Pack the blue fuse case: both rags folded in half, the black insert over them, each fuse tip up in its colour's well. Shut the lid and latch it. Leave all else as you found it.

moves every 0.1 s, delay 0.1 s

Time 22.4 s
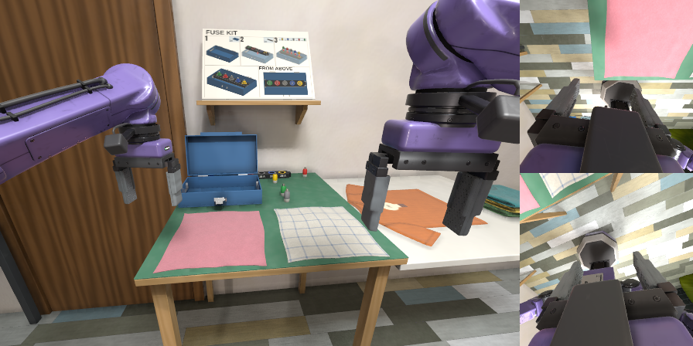C519 R545535307500600500600500491094e588521248 L438548349500600500600500491094e414525276 E505519

hold
R500499500 L500498500
R500495500e500495500 L500495500e500495500
R500489500e500489500 L500490500e500489500
R500484500e501483500 L500484500e499483500
R500479499e501479500 L500479499e499479500
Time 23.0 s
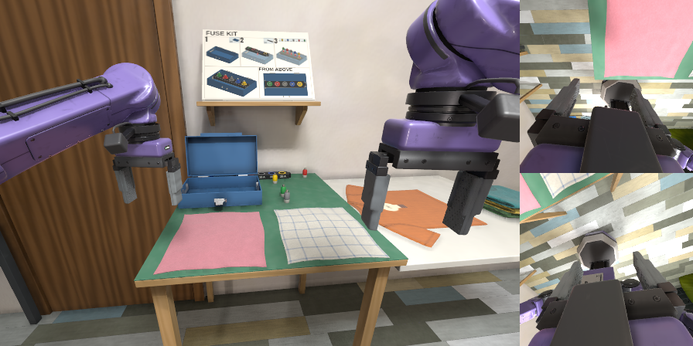C519 R545535307500600500600500491094e588520248 L439548350500600500600500491094e414524276 E505519

R500474499e499476499 L500474500e501476500
R500470500e495473498 L500470500e504475501
R500471500e495473498 L500470500e505475501
R500474500e498475499 L500474500e502476500
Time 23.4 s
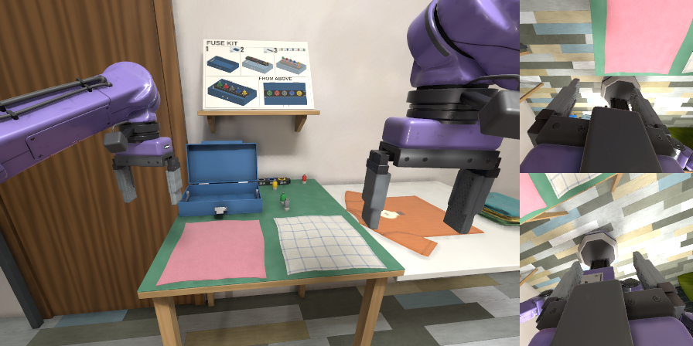C519 R545534307500600500600500491094e587520248 L438547350500600500600500491094e415525276 E505519

R500476500e500476500 L500476500e500476500
R500476500e500476501 L500476500e500476500
R500477500e501477501 L500477500e499476500
R500476500e500476500 L500477500e500476500
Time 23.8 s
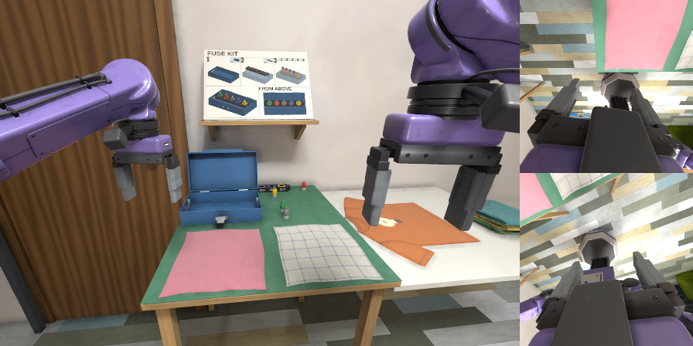C519 R545534307500600500600500491094e587520248 L439546349500600500600500491094e415525276 E505519

R500476500e500476500 L500476500e500476500
R500476500e500476500 L500476500e500476500
R500476500e500476500 L500476500e500476500
R500477500e501477500 L500477500e499476500
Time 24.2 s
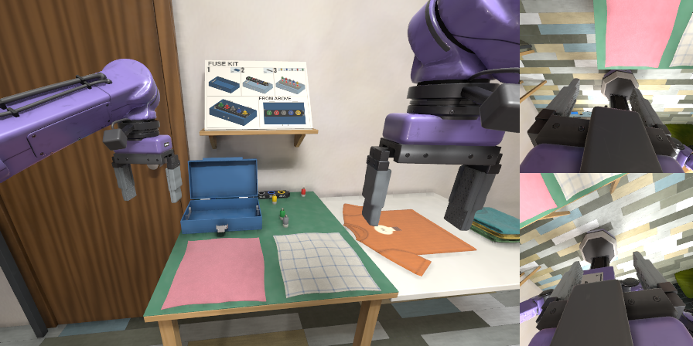C519 R545534307500600500600500491094e587519248 L439546350500600500600500491094e415524276 E505519

R500476500e501476500 L500476500e499476500
R500476500e501476500 L500476499e499476500
R500476500e500476500 L500476500e500476500
R500477500e501477500 L500476500e500476500
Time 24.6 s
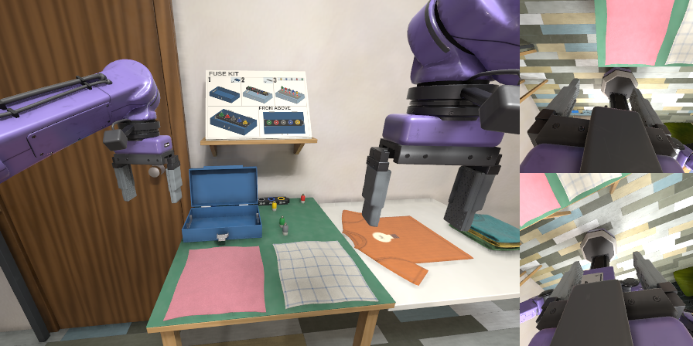C519 R545534307500600500600500491094e587519248 L439546349500600500600500491094e415524276 E505519

R500476500e500476500 L500476500e500476500
R500476500e500476500 L500476500e500476500
R500476499e500476500 L500476500e500476500
R500476499e500476500 L500476500e500476500
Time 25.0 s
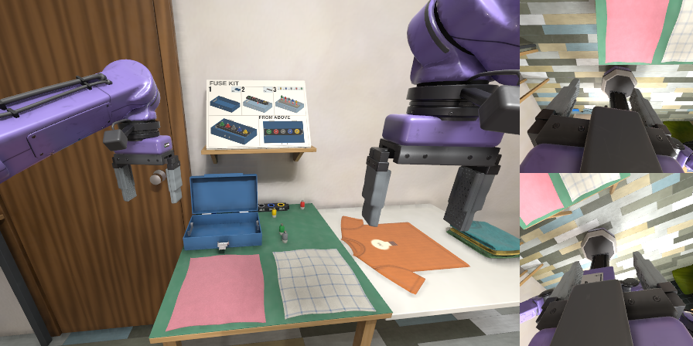C519 R544534307500600500600500491094e587519248 L438546350500600500600500491094e415524276 E505519

R500477500e501477500 L500477500e499476500
R500479500e503478501 L500480500e497477499
R500484500e505481502 L500484500e495479499
R500490500e504488501 L500489500e496486499
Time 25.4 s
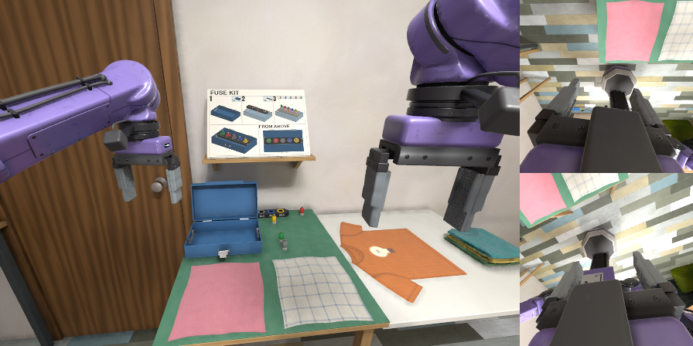C519 R544535307500600500600500491094e588520248 L438547350500600500600500491094e414524276 E505519

hold
hold
R500499500
hold
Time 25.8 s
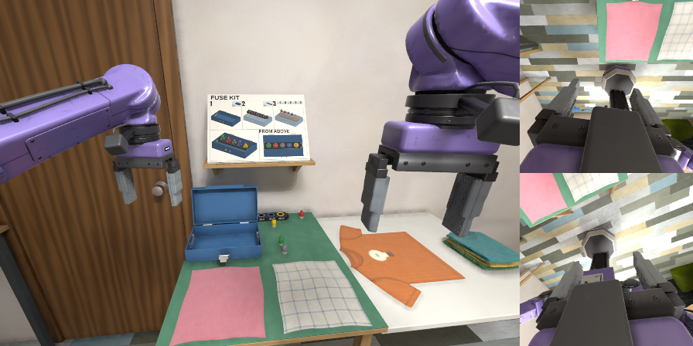C519 R545536307500600500600500491094e588521248 L438548350500600500600500491094e414525276 E505519

hold
hold
E493510
E476535
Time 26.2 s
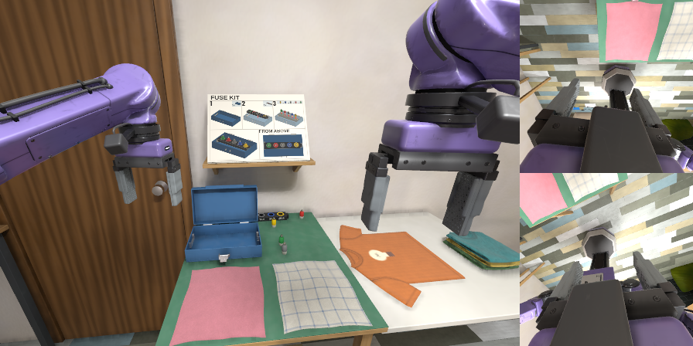C519 R544535308500600500600500492094e588521249 L438548349500600500600500491094e414525276 E505519

E454566
E438590
E435595
E447577
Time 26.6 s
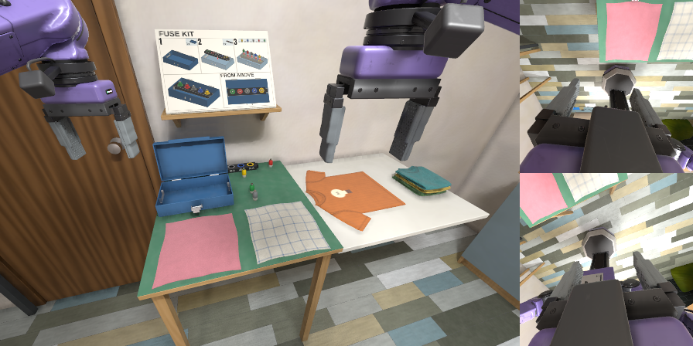C538 R525528319500600500599500514094e581513271 L412540336500600500599500513094e405518259 E492538

hold
hold
hold
hold
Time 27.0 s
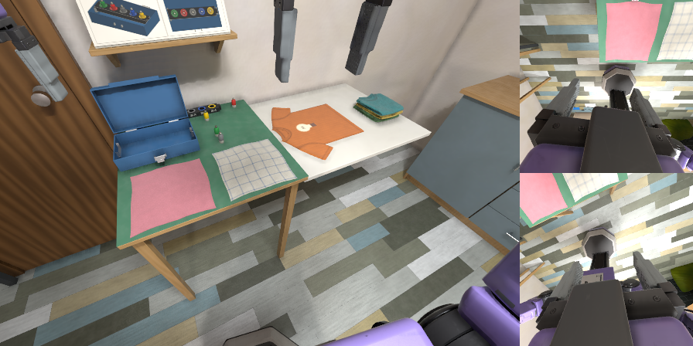C547 R515525324500600500597500525094e576510282 L401537329500600500597500524094e402515251 E486547

hold
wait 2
B501500498
B507500489
B515500475
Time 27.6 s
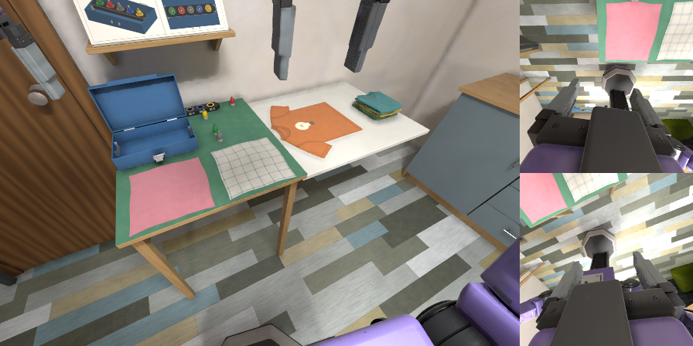C547 R515525324500600500597500525094e576510283 L401537329500600500597500524094e402515252 E486547

R501501503 L501501503 B524499460
L502502505 B532499448
B538498439
R502501502 B542497431
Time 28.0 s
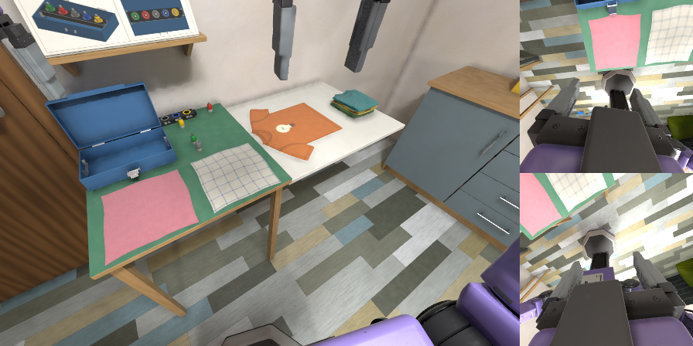C547 R515525324500600500597500525094e576510282 L401537329500600500597500524094e402515251 E486547

L502500501 B545497427
B545497427
B544497429
B541497433
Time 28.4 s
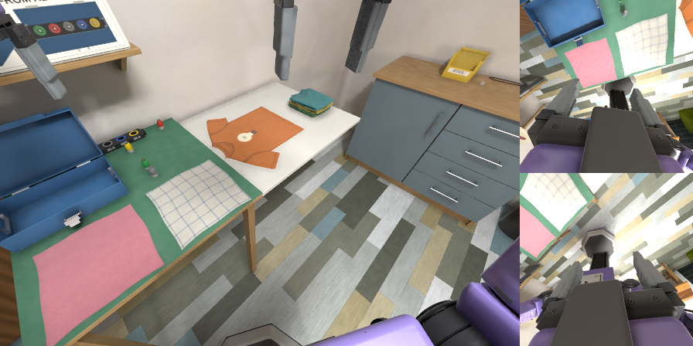C547 R515525324500600500597500525094e576510282 L401538329500600500597500524094e403515251 E486547

B537498442
B530498452
L499498497 B522499465
R499498497 L499498496 B513499479
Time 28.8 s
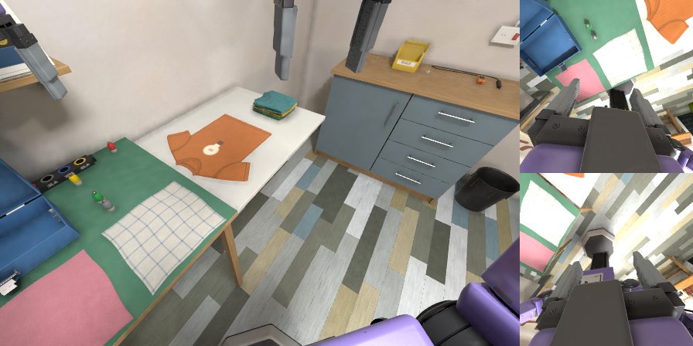C547 R515525324500600500597500525094e576510281 L401538329500600500597500524094e403515250 E486547

B505499494
L498499495 B502500506
R499499497 B503500518
B506500530
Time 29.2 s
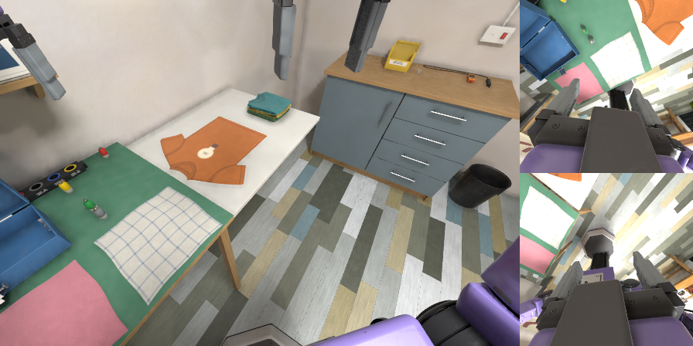C547 R515525324500600500597500525094e576510283 L401537328500600500597500524094e402515251 E486547

R498501503 L499501502 B508500541
B510500550
R498500500 L498500499 B512500558
B513500566
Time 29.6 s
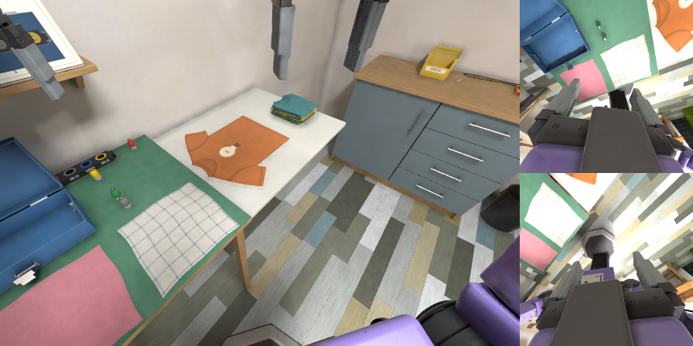C547 R515525324500600500597500525094e576510282 L401537328500600500597500524094e402515251 E486547

B515501573
R499500500 L499500500 B516501578
B516501580
B516501581
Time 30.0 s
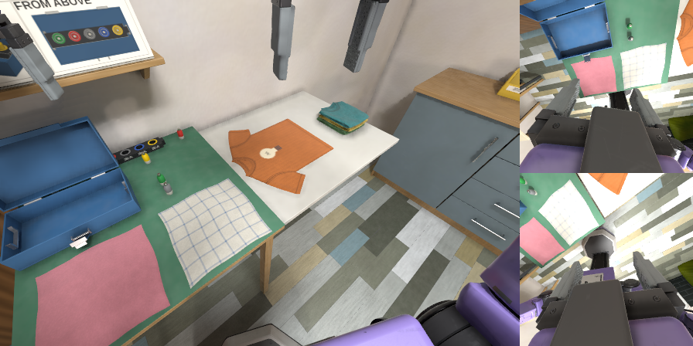C547 R515525324500600500597500525094e576510282 L400537328500600500597500524094e402514250 E486547

B517501581
B516501579
B515501575
B514501569
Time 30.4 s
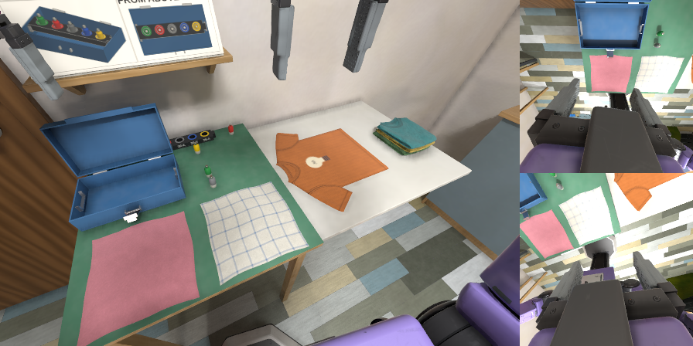C547 R515525324500600500597500525094e576510282 L400537328500600500597500524094e402515250 E486547

B513501562
B511500554
B509500544
B507500533
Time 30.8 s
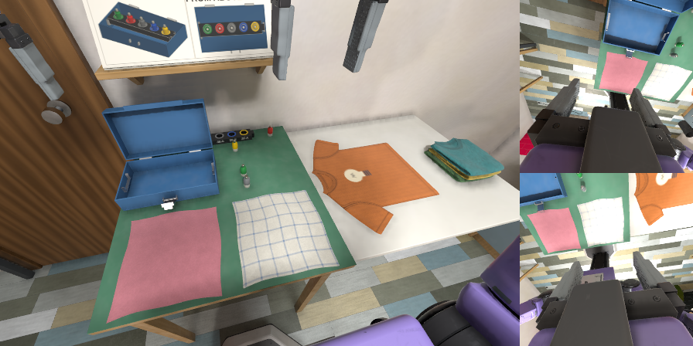C547 R515525324500600500597500525094e576510282 L401537328500600500597500524094e402515250 E486547

R502499499 L502499500 B505500522
B503500511
L503500501
R502500500 L502500500
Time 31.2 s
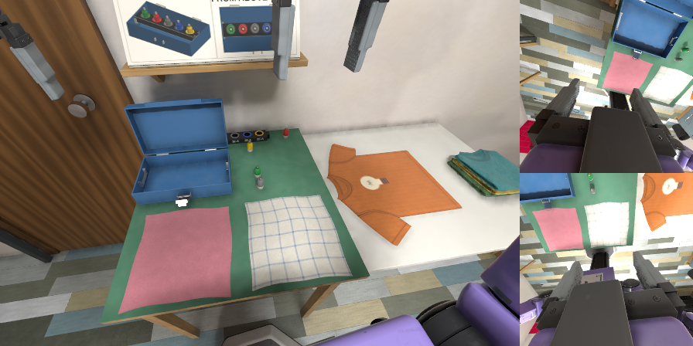C547 R515525324500600500597500525094e576510282 L401537328500600500597500524094e402515251 E486547

hold
hold
hold
R502508500500497500460 L506505499500503500460
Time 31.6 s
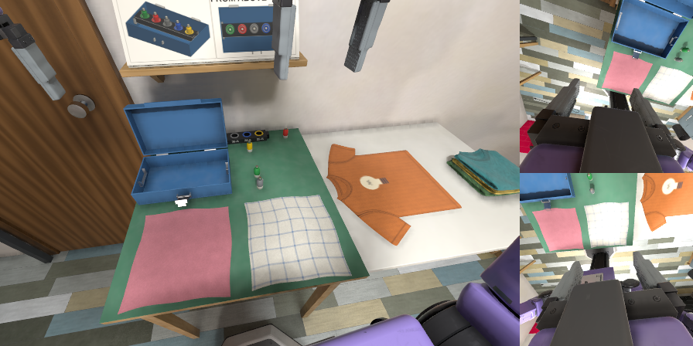C547 R515525324500600500597500525094e576510282 L401537328500600500597500524094e402515251 E486547

R505517500500493500460 L514512498500507500460
R511533500500486500460 L526522497500513500467
R514545500500480500486e534532523 L535531496500518500500
R517554500500476500500e538540526 L543538495500522500500
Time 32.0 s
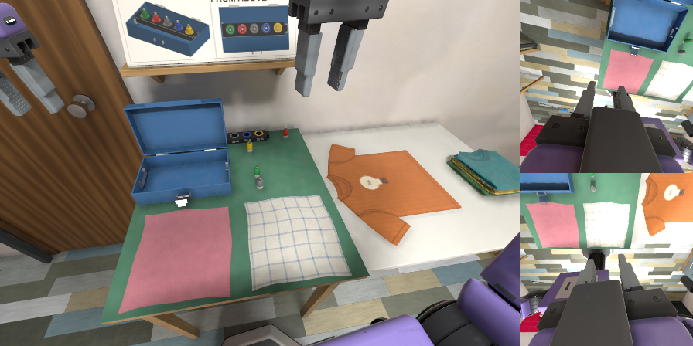C547 R518536324500600500592500540040e585517288 L409545327500600500600500510040e399515248 E486547

R518558500500475500500e536544524 L546541495500524500500
R518560499500474500500e533546519 L547541495500525500500
R517560499499474500500e529546515 L546541494500525499500
R517560499499474500500e527546511 L546541494500524499500
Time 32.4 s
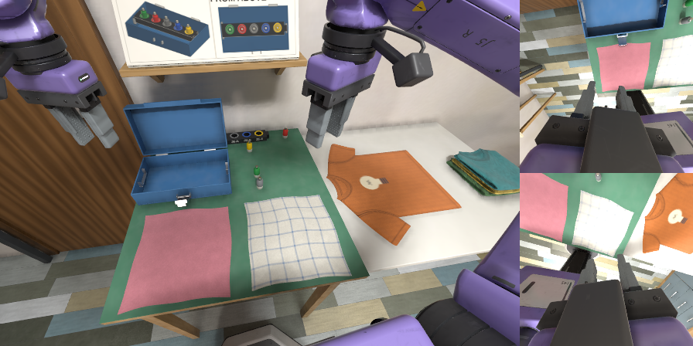C547 R525558324500600500573500568040e598535296 L427560325499600500597501478040e395518249 E486547

R517560499499474500500e526545506 L546542494500524499500
R518560499500474500500e524544501 L547542494500524499500
R518560499500474500500e523542496 L547542494500525500500
R518560499500474500500e521539492 L547542494500525500500
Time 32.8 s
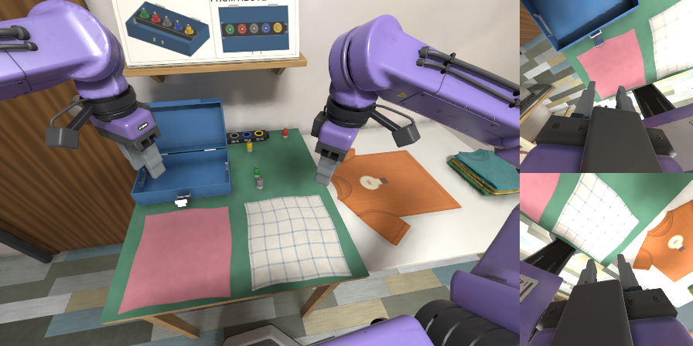C547 R531581324500600500546500589040e607552297 L444576323499600500586501448040e395522255 E486547

R518560499500474500500e520537488 L547542494500525499500
R518559499500474500500 L547542495500524499500
R518559499500475500500 L547542495500524499500e516517531
R517556499500476500500 L547542494500524500500e519518532
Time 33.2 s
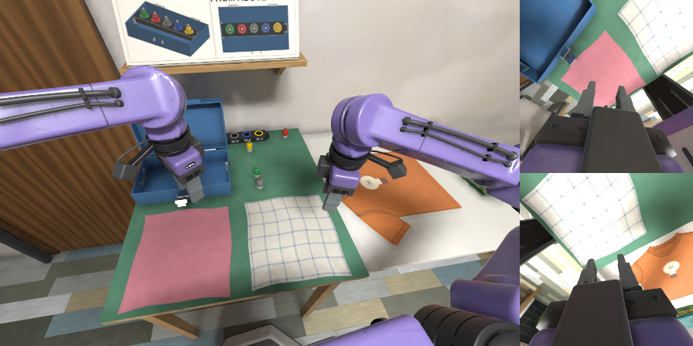C547 R538604323500600500513501599040e614565291 L462592321499600500564500424040e400526266 E486547

R515550499500478500500 L547542494500524500500e521520532
R511537500501483500500 L547542494500525499500
R507524500501489500500 L547542495500525499500
R504512500 L545541495500523499500
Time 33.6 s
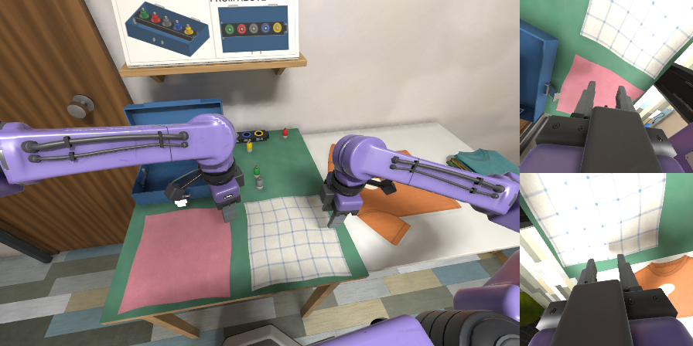C547 R543620323500600500490500600040e618570286 L480608319500600500536500407040e410534277 E486547

R501504499500498500500 L541538495500521500500e529525525
R500500500 L532530497500517500500
L522520498500512499500
L511510500501506499500
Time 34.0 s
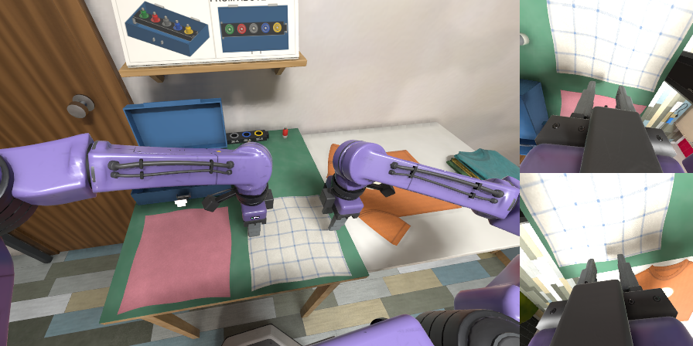C547 R543621323500600500488500599040e618570286 L493620317500600499514499401040e419542285 E486547

L504504500
hold
hold
R500505500 L500505500
R500511499 L500511499
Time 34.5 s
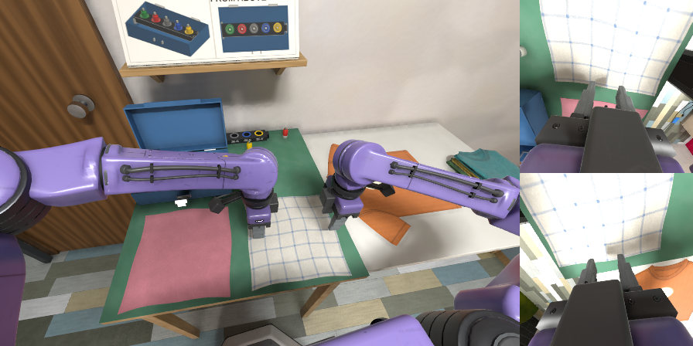C547 R543621323500600500488500599040e618570286 L494621317500600500512500401040e420542286 E486547

R501520499 L500520499
R501526499 L500526499
R501526500 L500527499e504515507
R500523500 L500523500
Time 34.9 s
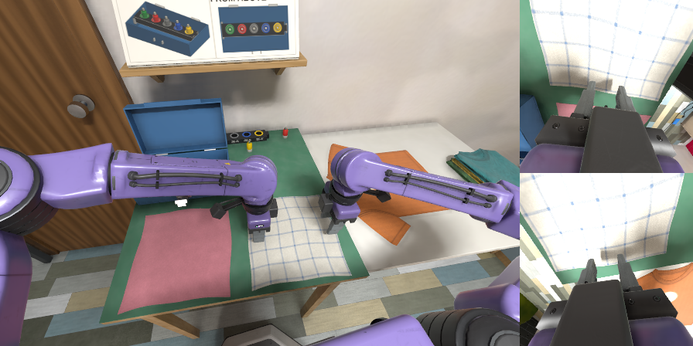C547 R543627323500600500488500599040e618571286 L494628317500600500512500401040e421545287 E486547

R500516500 L500517500
R500511499 L500511500
R500506500 L500506500
R500506500500500500490 L500506500499500500490
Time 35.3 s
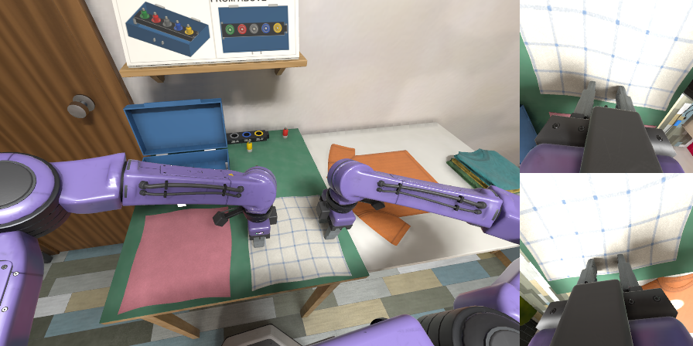C547 R544634324500600500488500599040e618573286 L494634318500600501512501401040e422549289 E486547

R499506500499500500490 L501506500499500500490
R499506501500500500490 L501506501500500500490
R498506501500500500490 L501506501500500500490
R499506501500500501490 L501506501500500500490
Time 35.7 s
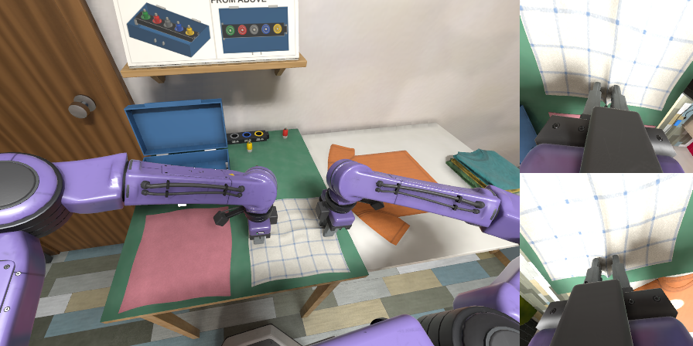C547 R543634324501600500488500599022e618573287 L494634318500600500512501401022e422549290 E486547

R499506501499500501490 L501506501499500500490
R499506502499500501493 L501506502500500500493
R499506502500500500493 L501506502500500499494
hold
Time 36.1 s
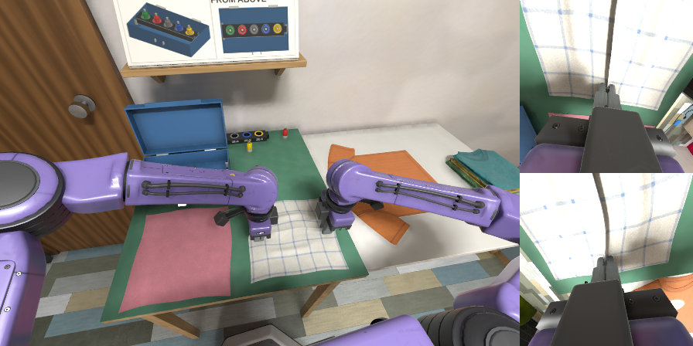C547 R543634323500600500488500599005e618573287 L495634318499600500512500401005e422549290 E486547

hold
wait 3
R499502503 L501503503
R499497503 L501498503
R497486503500500501495 L500486503
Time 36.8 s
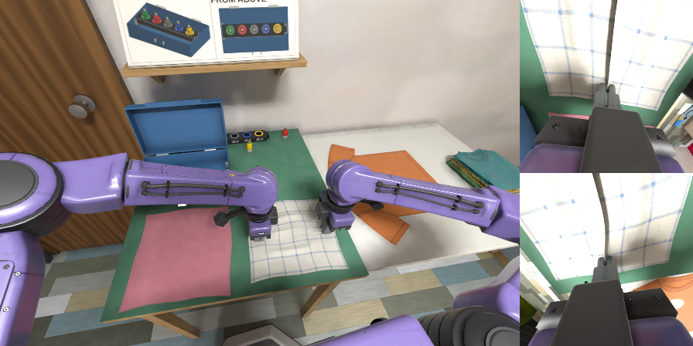C547 R543634323501600500488500599003e618573287 L495634317500600500512500401004e422548289 E486547

R496473502 L499473503500500500495e495488495
R494459501 L496459501e492483492
R493452502 L494452502e491480489
R491448504 L492448504501500500500e491476486
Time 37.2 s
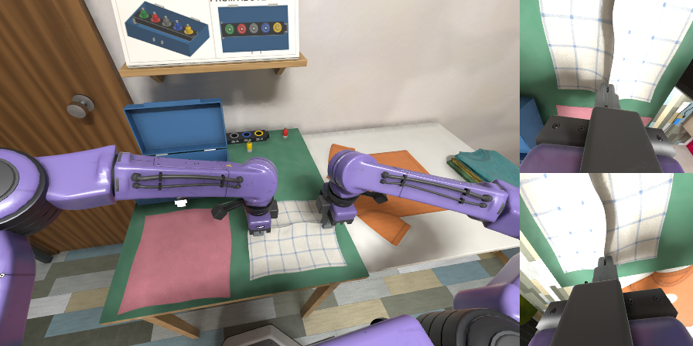C547 R541623324500600501488499599002e617570288 L494623318500600500512500401002e419543286 E486547

R489447505501500500500 L490447505e491476485
R486448507502499500500 L486448506502500500500e489477484
R481450508503499500500 L481450507503499501500e487480483
R474455512504499500500 L474456511504499501500e483484483
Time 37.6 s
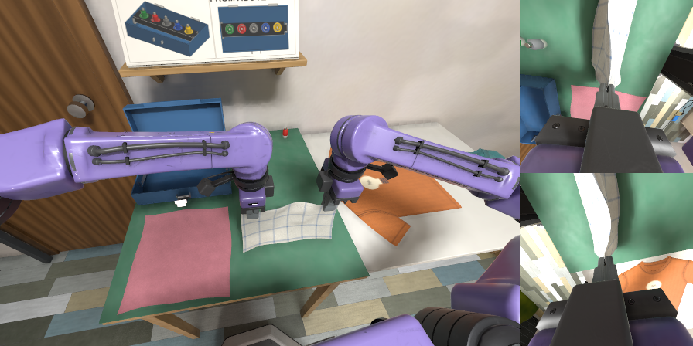C547 R537603326499600502488498599002e612563294 L489603320500600503512503401002e415534279 E486547

R466462515505500500500e472480528 L467463514505499501500e479488484
R459472519505500501500 L460472518505499501500e475494485
R454481521505499501500 L455481520505500501500
R451489523506499501500 L451490522505500501500
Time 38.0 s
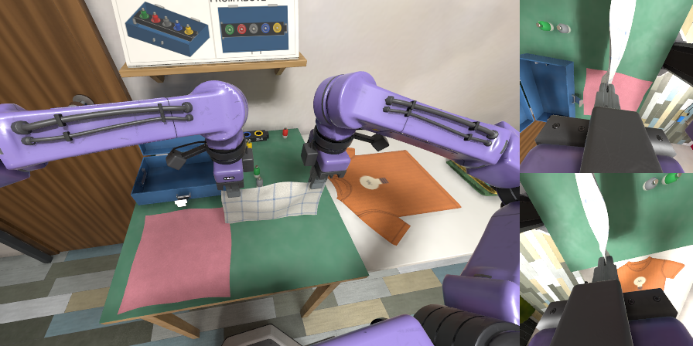C547 R524589331499600508487492599002e600555305 L477589325499600509513509401002e406531273 E486547

R449495524506499501500 L449495522505499501500
R448499524506500501500e456495525 L449498522505499501500e472511489
R449500524506499502500e455498523 L449499522505499501500e473513489
R449501524506499502500e455500520 L449500523505499501500e475514490
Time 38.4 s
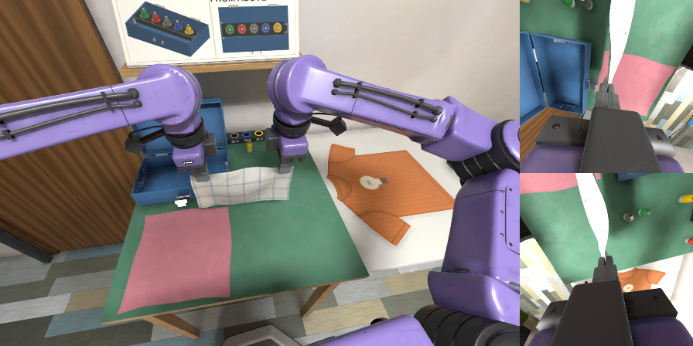C547 R507587339499599513487487598002e587552313 L460587333499599514514514402002e397533270 E486547

R449501524506499502500e454500516 L449500523506499502500e477513489
R448501523506500501500e451502514 L449500523506500502500
R449500524506500501500 L449500522505500501500
R449501524506499502500 L449500522505499501500
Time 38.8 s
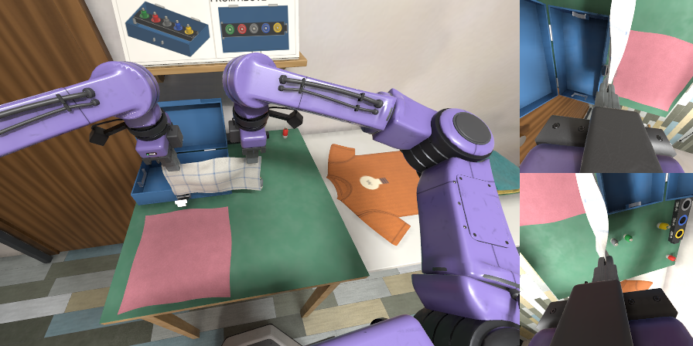C547 R485587349498598521486479597002e564551320 L438587342497598522514522403002e386540265 E486547

R449501524506499502500 L450500522505499501500
R451501523506499502500e451505501 L452500521505499501500
R455500521506499501500e453506498 L456500520505500501500
R465501517505499501500e464506497 L465500515504499501500
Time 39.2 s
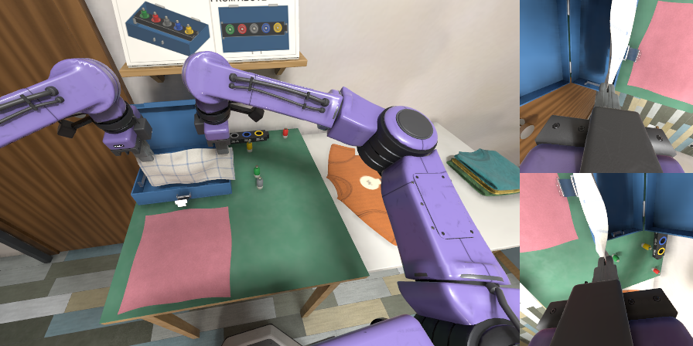C547 R467587358496596526486474595002e545552320 L419587351496596527515527405002e382544262 E486547

R476500512504500501500e474504497 L476499511503500501500
R489500507 L488499505
R497500503
hold
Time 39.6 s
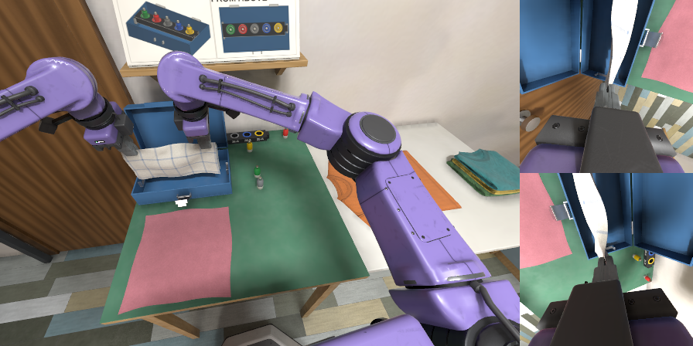C547 R458587362496595530486470594002e539554320 L411588354495595530514530406002e381546261 E486547

L501500500501499500500
hold
hold
hold
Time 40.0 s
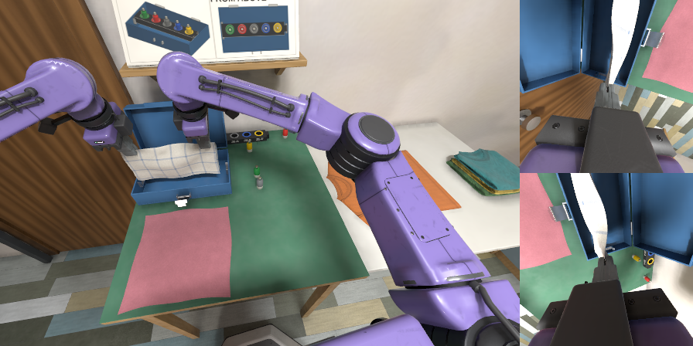C547 R458588362495595530486470594002e539554320 L411588354495595531515531406002e380546261 E486547

hold
hold
hold
hold
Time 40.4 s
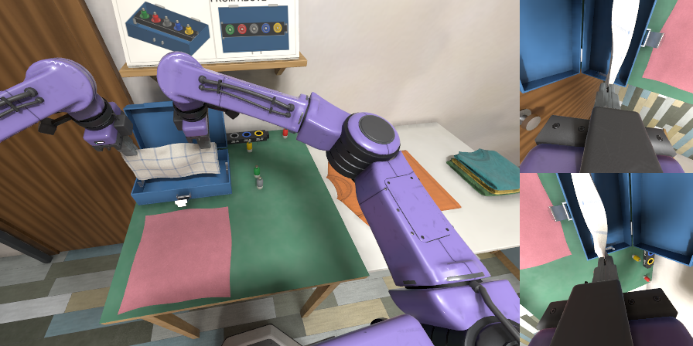C547 R458588362495595530486470594002e538554320 L411588354495595531515531406002e380546261 E486547

hold
hold
R500500501501500500500 L500500501
R499500506502500500500 L499500506501500500500
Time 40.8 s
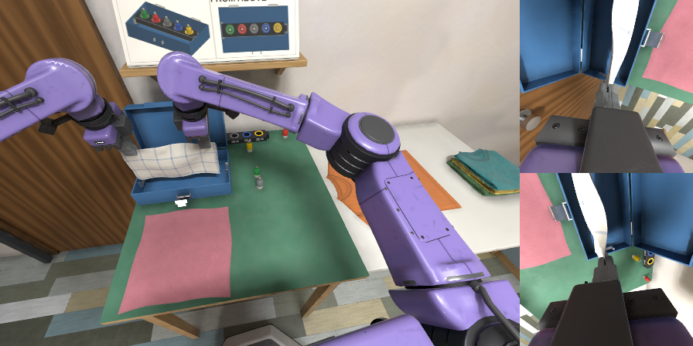C547 R458588362495595530486470594002e538554320 L411588354495595531515531406002e380546261 E486547

R498501514503500501500 L498501514503500501500
R496503526505500501500 L496502527506500501500e506508512
R495505537508500501500 L495504537508500501500e509511517
R493506544510500501500 L494506544510500501500e512512520
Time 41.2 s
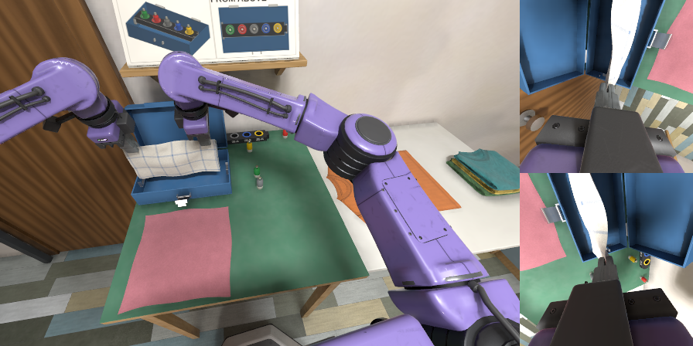C547 R457588369495594534486465593002e535555319 L410588361495594535515535408002e383548266 E486547

R493509545511500502500 L493509545511500502500e513511520
R494513540510499502500 L494513540510500502500e512512518
R495517534508499502500 L495517534508500502500
R496522525506500501500 L496522525506500501500
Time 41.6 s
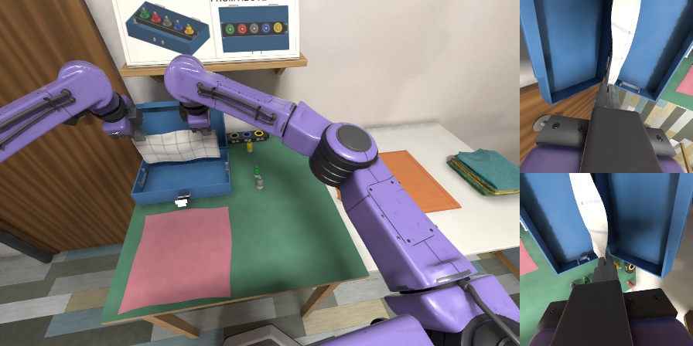C547 R455592384493589545486455588002e529559318 L408592377493589545514545412002e388552273 E486547

R497525516505500501500 L497525517505500501500
R499526507 L498526507
R500526499501500500500 L500525499501500500500
R502524491498500500500e507513505 L502525491499500500500
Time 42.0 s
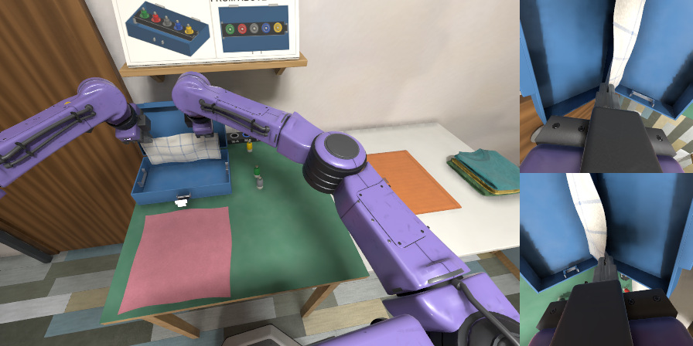C547 R454600390493587549487450586002e529563318 L407600383492587549514550414002e389555275 E486547

R502523485496500500500 L502524485497500499500e490509494
R503521479494500499500 L503522479495500499500
R504521475493500499500 L503520475493500499500
R504521473492500499500 L505520473492500499500
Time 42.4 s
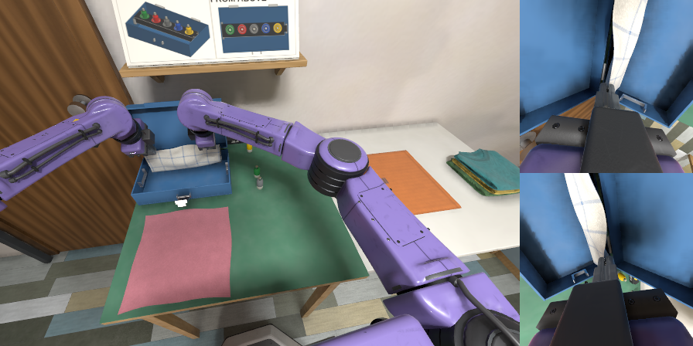C547 R455611384493589545486455588002e533567320 L407611377493589545514546412002e385558272 E486547

R505521473492500499500 L504520473492500499500
R505521474491500498500 L504521474491500498500
R504521475491500498500e505510502 L503521475490500498500e494507495
R503521476490500498500 L504521476490500498500
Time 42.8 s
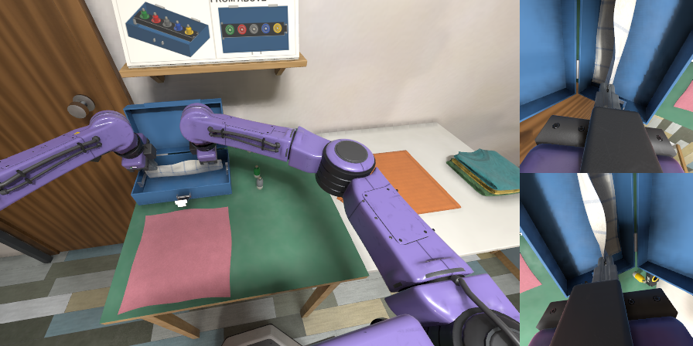C547 R456619374495593535486464592002e537570322 L409618367494593536515536408002e382559269 E486547

R504521477490500498500 L504521477490500499500
R504519479490500499500 L503519479490501499500
R503517481491500499500 L503517481491501499500
R502512487494500499500 L502512487494500499500
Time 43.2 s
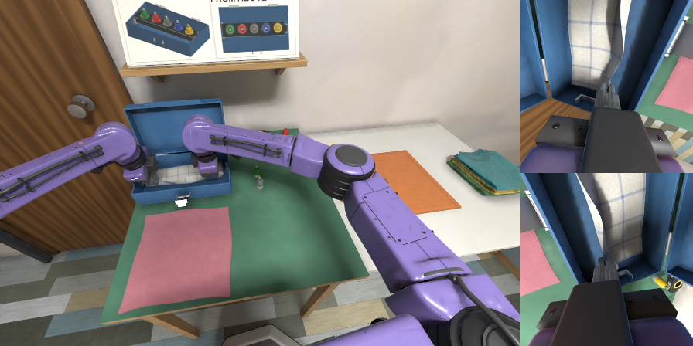C547 R458626365496597523485476596002e538573322 L410626358496597523515524404002e381561268 E486547

R501507492496500499512 L502507492496500499512
hold
R500499498 L500499498
R500494499 L500495499
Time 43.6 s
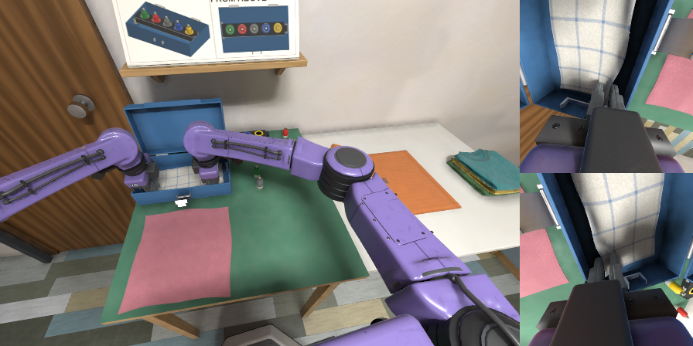C547 R458629363497598519485481597014e538573322 L411629355497598519515519403014e381561268 E486547

R500489498e501498500 L500489499
R501482497 L501482498
R501477496 L501475497
R501470496 L501470495
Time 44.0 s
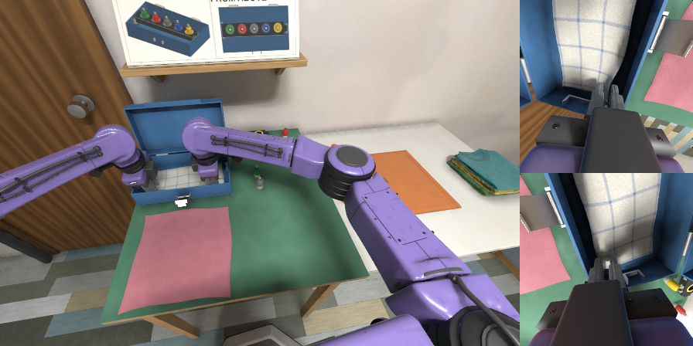C547 R458624362497598519485481597014e539571322 L411624355497598519515519403014e380558267 E486547

R501467493e502484500 L501467492e497488492
R503469485499500500500 L502470485499500500500e494489488
R506475476498500500500 L502476476498500500500e492489485
R510487465496501499500 L504487465496500500500e488492480
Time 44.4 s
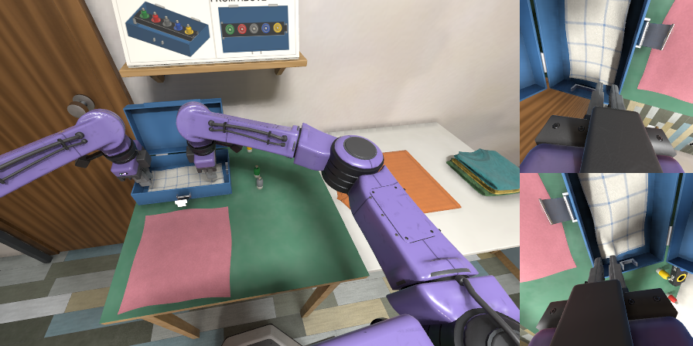C547 R459612358497598518485481597014e541565322 L412612351497598519515519403014e378554263 E486547

R513497455494501499526 L506497455494501499526e485497476
R513506448493501499500 L508506449493501499500e483502473
R513512444493501499500 L509511446493501499500
R512515443493502498500e513499501 L510515445493501499500
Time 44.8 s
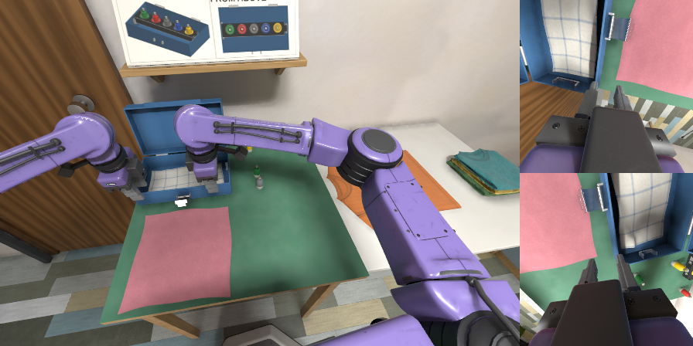C547 R463611344498599513486487598040e547563323 L413611336498599514514514402040e374553256 E486547

R512517443493502498500e511501501 L510517446493501499500
R511517447493501499500e509503501 L510518449493501499500
R510517452493501499500e508504501 L509517454493501499500
R508514463 L508513464494501499500
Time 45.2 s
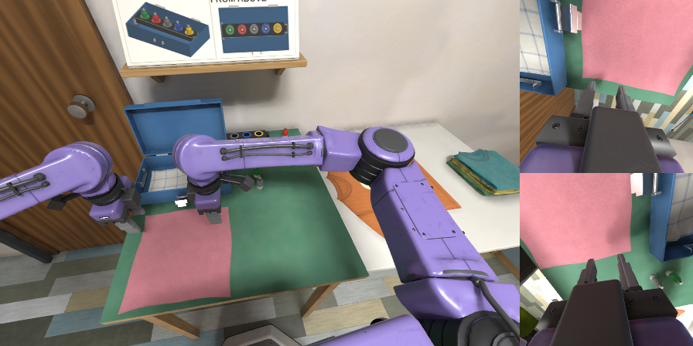C547 R468618321499600505488495599040e552563323 L417618314499600505513505401040e368556244 E486547

R505510474496501499500 L505510475
R502505486 L503505487
hold
R500501499
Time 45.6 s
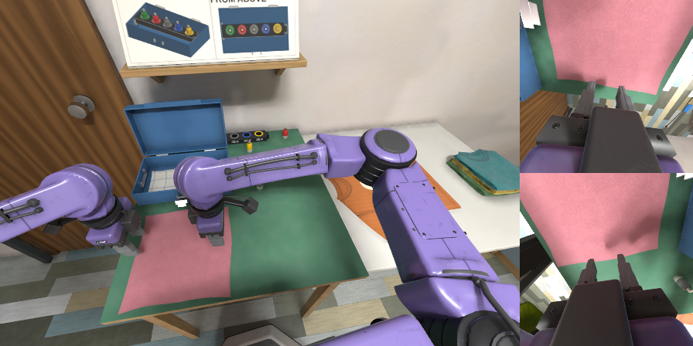C547 R469621312500600501488500599040e552564323 L419621306500600501512501401040e366557241 E486547

L500501500499500500500
hold
R500502500 L500503499
R500507500 L501507499
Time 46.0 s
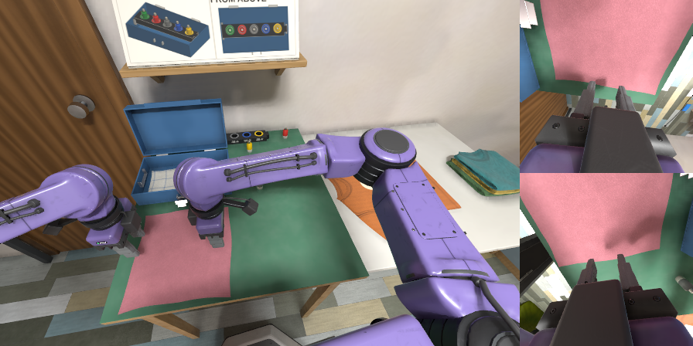C547 R469621311500600500488500599040e552564323 L419621306500600500512500401040e367557241 E486547

R501515499 L501515499
R501523499e499515501 L502522499
R500526499e499517501 L501526499
R500525499e499519501 L501525500
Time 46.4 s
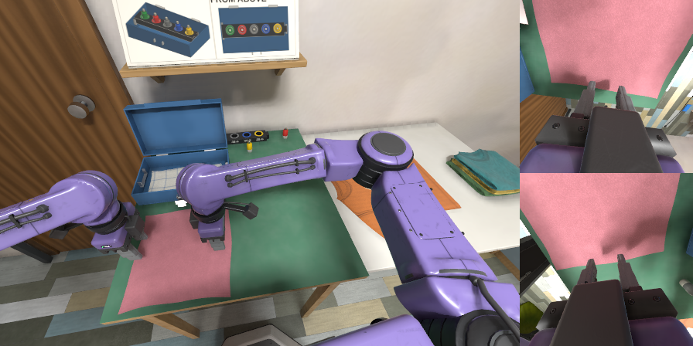C547 R469627311500600500489500599040e552568324 L420627305500600500512500401040e366559242 E486547

R500519499e501514501 L500519500
R500514499e500510501 L500513500
R500509500e500505500 L501508500
R500504500
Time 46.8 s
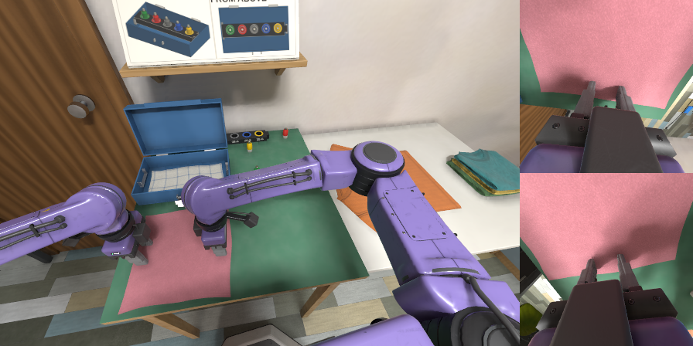C547 R469634311500600500488500599040e552572324 L420634305500600500512500401040e366561243 E486547

R500504500500500500490 L501504500500500500490
R499504500500500500490 L501504500500500500490
R499504501500500500490 L501503500500500500490
R498504501500500500490 L502503501500500499490
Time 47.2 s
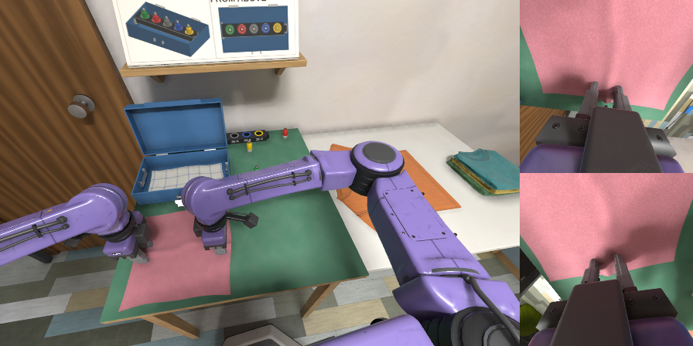C547 R469634311500600500488500599022e551572325 L420634306499600500512500401022e366561244 E486547

R499504502500500500490 L501503502500500499490
R499504502500500500490 L501503502500500499490
R500504502500500500494 L500503501500500499494
R499504502500500500494 L500503501500500500494
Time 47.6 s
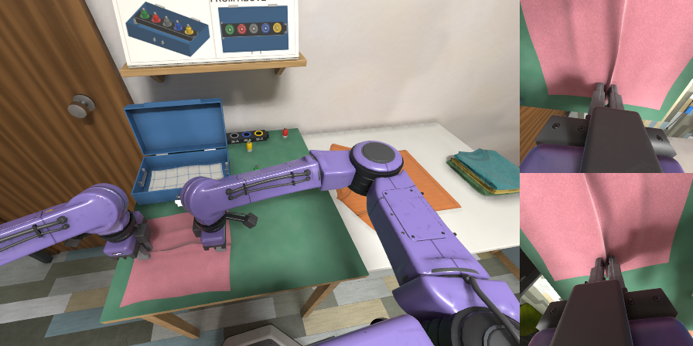C547 R469634311501600500488500599004e551572324 L420634306500600500512500401004e366561244 E486547

hold
hold
R499500502 L500500502
R499495502 L500495502
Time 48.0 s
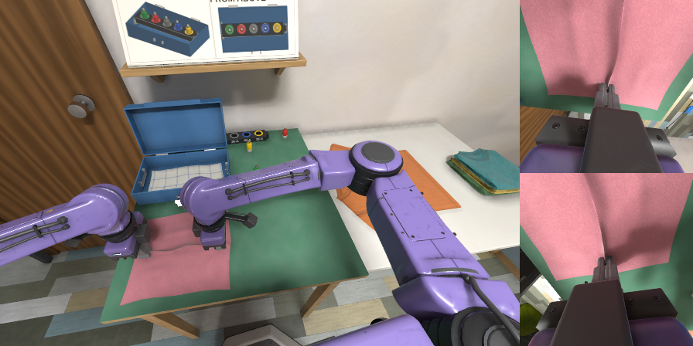C547 R469634311501600500488500599003e551571324 L420634306499600500512500401003e366561244 E486547

R498484502500500501495 L501483502
R499470502e500483499 L501470502
R499458503e500476498 L501458503
R499450504e500472497 L500451504
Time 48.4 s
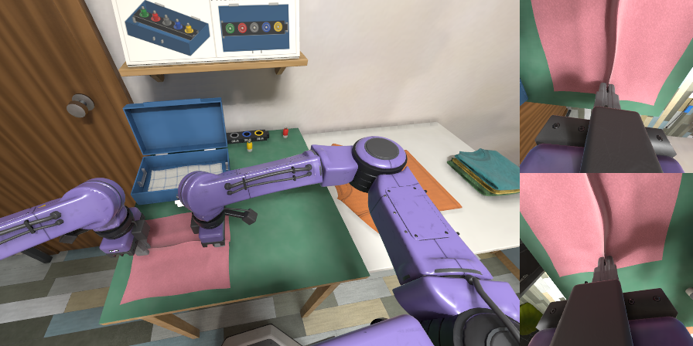C547 R469626311500600500488500599002e552566323 L421626306500600501512501401003e367557242 E486547

R498447506501500500500e498467495 L499447506501500500500
R498446508503500500500e498468494 L498445508502500500500
R497447513505499500500e498469493 L497447512504499500500
R496449520507499500500e497472492 L497450518506499501500
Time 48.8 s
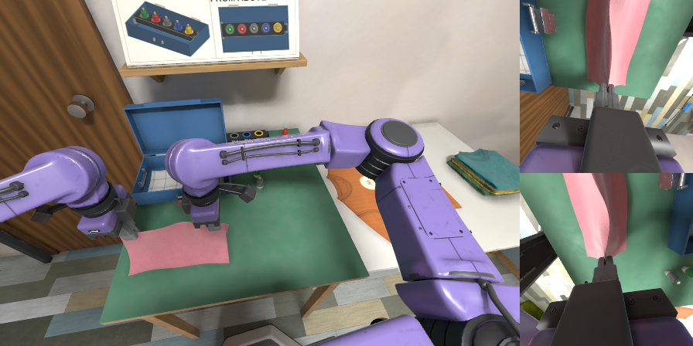C547 R468609313500600502488498599002e552557322 L420609308500600502512502401003e368552241 E486547

R494456530508499501500e495478493 L495457528508499501500
R493465539508499501500e494486495 L493464538508499501500
R491475547508499501500e491495498 L491475546508499501500
R490484553509499501500e489502500 L490484551509499501500e511497524
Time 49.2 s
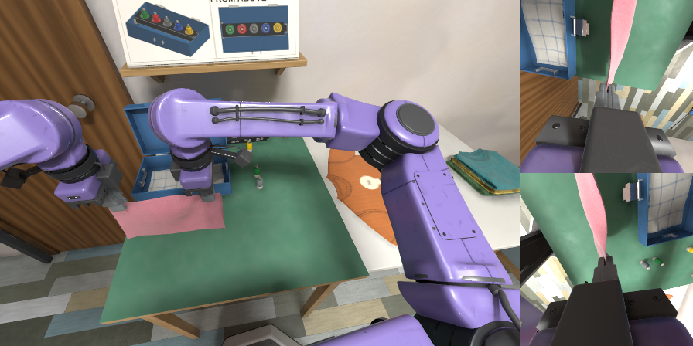C547 R466591326499599512487488598002e549548320 L418590320499599512513512402003e372545245 E486547

R489493556509499502500e487509501 L489493554509499502500e511502526
R489498557510499502500e486512502 L489497555509499502500e512504527
R489500555510499502500e485513502 L489500554509499501500
R490500551509499501500e484512501 L490501550509499501500
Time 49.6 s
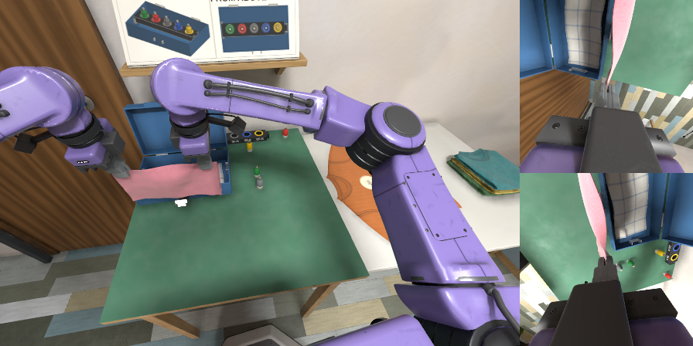C547 R461587347497597522486478596002e543551320 L414587340496597522514523404003e377545255 E486547

R492500540507499501500e485511501 L492501538507499501500
R495501527505500501500e492506500 L494501526505500501500
R497501514e496504500 L497500514
L499500505502500501500
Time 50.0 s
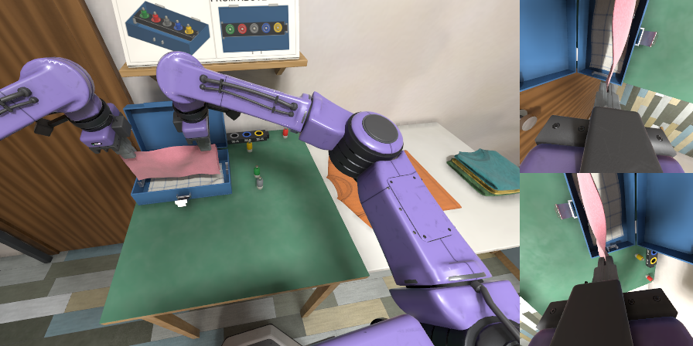C547 R459587360496596529485470594002e539554320 L411587353496596529514529406003e380546261 E486547

L500500501
R500500500501500500500
hold
hold
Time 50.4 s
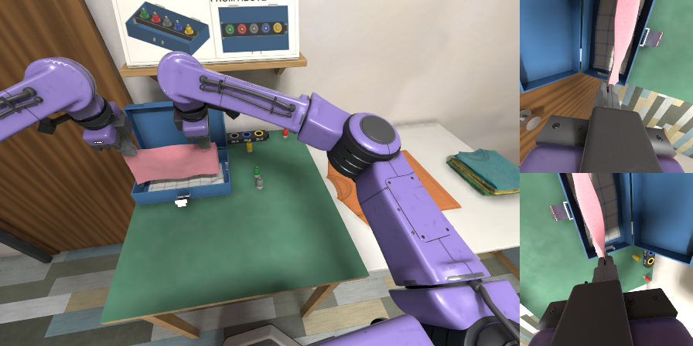C547 R458587361495595530485469594002e539554320 L411587354495595530514531406003e380546261 E486547

hold
hold
hold
hold
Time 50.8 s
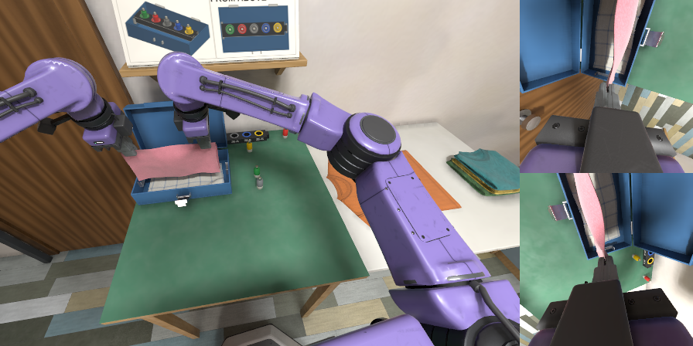C547 R458587361495595531485469594002e539554320 L411587354495595530514531406003e380546261 E486547

hold
hold
R500500501 L500500501
R499501506502500500500 L499500507502500500500
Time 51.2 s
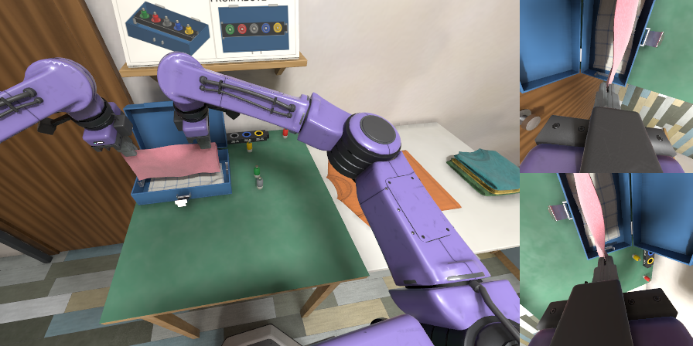C547 R458587361495595531485469594002e539554320 L411587354495595530514531406003e380547261 E486547

R498502515503500501500 L498501515504500500500
R496503529506500501500 L495503529506500501500
R494504541509500502500e486510500 L494505540508500501500
R493507547511500502500e484512499 L493508546510500502500
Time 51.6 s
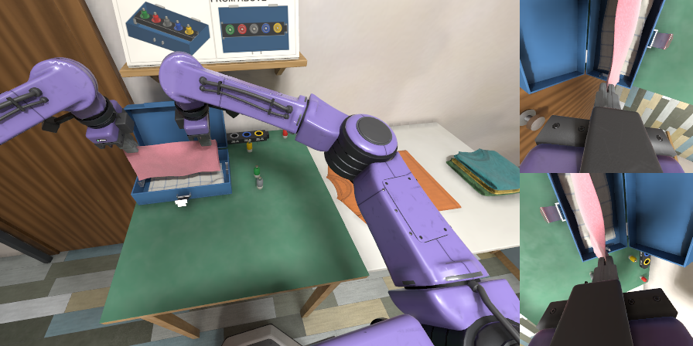C547 R458588367495594534486466593002e537555320 L410588359495594534514535407003e381547264 E486547

R493511546511500502500e485512498 L493511546510500502500
R494516540510500501500e485513498 L494515540509500501500
R495521532508499501500 L495520532508500501500
R496525522506499501500 L497524522506500501500
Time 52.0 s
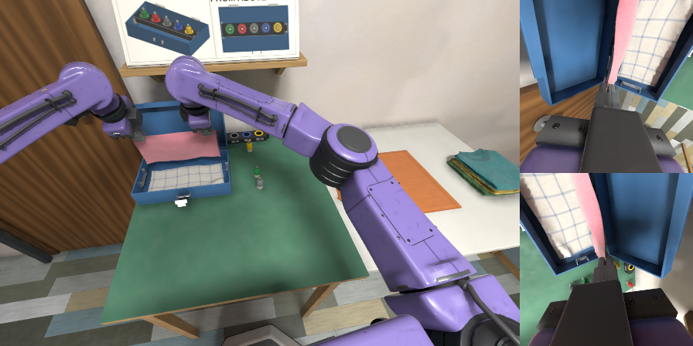C547 R455593385493589546486454588002e530561318 L407593377493589545514546412003e388552273 E486547

R498527512 L499527512504500501500
R500527501501500501500 L501527501e495513500
R502526492499500500500 L501526492499500500500
R503524483496500499500 L502524483496500499500
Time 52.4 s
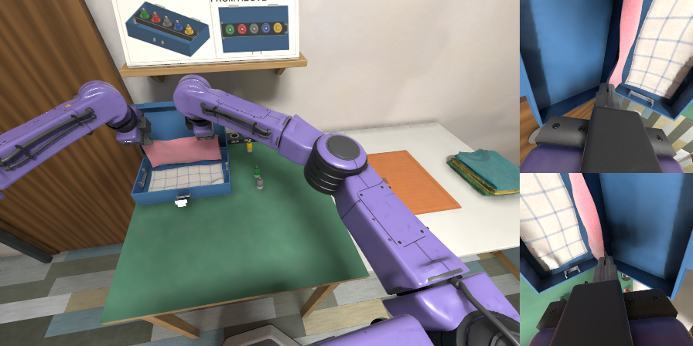C547 R454603388492587549487451586002e531565319 L407603381492587549513549414003e387557273 E486547

R504523477494500499500 L503522477494500499500
R504521473492500499500e511508504 L504522473493500499500
R505521472492500499500e512509504 L505521472492500499500
R505522472491500498500e508511503 L505521472491500498500
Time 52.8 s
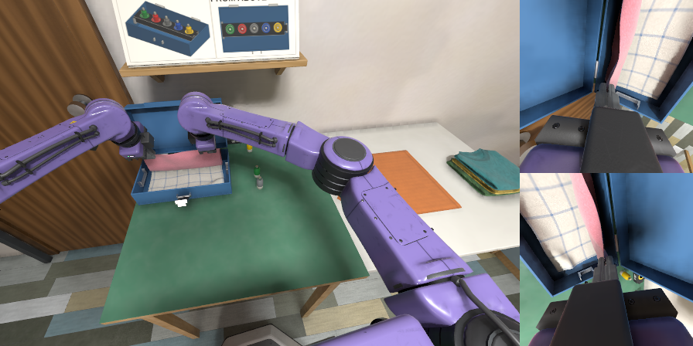C547 R455611381493590543486456589002e535567321 L408611374493590543514544411003e384558271 E486547

R505523474490500498500 L504522473490500498500
R504523474489500498500 L504523475490500498500
R504523476489500498500 L504523476489500498500e497507498
R503521478490500499500 L503522478489500499500e498508499
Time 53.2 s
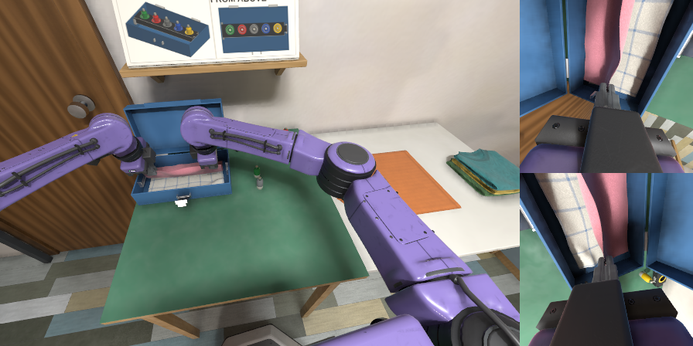C547 R457621370495595531485469594002e538572322 L409620363495595531515531406003e381559268 E486547

R503519481491500499500 L503520480490500499500
R502514486493500499500 L502514486493500499500
R502508491495500499512 L502508491496500499511
R501503495
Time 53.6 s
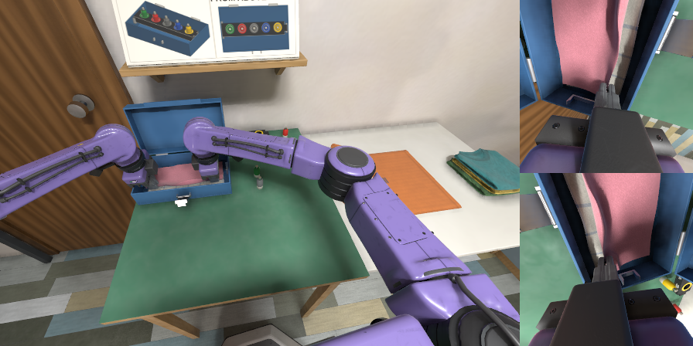C547 R458626364497598521485479596002e538573322 L410626356497598520515521403003e381561268 E486547

R500499498 L501499498
R500494498 L500494499
R501487498 L500487498
R501478495 L501478495
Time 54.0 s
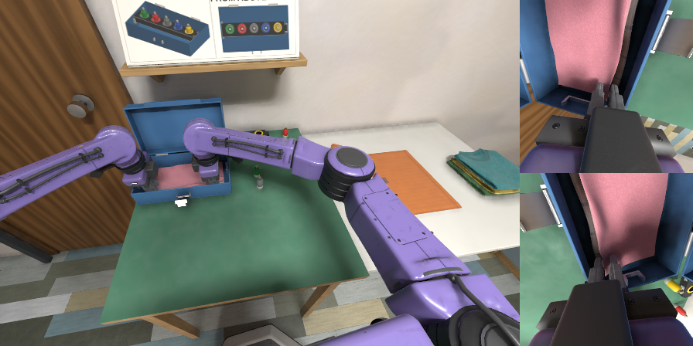C547 R458626362497598519485481597014e539572322 L411626355497598519515519403014e380560267 E486547

R502471494e504486500 L501471493
R505466492e505486501 L502465489
R510465493500501501500 L501463484501500500500
R523471494499502502500 L501466473503500501500e485486474
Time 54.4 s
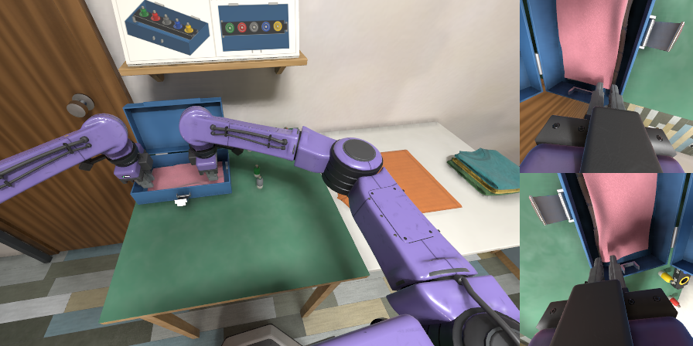C547 R460615360497598519485481597014e541566322 L411614352497598520515520403014e379554263 E486547

R537481493499503503540 L501473461505500501526e478494463
R551491493499504504540 L501480453506500501500
R559499492499505505538e565503498 L501485452506500501500
R563504490499506505500e569508492 L500491462505500501500
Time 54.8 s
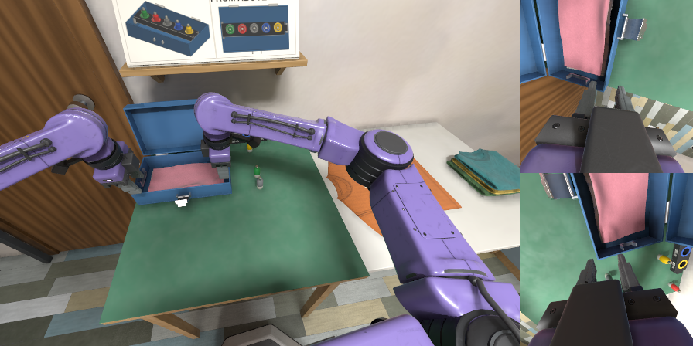C547 R474608358493598519490480597064e561565323 L411605338496596527515527405040e370553248 E486547

R563506489499506505500e567509486 L500495475
R563506488499505505500e567509479 L500499488501500500500
R562507488498505505500e565510473
R562507487498505505500e562509467 L501500499
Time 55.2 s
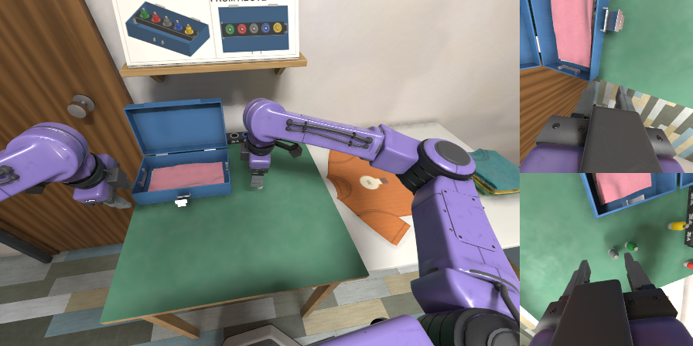C547 R498610354487597520498480598064e587569316 L411603329495595531515531406040e368554242 E486547

R563507486498505505500e558507461
R563506486499506505500e556508455
R562506486499506505500
R560506487499505504500
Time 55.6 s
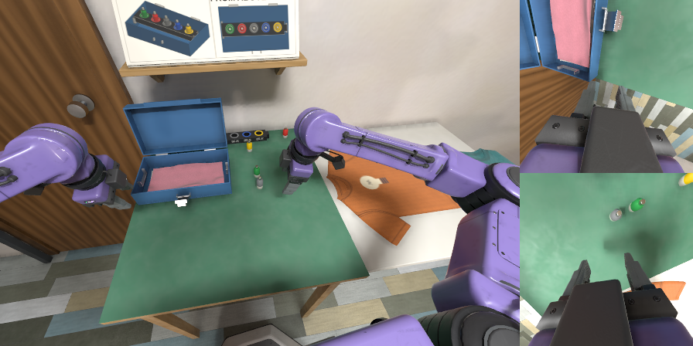C547 R518612349482596520505481598064e604571304 L411603329495595531515531406040e368554242 E486547

R556506488499504504500
R544505490499504503500
R531503493499503502500
R516502497
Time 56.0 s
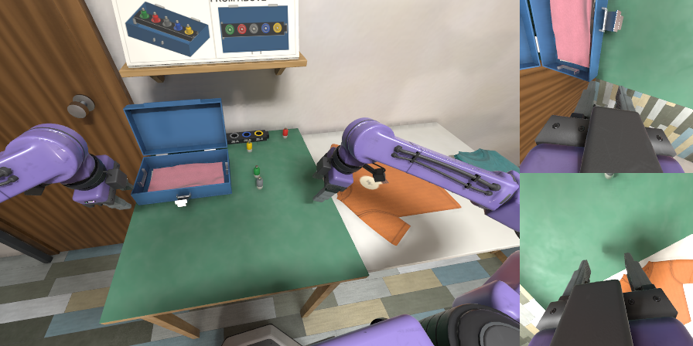C547 R540614344477595521513482597064e620572282 L411603329495595531515531406040e367554242 E486547

hold
hold
R500500500
hold
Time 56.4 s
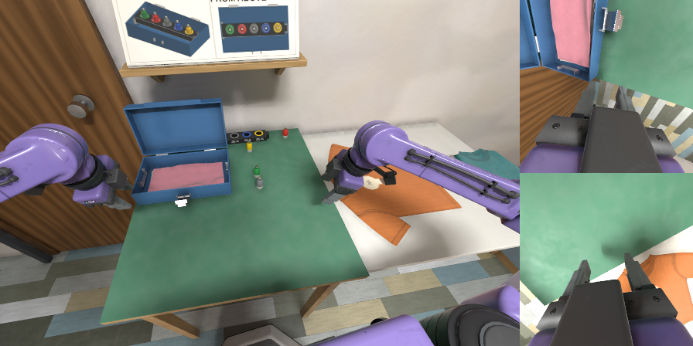C547 R543615344477595520514483598064e621572281 L411603329495595531515531406040e368554242 E486547

B502500505
B509500518
B518501536
L498502502 B526501552
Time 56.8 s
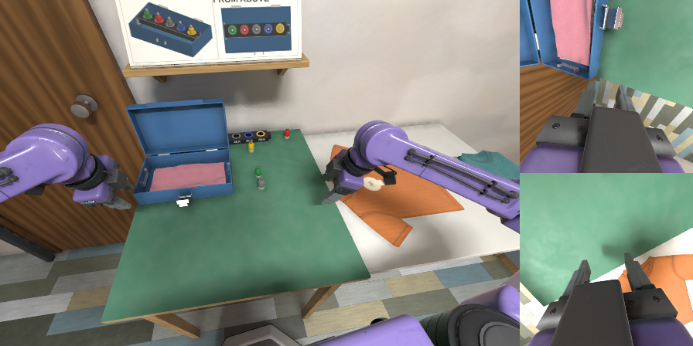C547 R543614344477595521514482597064e618572285 L411603329495595531515531406040e366554242 E486547

L497503502 B532502561
R498500501 L498501500 B534502564
L499500499 B531502561
B526501551
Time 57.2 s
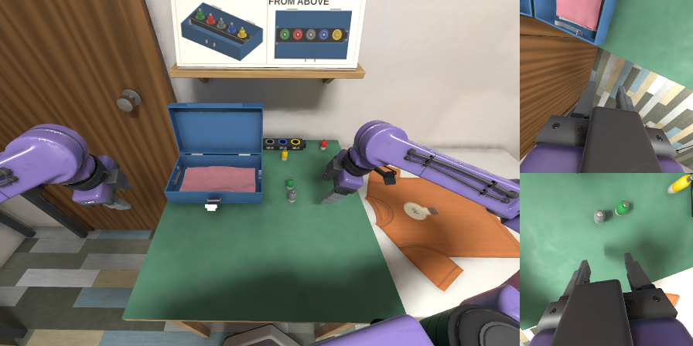C547 R543615344477595520514483598064e619572285 L411603328495595531515531406040e367554240 E486547

B519501536
B510500519
R502500498 L502499499
R503499498 L503498499
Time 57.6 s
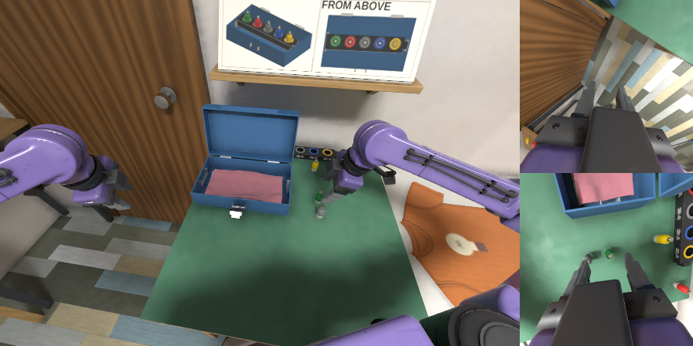C547 R543615344478595520514483598064e621571280 L411604328495595530515531406040e368554241 E486547

hold
R500500500 L500500501
hold
hold
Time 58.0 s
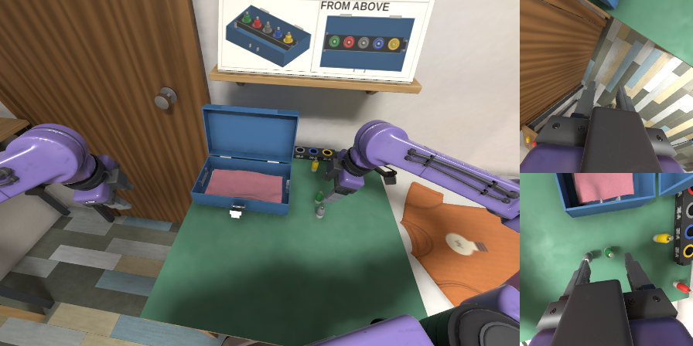C547 R543614344477595520514483598064e621572281 L411603329495595531515531406040e368554242 E486547

hold
hold
hold
R501501508500500500496
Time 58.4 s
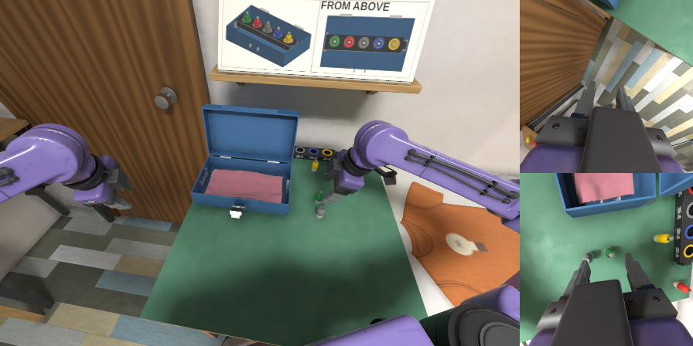C547 R543614344477595520514483597064e621572281 L411603329495595531515531406040e368554242 E486547

R502502517
R503504531499500500500
R502506543
R499507553499500500500
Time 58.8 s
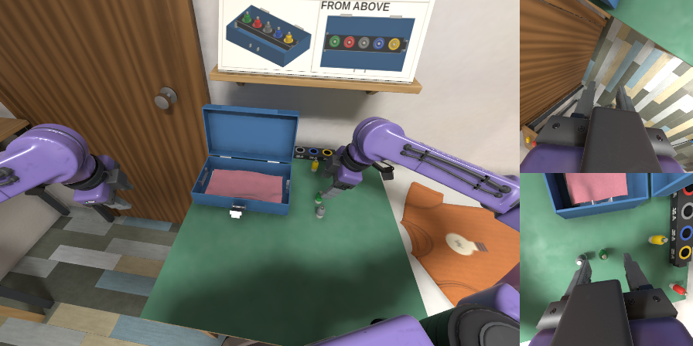C547 R544615352477595519514484598060e618572287 L411603329495595531515531406040e368554242 E486547

R494507557
R490506559499501501500e469504540
R488505559e464506540
R488505559499501500500
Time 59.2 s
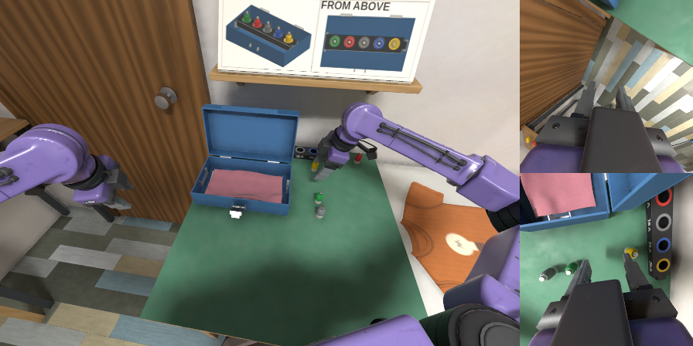C547 R541618373477596517514486598060e606573302 L411603329495595531515531406040e368554242 E486547

R488506558
R490509556500500500500
R491511551
R494511540e462506521
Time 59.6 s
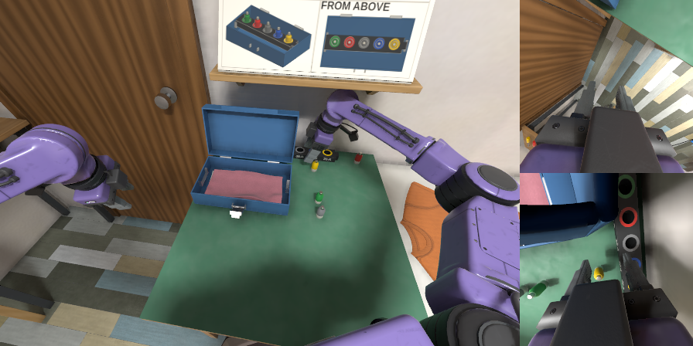C547 R537621395476596515514488598060e589574315 L411603329495595531515531406040e368554242 E486547

R497509527501500500500
R499505514
hold
hold
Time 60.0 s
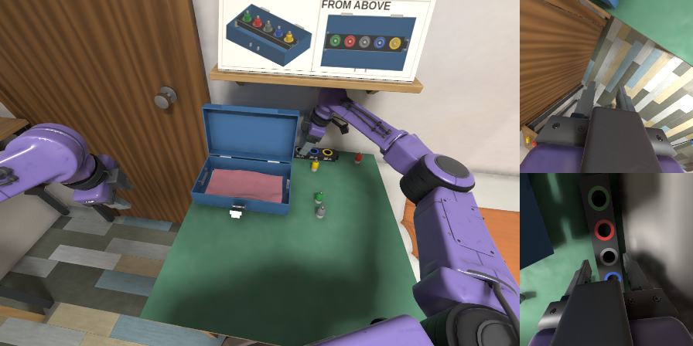C547 R536624404476596515514488598060e582575318 L411603329495595531515531406040e368554242 E486547

hold
R500504500
R500509501
R500514501
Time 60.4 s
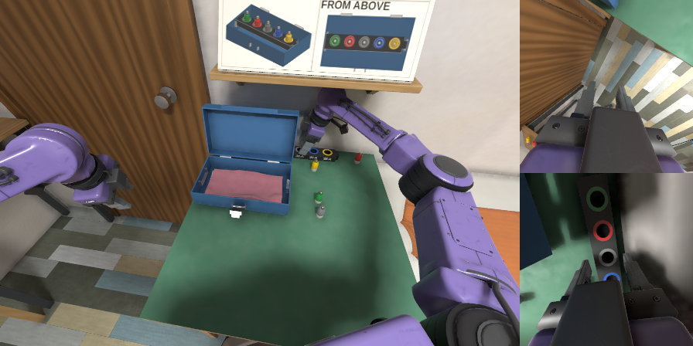C547 R536624404476596515514488598060e582575318 L411603329495595531515531406040e368554242 E486547

R500516501
R500514500
R499510500
R499505500
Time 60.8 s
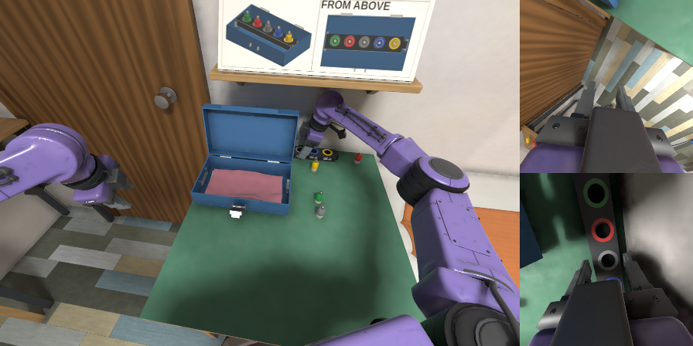C547 R536630404476596515514488598060e581577318 L411603329495595531515531406040e368554242 E486547

R500502500
hold
R500500500500501500476
hold
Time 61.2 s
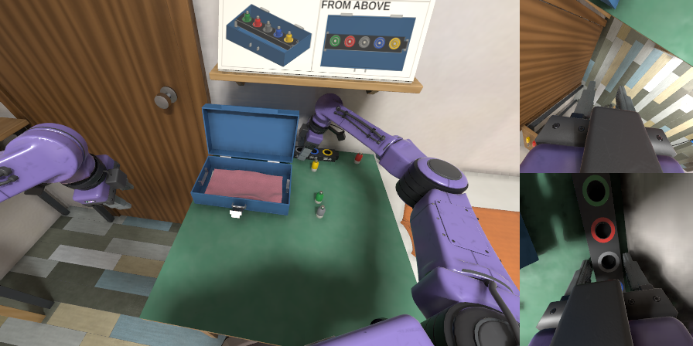C547 R536631404476596516514488598060e581578318 L411603329495595531515531406040e368554242 E486547

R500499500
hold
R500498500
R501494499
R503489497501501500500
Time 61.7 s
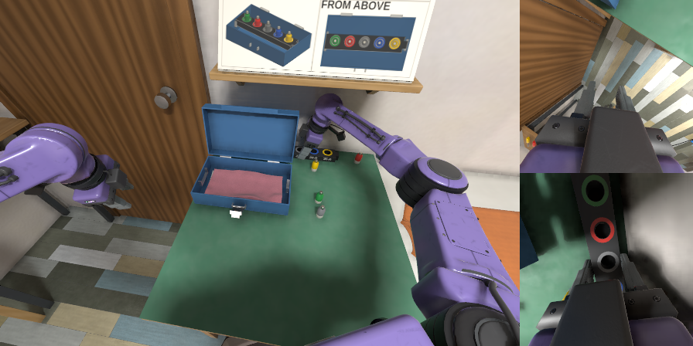C547 R536631404476596516515488598051e582577318 L411603329495595531515531406040e368554242 E486547

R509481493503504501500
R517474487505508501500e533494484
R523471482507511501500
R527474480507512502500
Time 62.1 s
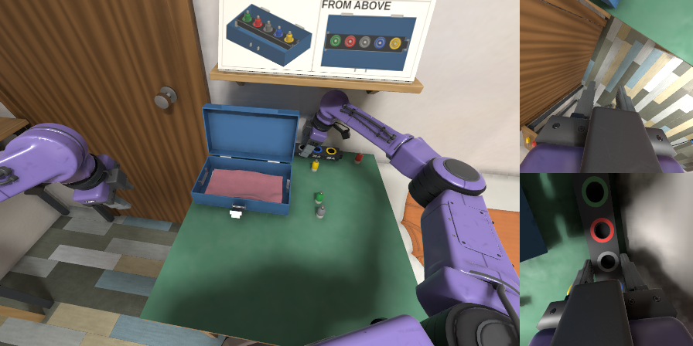C547 R540623401477595522522483596051e593575313 L411603329495595531515531406040e368554242 E486547

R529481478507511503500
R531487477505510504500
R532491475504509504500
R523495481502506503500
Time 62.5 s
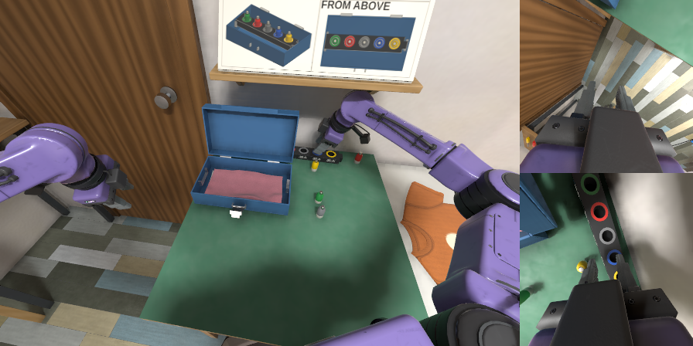C547 R551616393478591534536476590036e608573301 L411603329495595531515531406040e368554242 E486547

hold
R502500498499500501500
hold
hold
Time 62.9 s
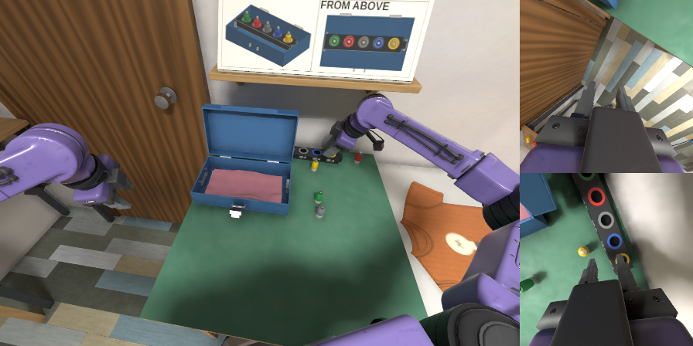C547 R555615389477590536540475588036e610573298 L411603329495595531515531406040e368554242 E486547

hold
R503501502501500500532
R504502506502500500500
R506505512503500500500
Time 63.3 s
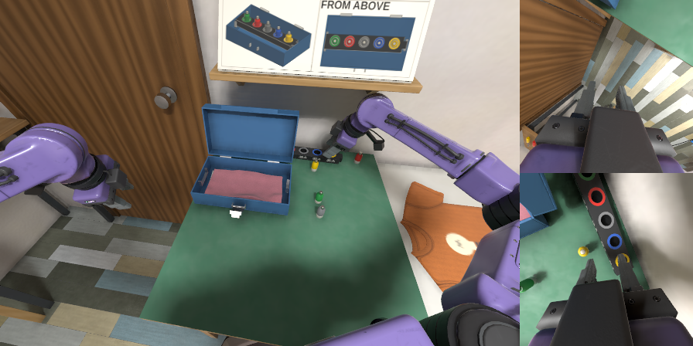C547 R555616390477590536540475588068e610573298 L411603329495595531515531406040e368554242 E486547

R505508517504500500500
R498511519503498500500
R491513520501496500500
R482514517497493500500
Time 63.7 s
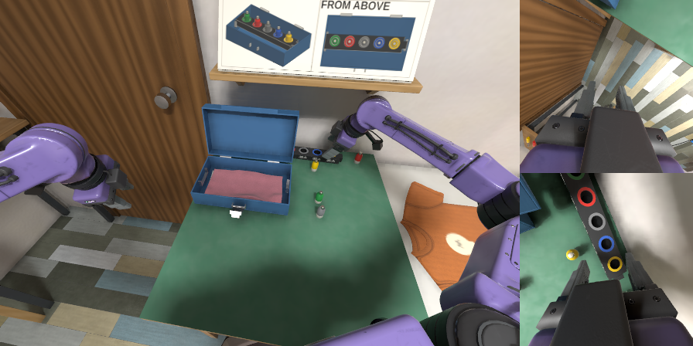C547 R556619396476589539538472588068e607574301 L411603329495595531515531406040e367554242 E486547

R477515513492490499500
R477512507486489498500
R482508503483489497500
R488503500484491496500
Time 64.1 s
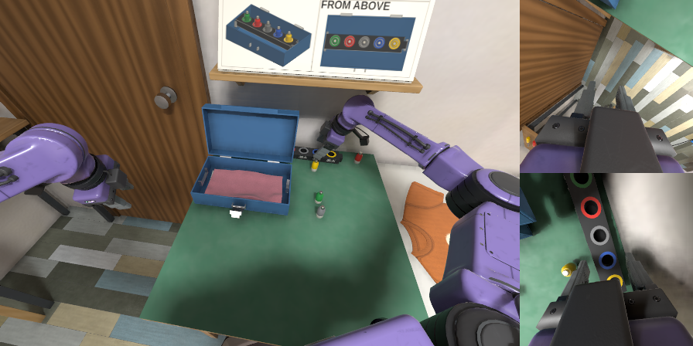C547 R548624400473593524526483595068e595574312 L411603329495595531515531406040e368554242 E486547

R493501499488494497500
R497499499493497498500
hold
hold
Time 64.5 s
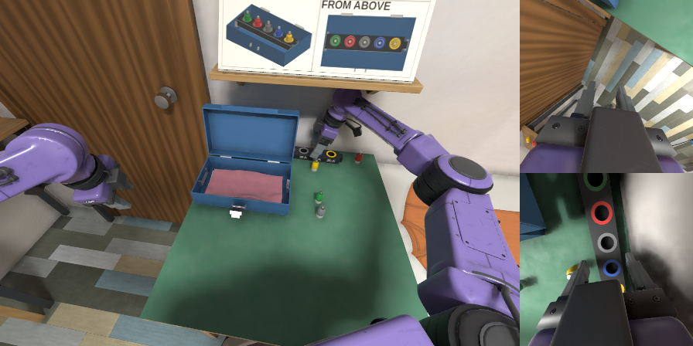C547 R546624400475596508519497598068e586573316 L411603329495595531515531406040e368554242 E486547

hold
R501504500
R501509500e500507500
R501515500
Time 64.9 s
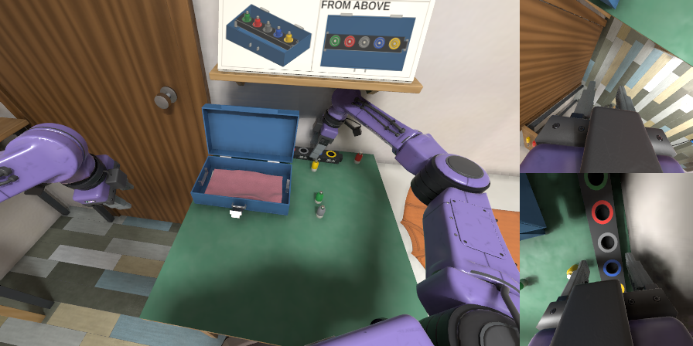C547 R546626400475597508519497598068e587574316 L411603329495595531515531406040e368554242 E486547

R500517501
R500515500
R500510500
R500505500
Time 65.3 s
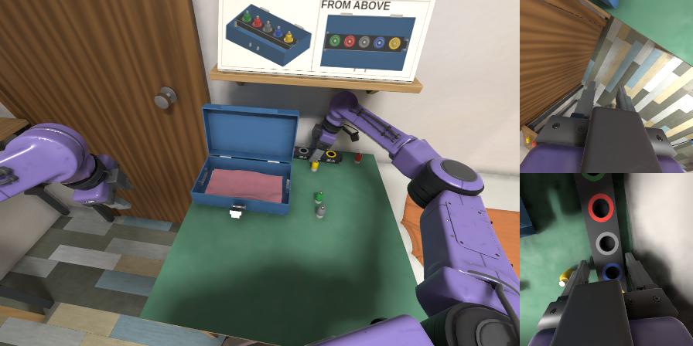C547 R546631400475597508519497598068e586577316 L411603329495595531515531406040e368554242 E486547

hold
hold
R500500500500500500468
hold
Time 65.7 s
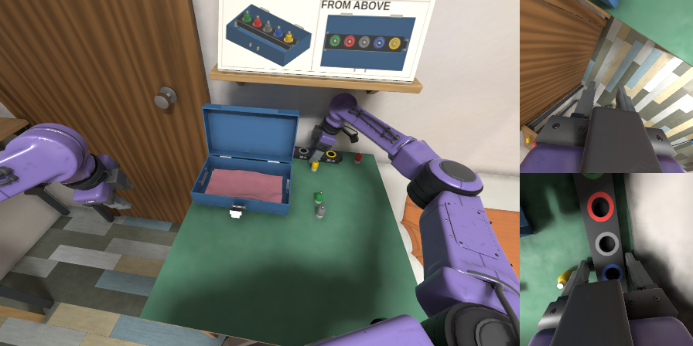C547 R546632401475597508519497598062e586577316 L411603329495595531515531406040e368554242 E486547

R500499499
R500499499
R500498500
R501495500
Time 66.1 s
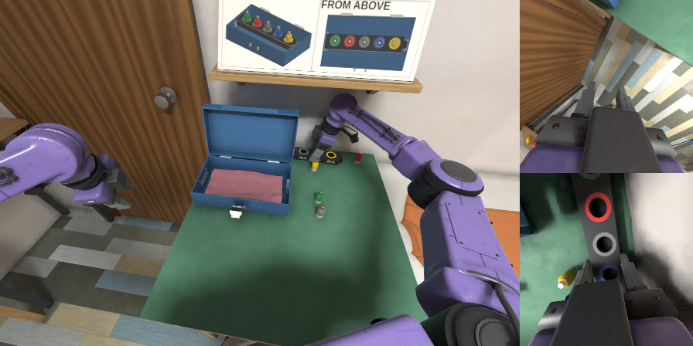C547 R546632400475597508519497598050e586577316 L411603329495595531515531406040e368554242 E486547

R502491499501502500500
R507487494503506501500
R513484489506510502500
R522483484507512504500
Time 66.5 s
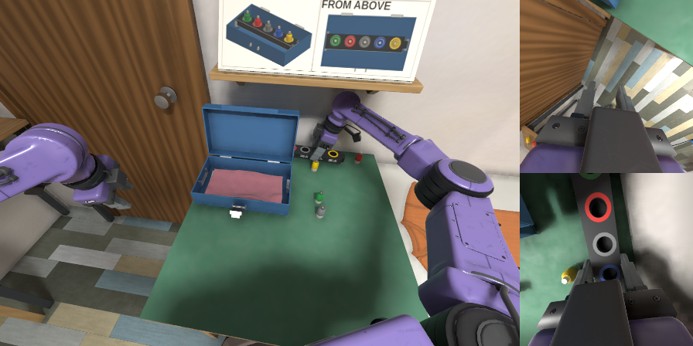C547 R549628399476596513526493596050e593575313 L411603329495595531515531406040e368554242 E486547

R527484480507513505500
R531485477506512505500
R531485476505510504500
R530485475503507504500
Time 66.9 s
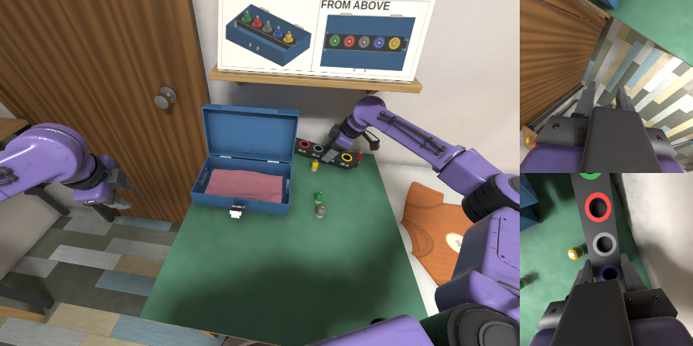C547 R559622391473593526541486590050e608573300 L411603329495595531515531406040e368554242 E486547

R528485474501504503500
R525487473
R521488472499499502500
R516490469498497501500
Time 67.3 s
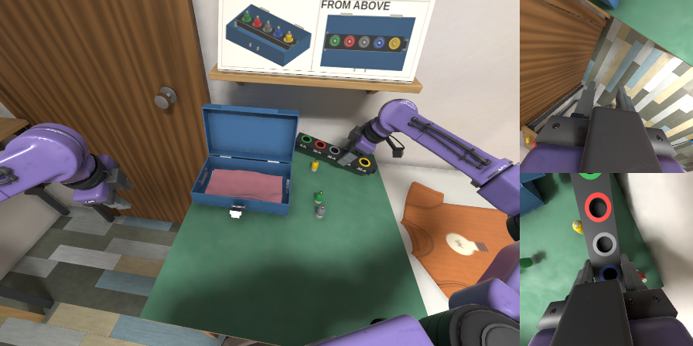C547 R569617381472592528544487589050e617572288 L411603329495595531515531406040e368554242 E486547

R511492467498496501500
R505494465498495500500
R500495464498494500500
R493496465498494499500
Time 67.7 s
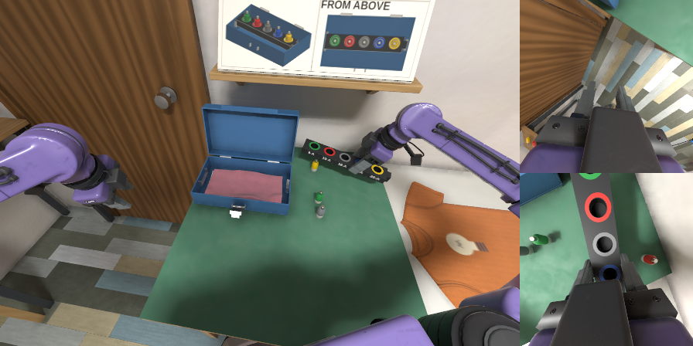C547 R572615368470592525539488591050e622572278 L411603329495595531515531406040e368554242 E486547

R488497467498494499500
R483497472498494499500
R479497477498494499500
R473497483498495499500
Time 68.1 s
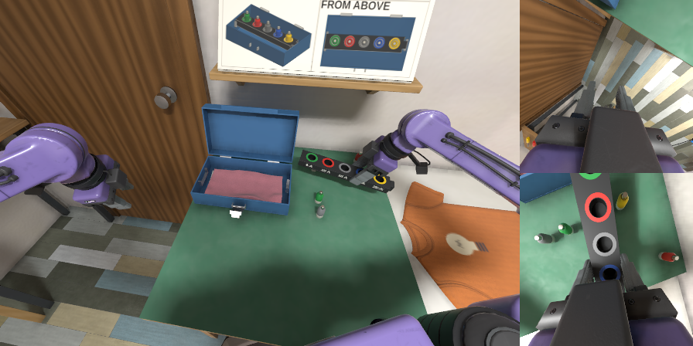C547 R566614357470593521532490594050e624572273 L411603329495595531515531406040e368554242 E486547

R468497488498496499500
R461497492498497499500
R455497495498497499500
R448497497498497499500e484501536 Le500500500
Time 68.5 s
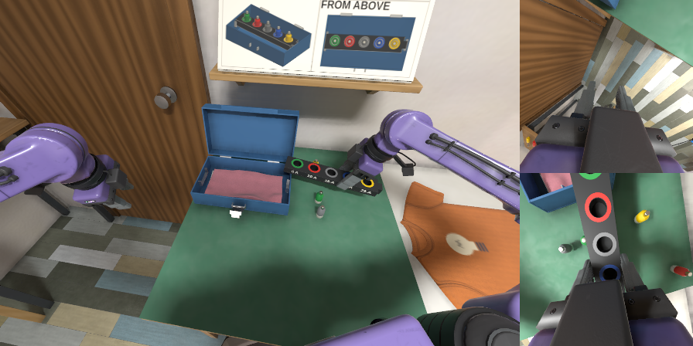C547 R552613353471594517528492596050e621571280 L411603329495595531515531406040e368554242 E486547

R444496499498497499500
R441497500498497499500
R440496502498497499500
R440497502498497499500
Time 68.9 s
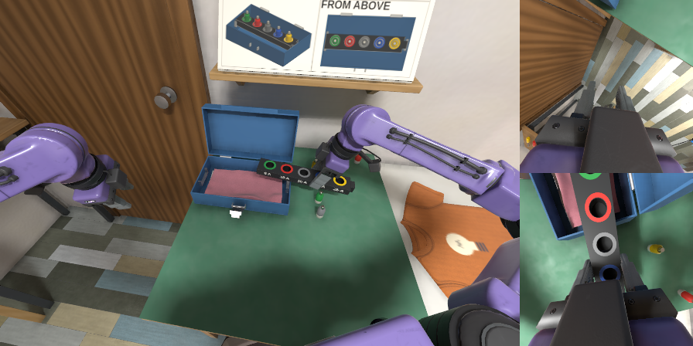C547 R533612353472595513525494597050e615571291 L411603329495595531515531406040e368554242 E486547

R441498503499497499500
R442498505499497499500e457499539
R442500507499496499500
R444503510498496500500
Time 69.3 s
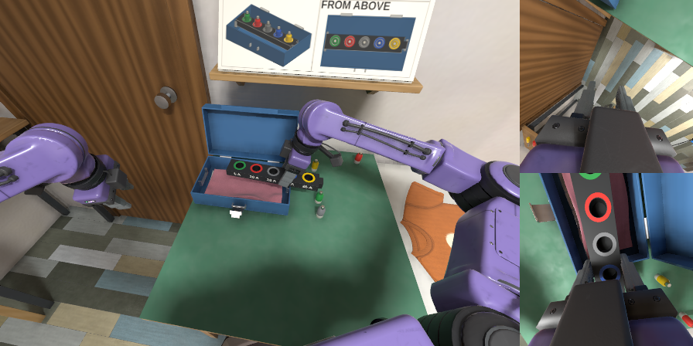C547 R508612355474596509520496598050e596570311 L411603329495595531515531406040e368554242 E486547

R449506512497496500500
R460507511497497500500
R472506509498497500500e473506512
R486504506e485507506
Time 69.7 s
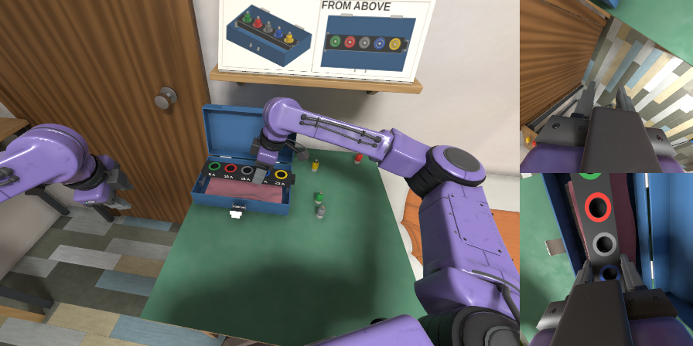C547 R493614358475597504516500599050e583570318 L411603329495595531515531406040e368554242 E486547

Re495503502
hold
hold
hold
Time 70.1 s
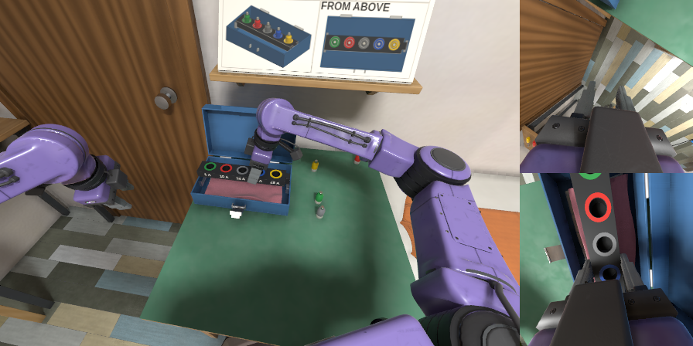C547 R490615359475597504515500599050e579571320 L411603329495595531515531406040e368554242 E486547

R500501500501500500500
R500502500502500500500
R500503500502499501500
R501505500502499501500
R501508500
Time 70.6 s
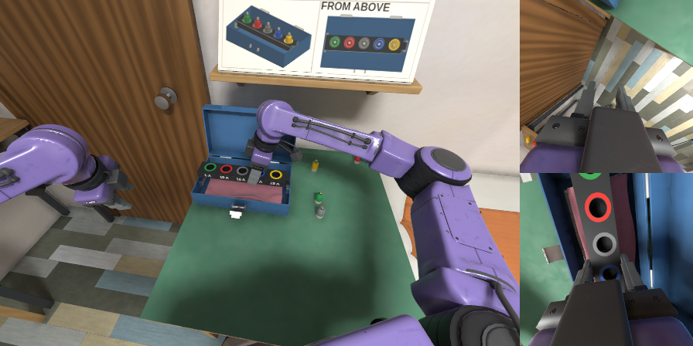C547 R490616359474597506514498599050e580572319 L411604329495595531515531406040e368554242 E486547

R501511500501500500500
R500513500
R500514499
R500512499
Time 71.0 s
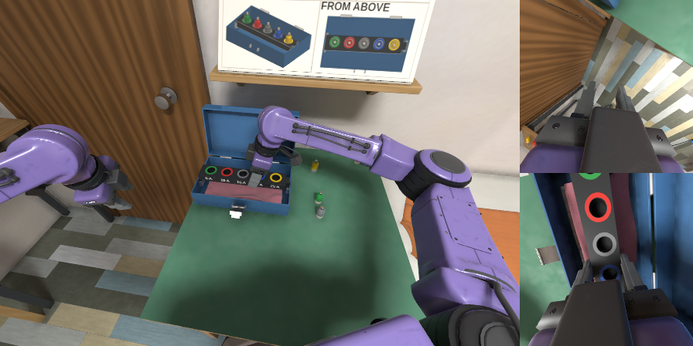C547 R490621359474596507514497599050e580574319 L411604329495595531515531406040e368554242 E486547

R500510500
R500506500
hold
hold
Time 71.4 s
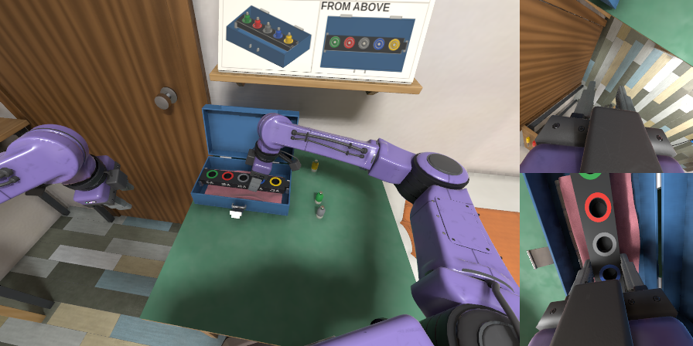C547 R490624359474596507514497599050e580575319 L411604329495595531515531406040e368554242 E486547

R500501500500500500514
R500500500
R500499500
R500493500
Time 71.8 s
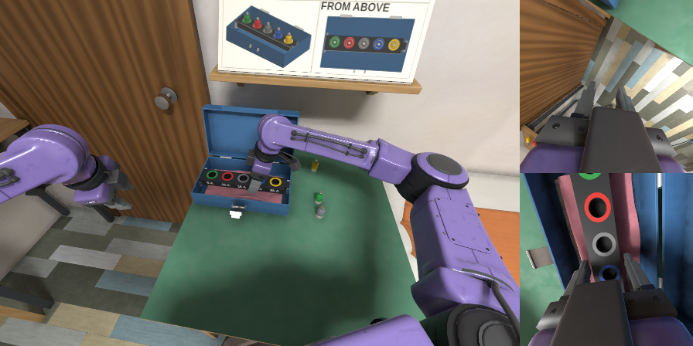C547 R490625359475596507514497599064e580575319 L411604329495595531515531406040e368554242 E486547

R501487500e500499500
R508481498
R517479495500500501500
R532482492500500502500
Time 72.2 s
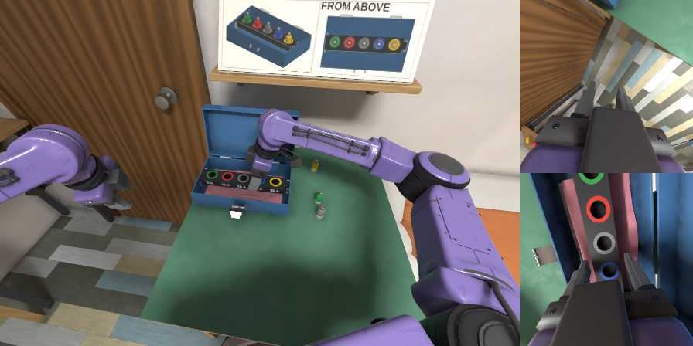C547 R492619359474596507514497599064e583573318 L411604329495595531515531406040e368554242 E486547

R545489489499500503482
R555496487499500503500e549501470
R560500486499500503500e550504464
R561503486499500503500e547504459
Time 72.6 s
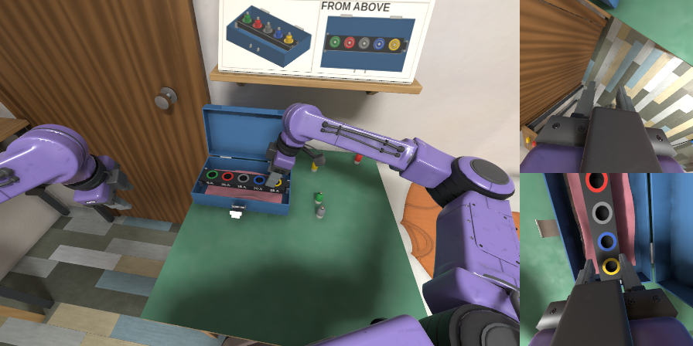C547 R509615355471595507514497599046e600572308 L411603329495595531515531406040e368554242 E486547

R560505486498500503500e543503455
R558508486e537502456
R554509486499499502500
R543508489499499501500
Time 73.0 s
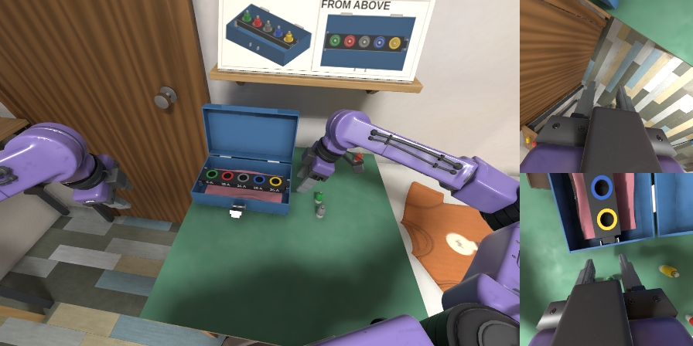C547 R531617350467594506515499599046e615573291 L411603329495595531515531406040e368554242 E486547

R529505493
R515503497
R506502499
hold
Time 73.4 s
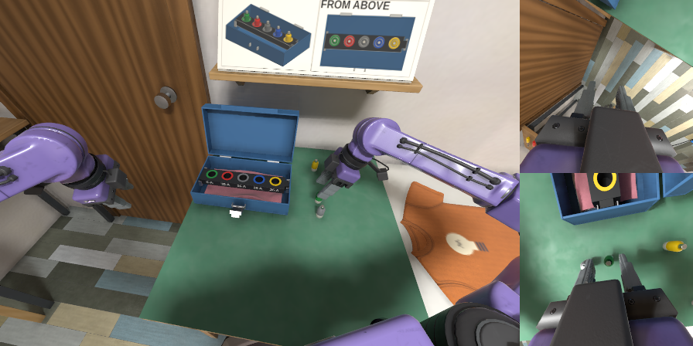C547 R541618347466594505514499599046e619573285 L411603329495595531515531406040e368554242 E486547

hold
hold
R500504500
R500508500
R500514501
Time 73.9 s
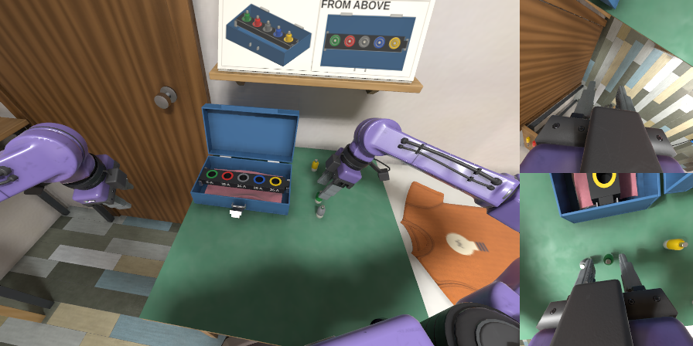C547 R542619347466594505514500599046e619573285 L411603329495595531515531406040e368554242 E486547

R500518501
R500518501
R500515501
R500509500
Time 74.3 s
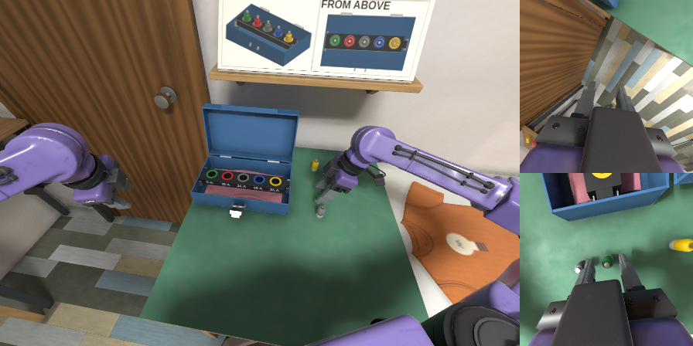C547 R542626348466594505514500599046e619574285 L411603329495595531515531406040e368554242 E486547

R500504500500500500465
hold
hold
R500499500
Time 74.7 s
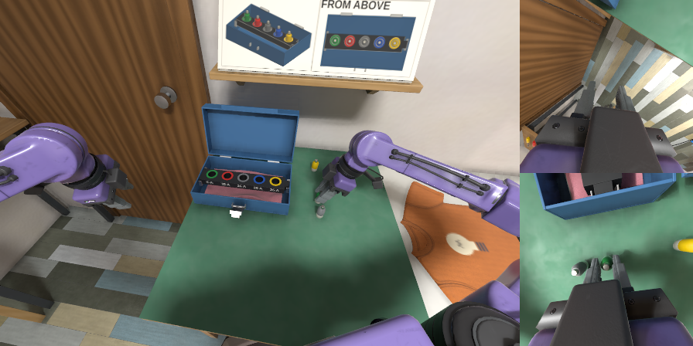C547 R542627348466594505514500599020e619574285 L411603329495595531515531406040e368554242 E486547

R499498500
R498494500500501500500
R496488501
R490477502500502500500
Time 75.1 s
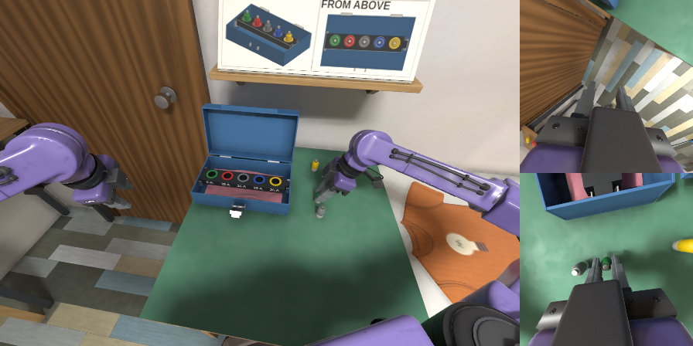C547 R541626348466594505514500599020e618574285 L411603329495595531515531406040e368554242 E486547

R481468504500504500500
R467465507500505500500
R456468509500506500500e478497534
R448476511500507500500e470498540
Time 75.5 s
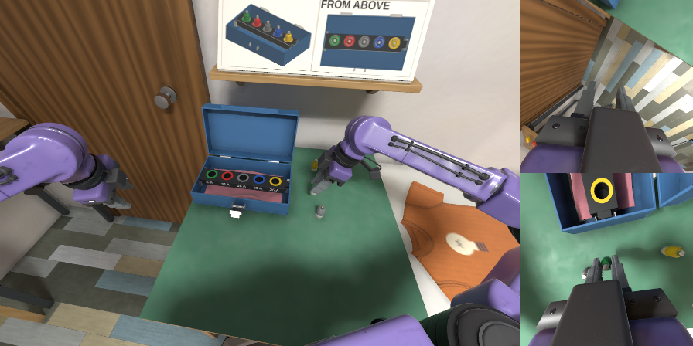C547 R533615350467594506519500598020e613572294 L411603329495595531515531406040e367554242 E486547

R443485512500508500500
R440493513501508501500
R439497513501508501500
R439499513501507501500e455496533
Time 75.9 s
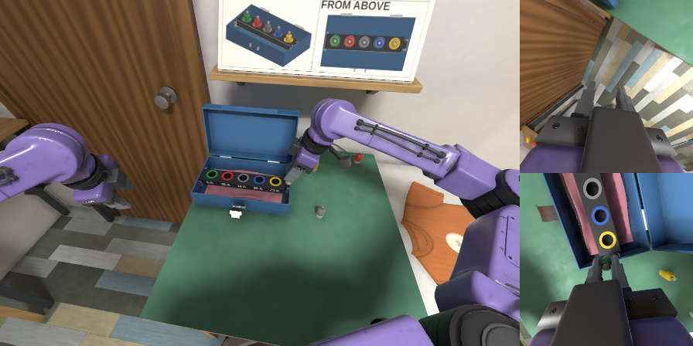C547 R511610354468594509529500596020e598570309 L411603329495595531515531406040e368554242 E486547

R439500513501507500500e452498530
R439500513501507500500e448499527
R439500513501508501500e445496523
R439500512501508501500e445494518
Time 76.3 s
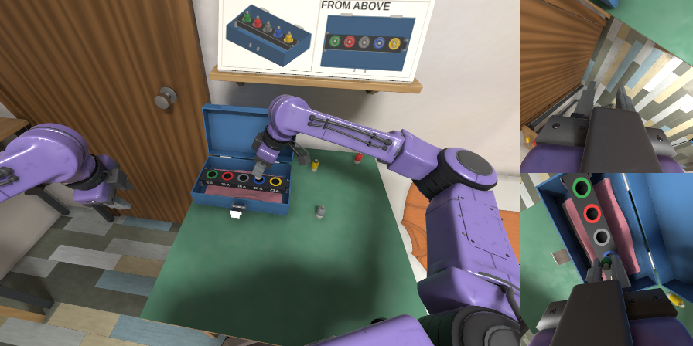C547 R488610359469594512538500593020e578569320 L411603329495595531515531406040e368554242 E486547

R440501512501507501500e443497514
R442502512501506501500e442498510
R447504511501504501500e447500505
R460505509
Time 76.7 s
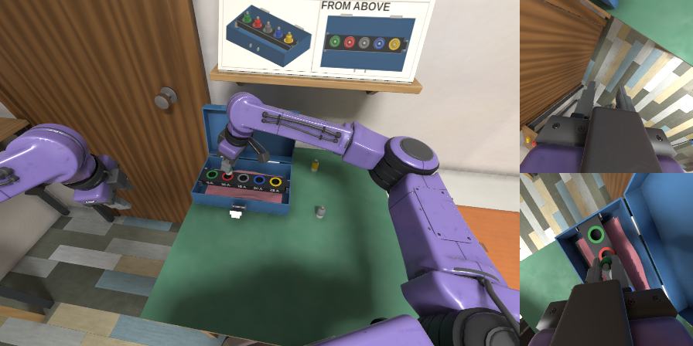C547 R466610363470594515546500589020e557568324 L411603329495595531515531406040e368554242 E486547

R474505507501501501500
R488503504
hold
hold
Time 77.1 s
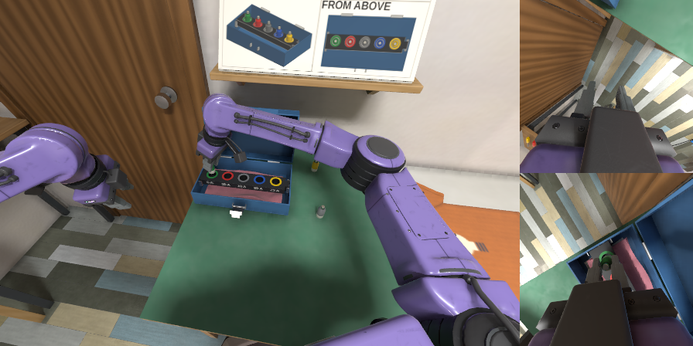C547 R456611365470594516547500588020e550568324 L411603329495595531515531406040e368554242 E486547

R500500500
hold
R500501500
R500503500
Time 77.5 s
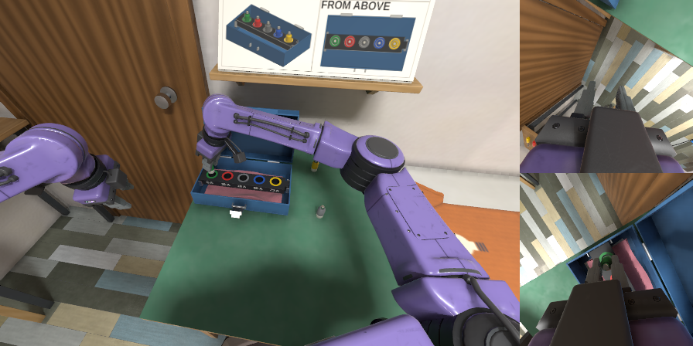C547 R456612365470594516547500588020e550568324 L411603329495595531515531406040e368554242 E486547

R500506499
R500509499
R500512499
R500514499
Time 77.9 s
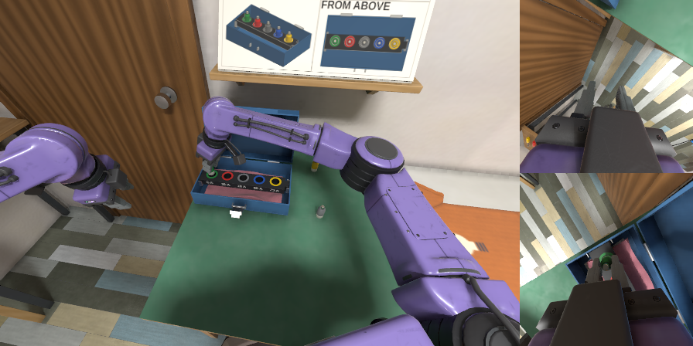C547 R456614365470594516547500588020e550569324 L411603329495595531515531406040e368554242 E486547

R500513499
R500510500
R500506500e501507500
hold
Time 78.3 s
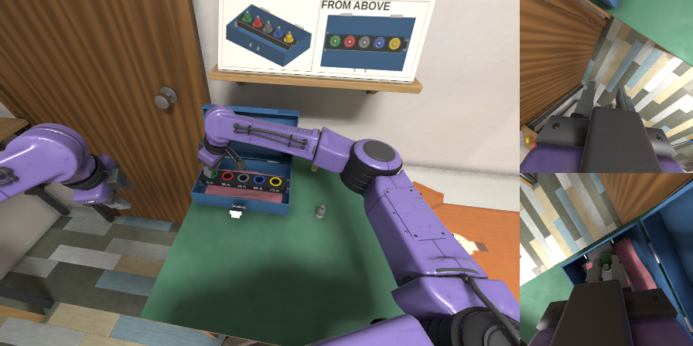C547 R456619365470594516547500588020e550571324 L411603329495595531515531406040e368554242 E486547

R500501500500500500516
R501500500
R501497500
R500490500
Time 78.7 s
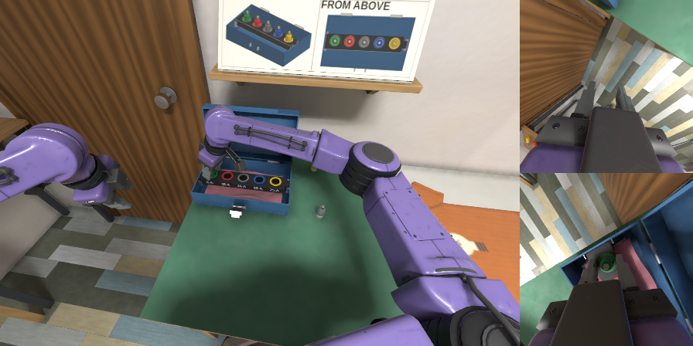C547 R456619365470594516547500588036e550572324 L411603329495595531515531406040e368554242 E486547

R504484499500501500500
R510480497500502500500
R523482495500504500500
R536488491500506500500e536495499
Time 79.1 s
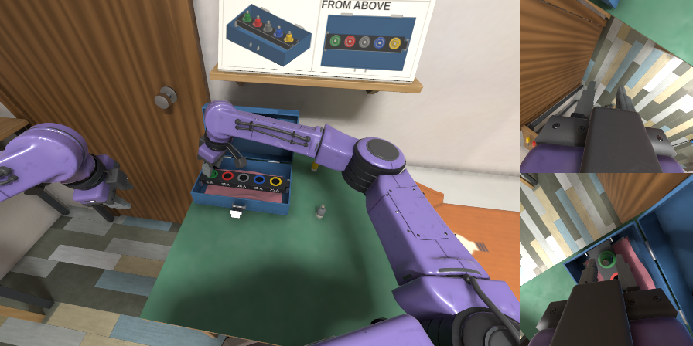C547 R458613364470594517548500587036e554568324 L411603329495595531515531406040e368554242 E486547

R549494488500509500510
R556499486500510500500
R559501485499511499500e556497487
R559501484499510499500e555500483
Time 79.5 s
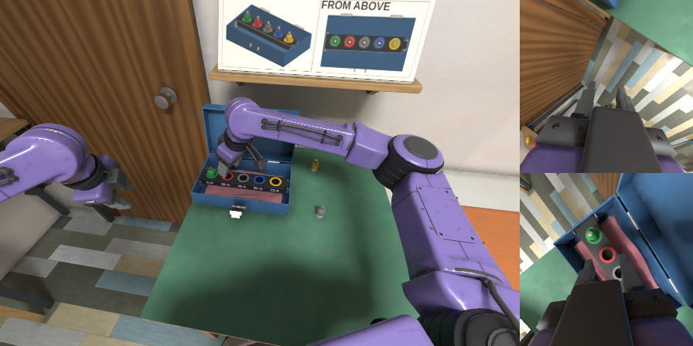C547 R476611360472594521558499581046e574566321 L411603329495595531515531406040e368554242 E486547

R560502484499510499500e553500479
R560502485499511500500e554500474
R561502488499511500500e550503471
R561502492499511499500
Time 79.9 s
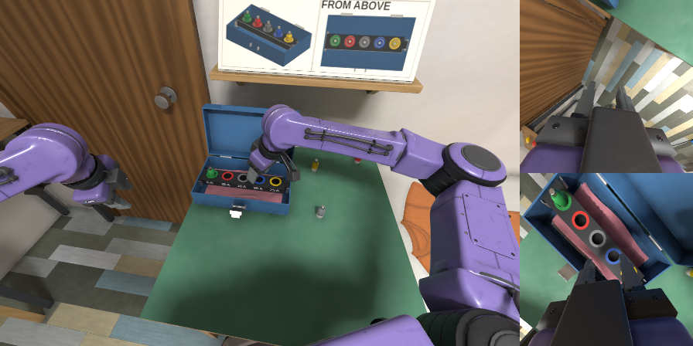C547 R499611354474594524569500572046e594567312 L411603329495595531515531406040e368554242 E486547

R561503499499511499500
R560504507499511499500
R559504515499511499500
R557505522499510499500
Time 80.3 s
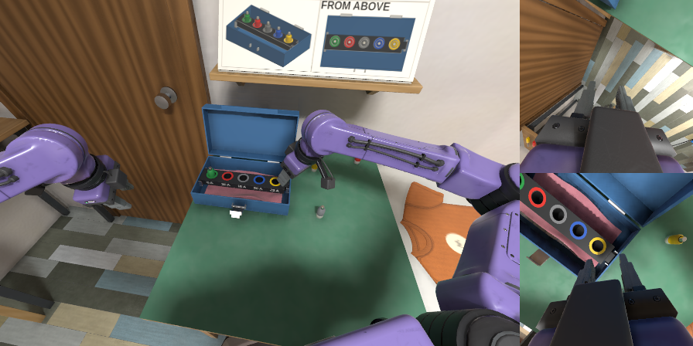C547 R522612355478594527578500562046e609568299 L411603329495595531515531406040e368554242 E486547

R555506527500510500500e517507479
R554506531500511500500e513507483
R553505532500511499500e510506487
R553505532500511499500
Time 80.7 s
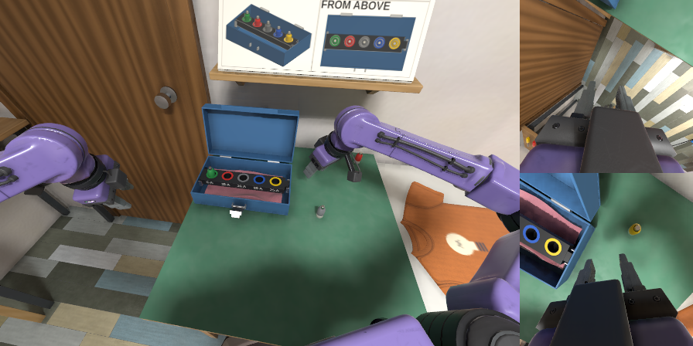C547 R540614364482594529585501552046e614570293 L411603329495595531515531406040e368554242 E486547

R553505532500511499500
R553505532501511500500
R553504532501510500500
R553505532501509500500
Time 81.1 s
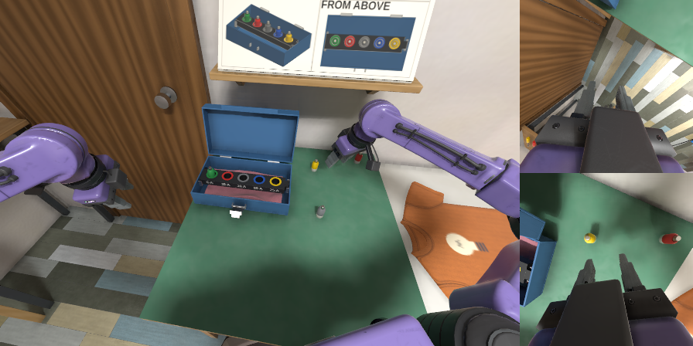C547 R562616378487594531592500538046e616571290 L411603329495595531515531406040e368554242 E486547

R551505532500508499500
R548505530
R540503525501503499500
R529502518
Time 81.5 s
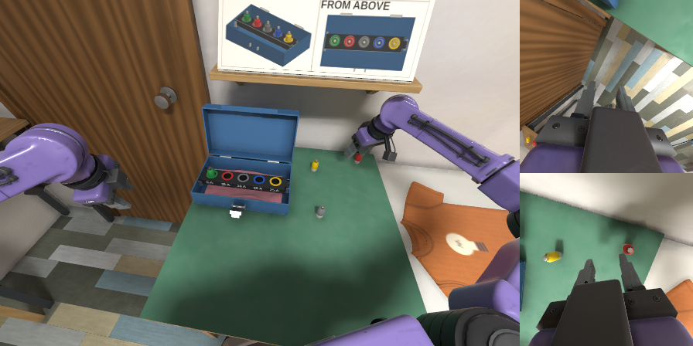C547 R582618389490594532595500530046e614570292 L411603329495595531515531406040e368554242 E486547

R517501511501501500500
hold
R502500502
hold
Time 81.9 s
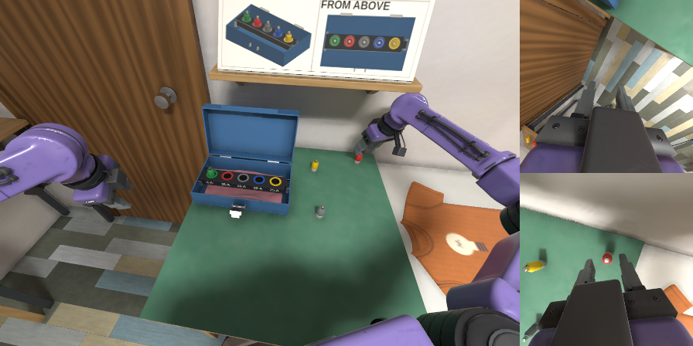C547 R588619393490594533596500529046e613570294 L411603329495595531515531406040e368554242 E486547

hold
R500503500e500504501
R500508500
R500514501
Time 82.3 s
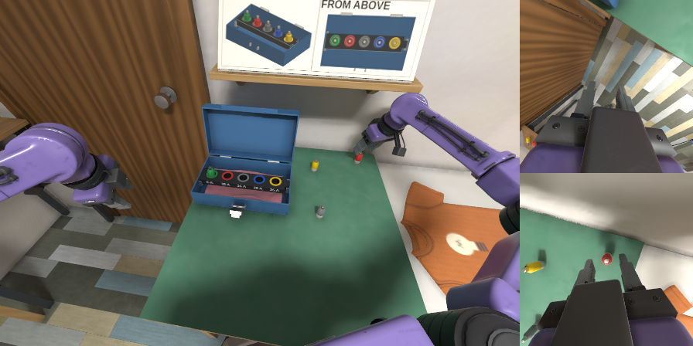C547 R588619393490594533596500529046e613571294 L411602329495595531515531406040e368554242 E486547

R500518501
R499518501
R499515501
R500509501
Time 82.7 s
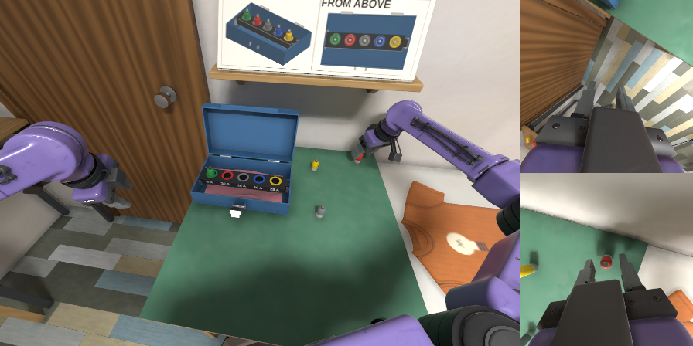C547 R588626394490594533596500529046e613572294 L411602329495595531515531406040e368554242 E486547

R500505500500500500465
hold
R500499499
R500499500
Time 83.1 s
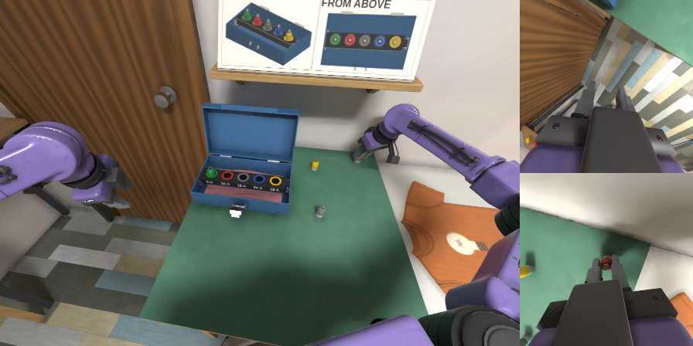C547 R588627394490594533596500529020e613572294 L411602329495595531515531406040e368554242 E486547

R500498500
R498496499
R495492497
R485488492
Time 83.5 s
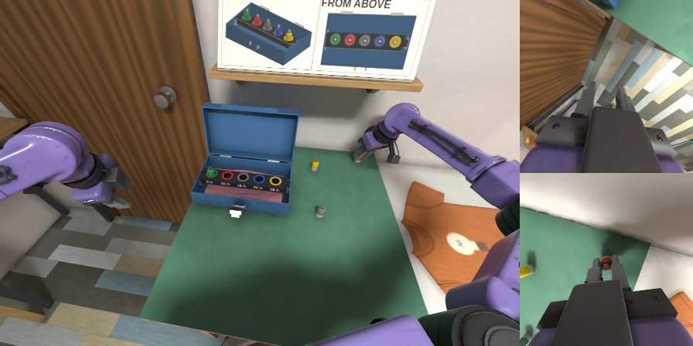C547 R587625393490594533596500529020e613572294 L411602329495595531515531406040e368554242 E486547

R474485486
R461485480
R452487475
R447488473
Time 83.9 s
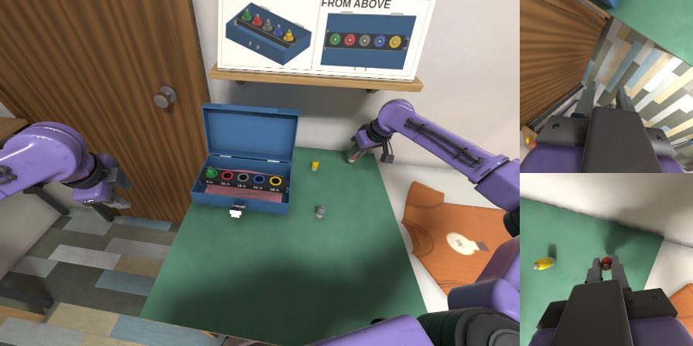C547 R574620387491594533596500529020e614570292 L411602329495595531515531406040e368554242 E486547

R446488472e499499503
R446488471e496500506
R445489471
R445489472
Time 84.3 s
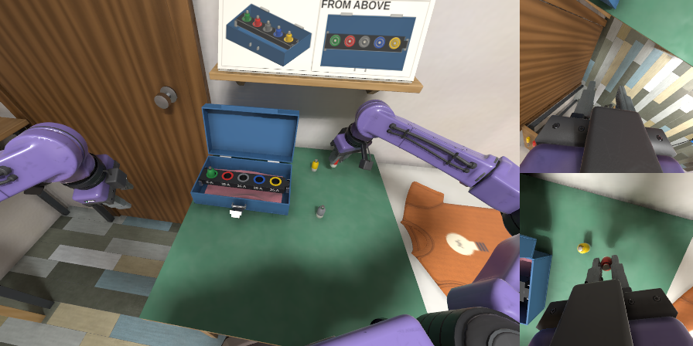C547 R554616376490594533596500529020e613570294 L411603329495595531515531406040e368554242 E486547

R445488473
R445489474
R444490476e479493523
R442492481e473493527
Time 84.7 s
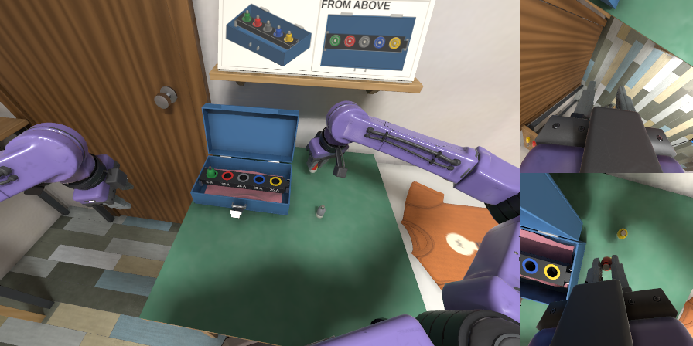C547 R533612366490594533596500529020e607567301 L411603329495595531515531406040e368554242 E486547

R441494486e467494530
R440495492
R439497496
R438497500e452493528
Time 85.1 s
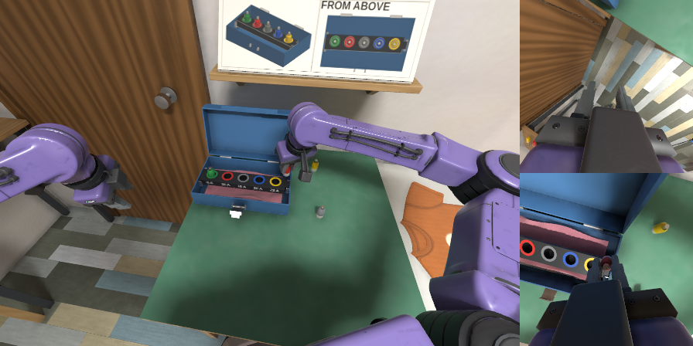C547 R510611362491594532596500529020e593564312 L411603329495595531515531406040e368554242 E486547

R438498501
R438498502
R439499502e445495517
R442500503e446499513
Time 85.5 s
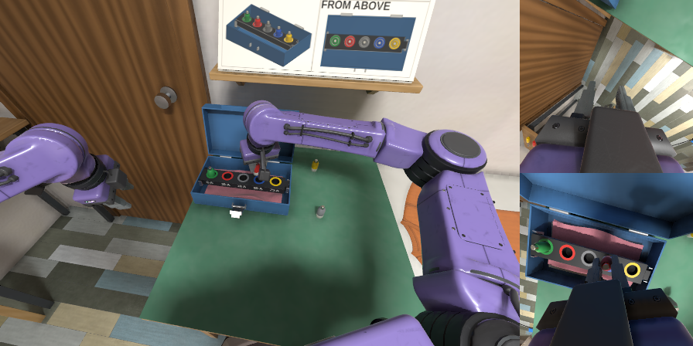C547 R487610363491594532596499529020e572561321 L411603329495595531515531406040e368554242 E486547

R447502502e452500508
R460504502e464500504
R473504501e476503502
R488503502
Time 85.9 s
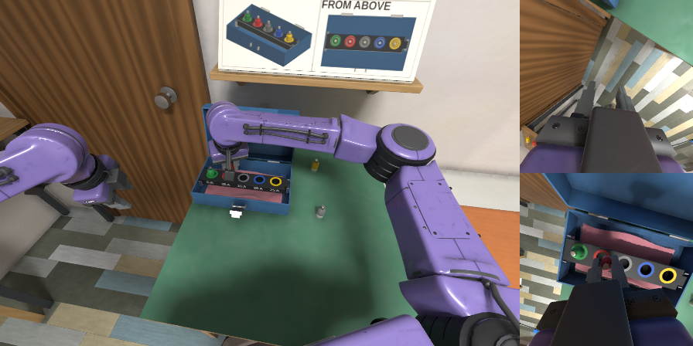C547 R471611363491594532596500529020e557561323 L411603329495595531515531406040e368554242 E486547

R496501501
hold
hold
hold
R500501501
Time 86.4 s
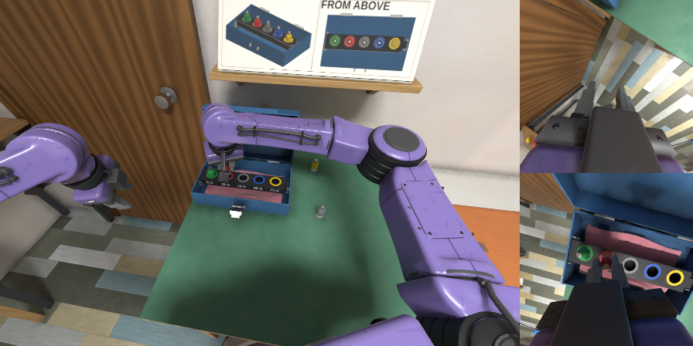C547 R469612363490594533596500529020e556562323 L411603329495595531515531406040e368554242 E486547

R500503501
R500508500
R500511500
R500513500
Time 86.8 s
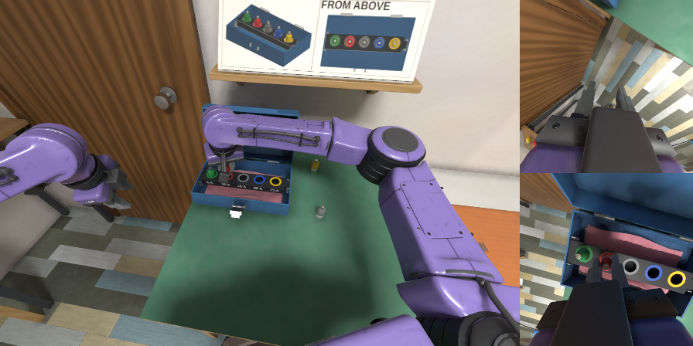C547 R469614363490594533596500529020e556563323 L411603329495595531515531406040e368554242 E486547

R501513500
R501511500
R500508500
hold
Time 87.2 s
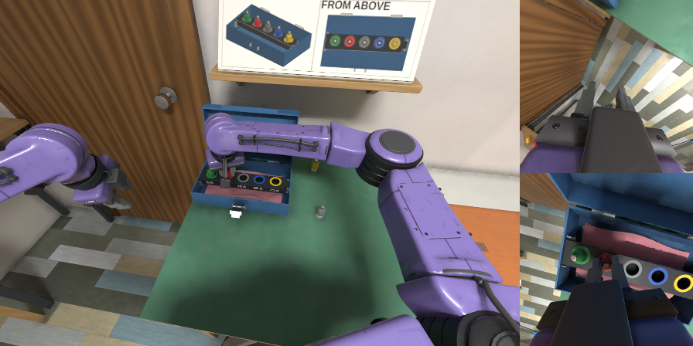C547 R469618363490594533596500529020e556564323 L411603329495595531515531406040e368554242 E486547

R500501500500500500516
hold
R500498500
R500492499
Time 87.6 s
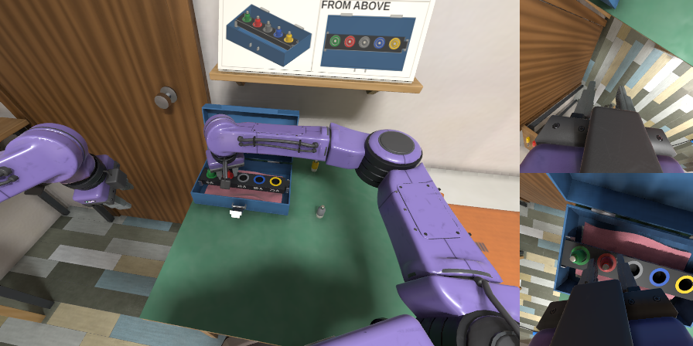C547 R469619364490594533596500529036e556565323 L411603329495595531515531406040e368554242 E486547

R501486499e503496499
R508481496e508494499
R517480493499500500500
R532483488498500499500
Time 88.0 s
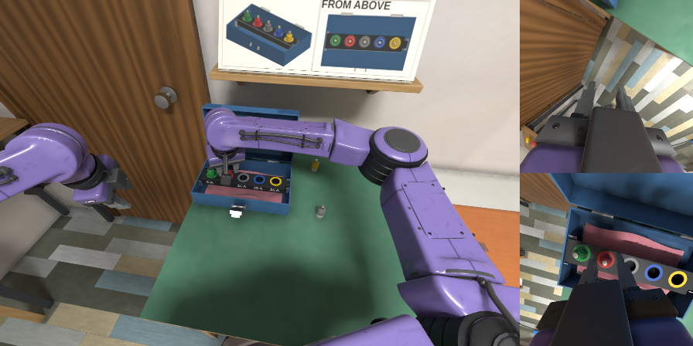C547 R472612362490594533596500529036e559562323 L411603329495595531515531406040e368554242 E486547

R544489482496500499509e542493493
R554495478495500498500e552497489
R558498476495500498500e555500485
R560501476495500498500e554502481
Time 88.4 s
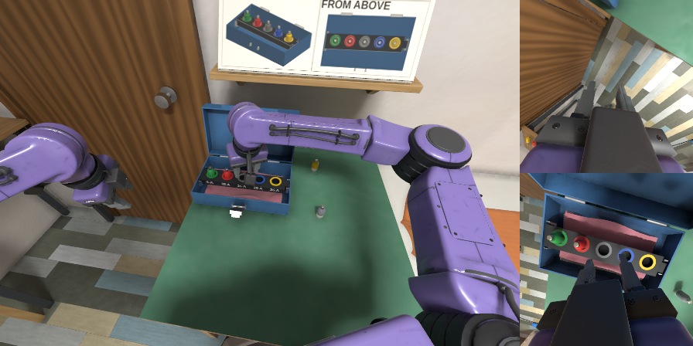C547 R490609355491595528596500529045e577560319 L411603329495595531515531406040e368554242 E486547

R559503475495500498500e553504477
R559507475495500498500e551507473
R559510475495500498500e549509469
R559514475494500498500e549512464
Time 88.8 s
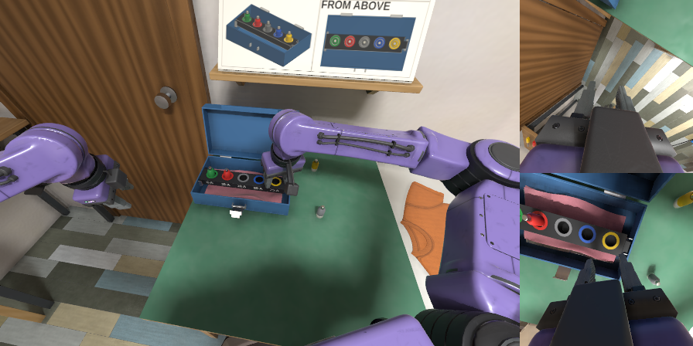C547 R513611346493597523596500529045e597563309 L411603329495595531515531406040e368554242 E486547

R558516476494500498500
R556517477
R551516479496501498500
R540512483
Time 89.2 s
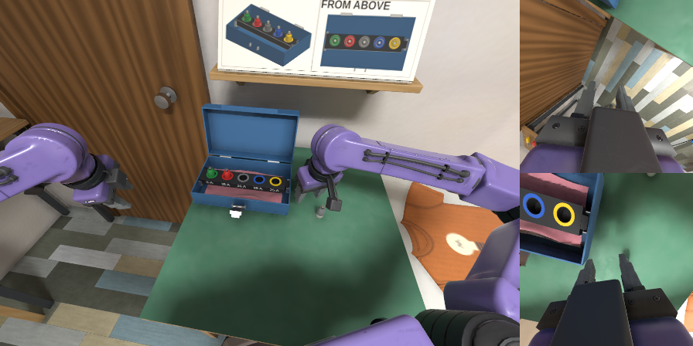C547 R533617337494598518596501529045e613568293 L411603329495595531515531406040e368554242 E486547

R528508488
R515505494
hold
hold
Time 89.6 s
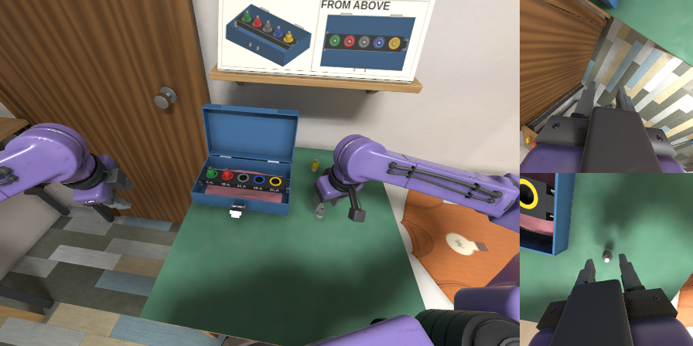C547 R541619334495598517596500529045e618569286 L411603329495595531515531406040e368554242 E486547

hold
R500503500
R500508500
R500514500
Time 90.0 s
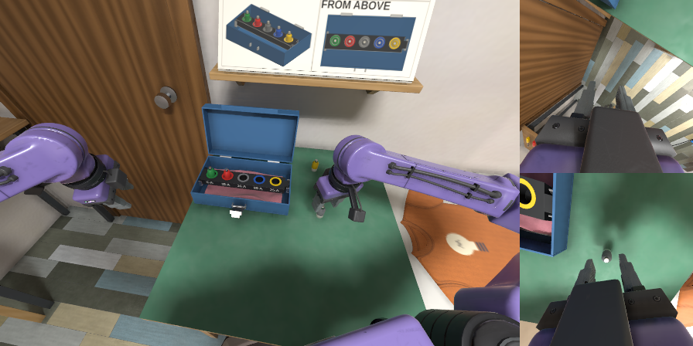C547 R541621334495598517596500529045e618570286 L411603329495595531515531406040e368554242 E486547

R500518500
R500518501
R500515501
R500510500
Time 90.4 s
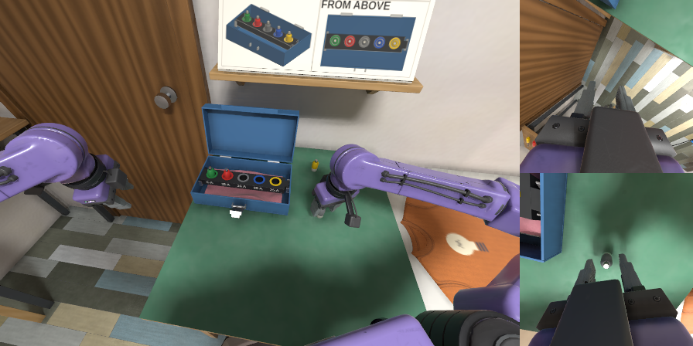C547 R541627335495598517596500529045e618571286 L411603329495595531515531406040e368554242 E486547

R499505500500500500466
hold
R500499500
hold
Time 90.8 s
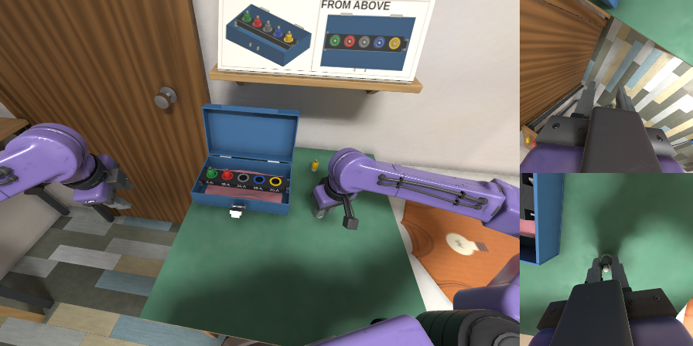C547 R541628335495599517596500529020e618571287 L411603329495595531515531406040e368554242 E486547

R500498500
R499493500
R497487502
R490477505
R481468508
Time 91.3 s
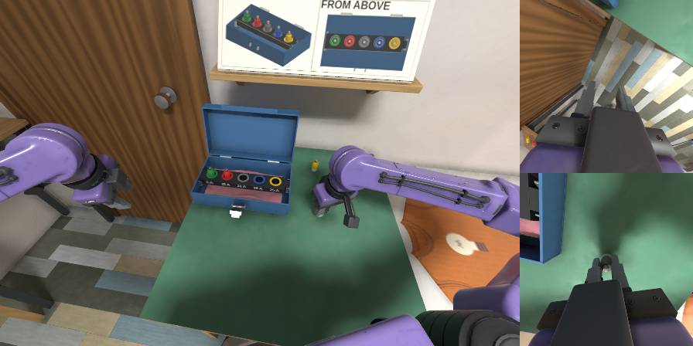C547 R540625335495598517596500529020e617570288 L411603329495595531515531406040e368554242 E486547

R469465513e479487531
R460467518e469487539
R451477522e460485543
R446486524e454486542
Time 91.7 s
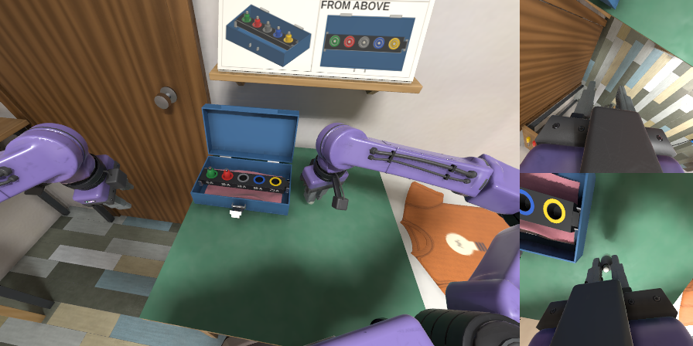C547 R528613340496599516596500529020e606564302 L411603329495595531515531406040e368554242 E486547

R444494525
R443498526
R443500526
R443500526e446499525
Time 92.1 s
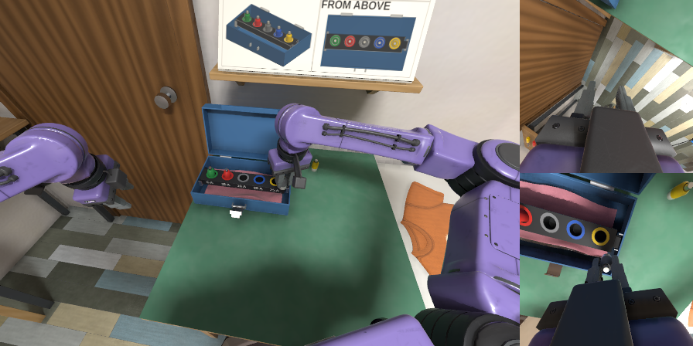C547 R507610350496599516596499529020e586560316 L411603329495595531515531406040e368554242 E486547

R446502525
R450504523
R462505518
R475505512
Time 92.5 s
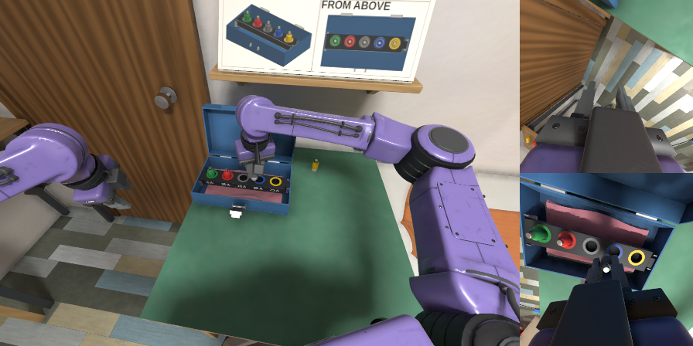C547 R489611358496599515596499529020e570560321 L411603329495595531515531406040e368554242 E486547

R489504506
hold
hold
R500500500
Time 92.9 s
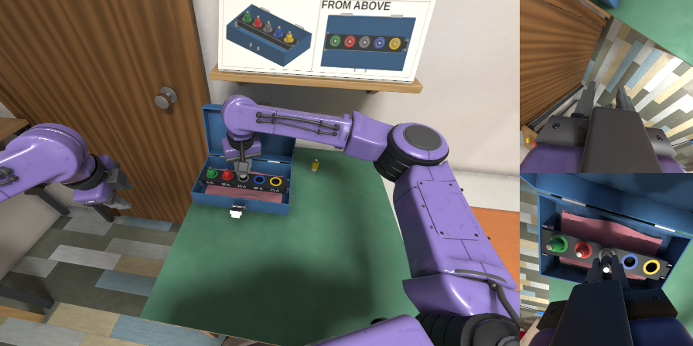C547 R482612361495599516596500529020e563560322 L411603329495595531515531406040e368554242 E486547

hold
R500501500
R500502501
R500505501e500507501
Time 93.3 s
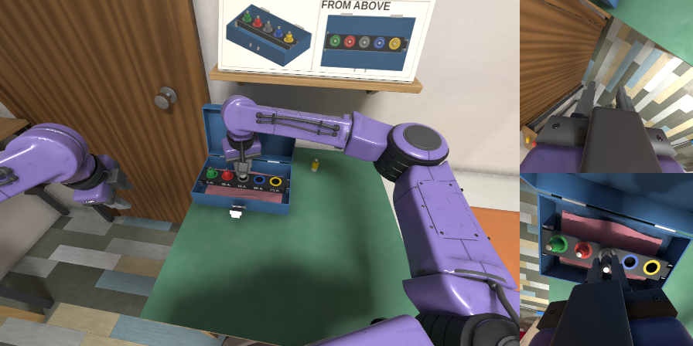C547 R482612361495599517596500529020e563560322 L411603329495595531515531406040e368554242 E486547

R500509501
R500512500
R501514500
R500512500
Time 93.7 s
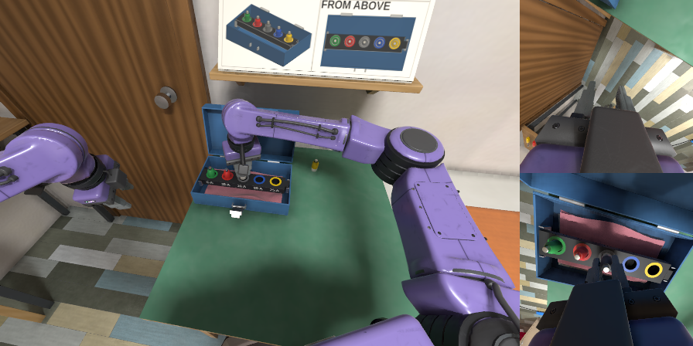C547 R482616361495599516596500529020e563563323 L411603329495595531515531406040e368554242 E486547

R500509500
R500506500
hold
R500500500500500500516
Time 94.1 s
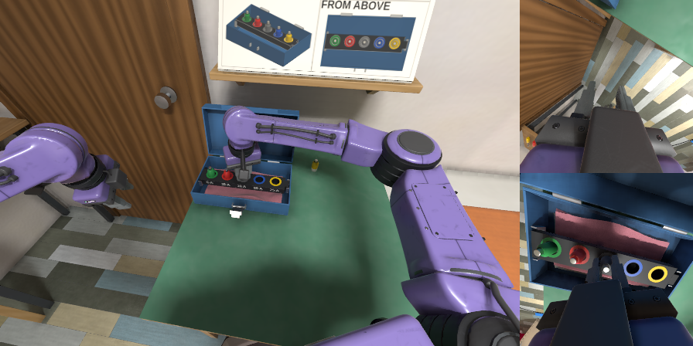C547 R482619361495599517596500529020e563564323 L411603329495595531515531406040e368554242 E486547

hold
R500496499
R500491499
R503485498
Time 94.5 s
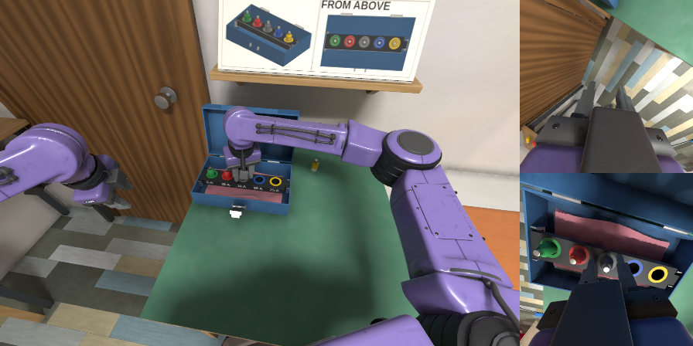C547 R482619361495599516596500529036e563563323 L411603329495595531515531406040e368554242 E486547

R508480495501500501500e512492497
R518480488502500501500e523493495
R530484480502500501500e536493491
R540490475503500500509e545496487
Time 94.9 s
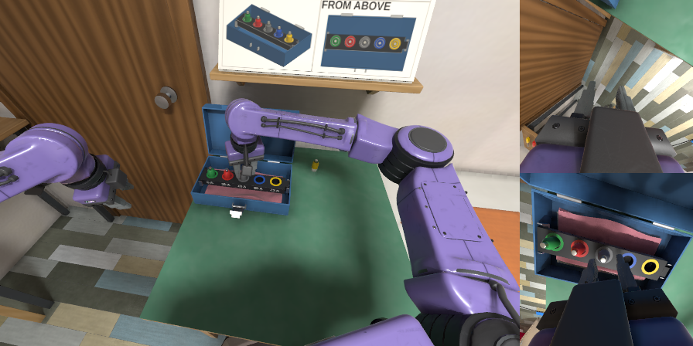C547 R486612358494598518596500529036e571560321 L411603329495595531515531406040e368554242 E486547

R547494473503500500500
R551498479503500501500
R553501490503500501500
R553505505503500501500e546514474
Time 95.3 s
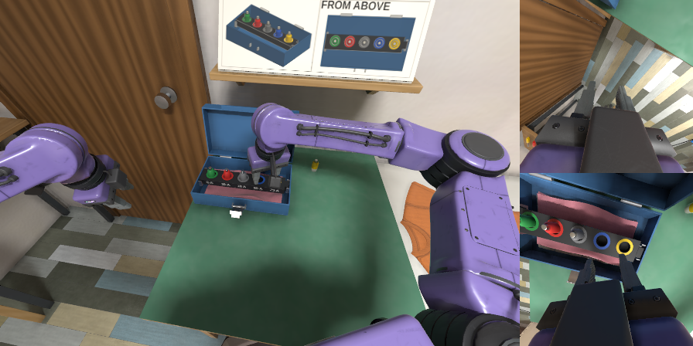C547 R504610350493597523596500529045e591561313 L411603329495595531515531406040e368554242 E486547

R550508520503500500500
R547511532503500500500
R543511539503500500500
R541511543503500501500
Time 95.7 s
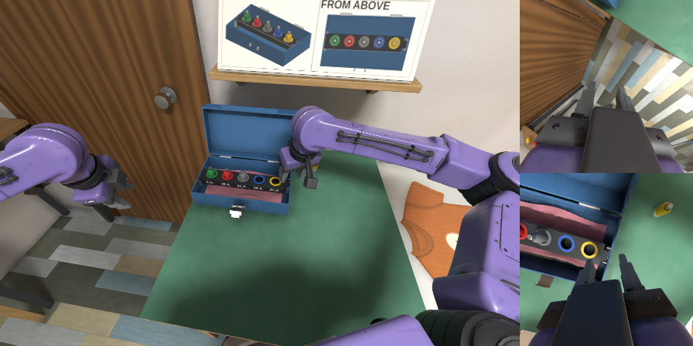C547 R520612356492596527596500529045e601565306 L411603329495595531515531406040e368554242 E486547

R540510544504500501500
R539510543504500501500e508510493
R537510540e505510496
R531509534502500500500
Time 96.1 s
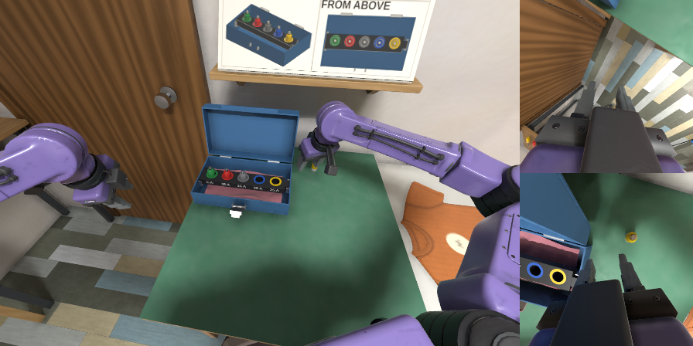C547 R537616374490595531596500530045e606569302 L411603329495595531515531406040e368554242 E486547

R523506525502501500500
R514504515
R506501507
hold
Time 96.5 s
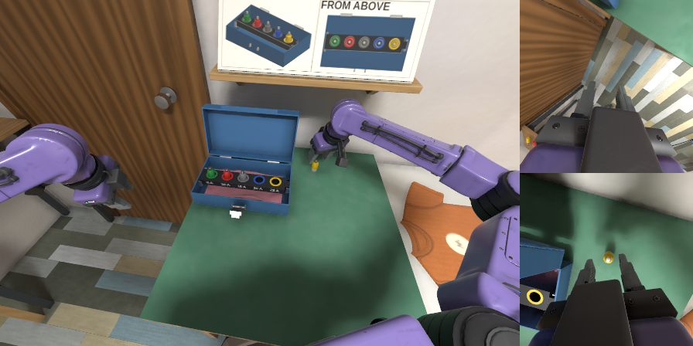C547 R545619383490594533596500529045e606570302 L411603329495595531515531406040e368554242 E486547

hold
hold
hold
R499504500
R499508500
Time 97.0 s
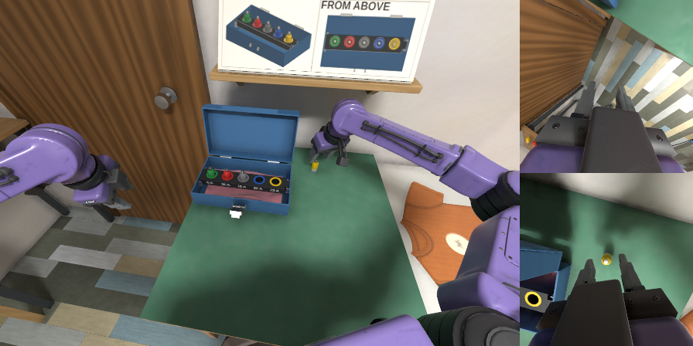C547 R545619383490594533596500529045e606570302 L411603329495595531515531406040e368554242 E486547

R499514500
R500517500
R500518500
R500516500
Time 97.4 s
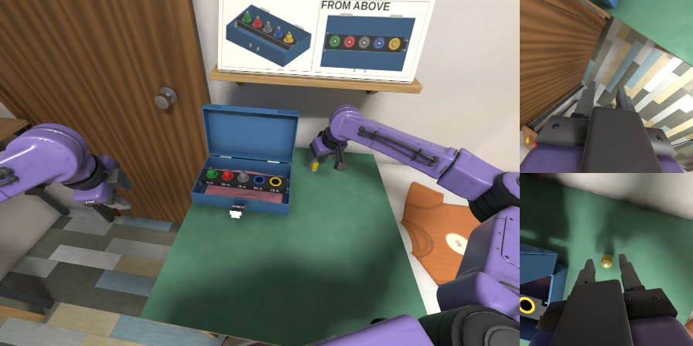C547 R545625383490594533596500529045e606572302 L411603329495595531515531406040e368554242 E486547

R499510500
R499505500500500500466
R500501500
R500499500
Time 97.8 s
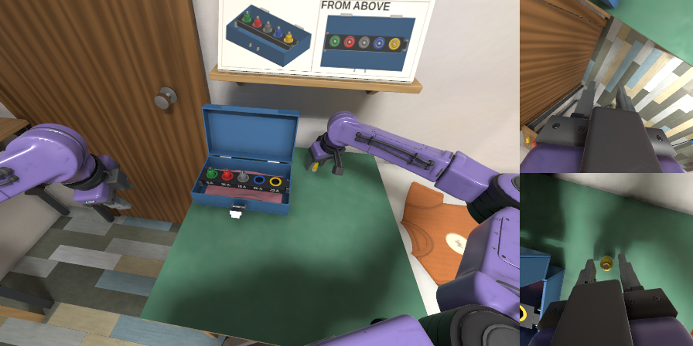C547 R545628383490594533596500529021e606572302 L411603329495595531515531406040e368554242 E486547

hold
R500498500
R500496499
R498491497
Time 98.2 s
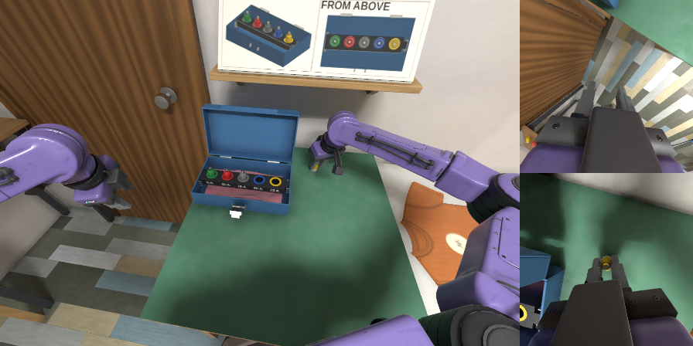C547 R545627383490594533596500529020e606572302 L411603329495595531515531406040e368554242 E486547

R493483491
R488476485
R480472476e502495498
R474470470
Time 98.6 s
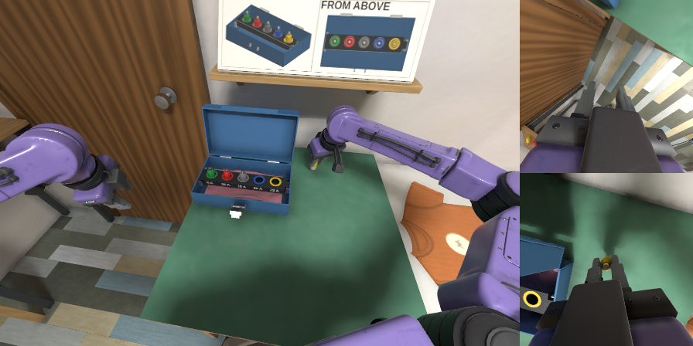C547 R541619378490594533596500529020e607570302 L411603329495595531515531406040e368554242 E486547

R466473467
R461476468
R455484470
R452491473e479492518
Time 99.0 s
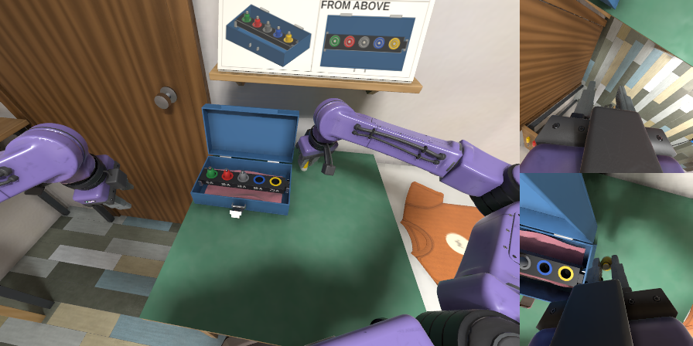C547 R527610366490594533596500529020e603566304 L411603329495595531515531406040e368554242 E486547

R453499477e475495520
R457504481e474496519
R467506486e480497514
R477505491
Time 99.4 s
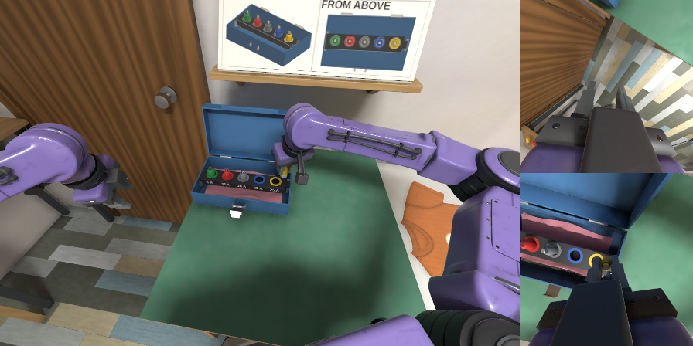C547 R511611358491594533596499529020e595564311 L411603329495595531515531406040e368554242 E486547

R489503495
R496501498
hold
hold
R500502500
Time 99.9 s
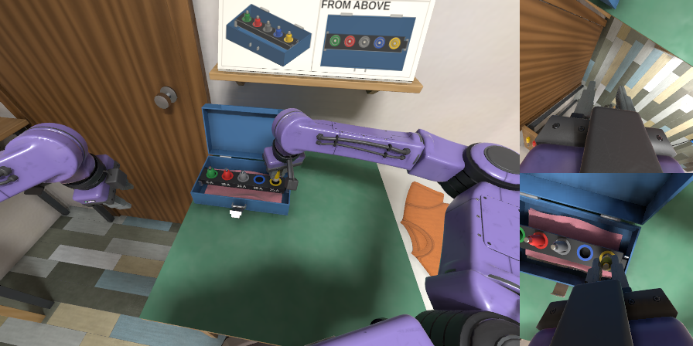C547 R508611357490594533596500529020e593564312 L411603329495595531515531406040e368554242 E486547

R500504501
R500508501
R500510500 L501500501
R500513500 L506498505502501500500
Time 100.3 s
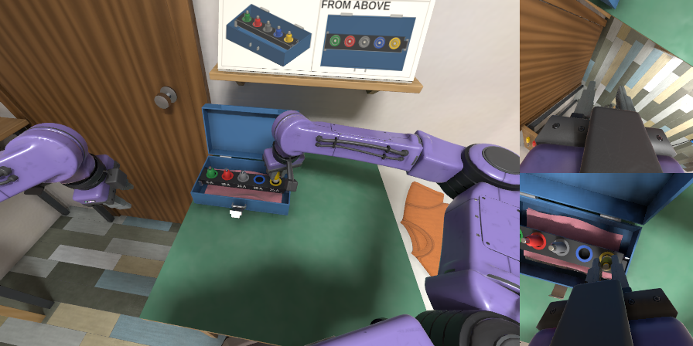C547 R508614358490594533596500529020e592565313 L411603329495595531515531406040e368554242 E486547

R501513500 L512495511503502500500
R501511500 L523489521506503501500
R501508500 L533485530509505501540
L542481536512506501540
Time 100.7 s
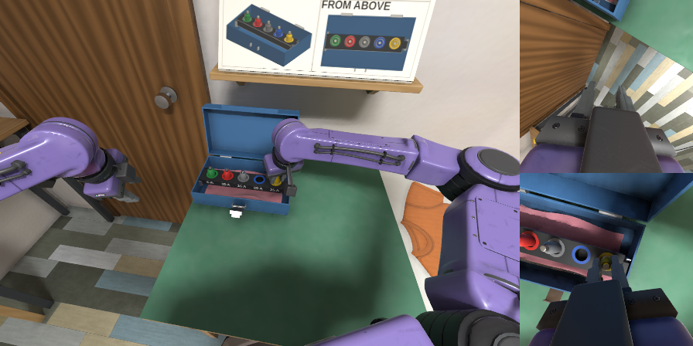C547 R508618358490594533596500529020e593566313 L419600336496593537511538408055e371551248 E486547

R500502500500500500516 L545480539513507501533e520491533
L546479541514507501500e523493534
R500498500 L547480542514507500500e525495534
R500493500 L546481542514507500500e527494532
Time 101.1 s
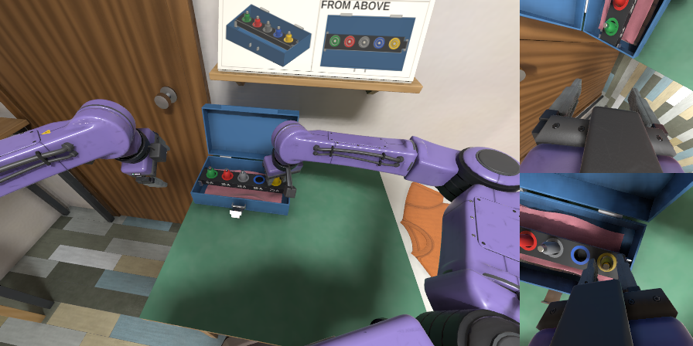C547 R508619358491594533596500529036e593566313 L436592351498585552502552415088e380547261 E486547

R501486500500499500500 L546480540513507500500e527496530
R505481502501496501500 L544480538513507499500e527497527
R512478505503491501500 L543480536513506499500e527499525
R522483511505484503500 L541481535512506499500e527500523
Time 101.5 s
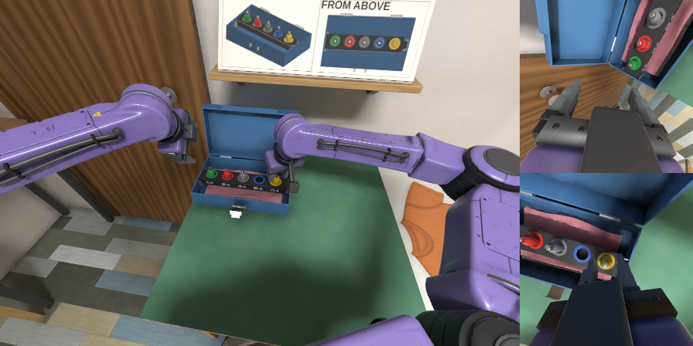C547 R510613358488593534594500534036e595565311 L453585366504576565496565424088e390546272 E486547

R531490517507478504509 L540482533512506499500e527501521
R536500524509474505500 L536485533511506499500e526503519
R535505529510472506500 L532491533510505499500e526506519
R531509534510471508500 L525500535507503499500e526511519
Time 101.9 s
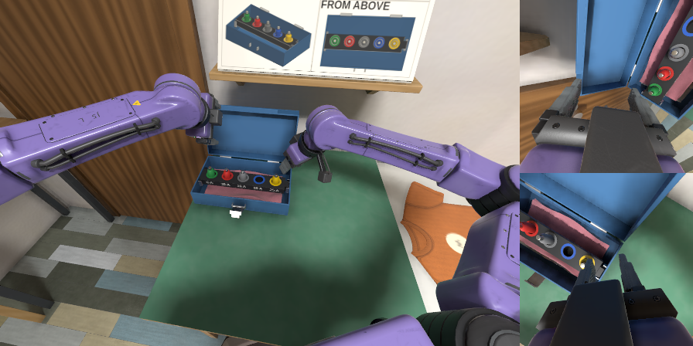C547 R522611367471588537579500561045e607570301 L467579378509567574491574434088e401547280 E486547

R527511537509471509500 L519510536505502499500
R523514539508471509500 L512519536503501499500
R519515541507471510500 L508524534
R513514541506471510500e484516517 L505523530
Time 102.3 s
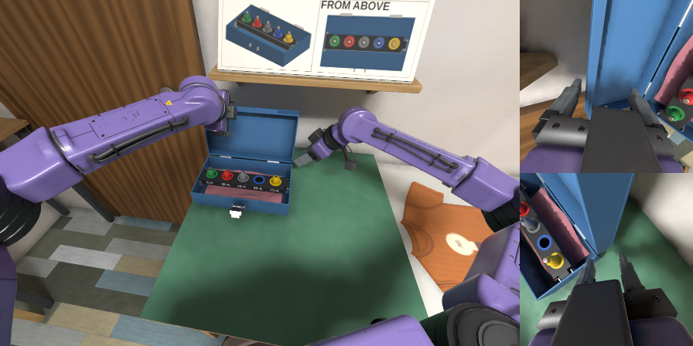C547 R531616381448580529550501587045e610574298 L473585392511564576491577437088e411552287 E486547

R508512539505473510500e475518525 L503519523
R504510530504478509500 L500512510501500500500
R502507521503484507500 L497505495
R500503511502491504500 L495497478
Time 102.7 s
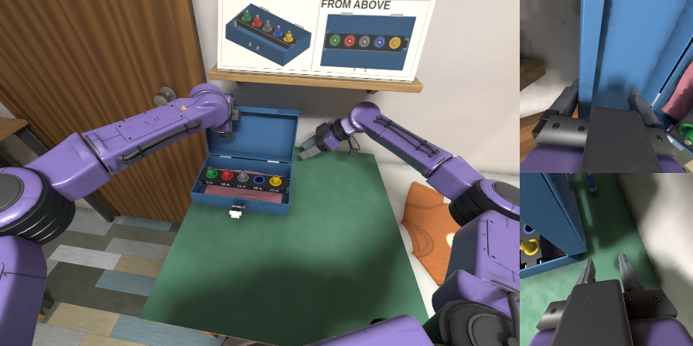C547 R534620393432572515522501598045e601580306 L473590396511563577491577437088e414555288 E486547

L494493466e471489486
L492492458500500500500e467489483
L492493455e467489481
L492495455500500500500e469489480
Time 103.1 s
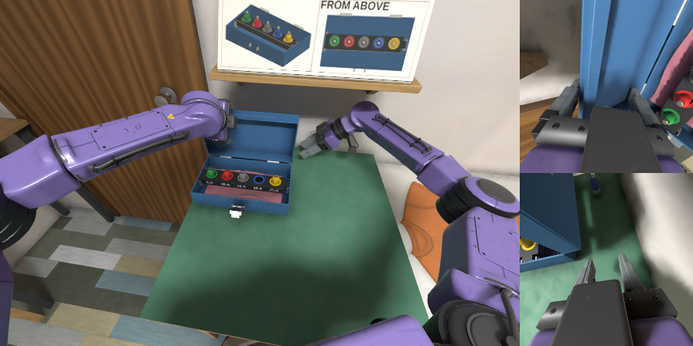C547 R534620395431571513519500598045e599580308 L471587382512562578491578439088e403551283 E486547

R499500500 L492497454500500500466e471490479
R495500501 L493503453501500500500e473493479
R488499502500499500500 L493511453e474497480
R474499505 L493521458500500500500e478503484
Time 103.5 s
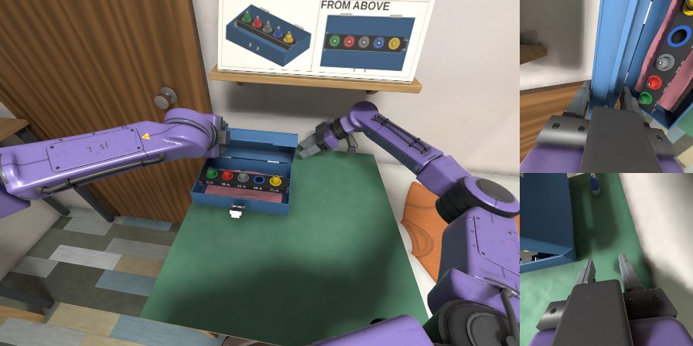C547 R532620395430571513519500598045e598581309 L469588365512561578491579440054e392548276 E486547

R460499507 L493522465500500500540
R448498508 L495519475500500500500
R442496509501499500500 L497512484
R439496510e460502520 L499506492500500500500
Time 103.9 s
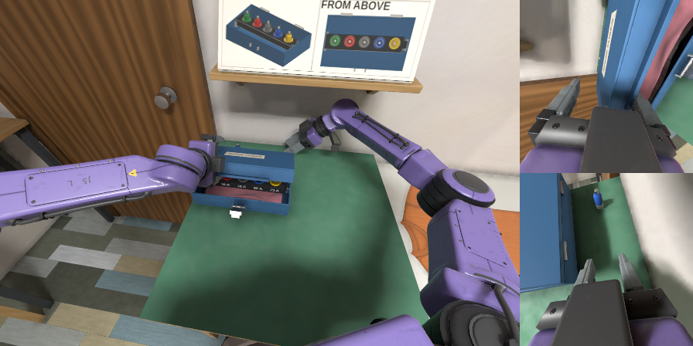C547 R514619398430571512517500598045e588580315 L467595354512560579491580440094e387550271 E486547

R438496511
R438497511500500500500
R439496511
R441497510501499500500
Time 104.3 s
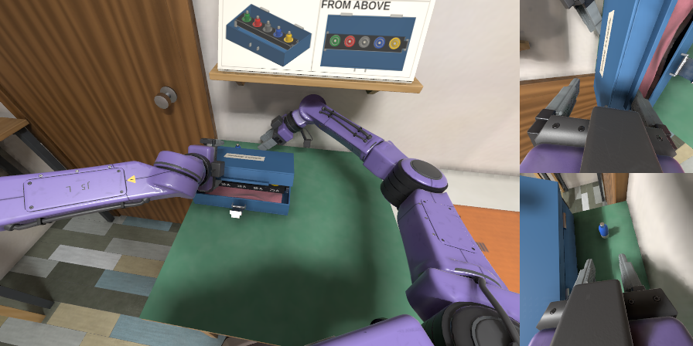C547 R491618402430571511516501599045e570580322 L467595354512560579491580440094e387550271 E486547

R445497509
R457498507
R470497505
R485498503
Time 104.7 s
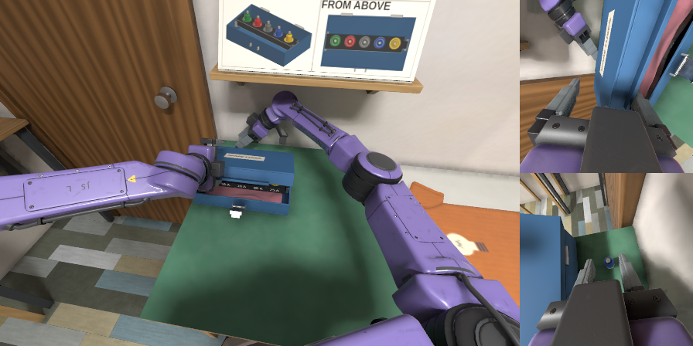C547 R474617404430571511515500599045e551578324 L467595354512560579491580440094e387550271 E486547

R494499501500500500500
hold
hold
hold
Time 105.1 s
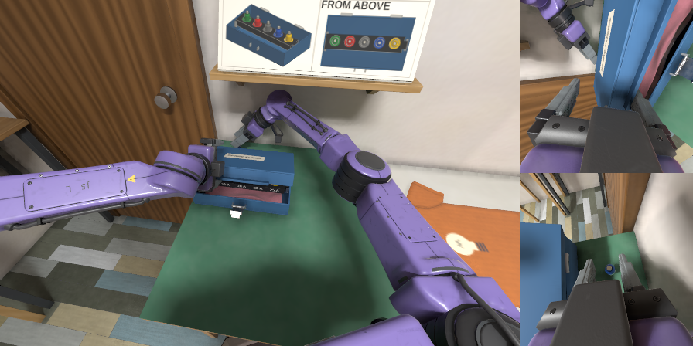C547 R472617404430571511515500599045e548577323 L467595354512560579491580440094e387550271 E486547

R501502500
R502506500
R503512500
R503517500
R502519500
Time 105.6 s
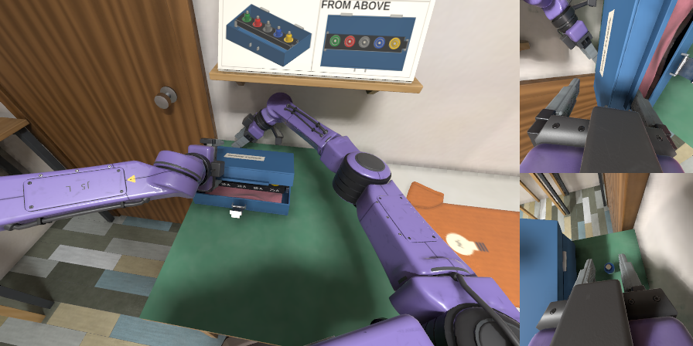C547 R473620405430571511515500599045e548578323 L467595354512560579491580440094e387550271 E486547

R501517500
R500512500
R500506500500500500466
hold
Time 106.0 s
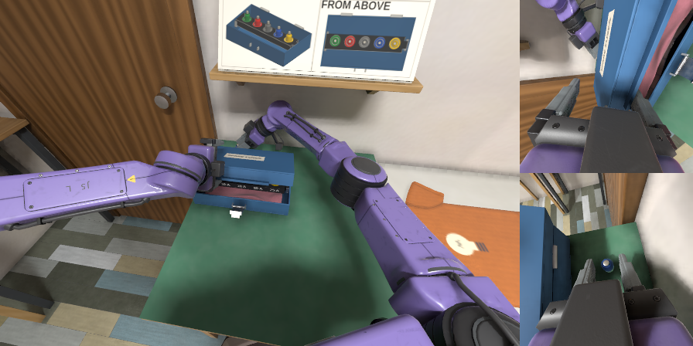C547 R473626405430571511515500599030e547581323 L467595354512560579491580440094e387550271 E486547

hold
R500499500
R500498500
R502495499
R507492498
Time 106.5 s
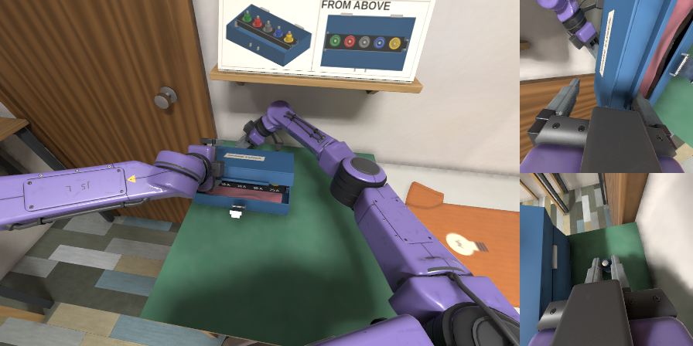C547 R473625405430571511515500599020e548581323 L467595354512560579491580440094e387550271 E486547

R519489497500501500500e530501501 L501498502
R533489495 L501495504
R548491492 L502488512
R558494490 L504482520
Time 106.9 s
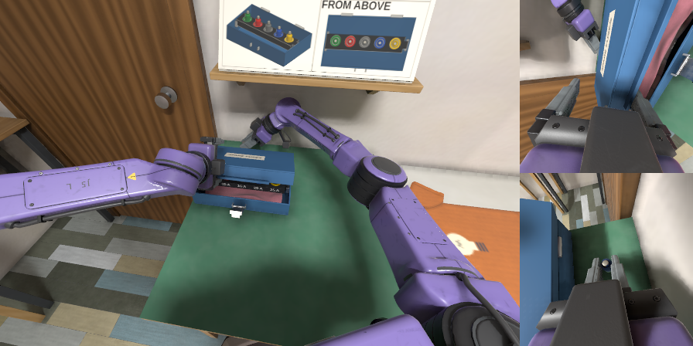C547 R484621403430571512516499599020e563581323 L467593355512560579491580440094e388549272 E486547

R563496489499501500500 L505479529499500500500
R564497489e554502483 L506480535499500500460e518497514
R564498490e549503480 L507489544e522503519
R563501492499500500500 L508498549500500500500e524507520
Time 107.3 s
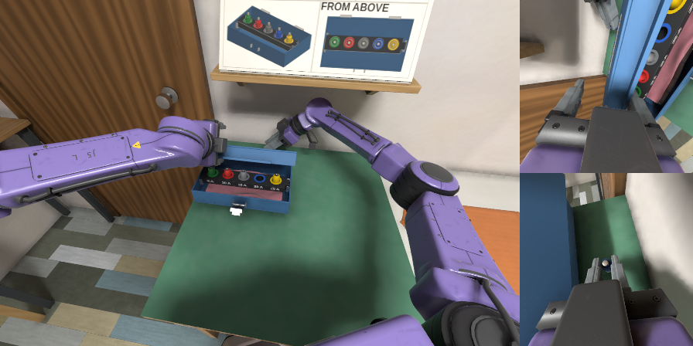C547 R508619399431571513518499598020e584581318 L469586367512562578491578439054e394547277 E486547

R558500493 L507500547500500500500e525507519
R549497491 L506497540500500500500e525508518
R534495492500500500500 L505496535
R519498495 L505498534
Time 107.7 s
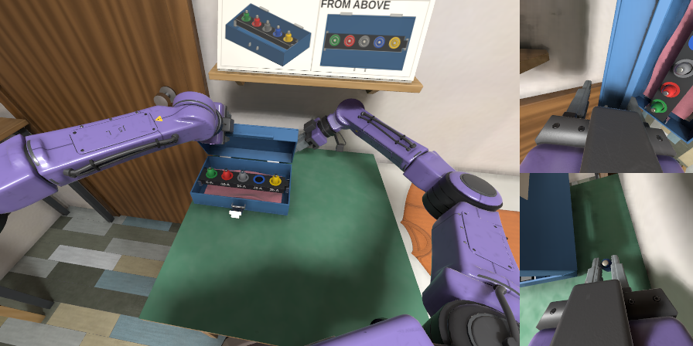C547 R526619396431571513518499598020e596581311 L471585383511563577491578438054e404550283 E486547

R508501499 L505502531
L504504526
L503506519
R500498498 L502507514500500500534
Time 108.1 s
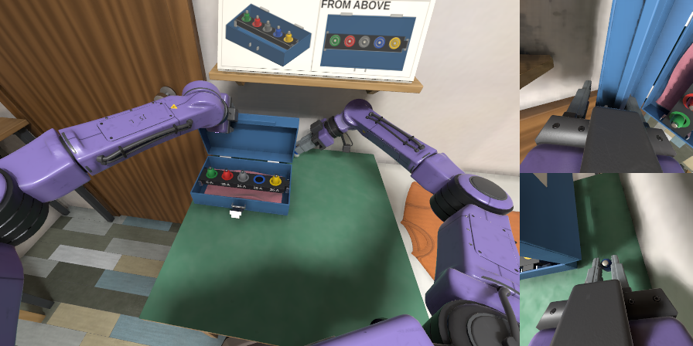C547 R529619395431571513518500598020e597580309 L473586393511563577491578438054e412552287 E486547

R501496491 L502509511
R502493481500501500500 L502510509
R501488467 L501509508e505510504
R499483455 L501507507
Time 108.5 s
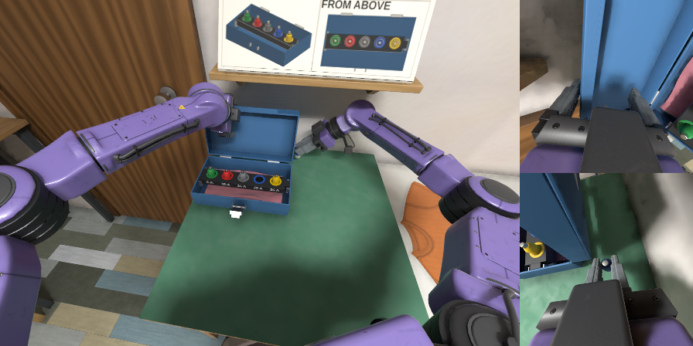C547 R529617389431571514520499598020e603579305 L473590397511563577491577437088e415555289 E486547

R493480450499501501500 L501506505
R486478451 L500504504
R478478457499500500500 L500503502
R471477463500500500500
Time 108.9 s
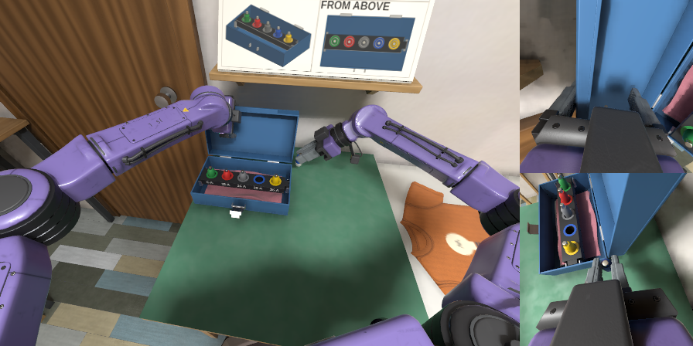C547 R525609371431571515521500598020e612575295 L474591399511563577491578438088e416557290 E486547

R464478471e499496501
R460481477e492499510
R458488483499498500500e486502517
R458494488e483501520
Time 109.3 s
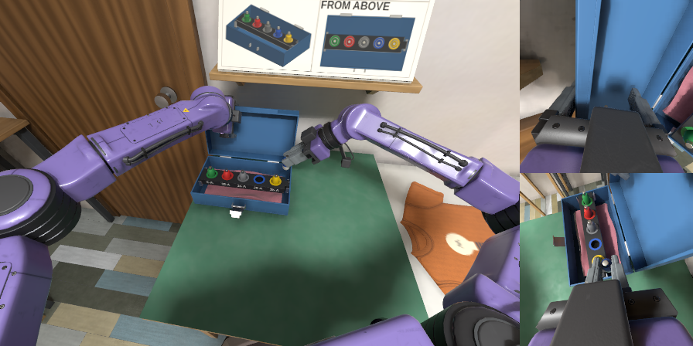C547 R510602362431571515521500598020e610574298 L474591399511563577491578438088e416557290 E486547

R461503493500497500500
R465510495500497500500
R473515497500497501500
R480518498500498501500
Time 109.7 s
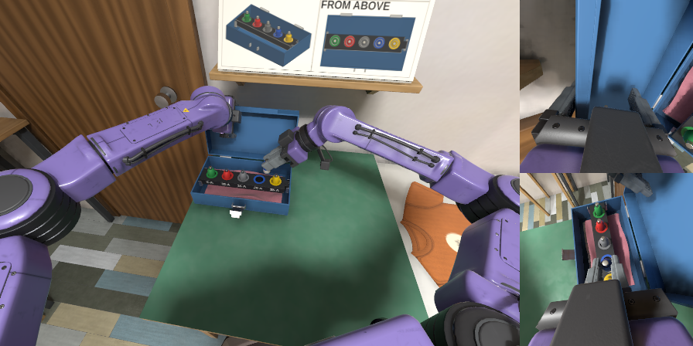C547 R497605359431571511517500599020e604575305 L474591399511563577491578438088e416557290 E486547

R488516499501498500500
R494513500
R498507500
R499503500
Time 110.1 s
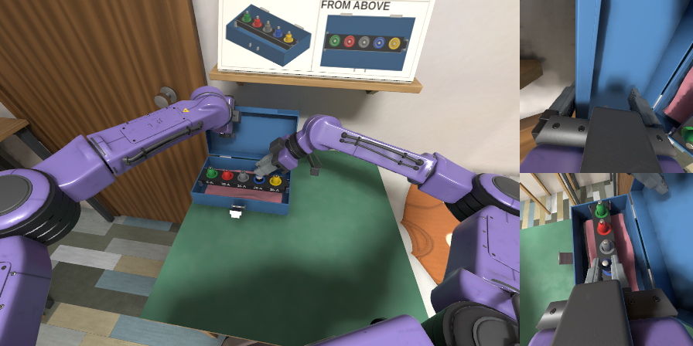C547 R494610359430571511515500599020e602577306 L474591399511563577491578438088e416557290 E486547

hold
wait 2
R500501501
R500503501
R500508501
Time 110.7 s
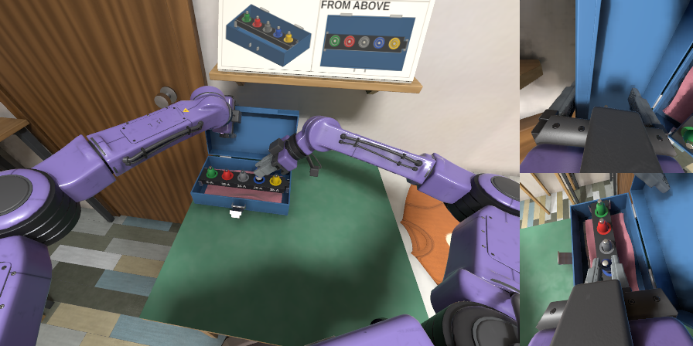C547 R494610359430571511515500599020e601577306 L474591399511563577491578438088e416557290 E486547

R500511501
R500513501
R500513501
R500511500
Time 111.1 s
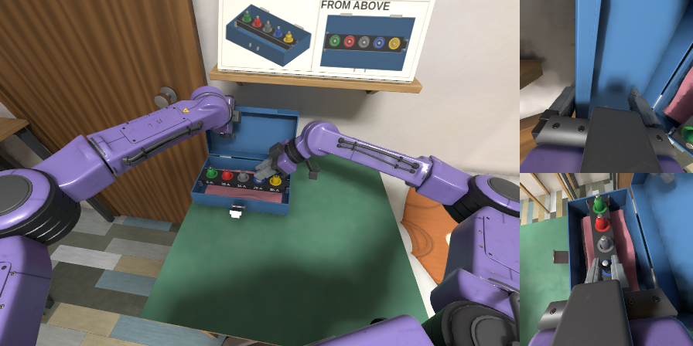C547 R494615360430571511515500599020e601578306 L474591399511563577491578438088e416557290 E486547

R500508500
R500504500
R500502500500500500516
R500500500
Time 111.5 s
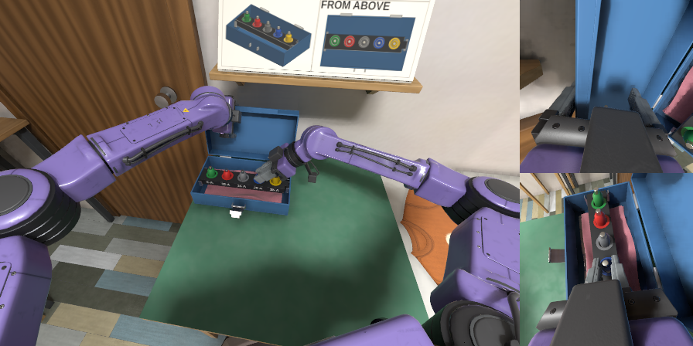C547 R494617359430571511515500599032e601579306 L474591399511563577491578438088e416557290 E486547

R500498500
R500493500
R501487500e500499500
R507481499
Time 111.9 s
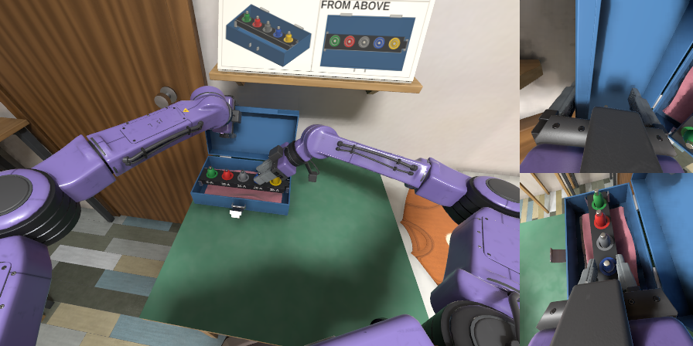C547 R494615359430571511515500599036e602578306 L474591399511563577491578438088e416557290 E486547

R516479497
R530482493
R543488490
R553492488 L499501500500500500500
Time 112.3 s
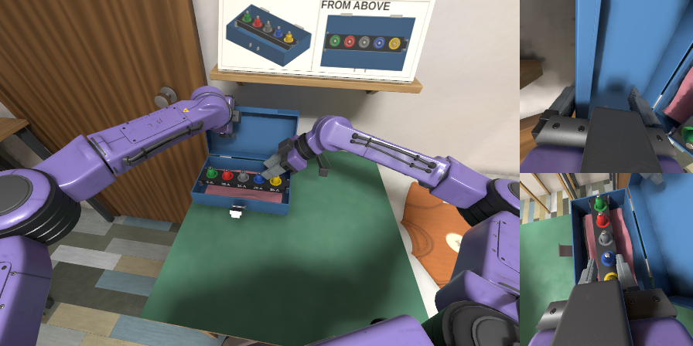C547 R504608357430571511515499599036e609576300 L474591399511563577491578438088e417557290 E486547

R558493487
R560495487
R559495487
R557496487
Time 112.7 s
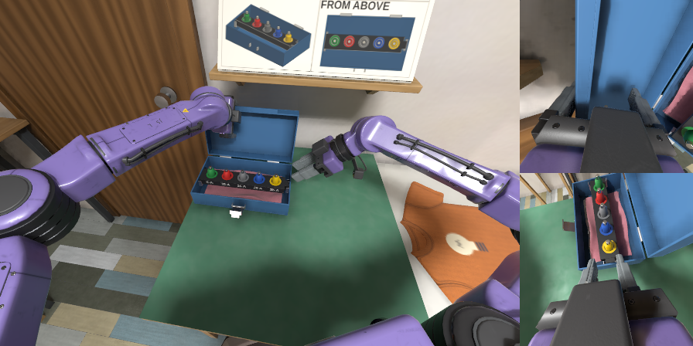C547 R526606353430571512516499599036e620573283 L474591399512563577491578438088e416557290 E486547

R552496488
R541497491
R528498494
R515500497
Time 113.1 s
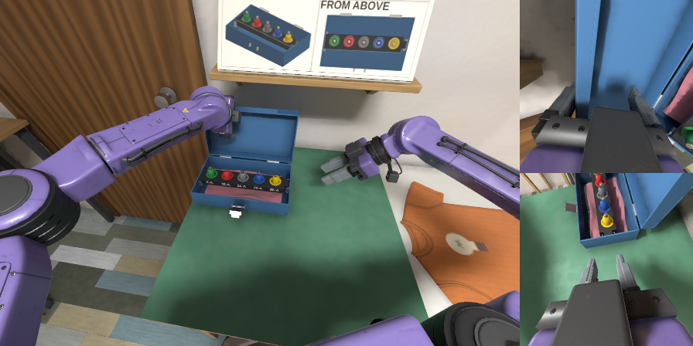C547 R543604349430571511515499599036e624571271 L474591399511563577491578438088e416557290 E486547

hold
hold
hold
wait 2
L499499495
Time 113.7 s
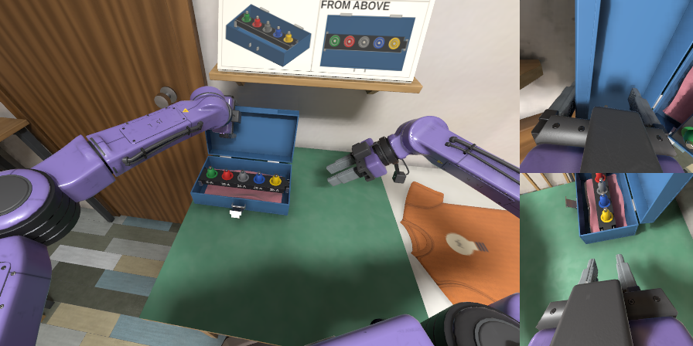C547 R544604348430571511515500599036e624571270 L474591399512563577491578438088e416557290 E486547

L498497489
L496494478
L495491468
L494491459e469487484
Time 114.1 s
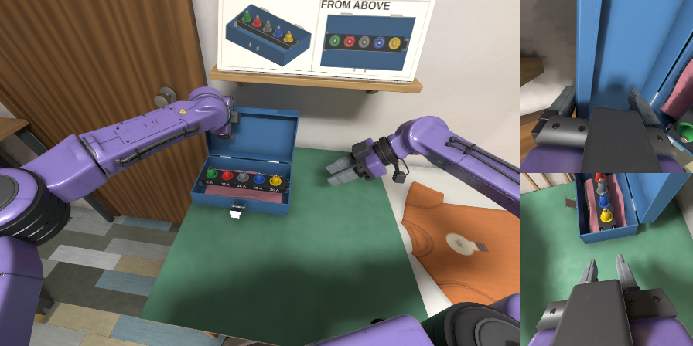C547 R544605348430571511515500599036e624571270 L473590393511563577491578438088e410553287 E486547

L493491455e467488481
L493492453500500500500e468488479
L493494453501500500466e470488478
L493501452e471492478
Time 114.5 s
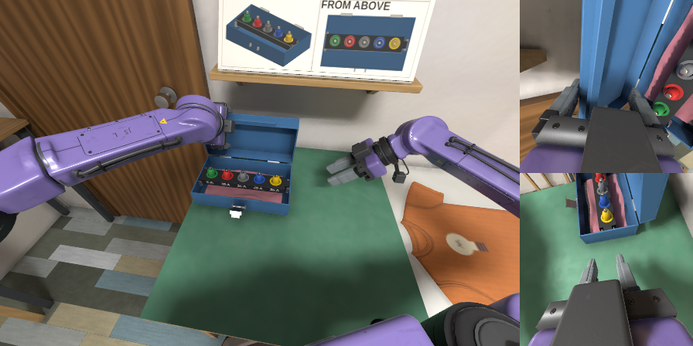C547 R544604348430571511515500599036e625571270 L471587379511562577491578438088e401550281 E486547

L493512451500500500500e472497479
L493522456501500500500
L494529459501500500540
L495534464
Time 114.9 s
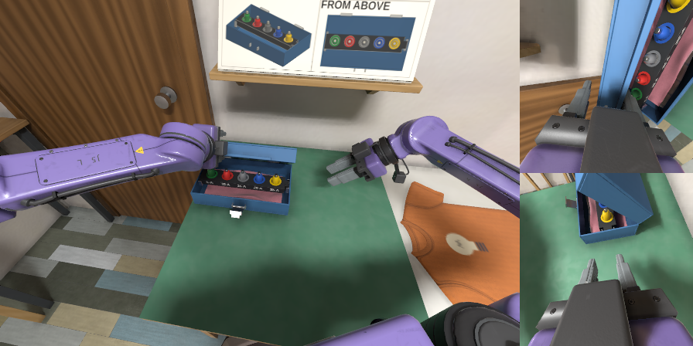C547 R544605348430571511515500599036e625571270 L468592359512561579491580440054e389549272 E486547

L496537470e487517495
L497536479500501500500e491518498
R500500500 L498531487e494516500
L499522493
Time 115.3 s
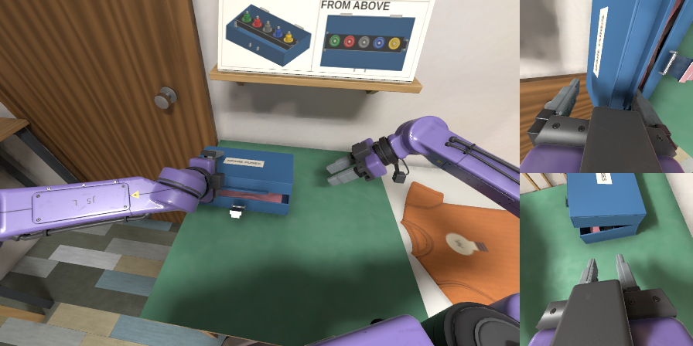C547 R544604348430571511515500599036e625571270 L466605349512560579491580441094e385555271 E486547

L500514496
L500507498
L500504499
L500503500
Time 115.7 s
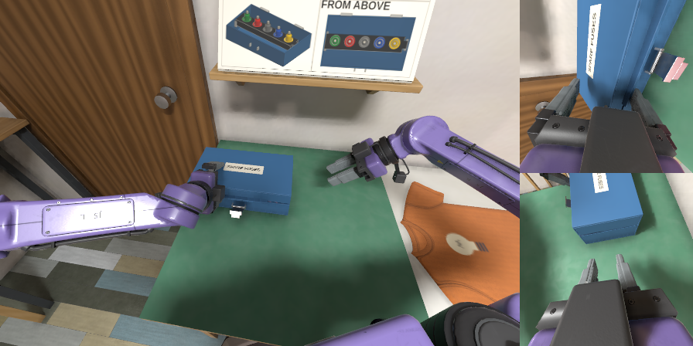C547 R544604348430571511515500599036e625571270 L466610348512560579491580441094e385557271 E486547

L500503499
L500502498
L499503495
L498503487
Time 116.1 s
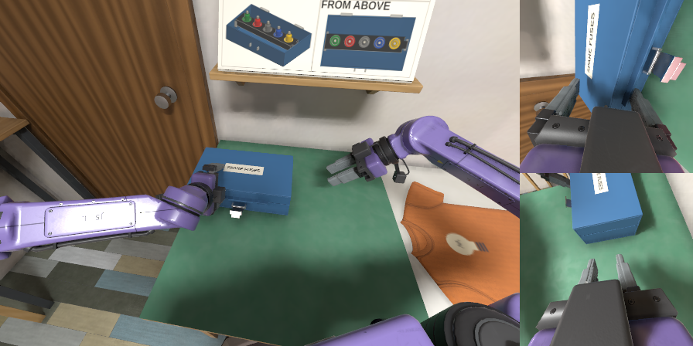C547 R544604348430571511515500599036e625571270 L466611347512560579490580441094e385557271 E486547

L497504479
L499503472
L502504470e495503495
L511505473
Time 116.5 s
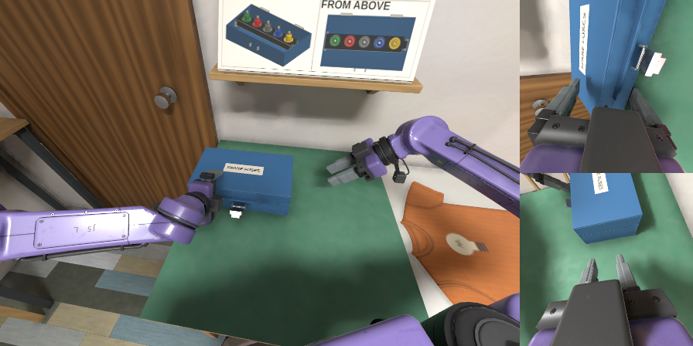C547 R544604348430571511515500599036e625571270 L465613341512560579491580441094e383557269 E486547

L520506480
L527506489
L529505496
L524504500
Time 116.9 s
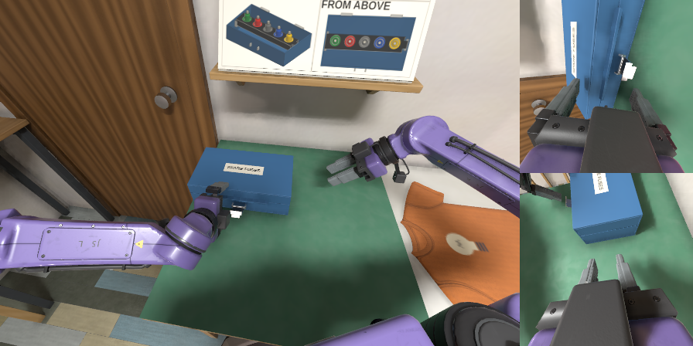C547 R544604348430571511515500599036e625571270 L473615333512560579490580441094e389557275 E486547

L517503501
L509501501e508504507
hold
hold
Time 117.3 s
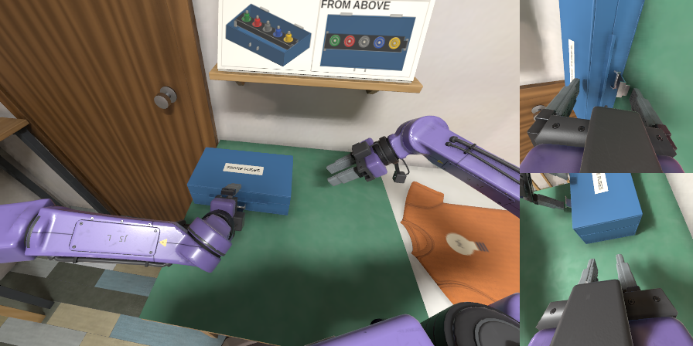C547 R544604348430571511515500599036e624571270 L479616333512560579490580441094e393558278 E486547

hold
L500501502
L500502504
L500502507
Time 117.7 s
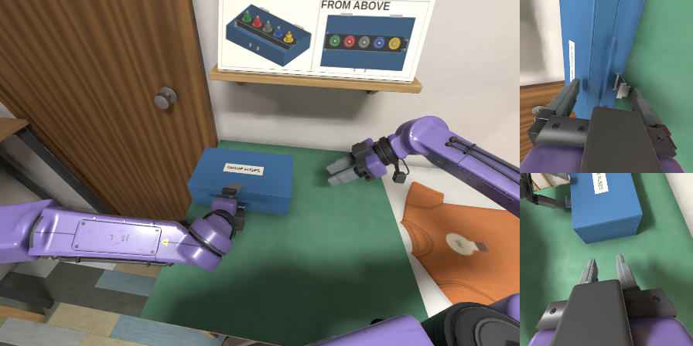C547 R544604348430571511515500599036e625571270 L479616334512560579491580441094e393559279 E486547

L501501508
L502496509
L502490509
L501485510
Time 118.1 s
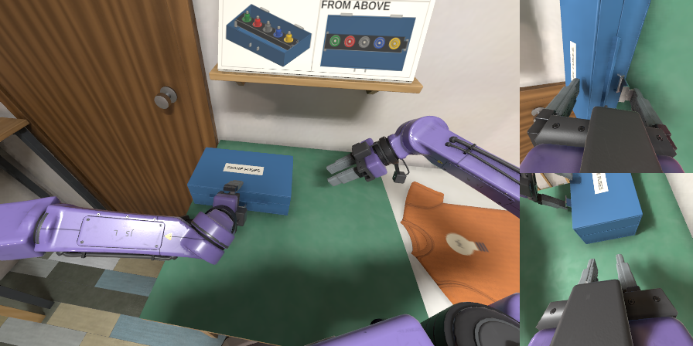C547 R544604348430571511515500599036e625571270 L480615337512560579491580440094e394558279 E486547

L501485510
L501487511
L501490510
L500492506
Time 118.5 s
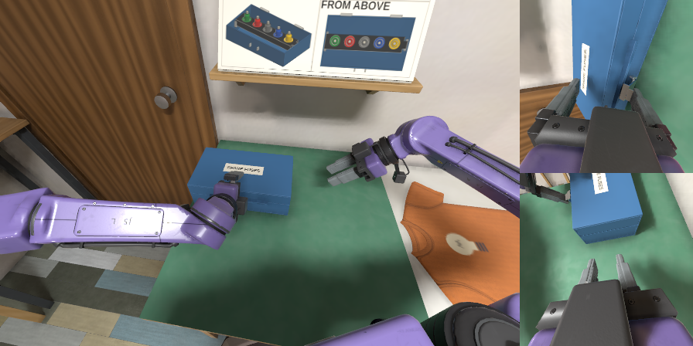C547 R544604348430571511515500599036e625571270 L480610341512560579491580440094e394555279 E486547

L499493501
L493490493e491498493
L485485488
L472477489
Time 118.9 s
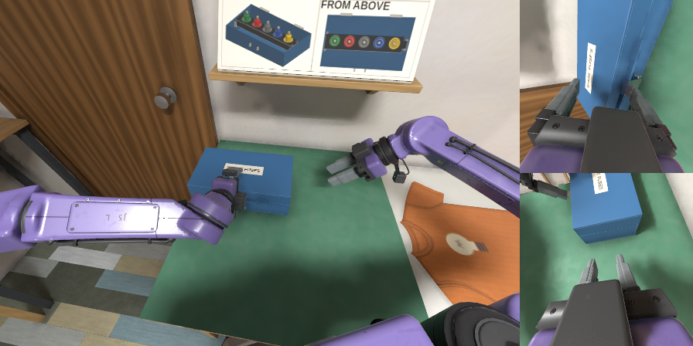C547 R544605348430571511515500599036e624571270 L477606339512560579491580440094e391554276 E486547

L462472493
L456470497e464495460
L456471499e466500459
L464476500
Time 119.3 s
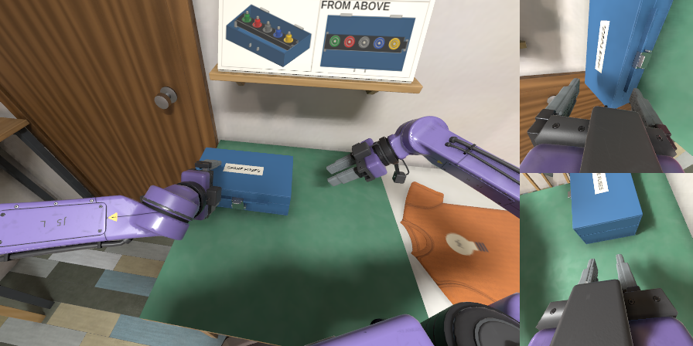C547 R544604348430571511515500599036e625571270 L463595337512560579490580441094e379552262 E486547

L475483501
L487491501
hold
hold
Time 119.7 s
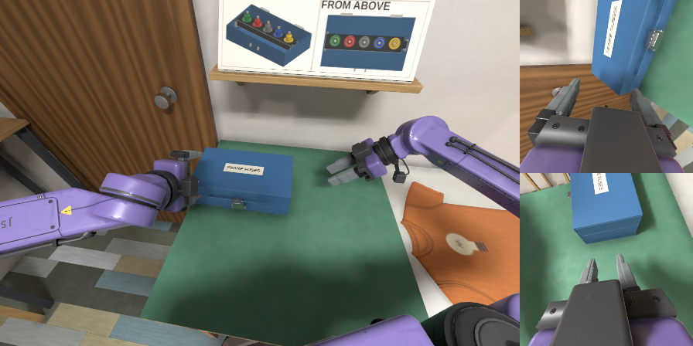C547 R544604348430571511515500599036e625571270 L456591337512560579490580441094e374552256 E486547

hold
hold
hold
hold
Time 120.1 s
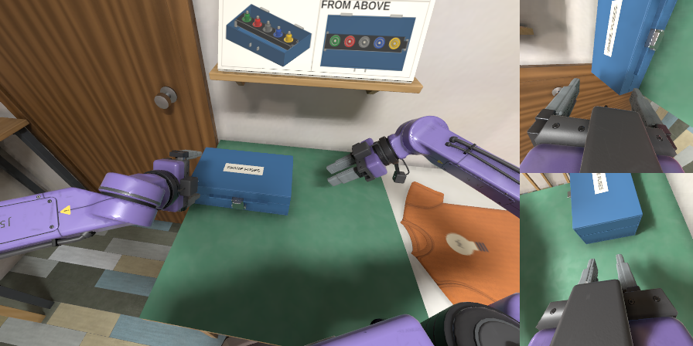C547 R544604348430571511515500599036e625571270 L456591338512560579490580441094e375552256 E486547

hold
hold
hold
hold
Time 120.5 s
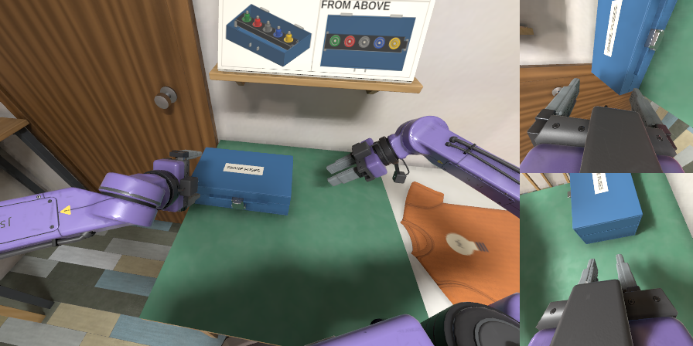C547 R544604348430571511515500599036e625571270 L456591338512560579490580441094e375551256 E486547

done
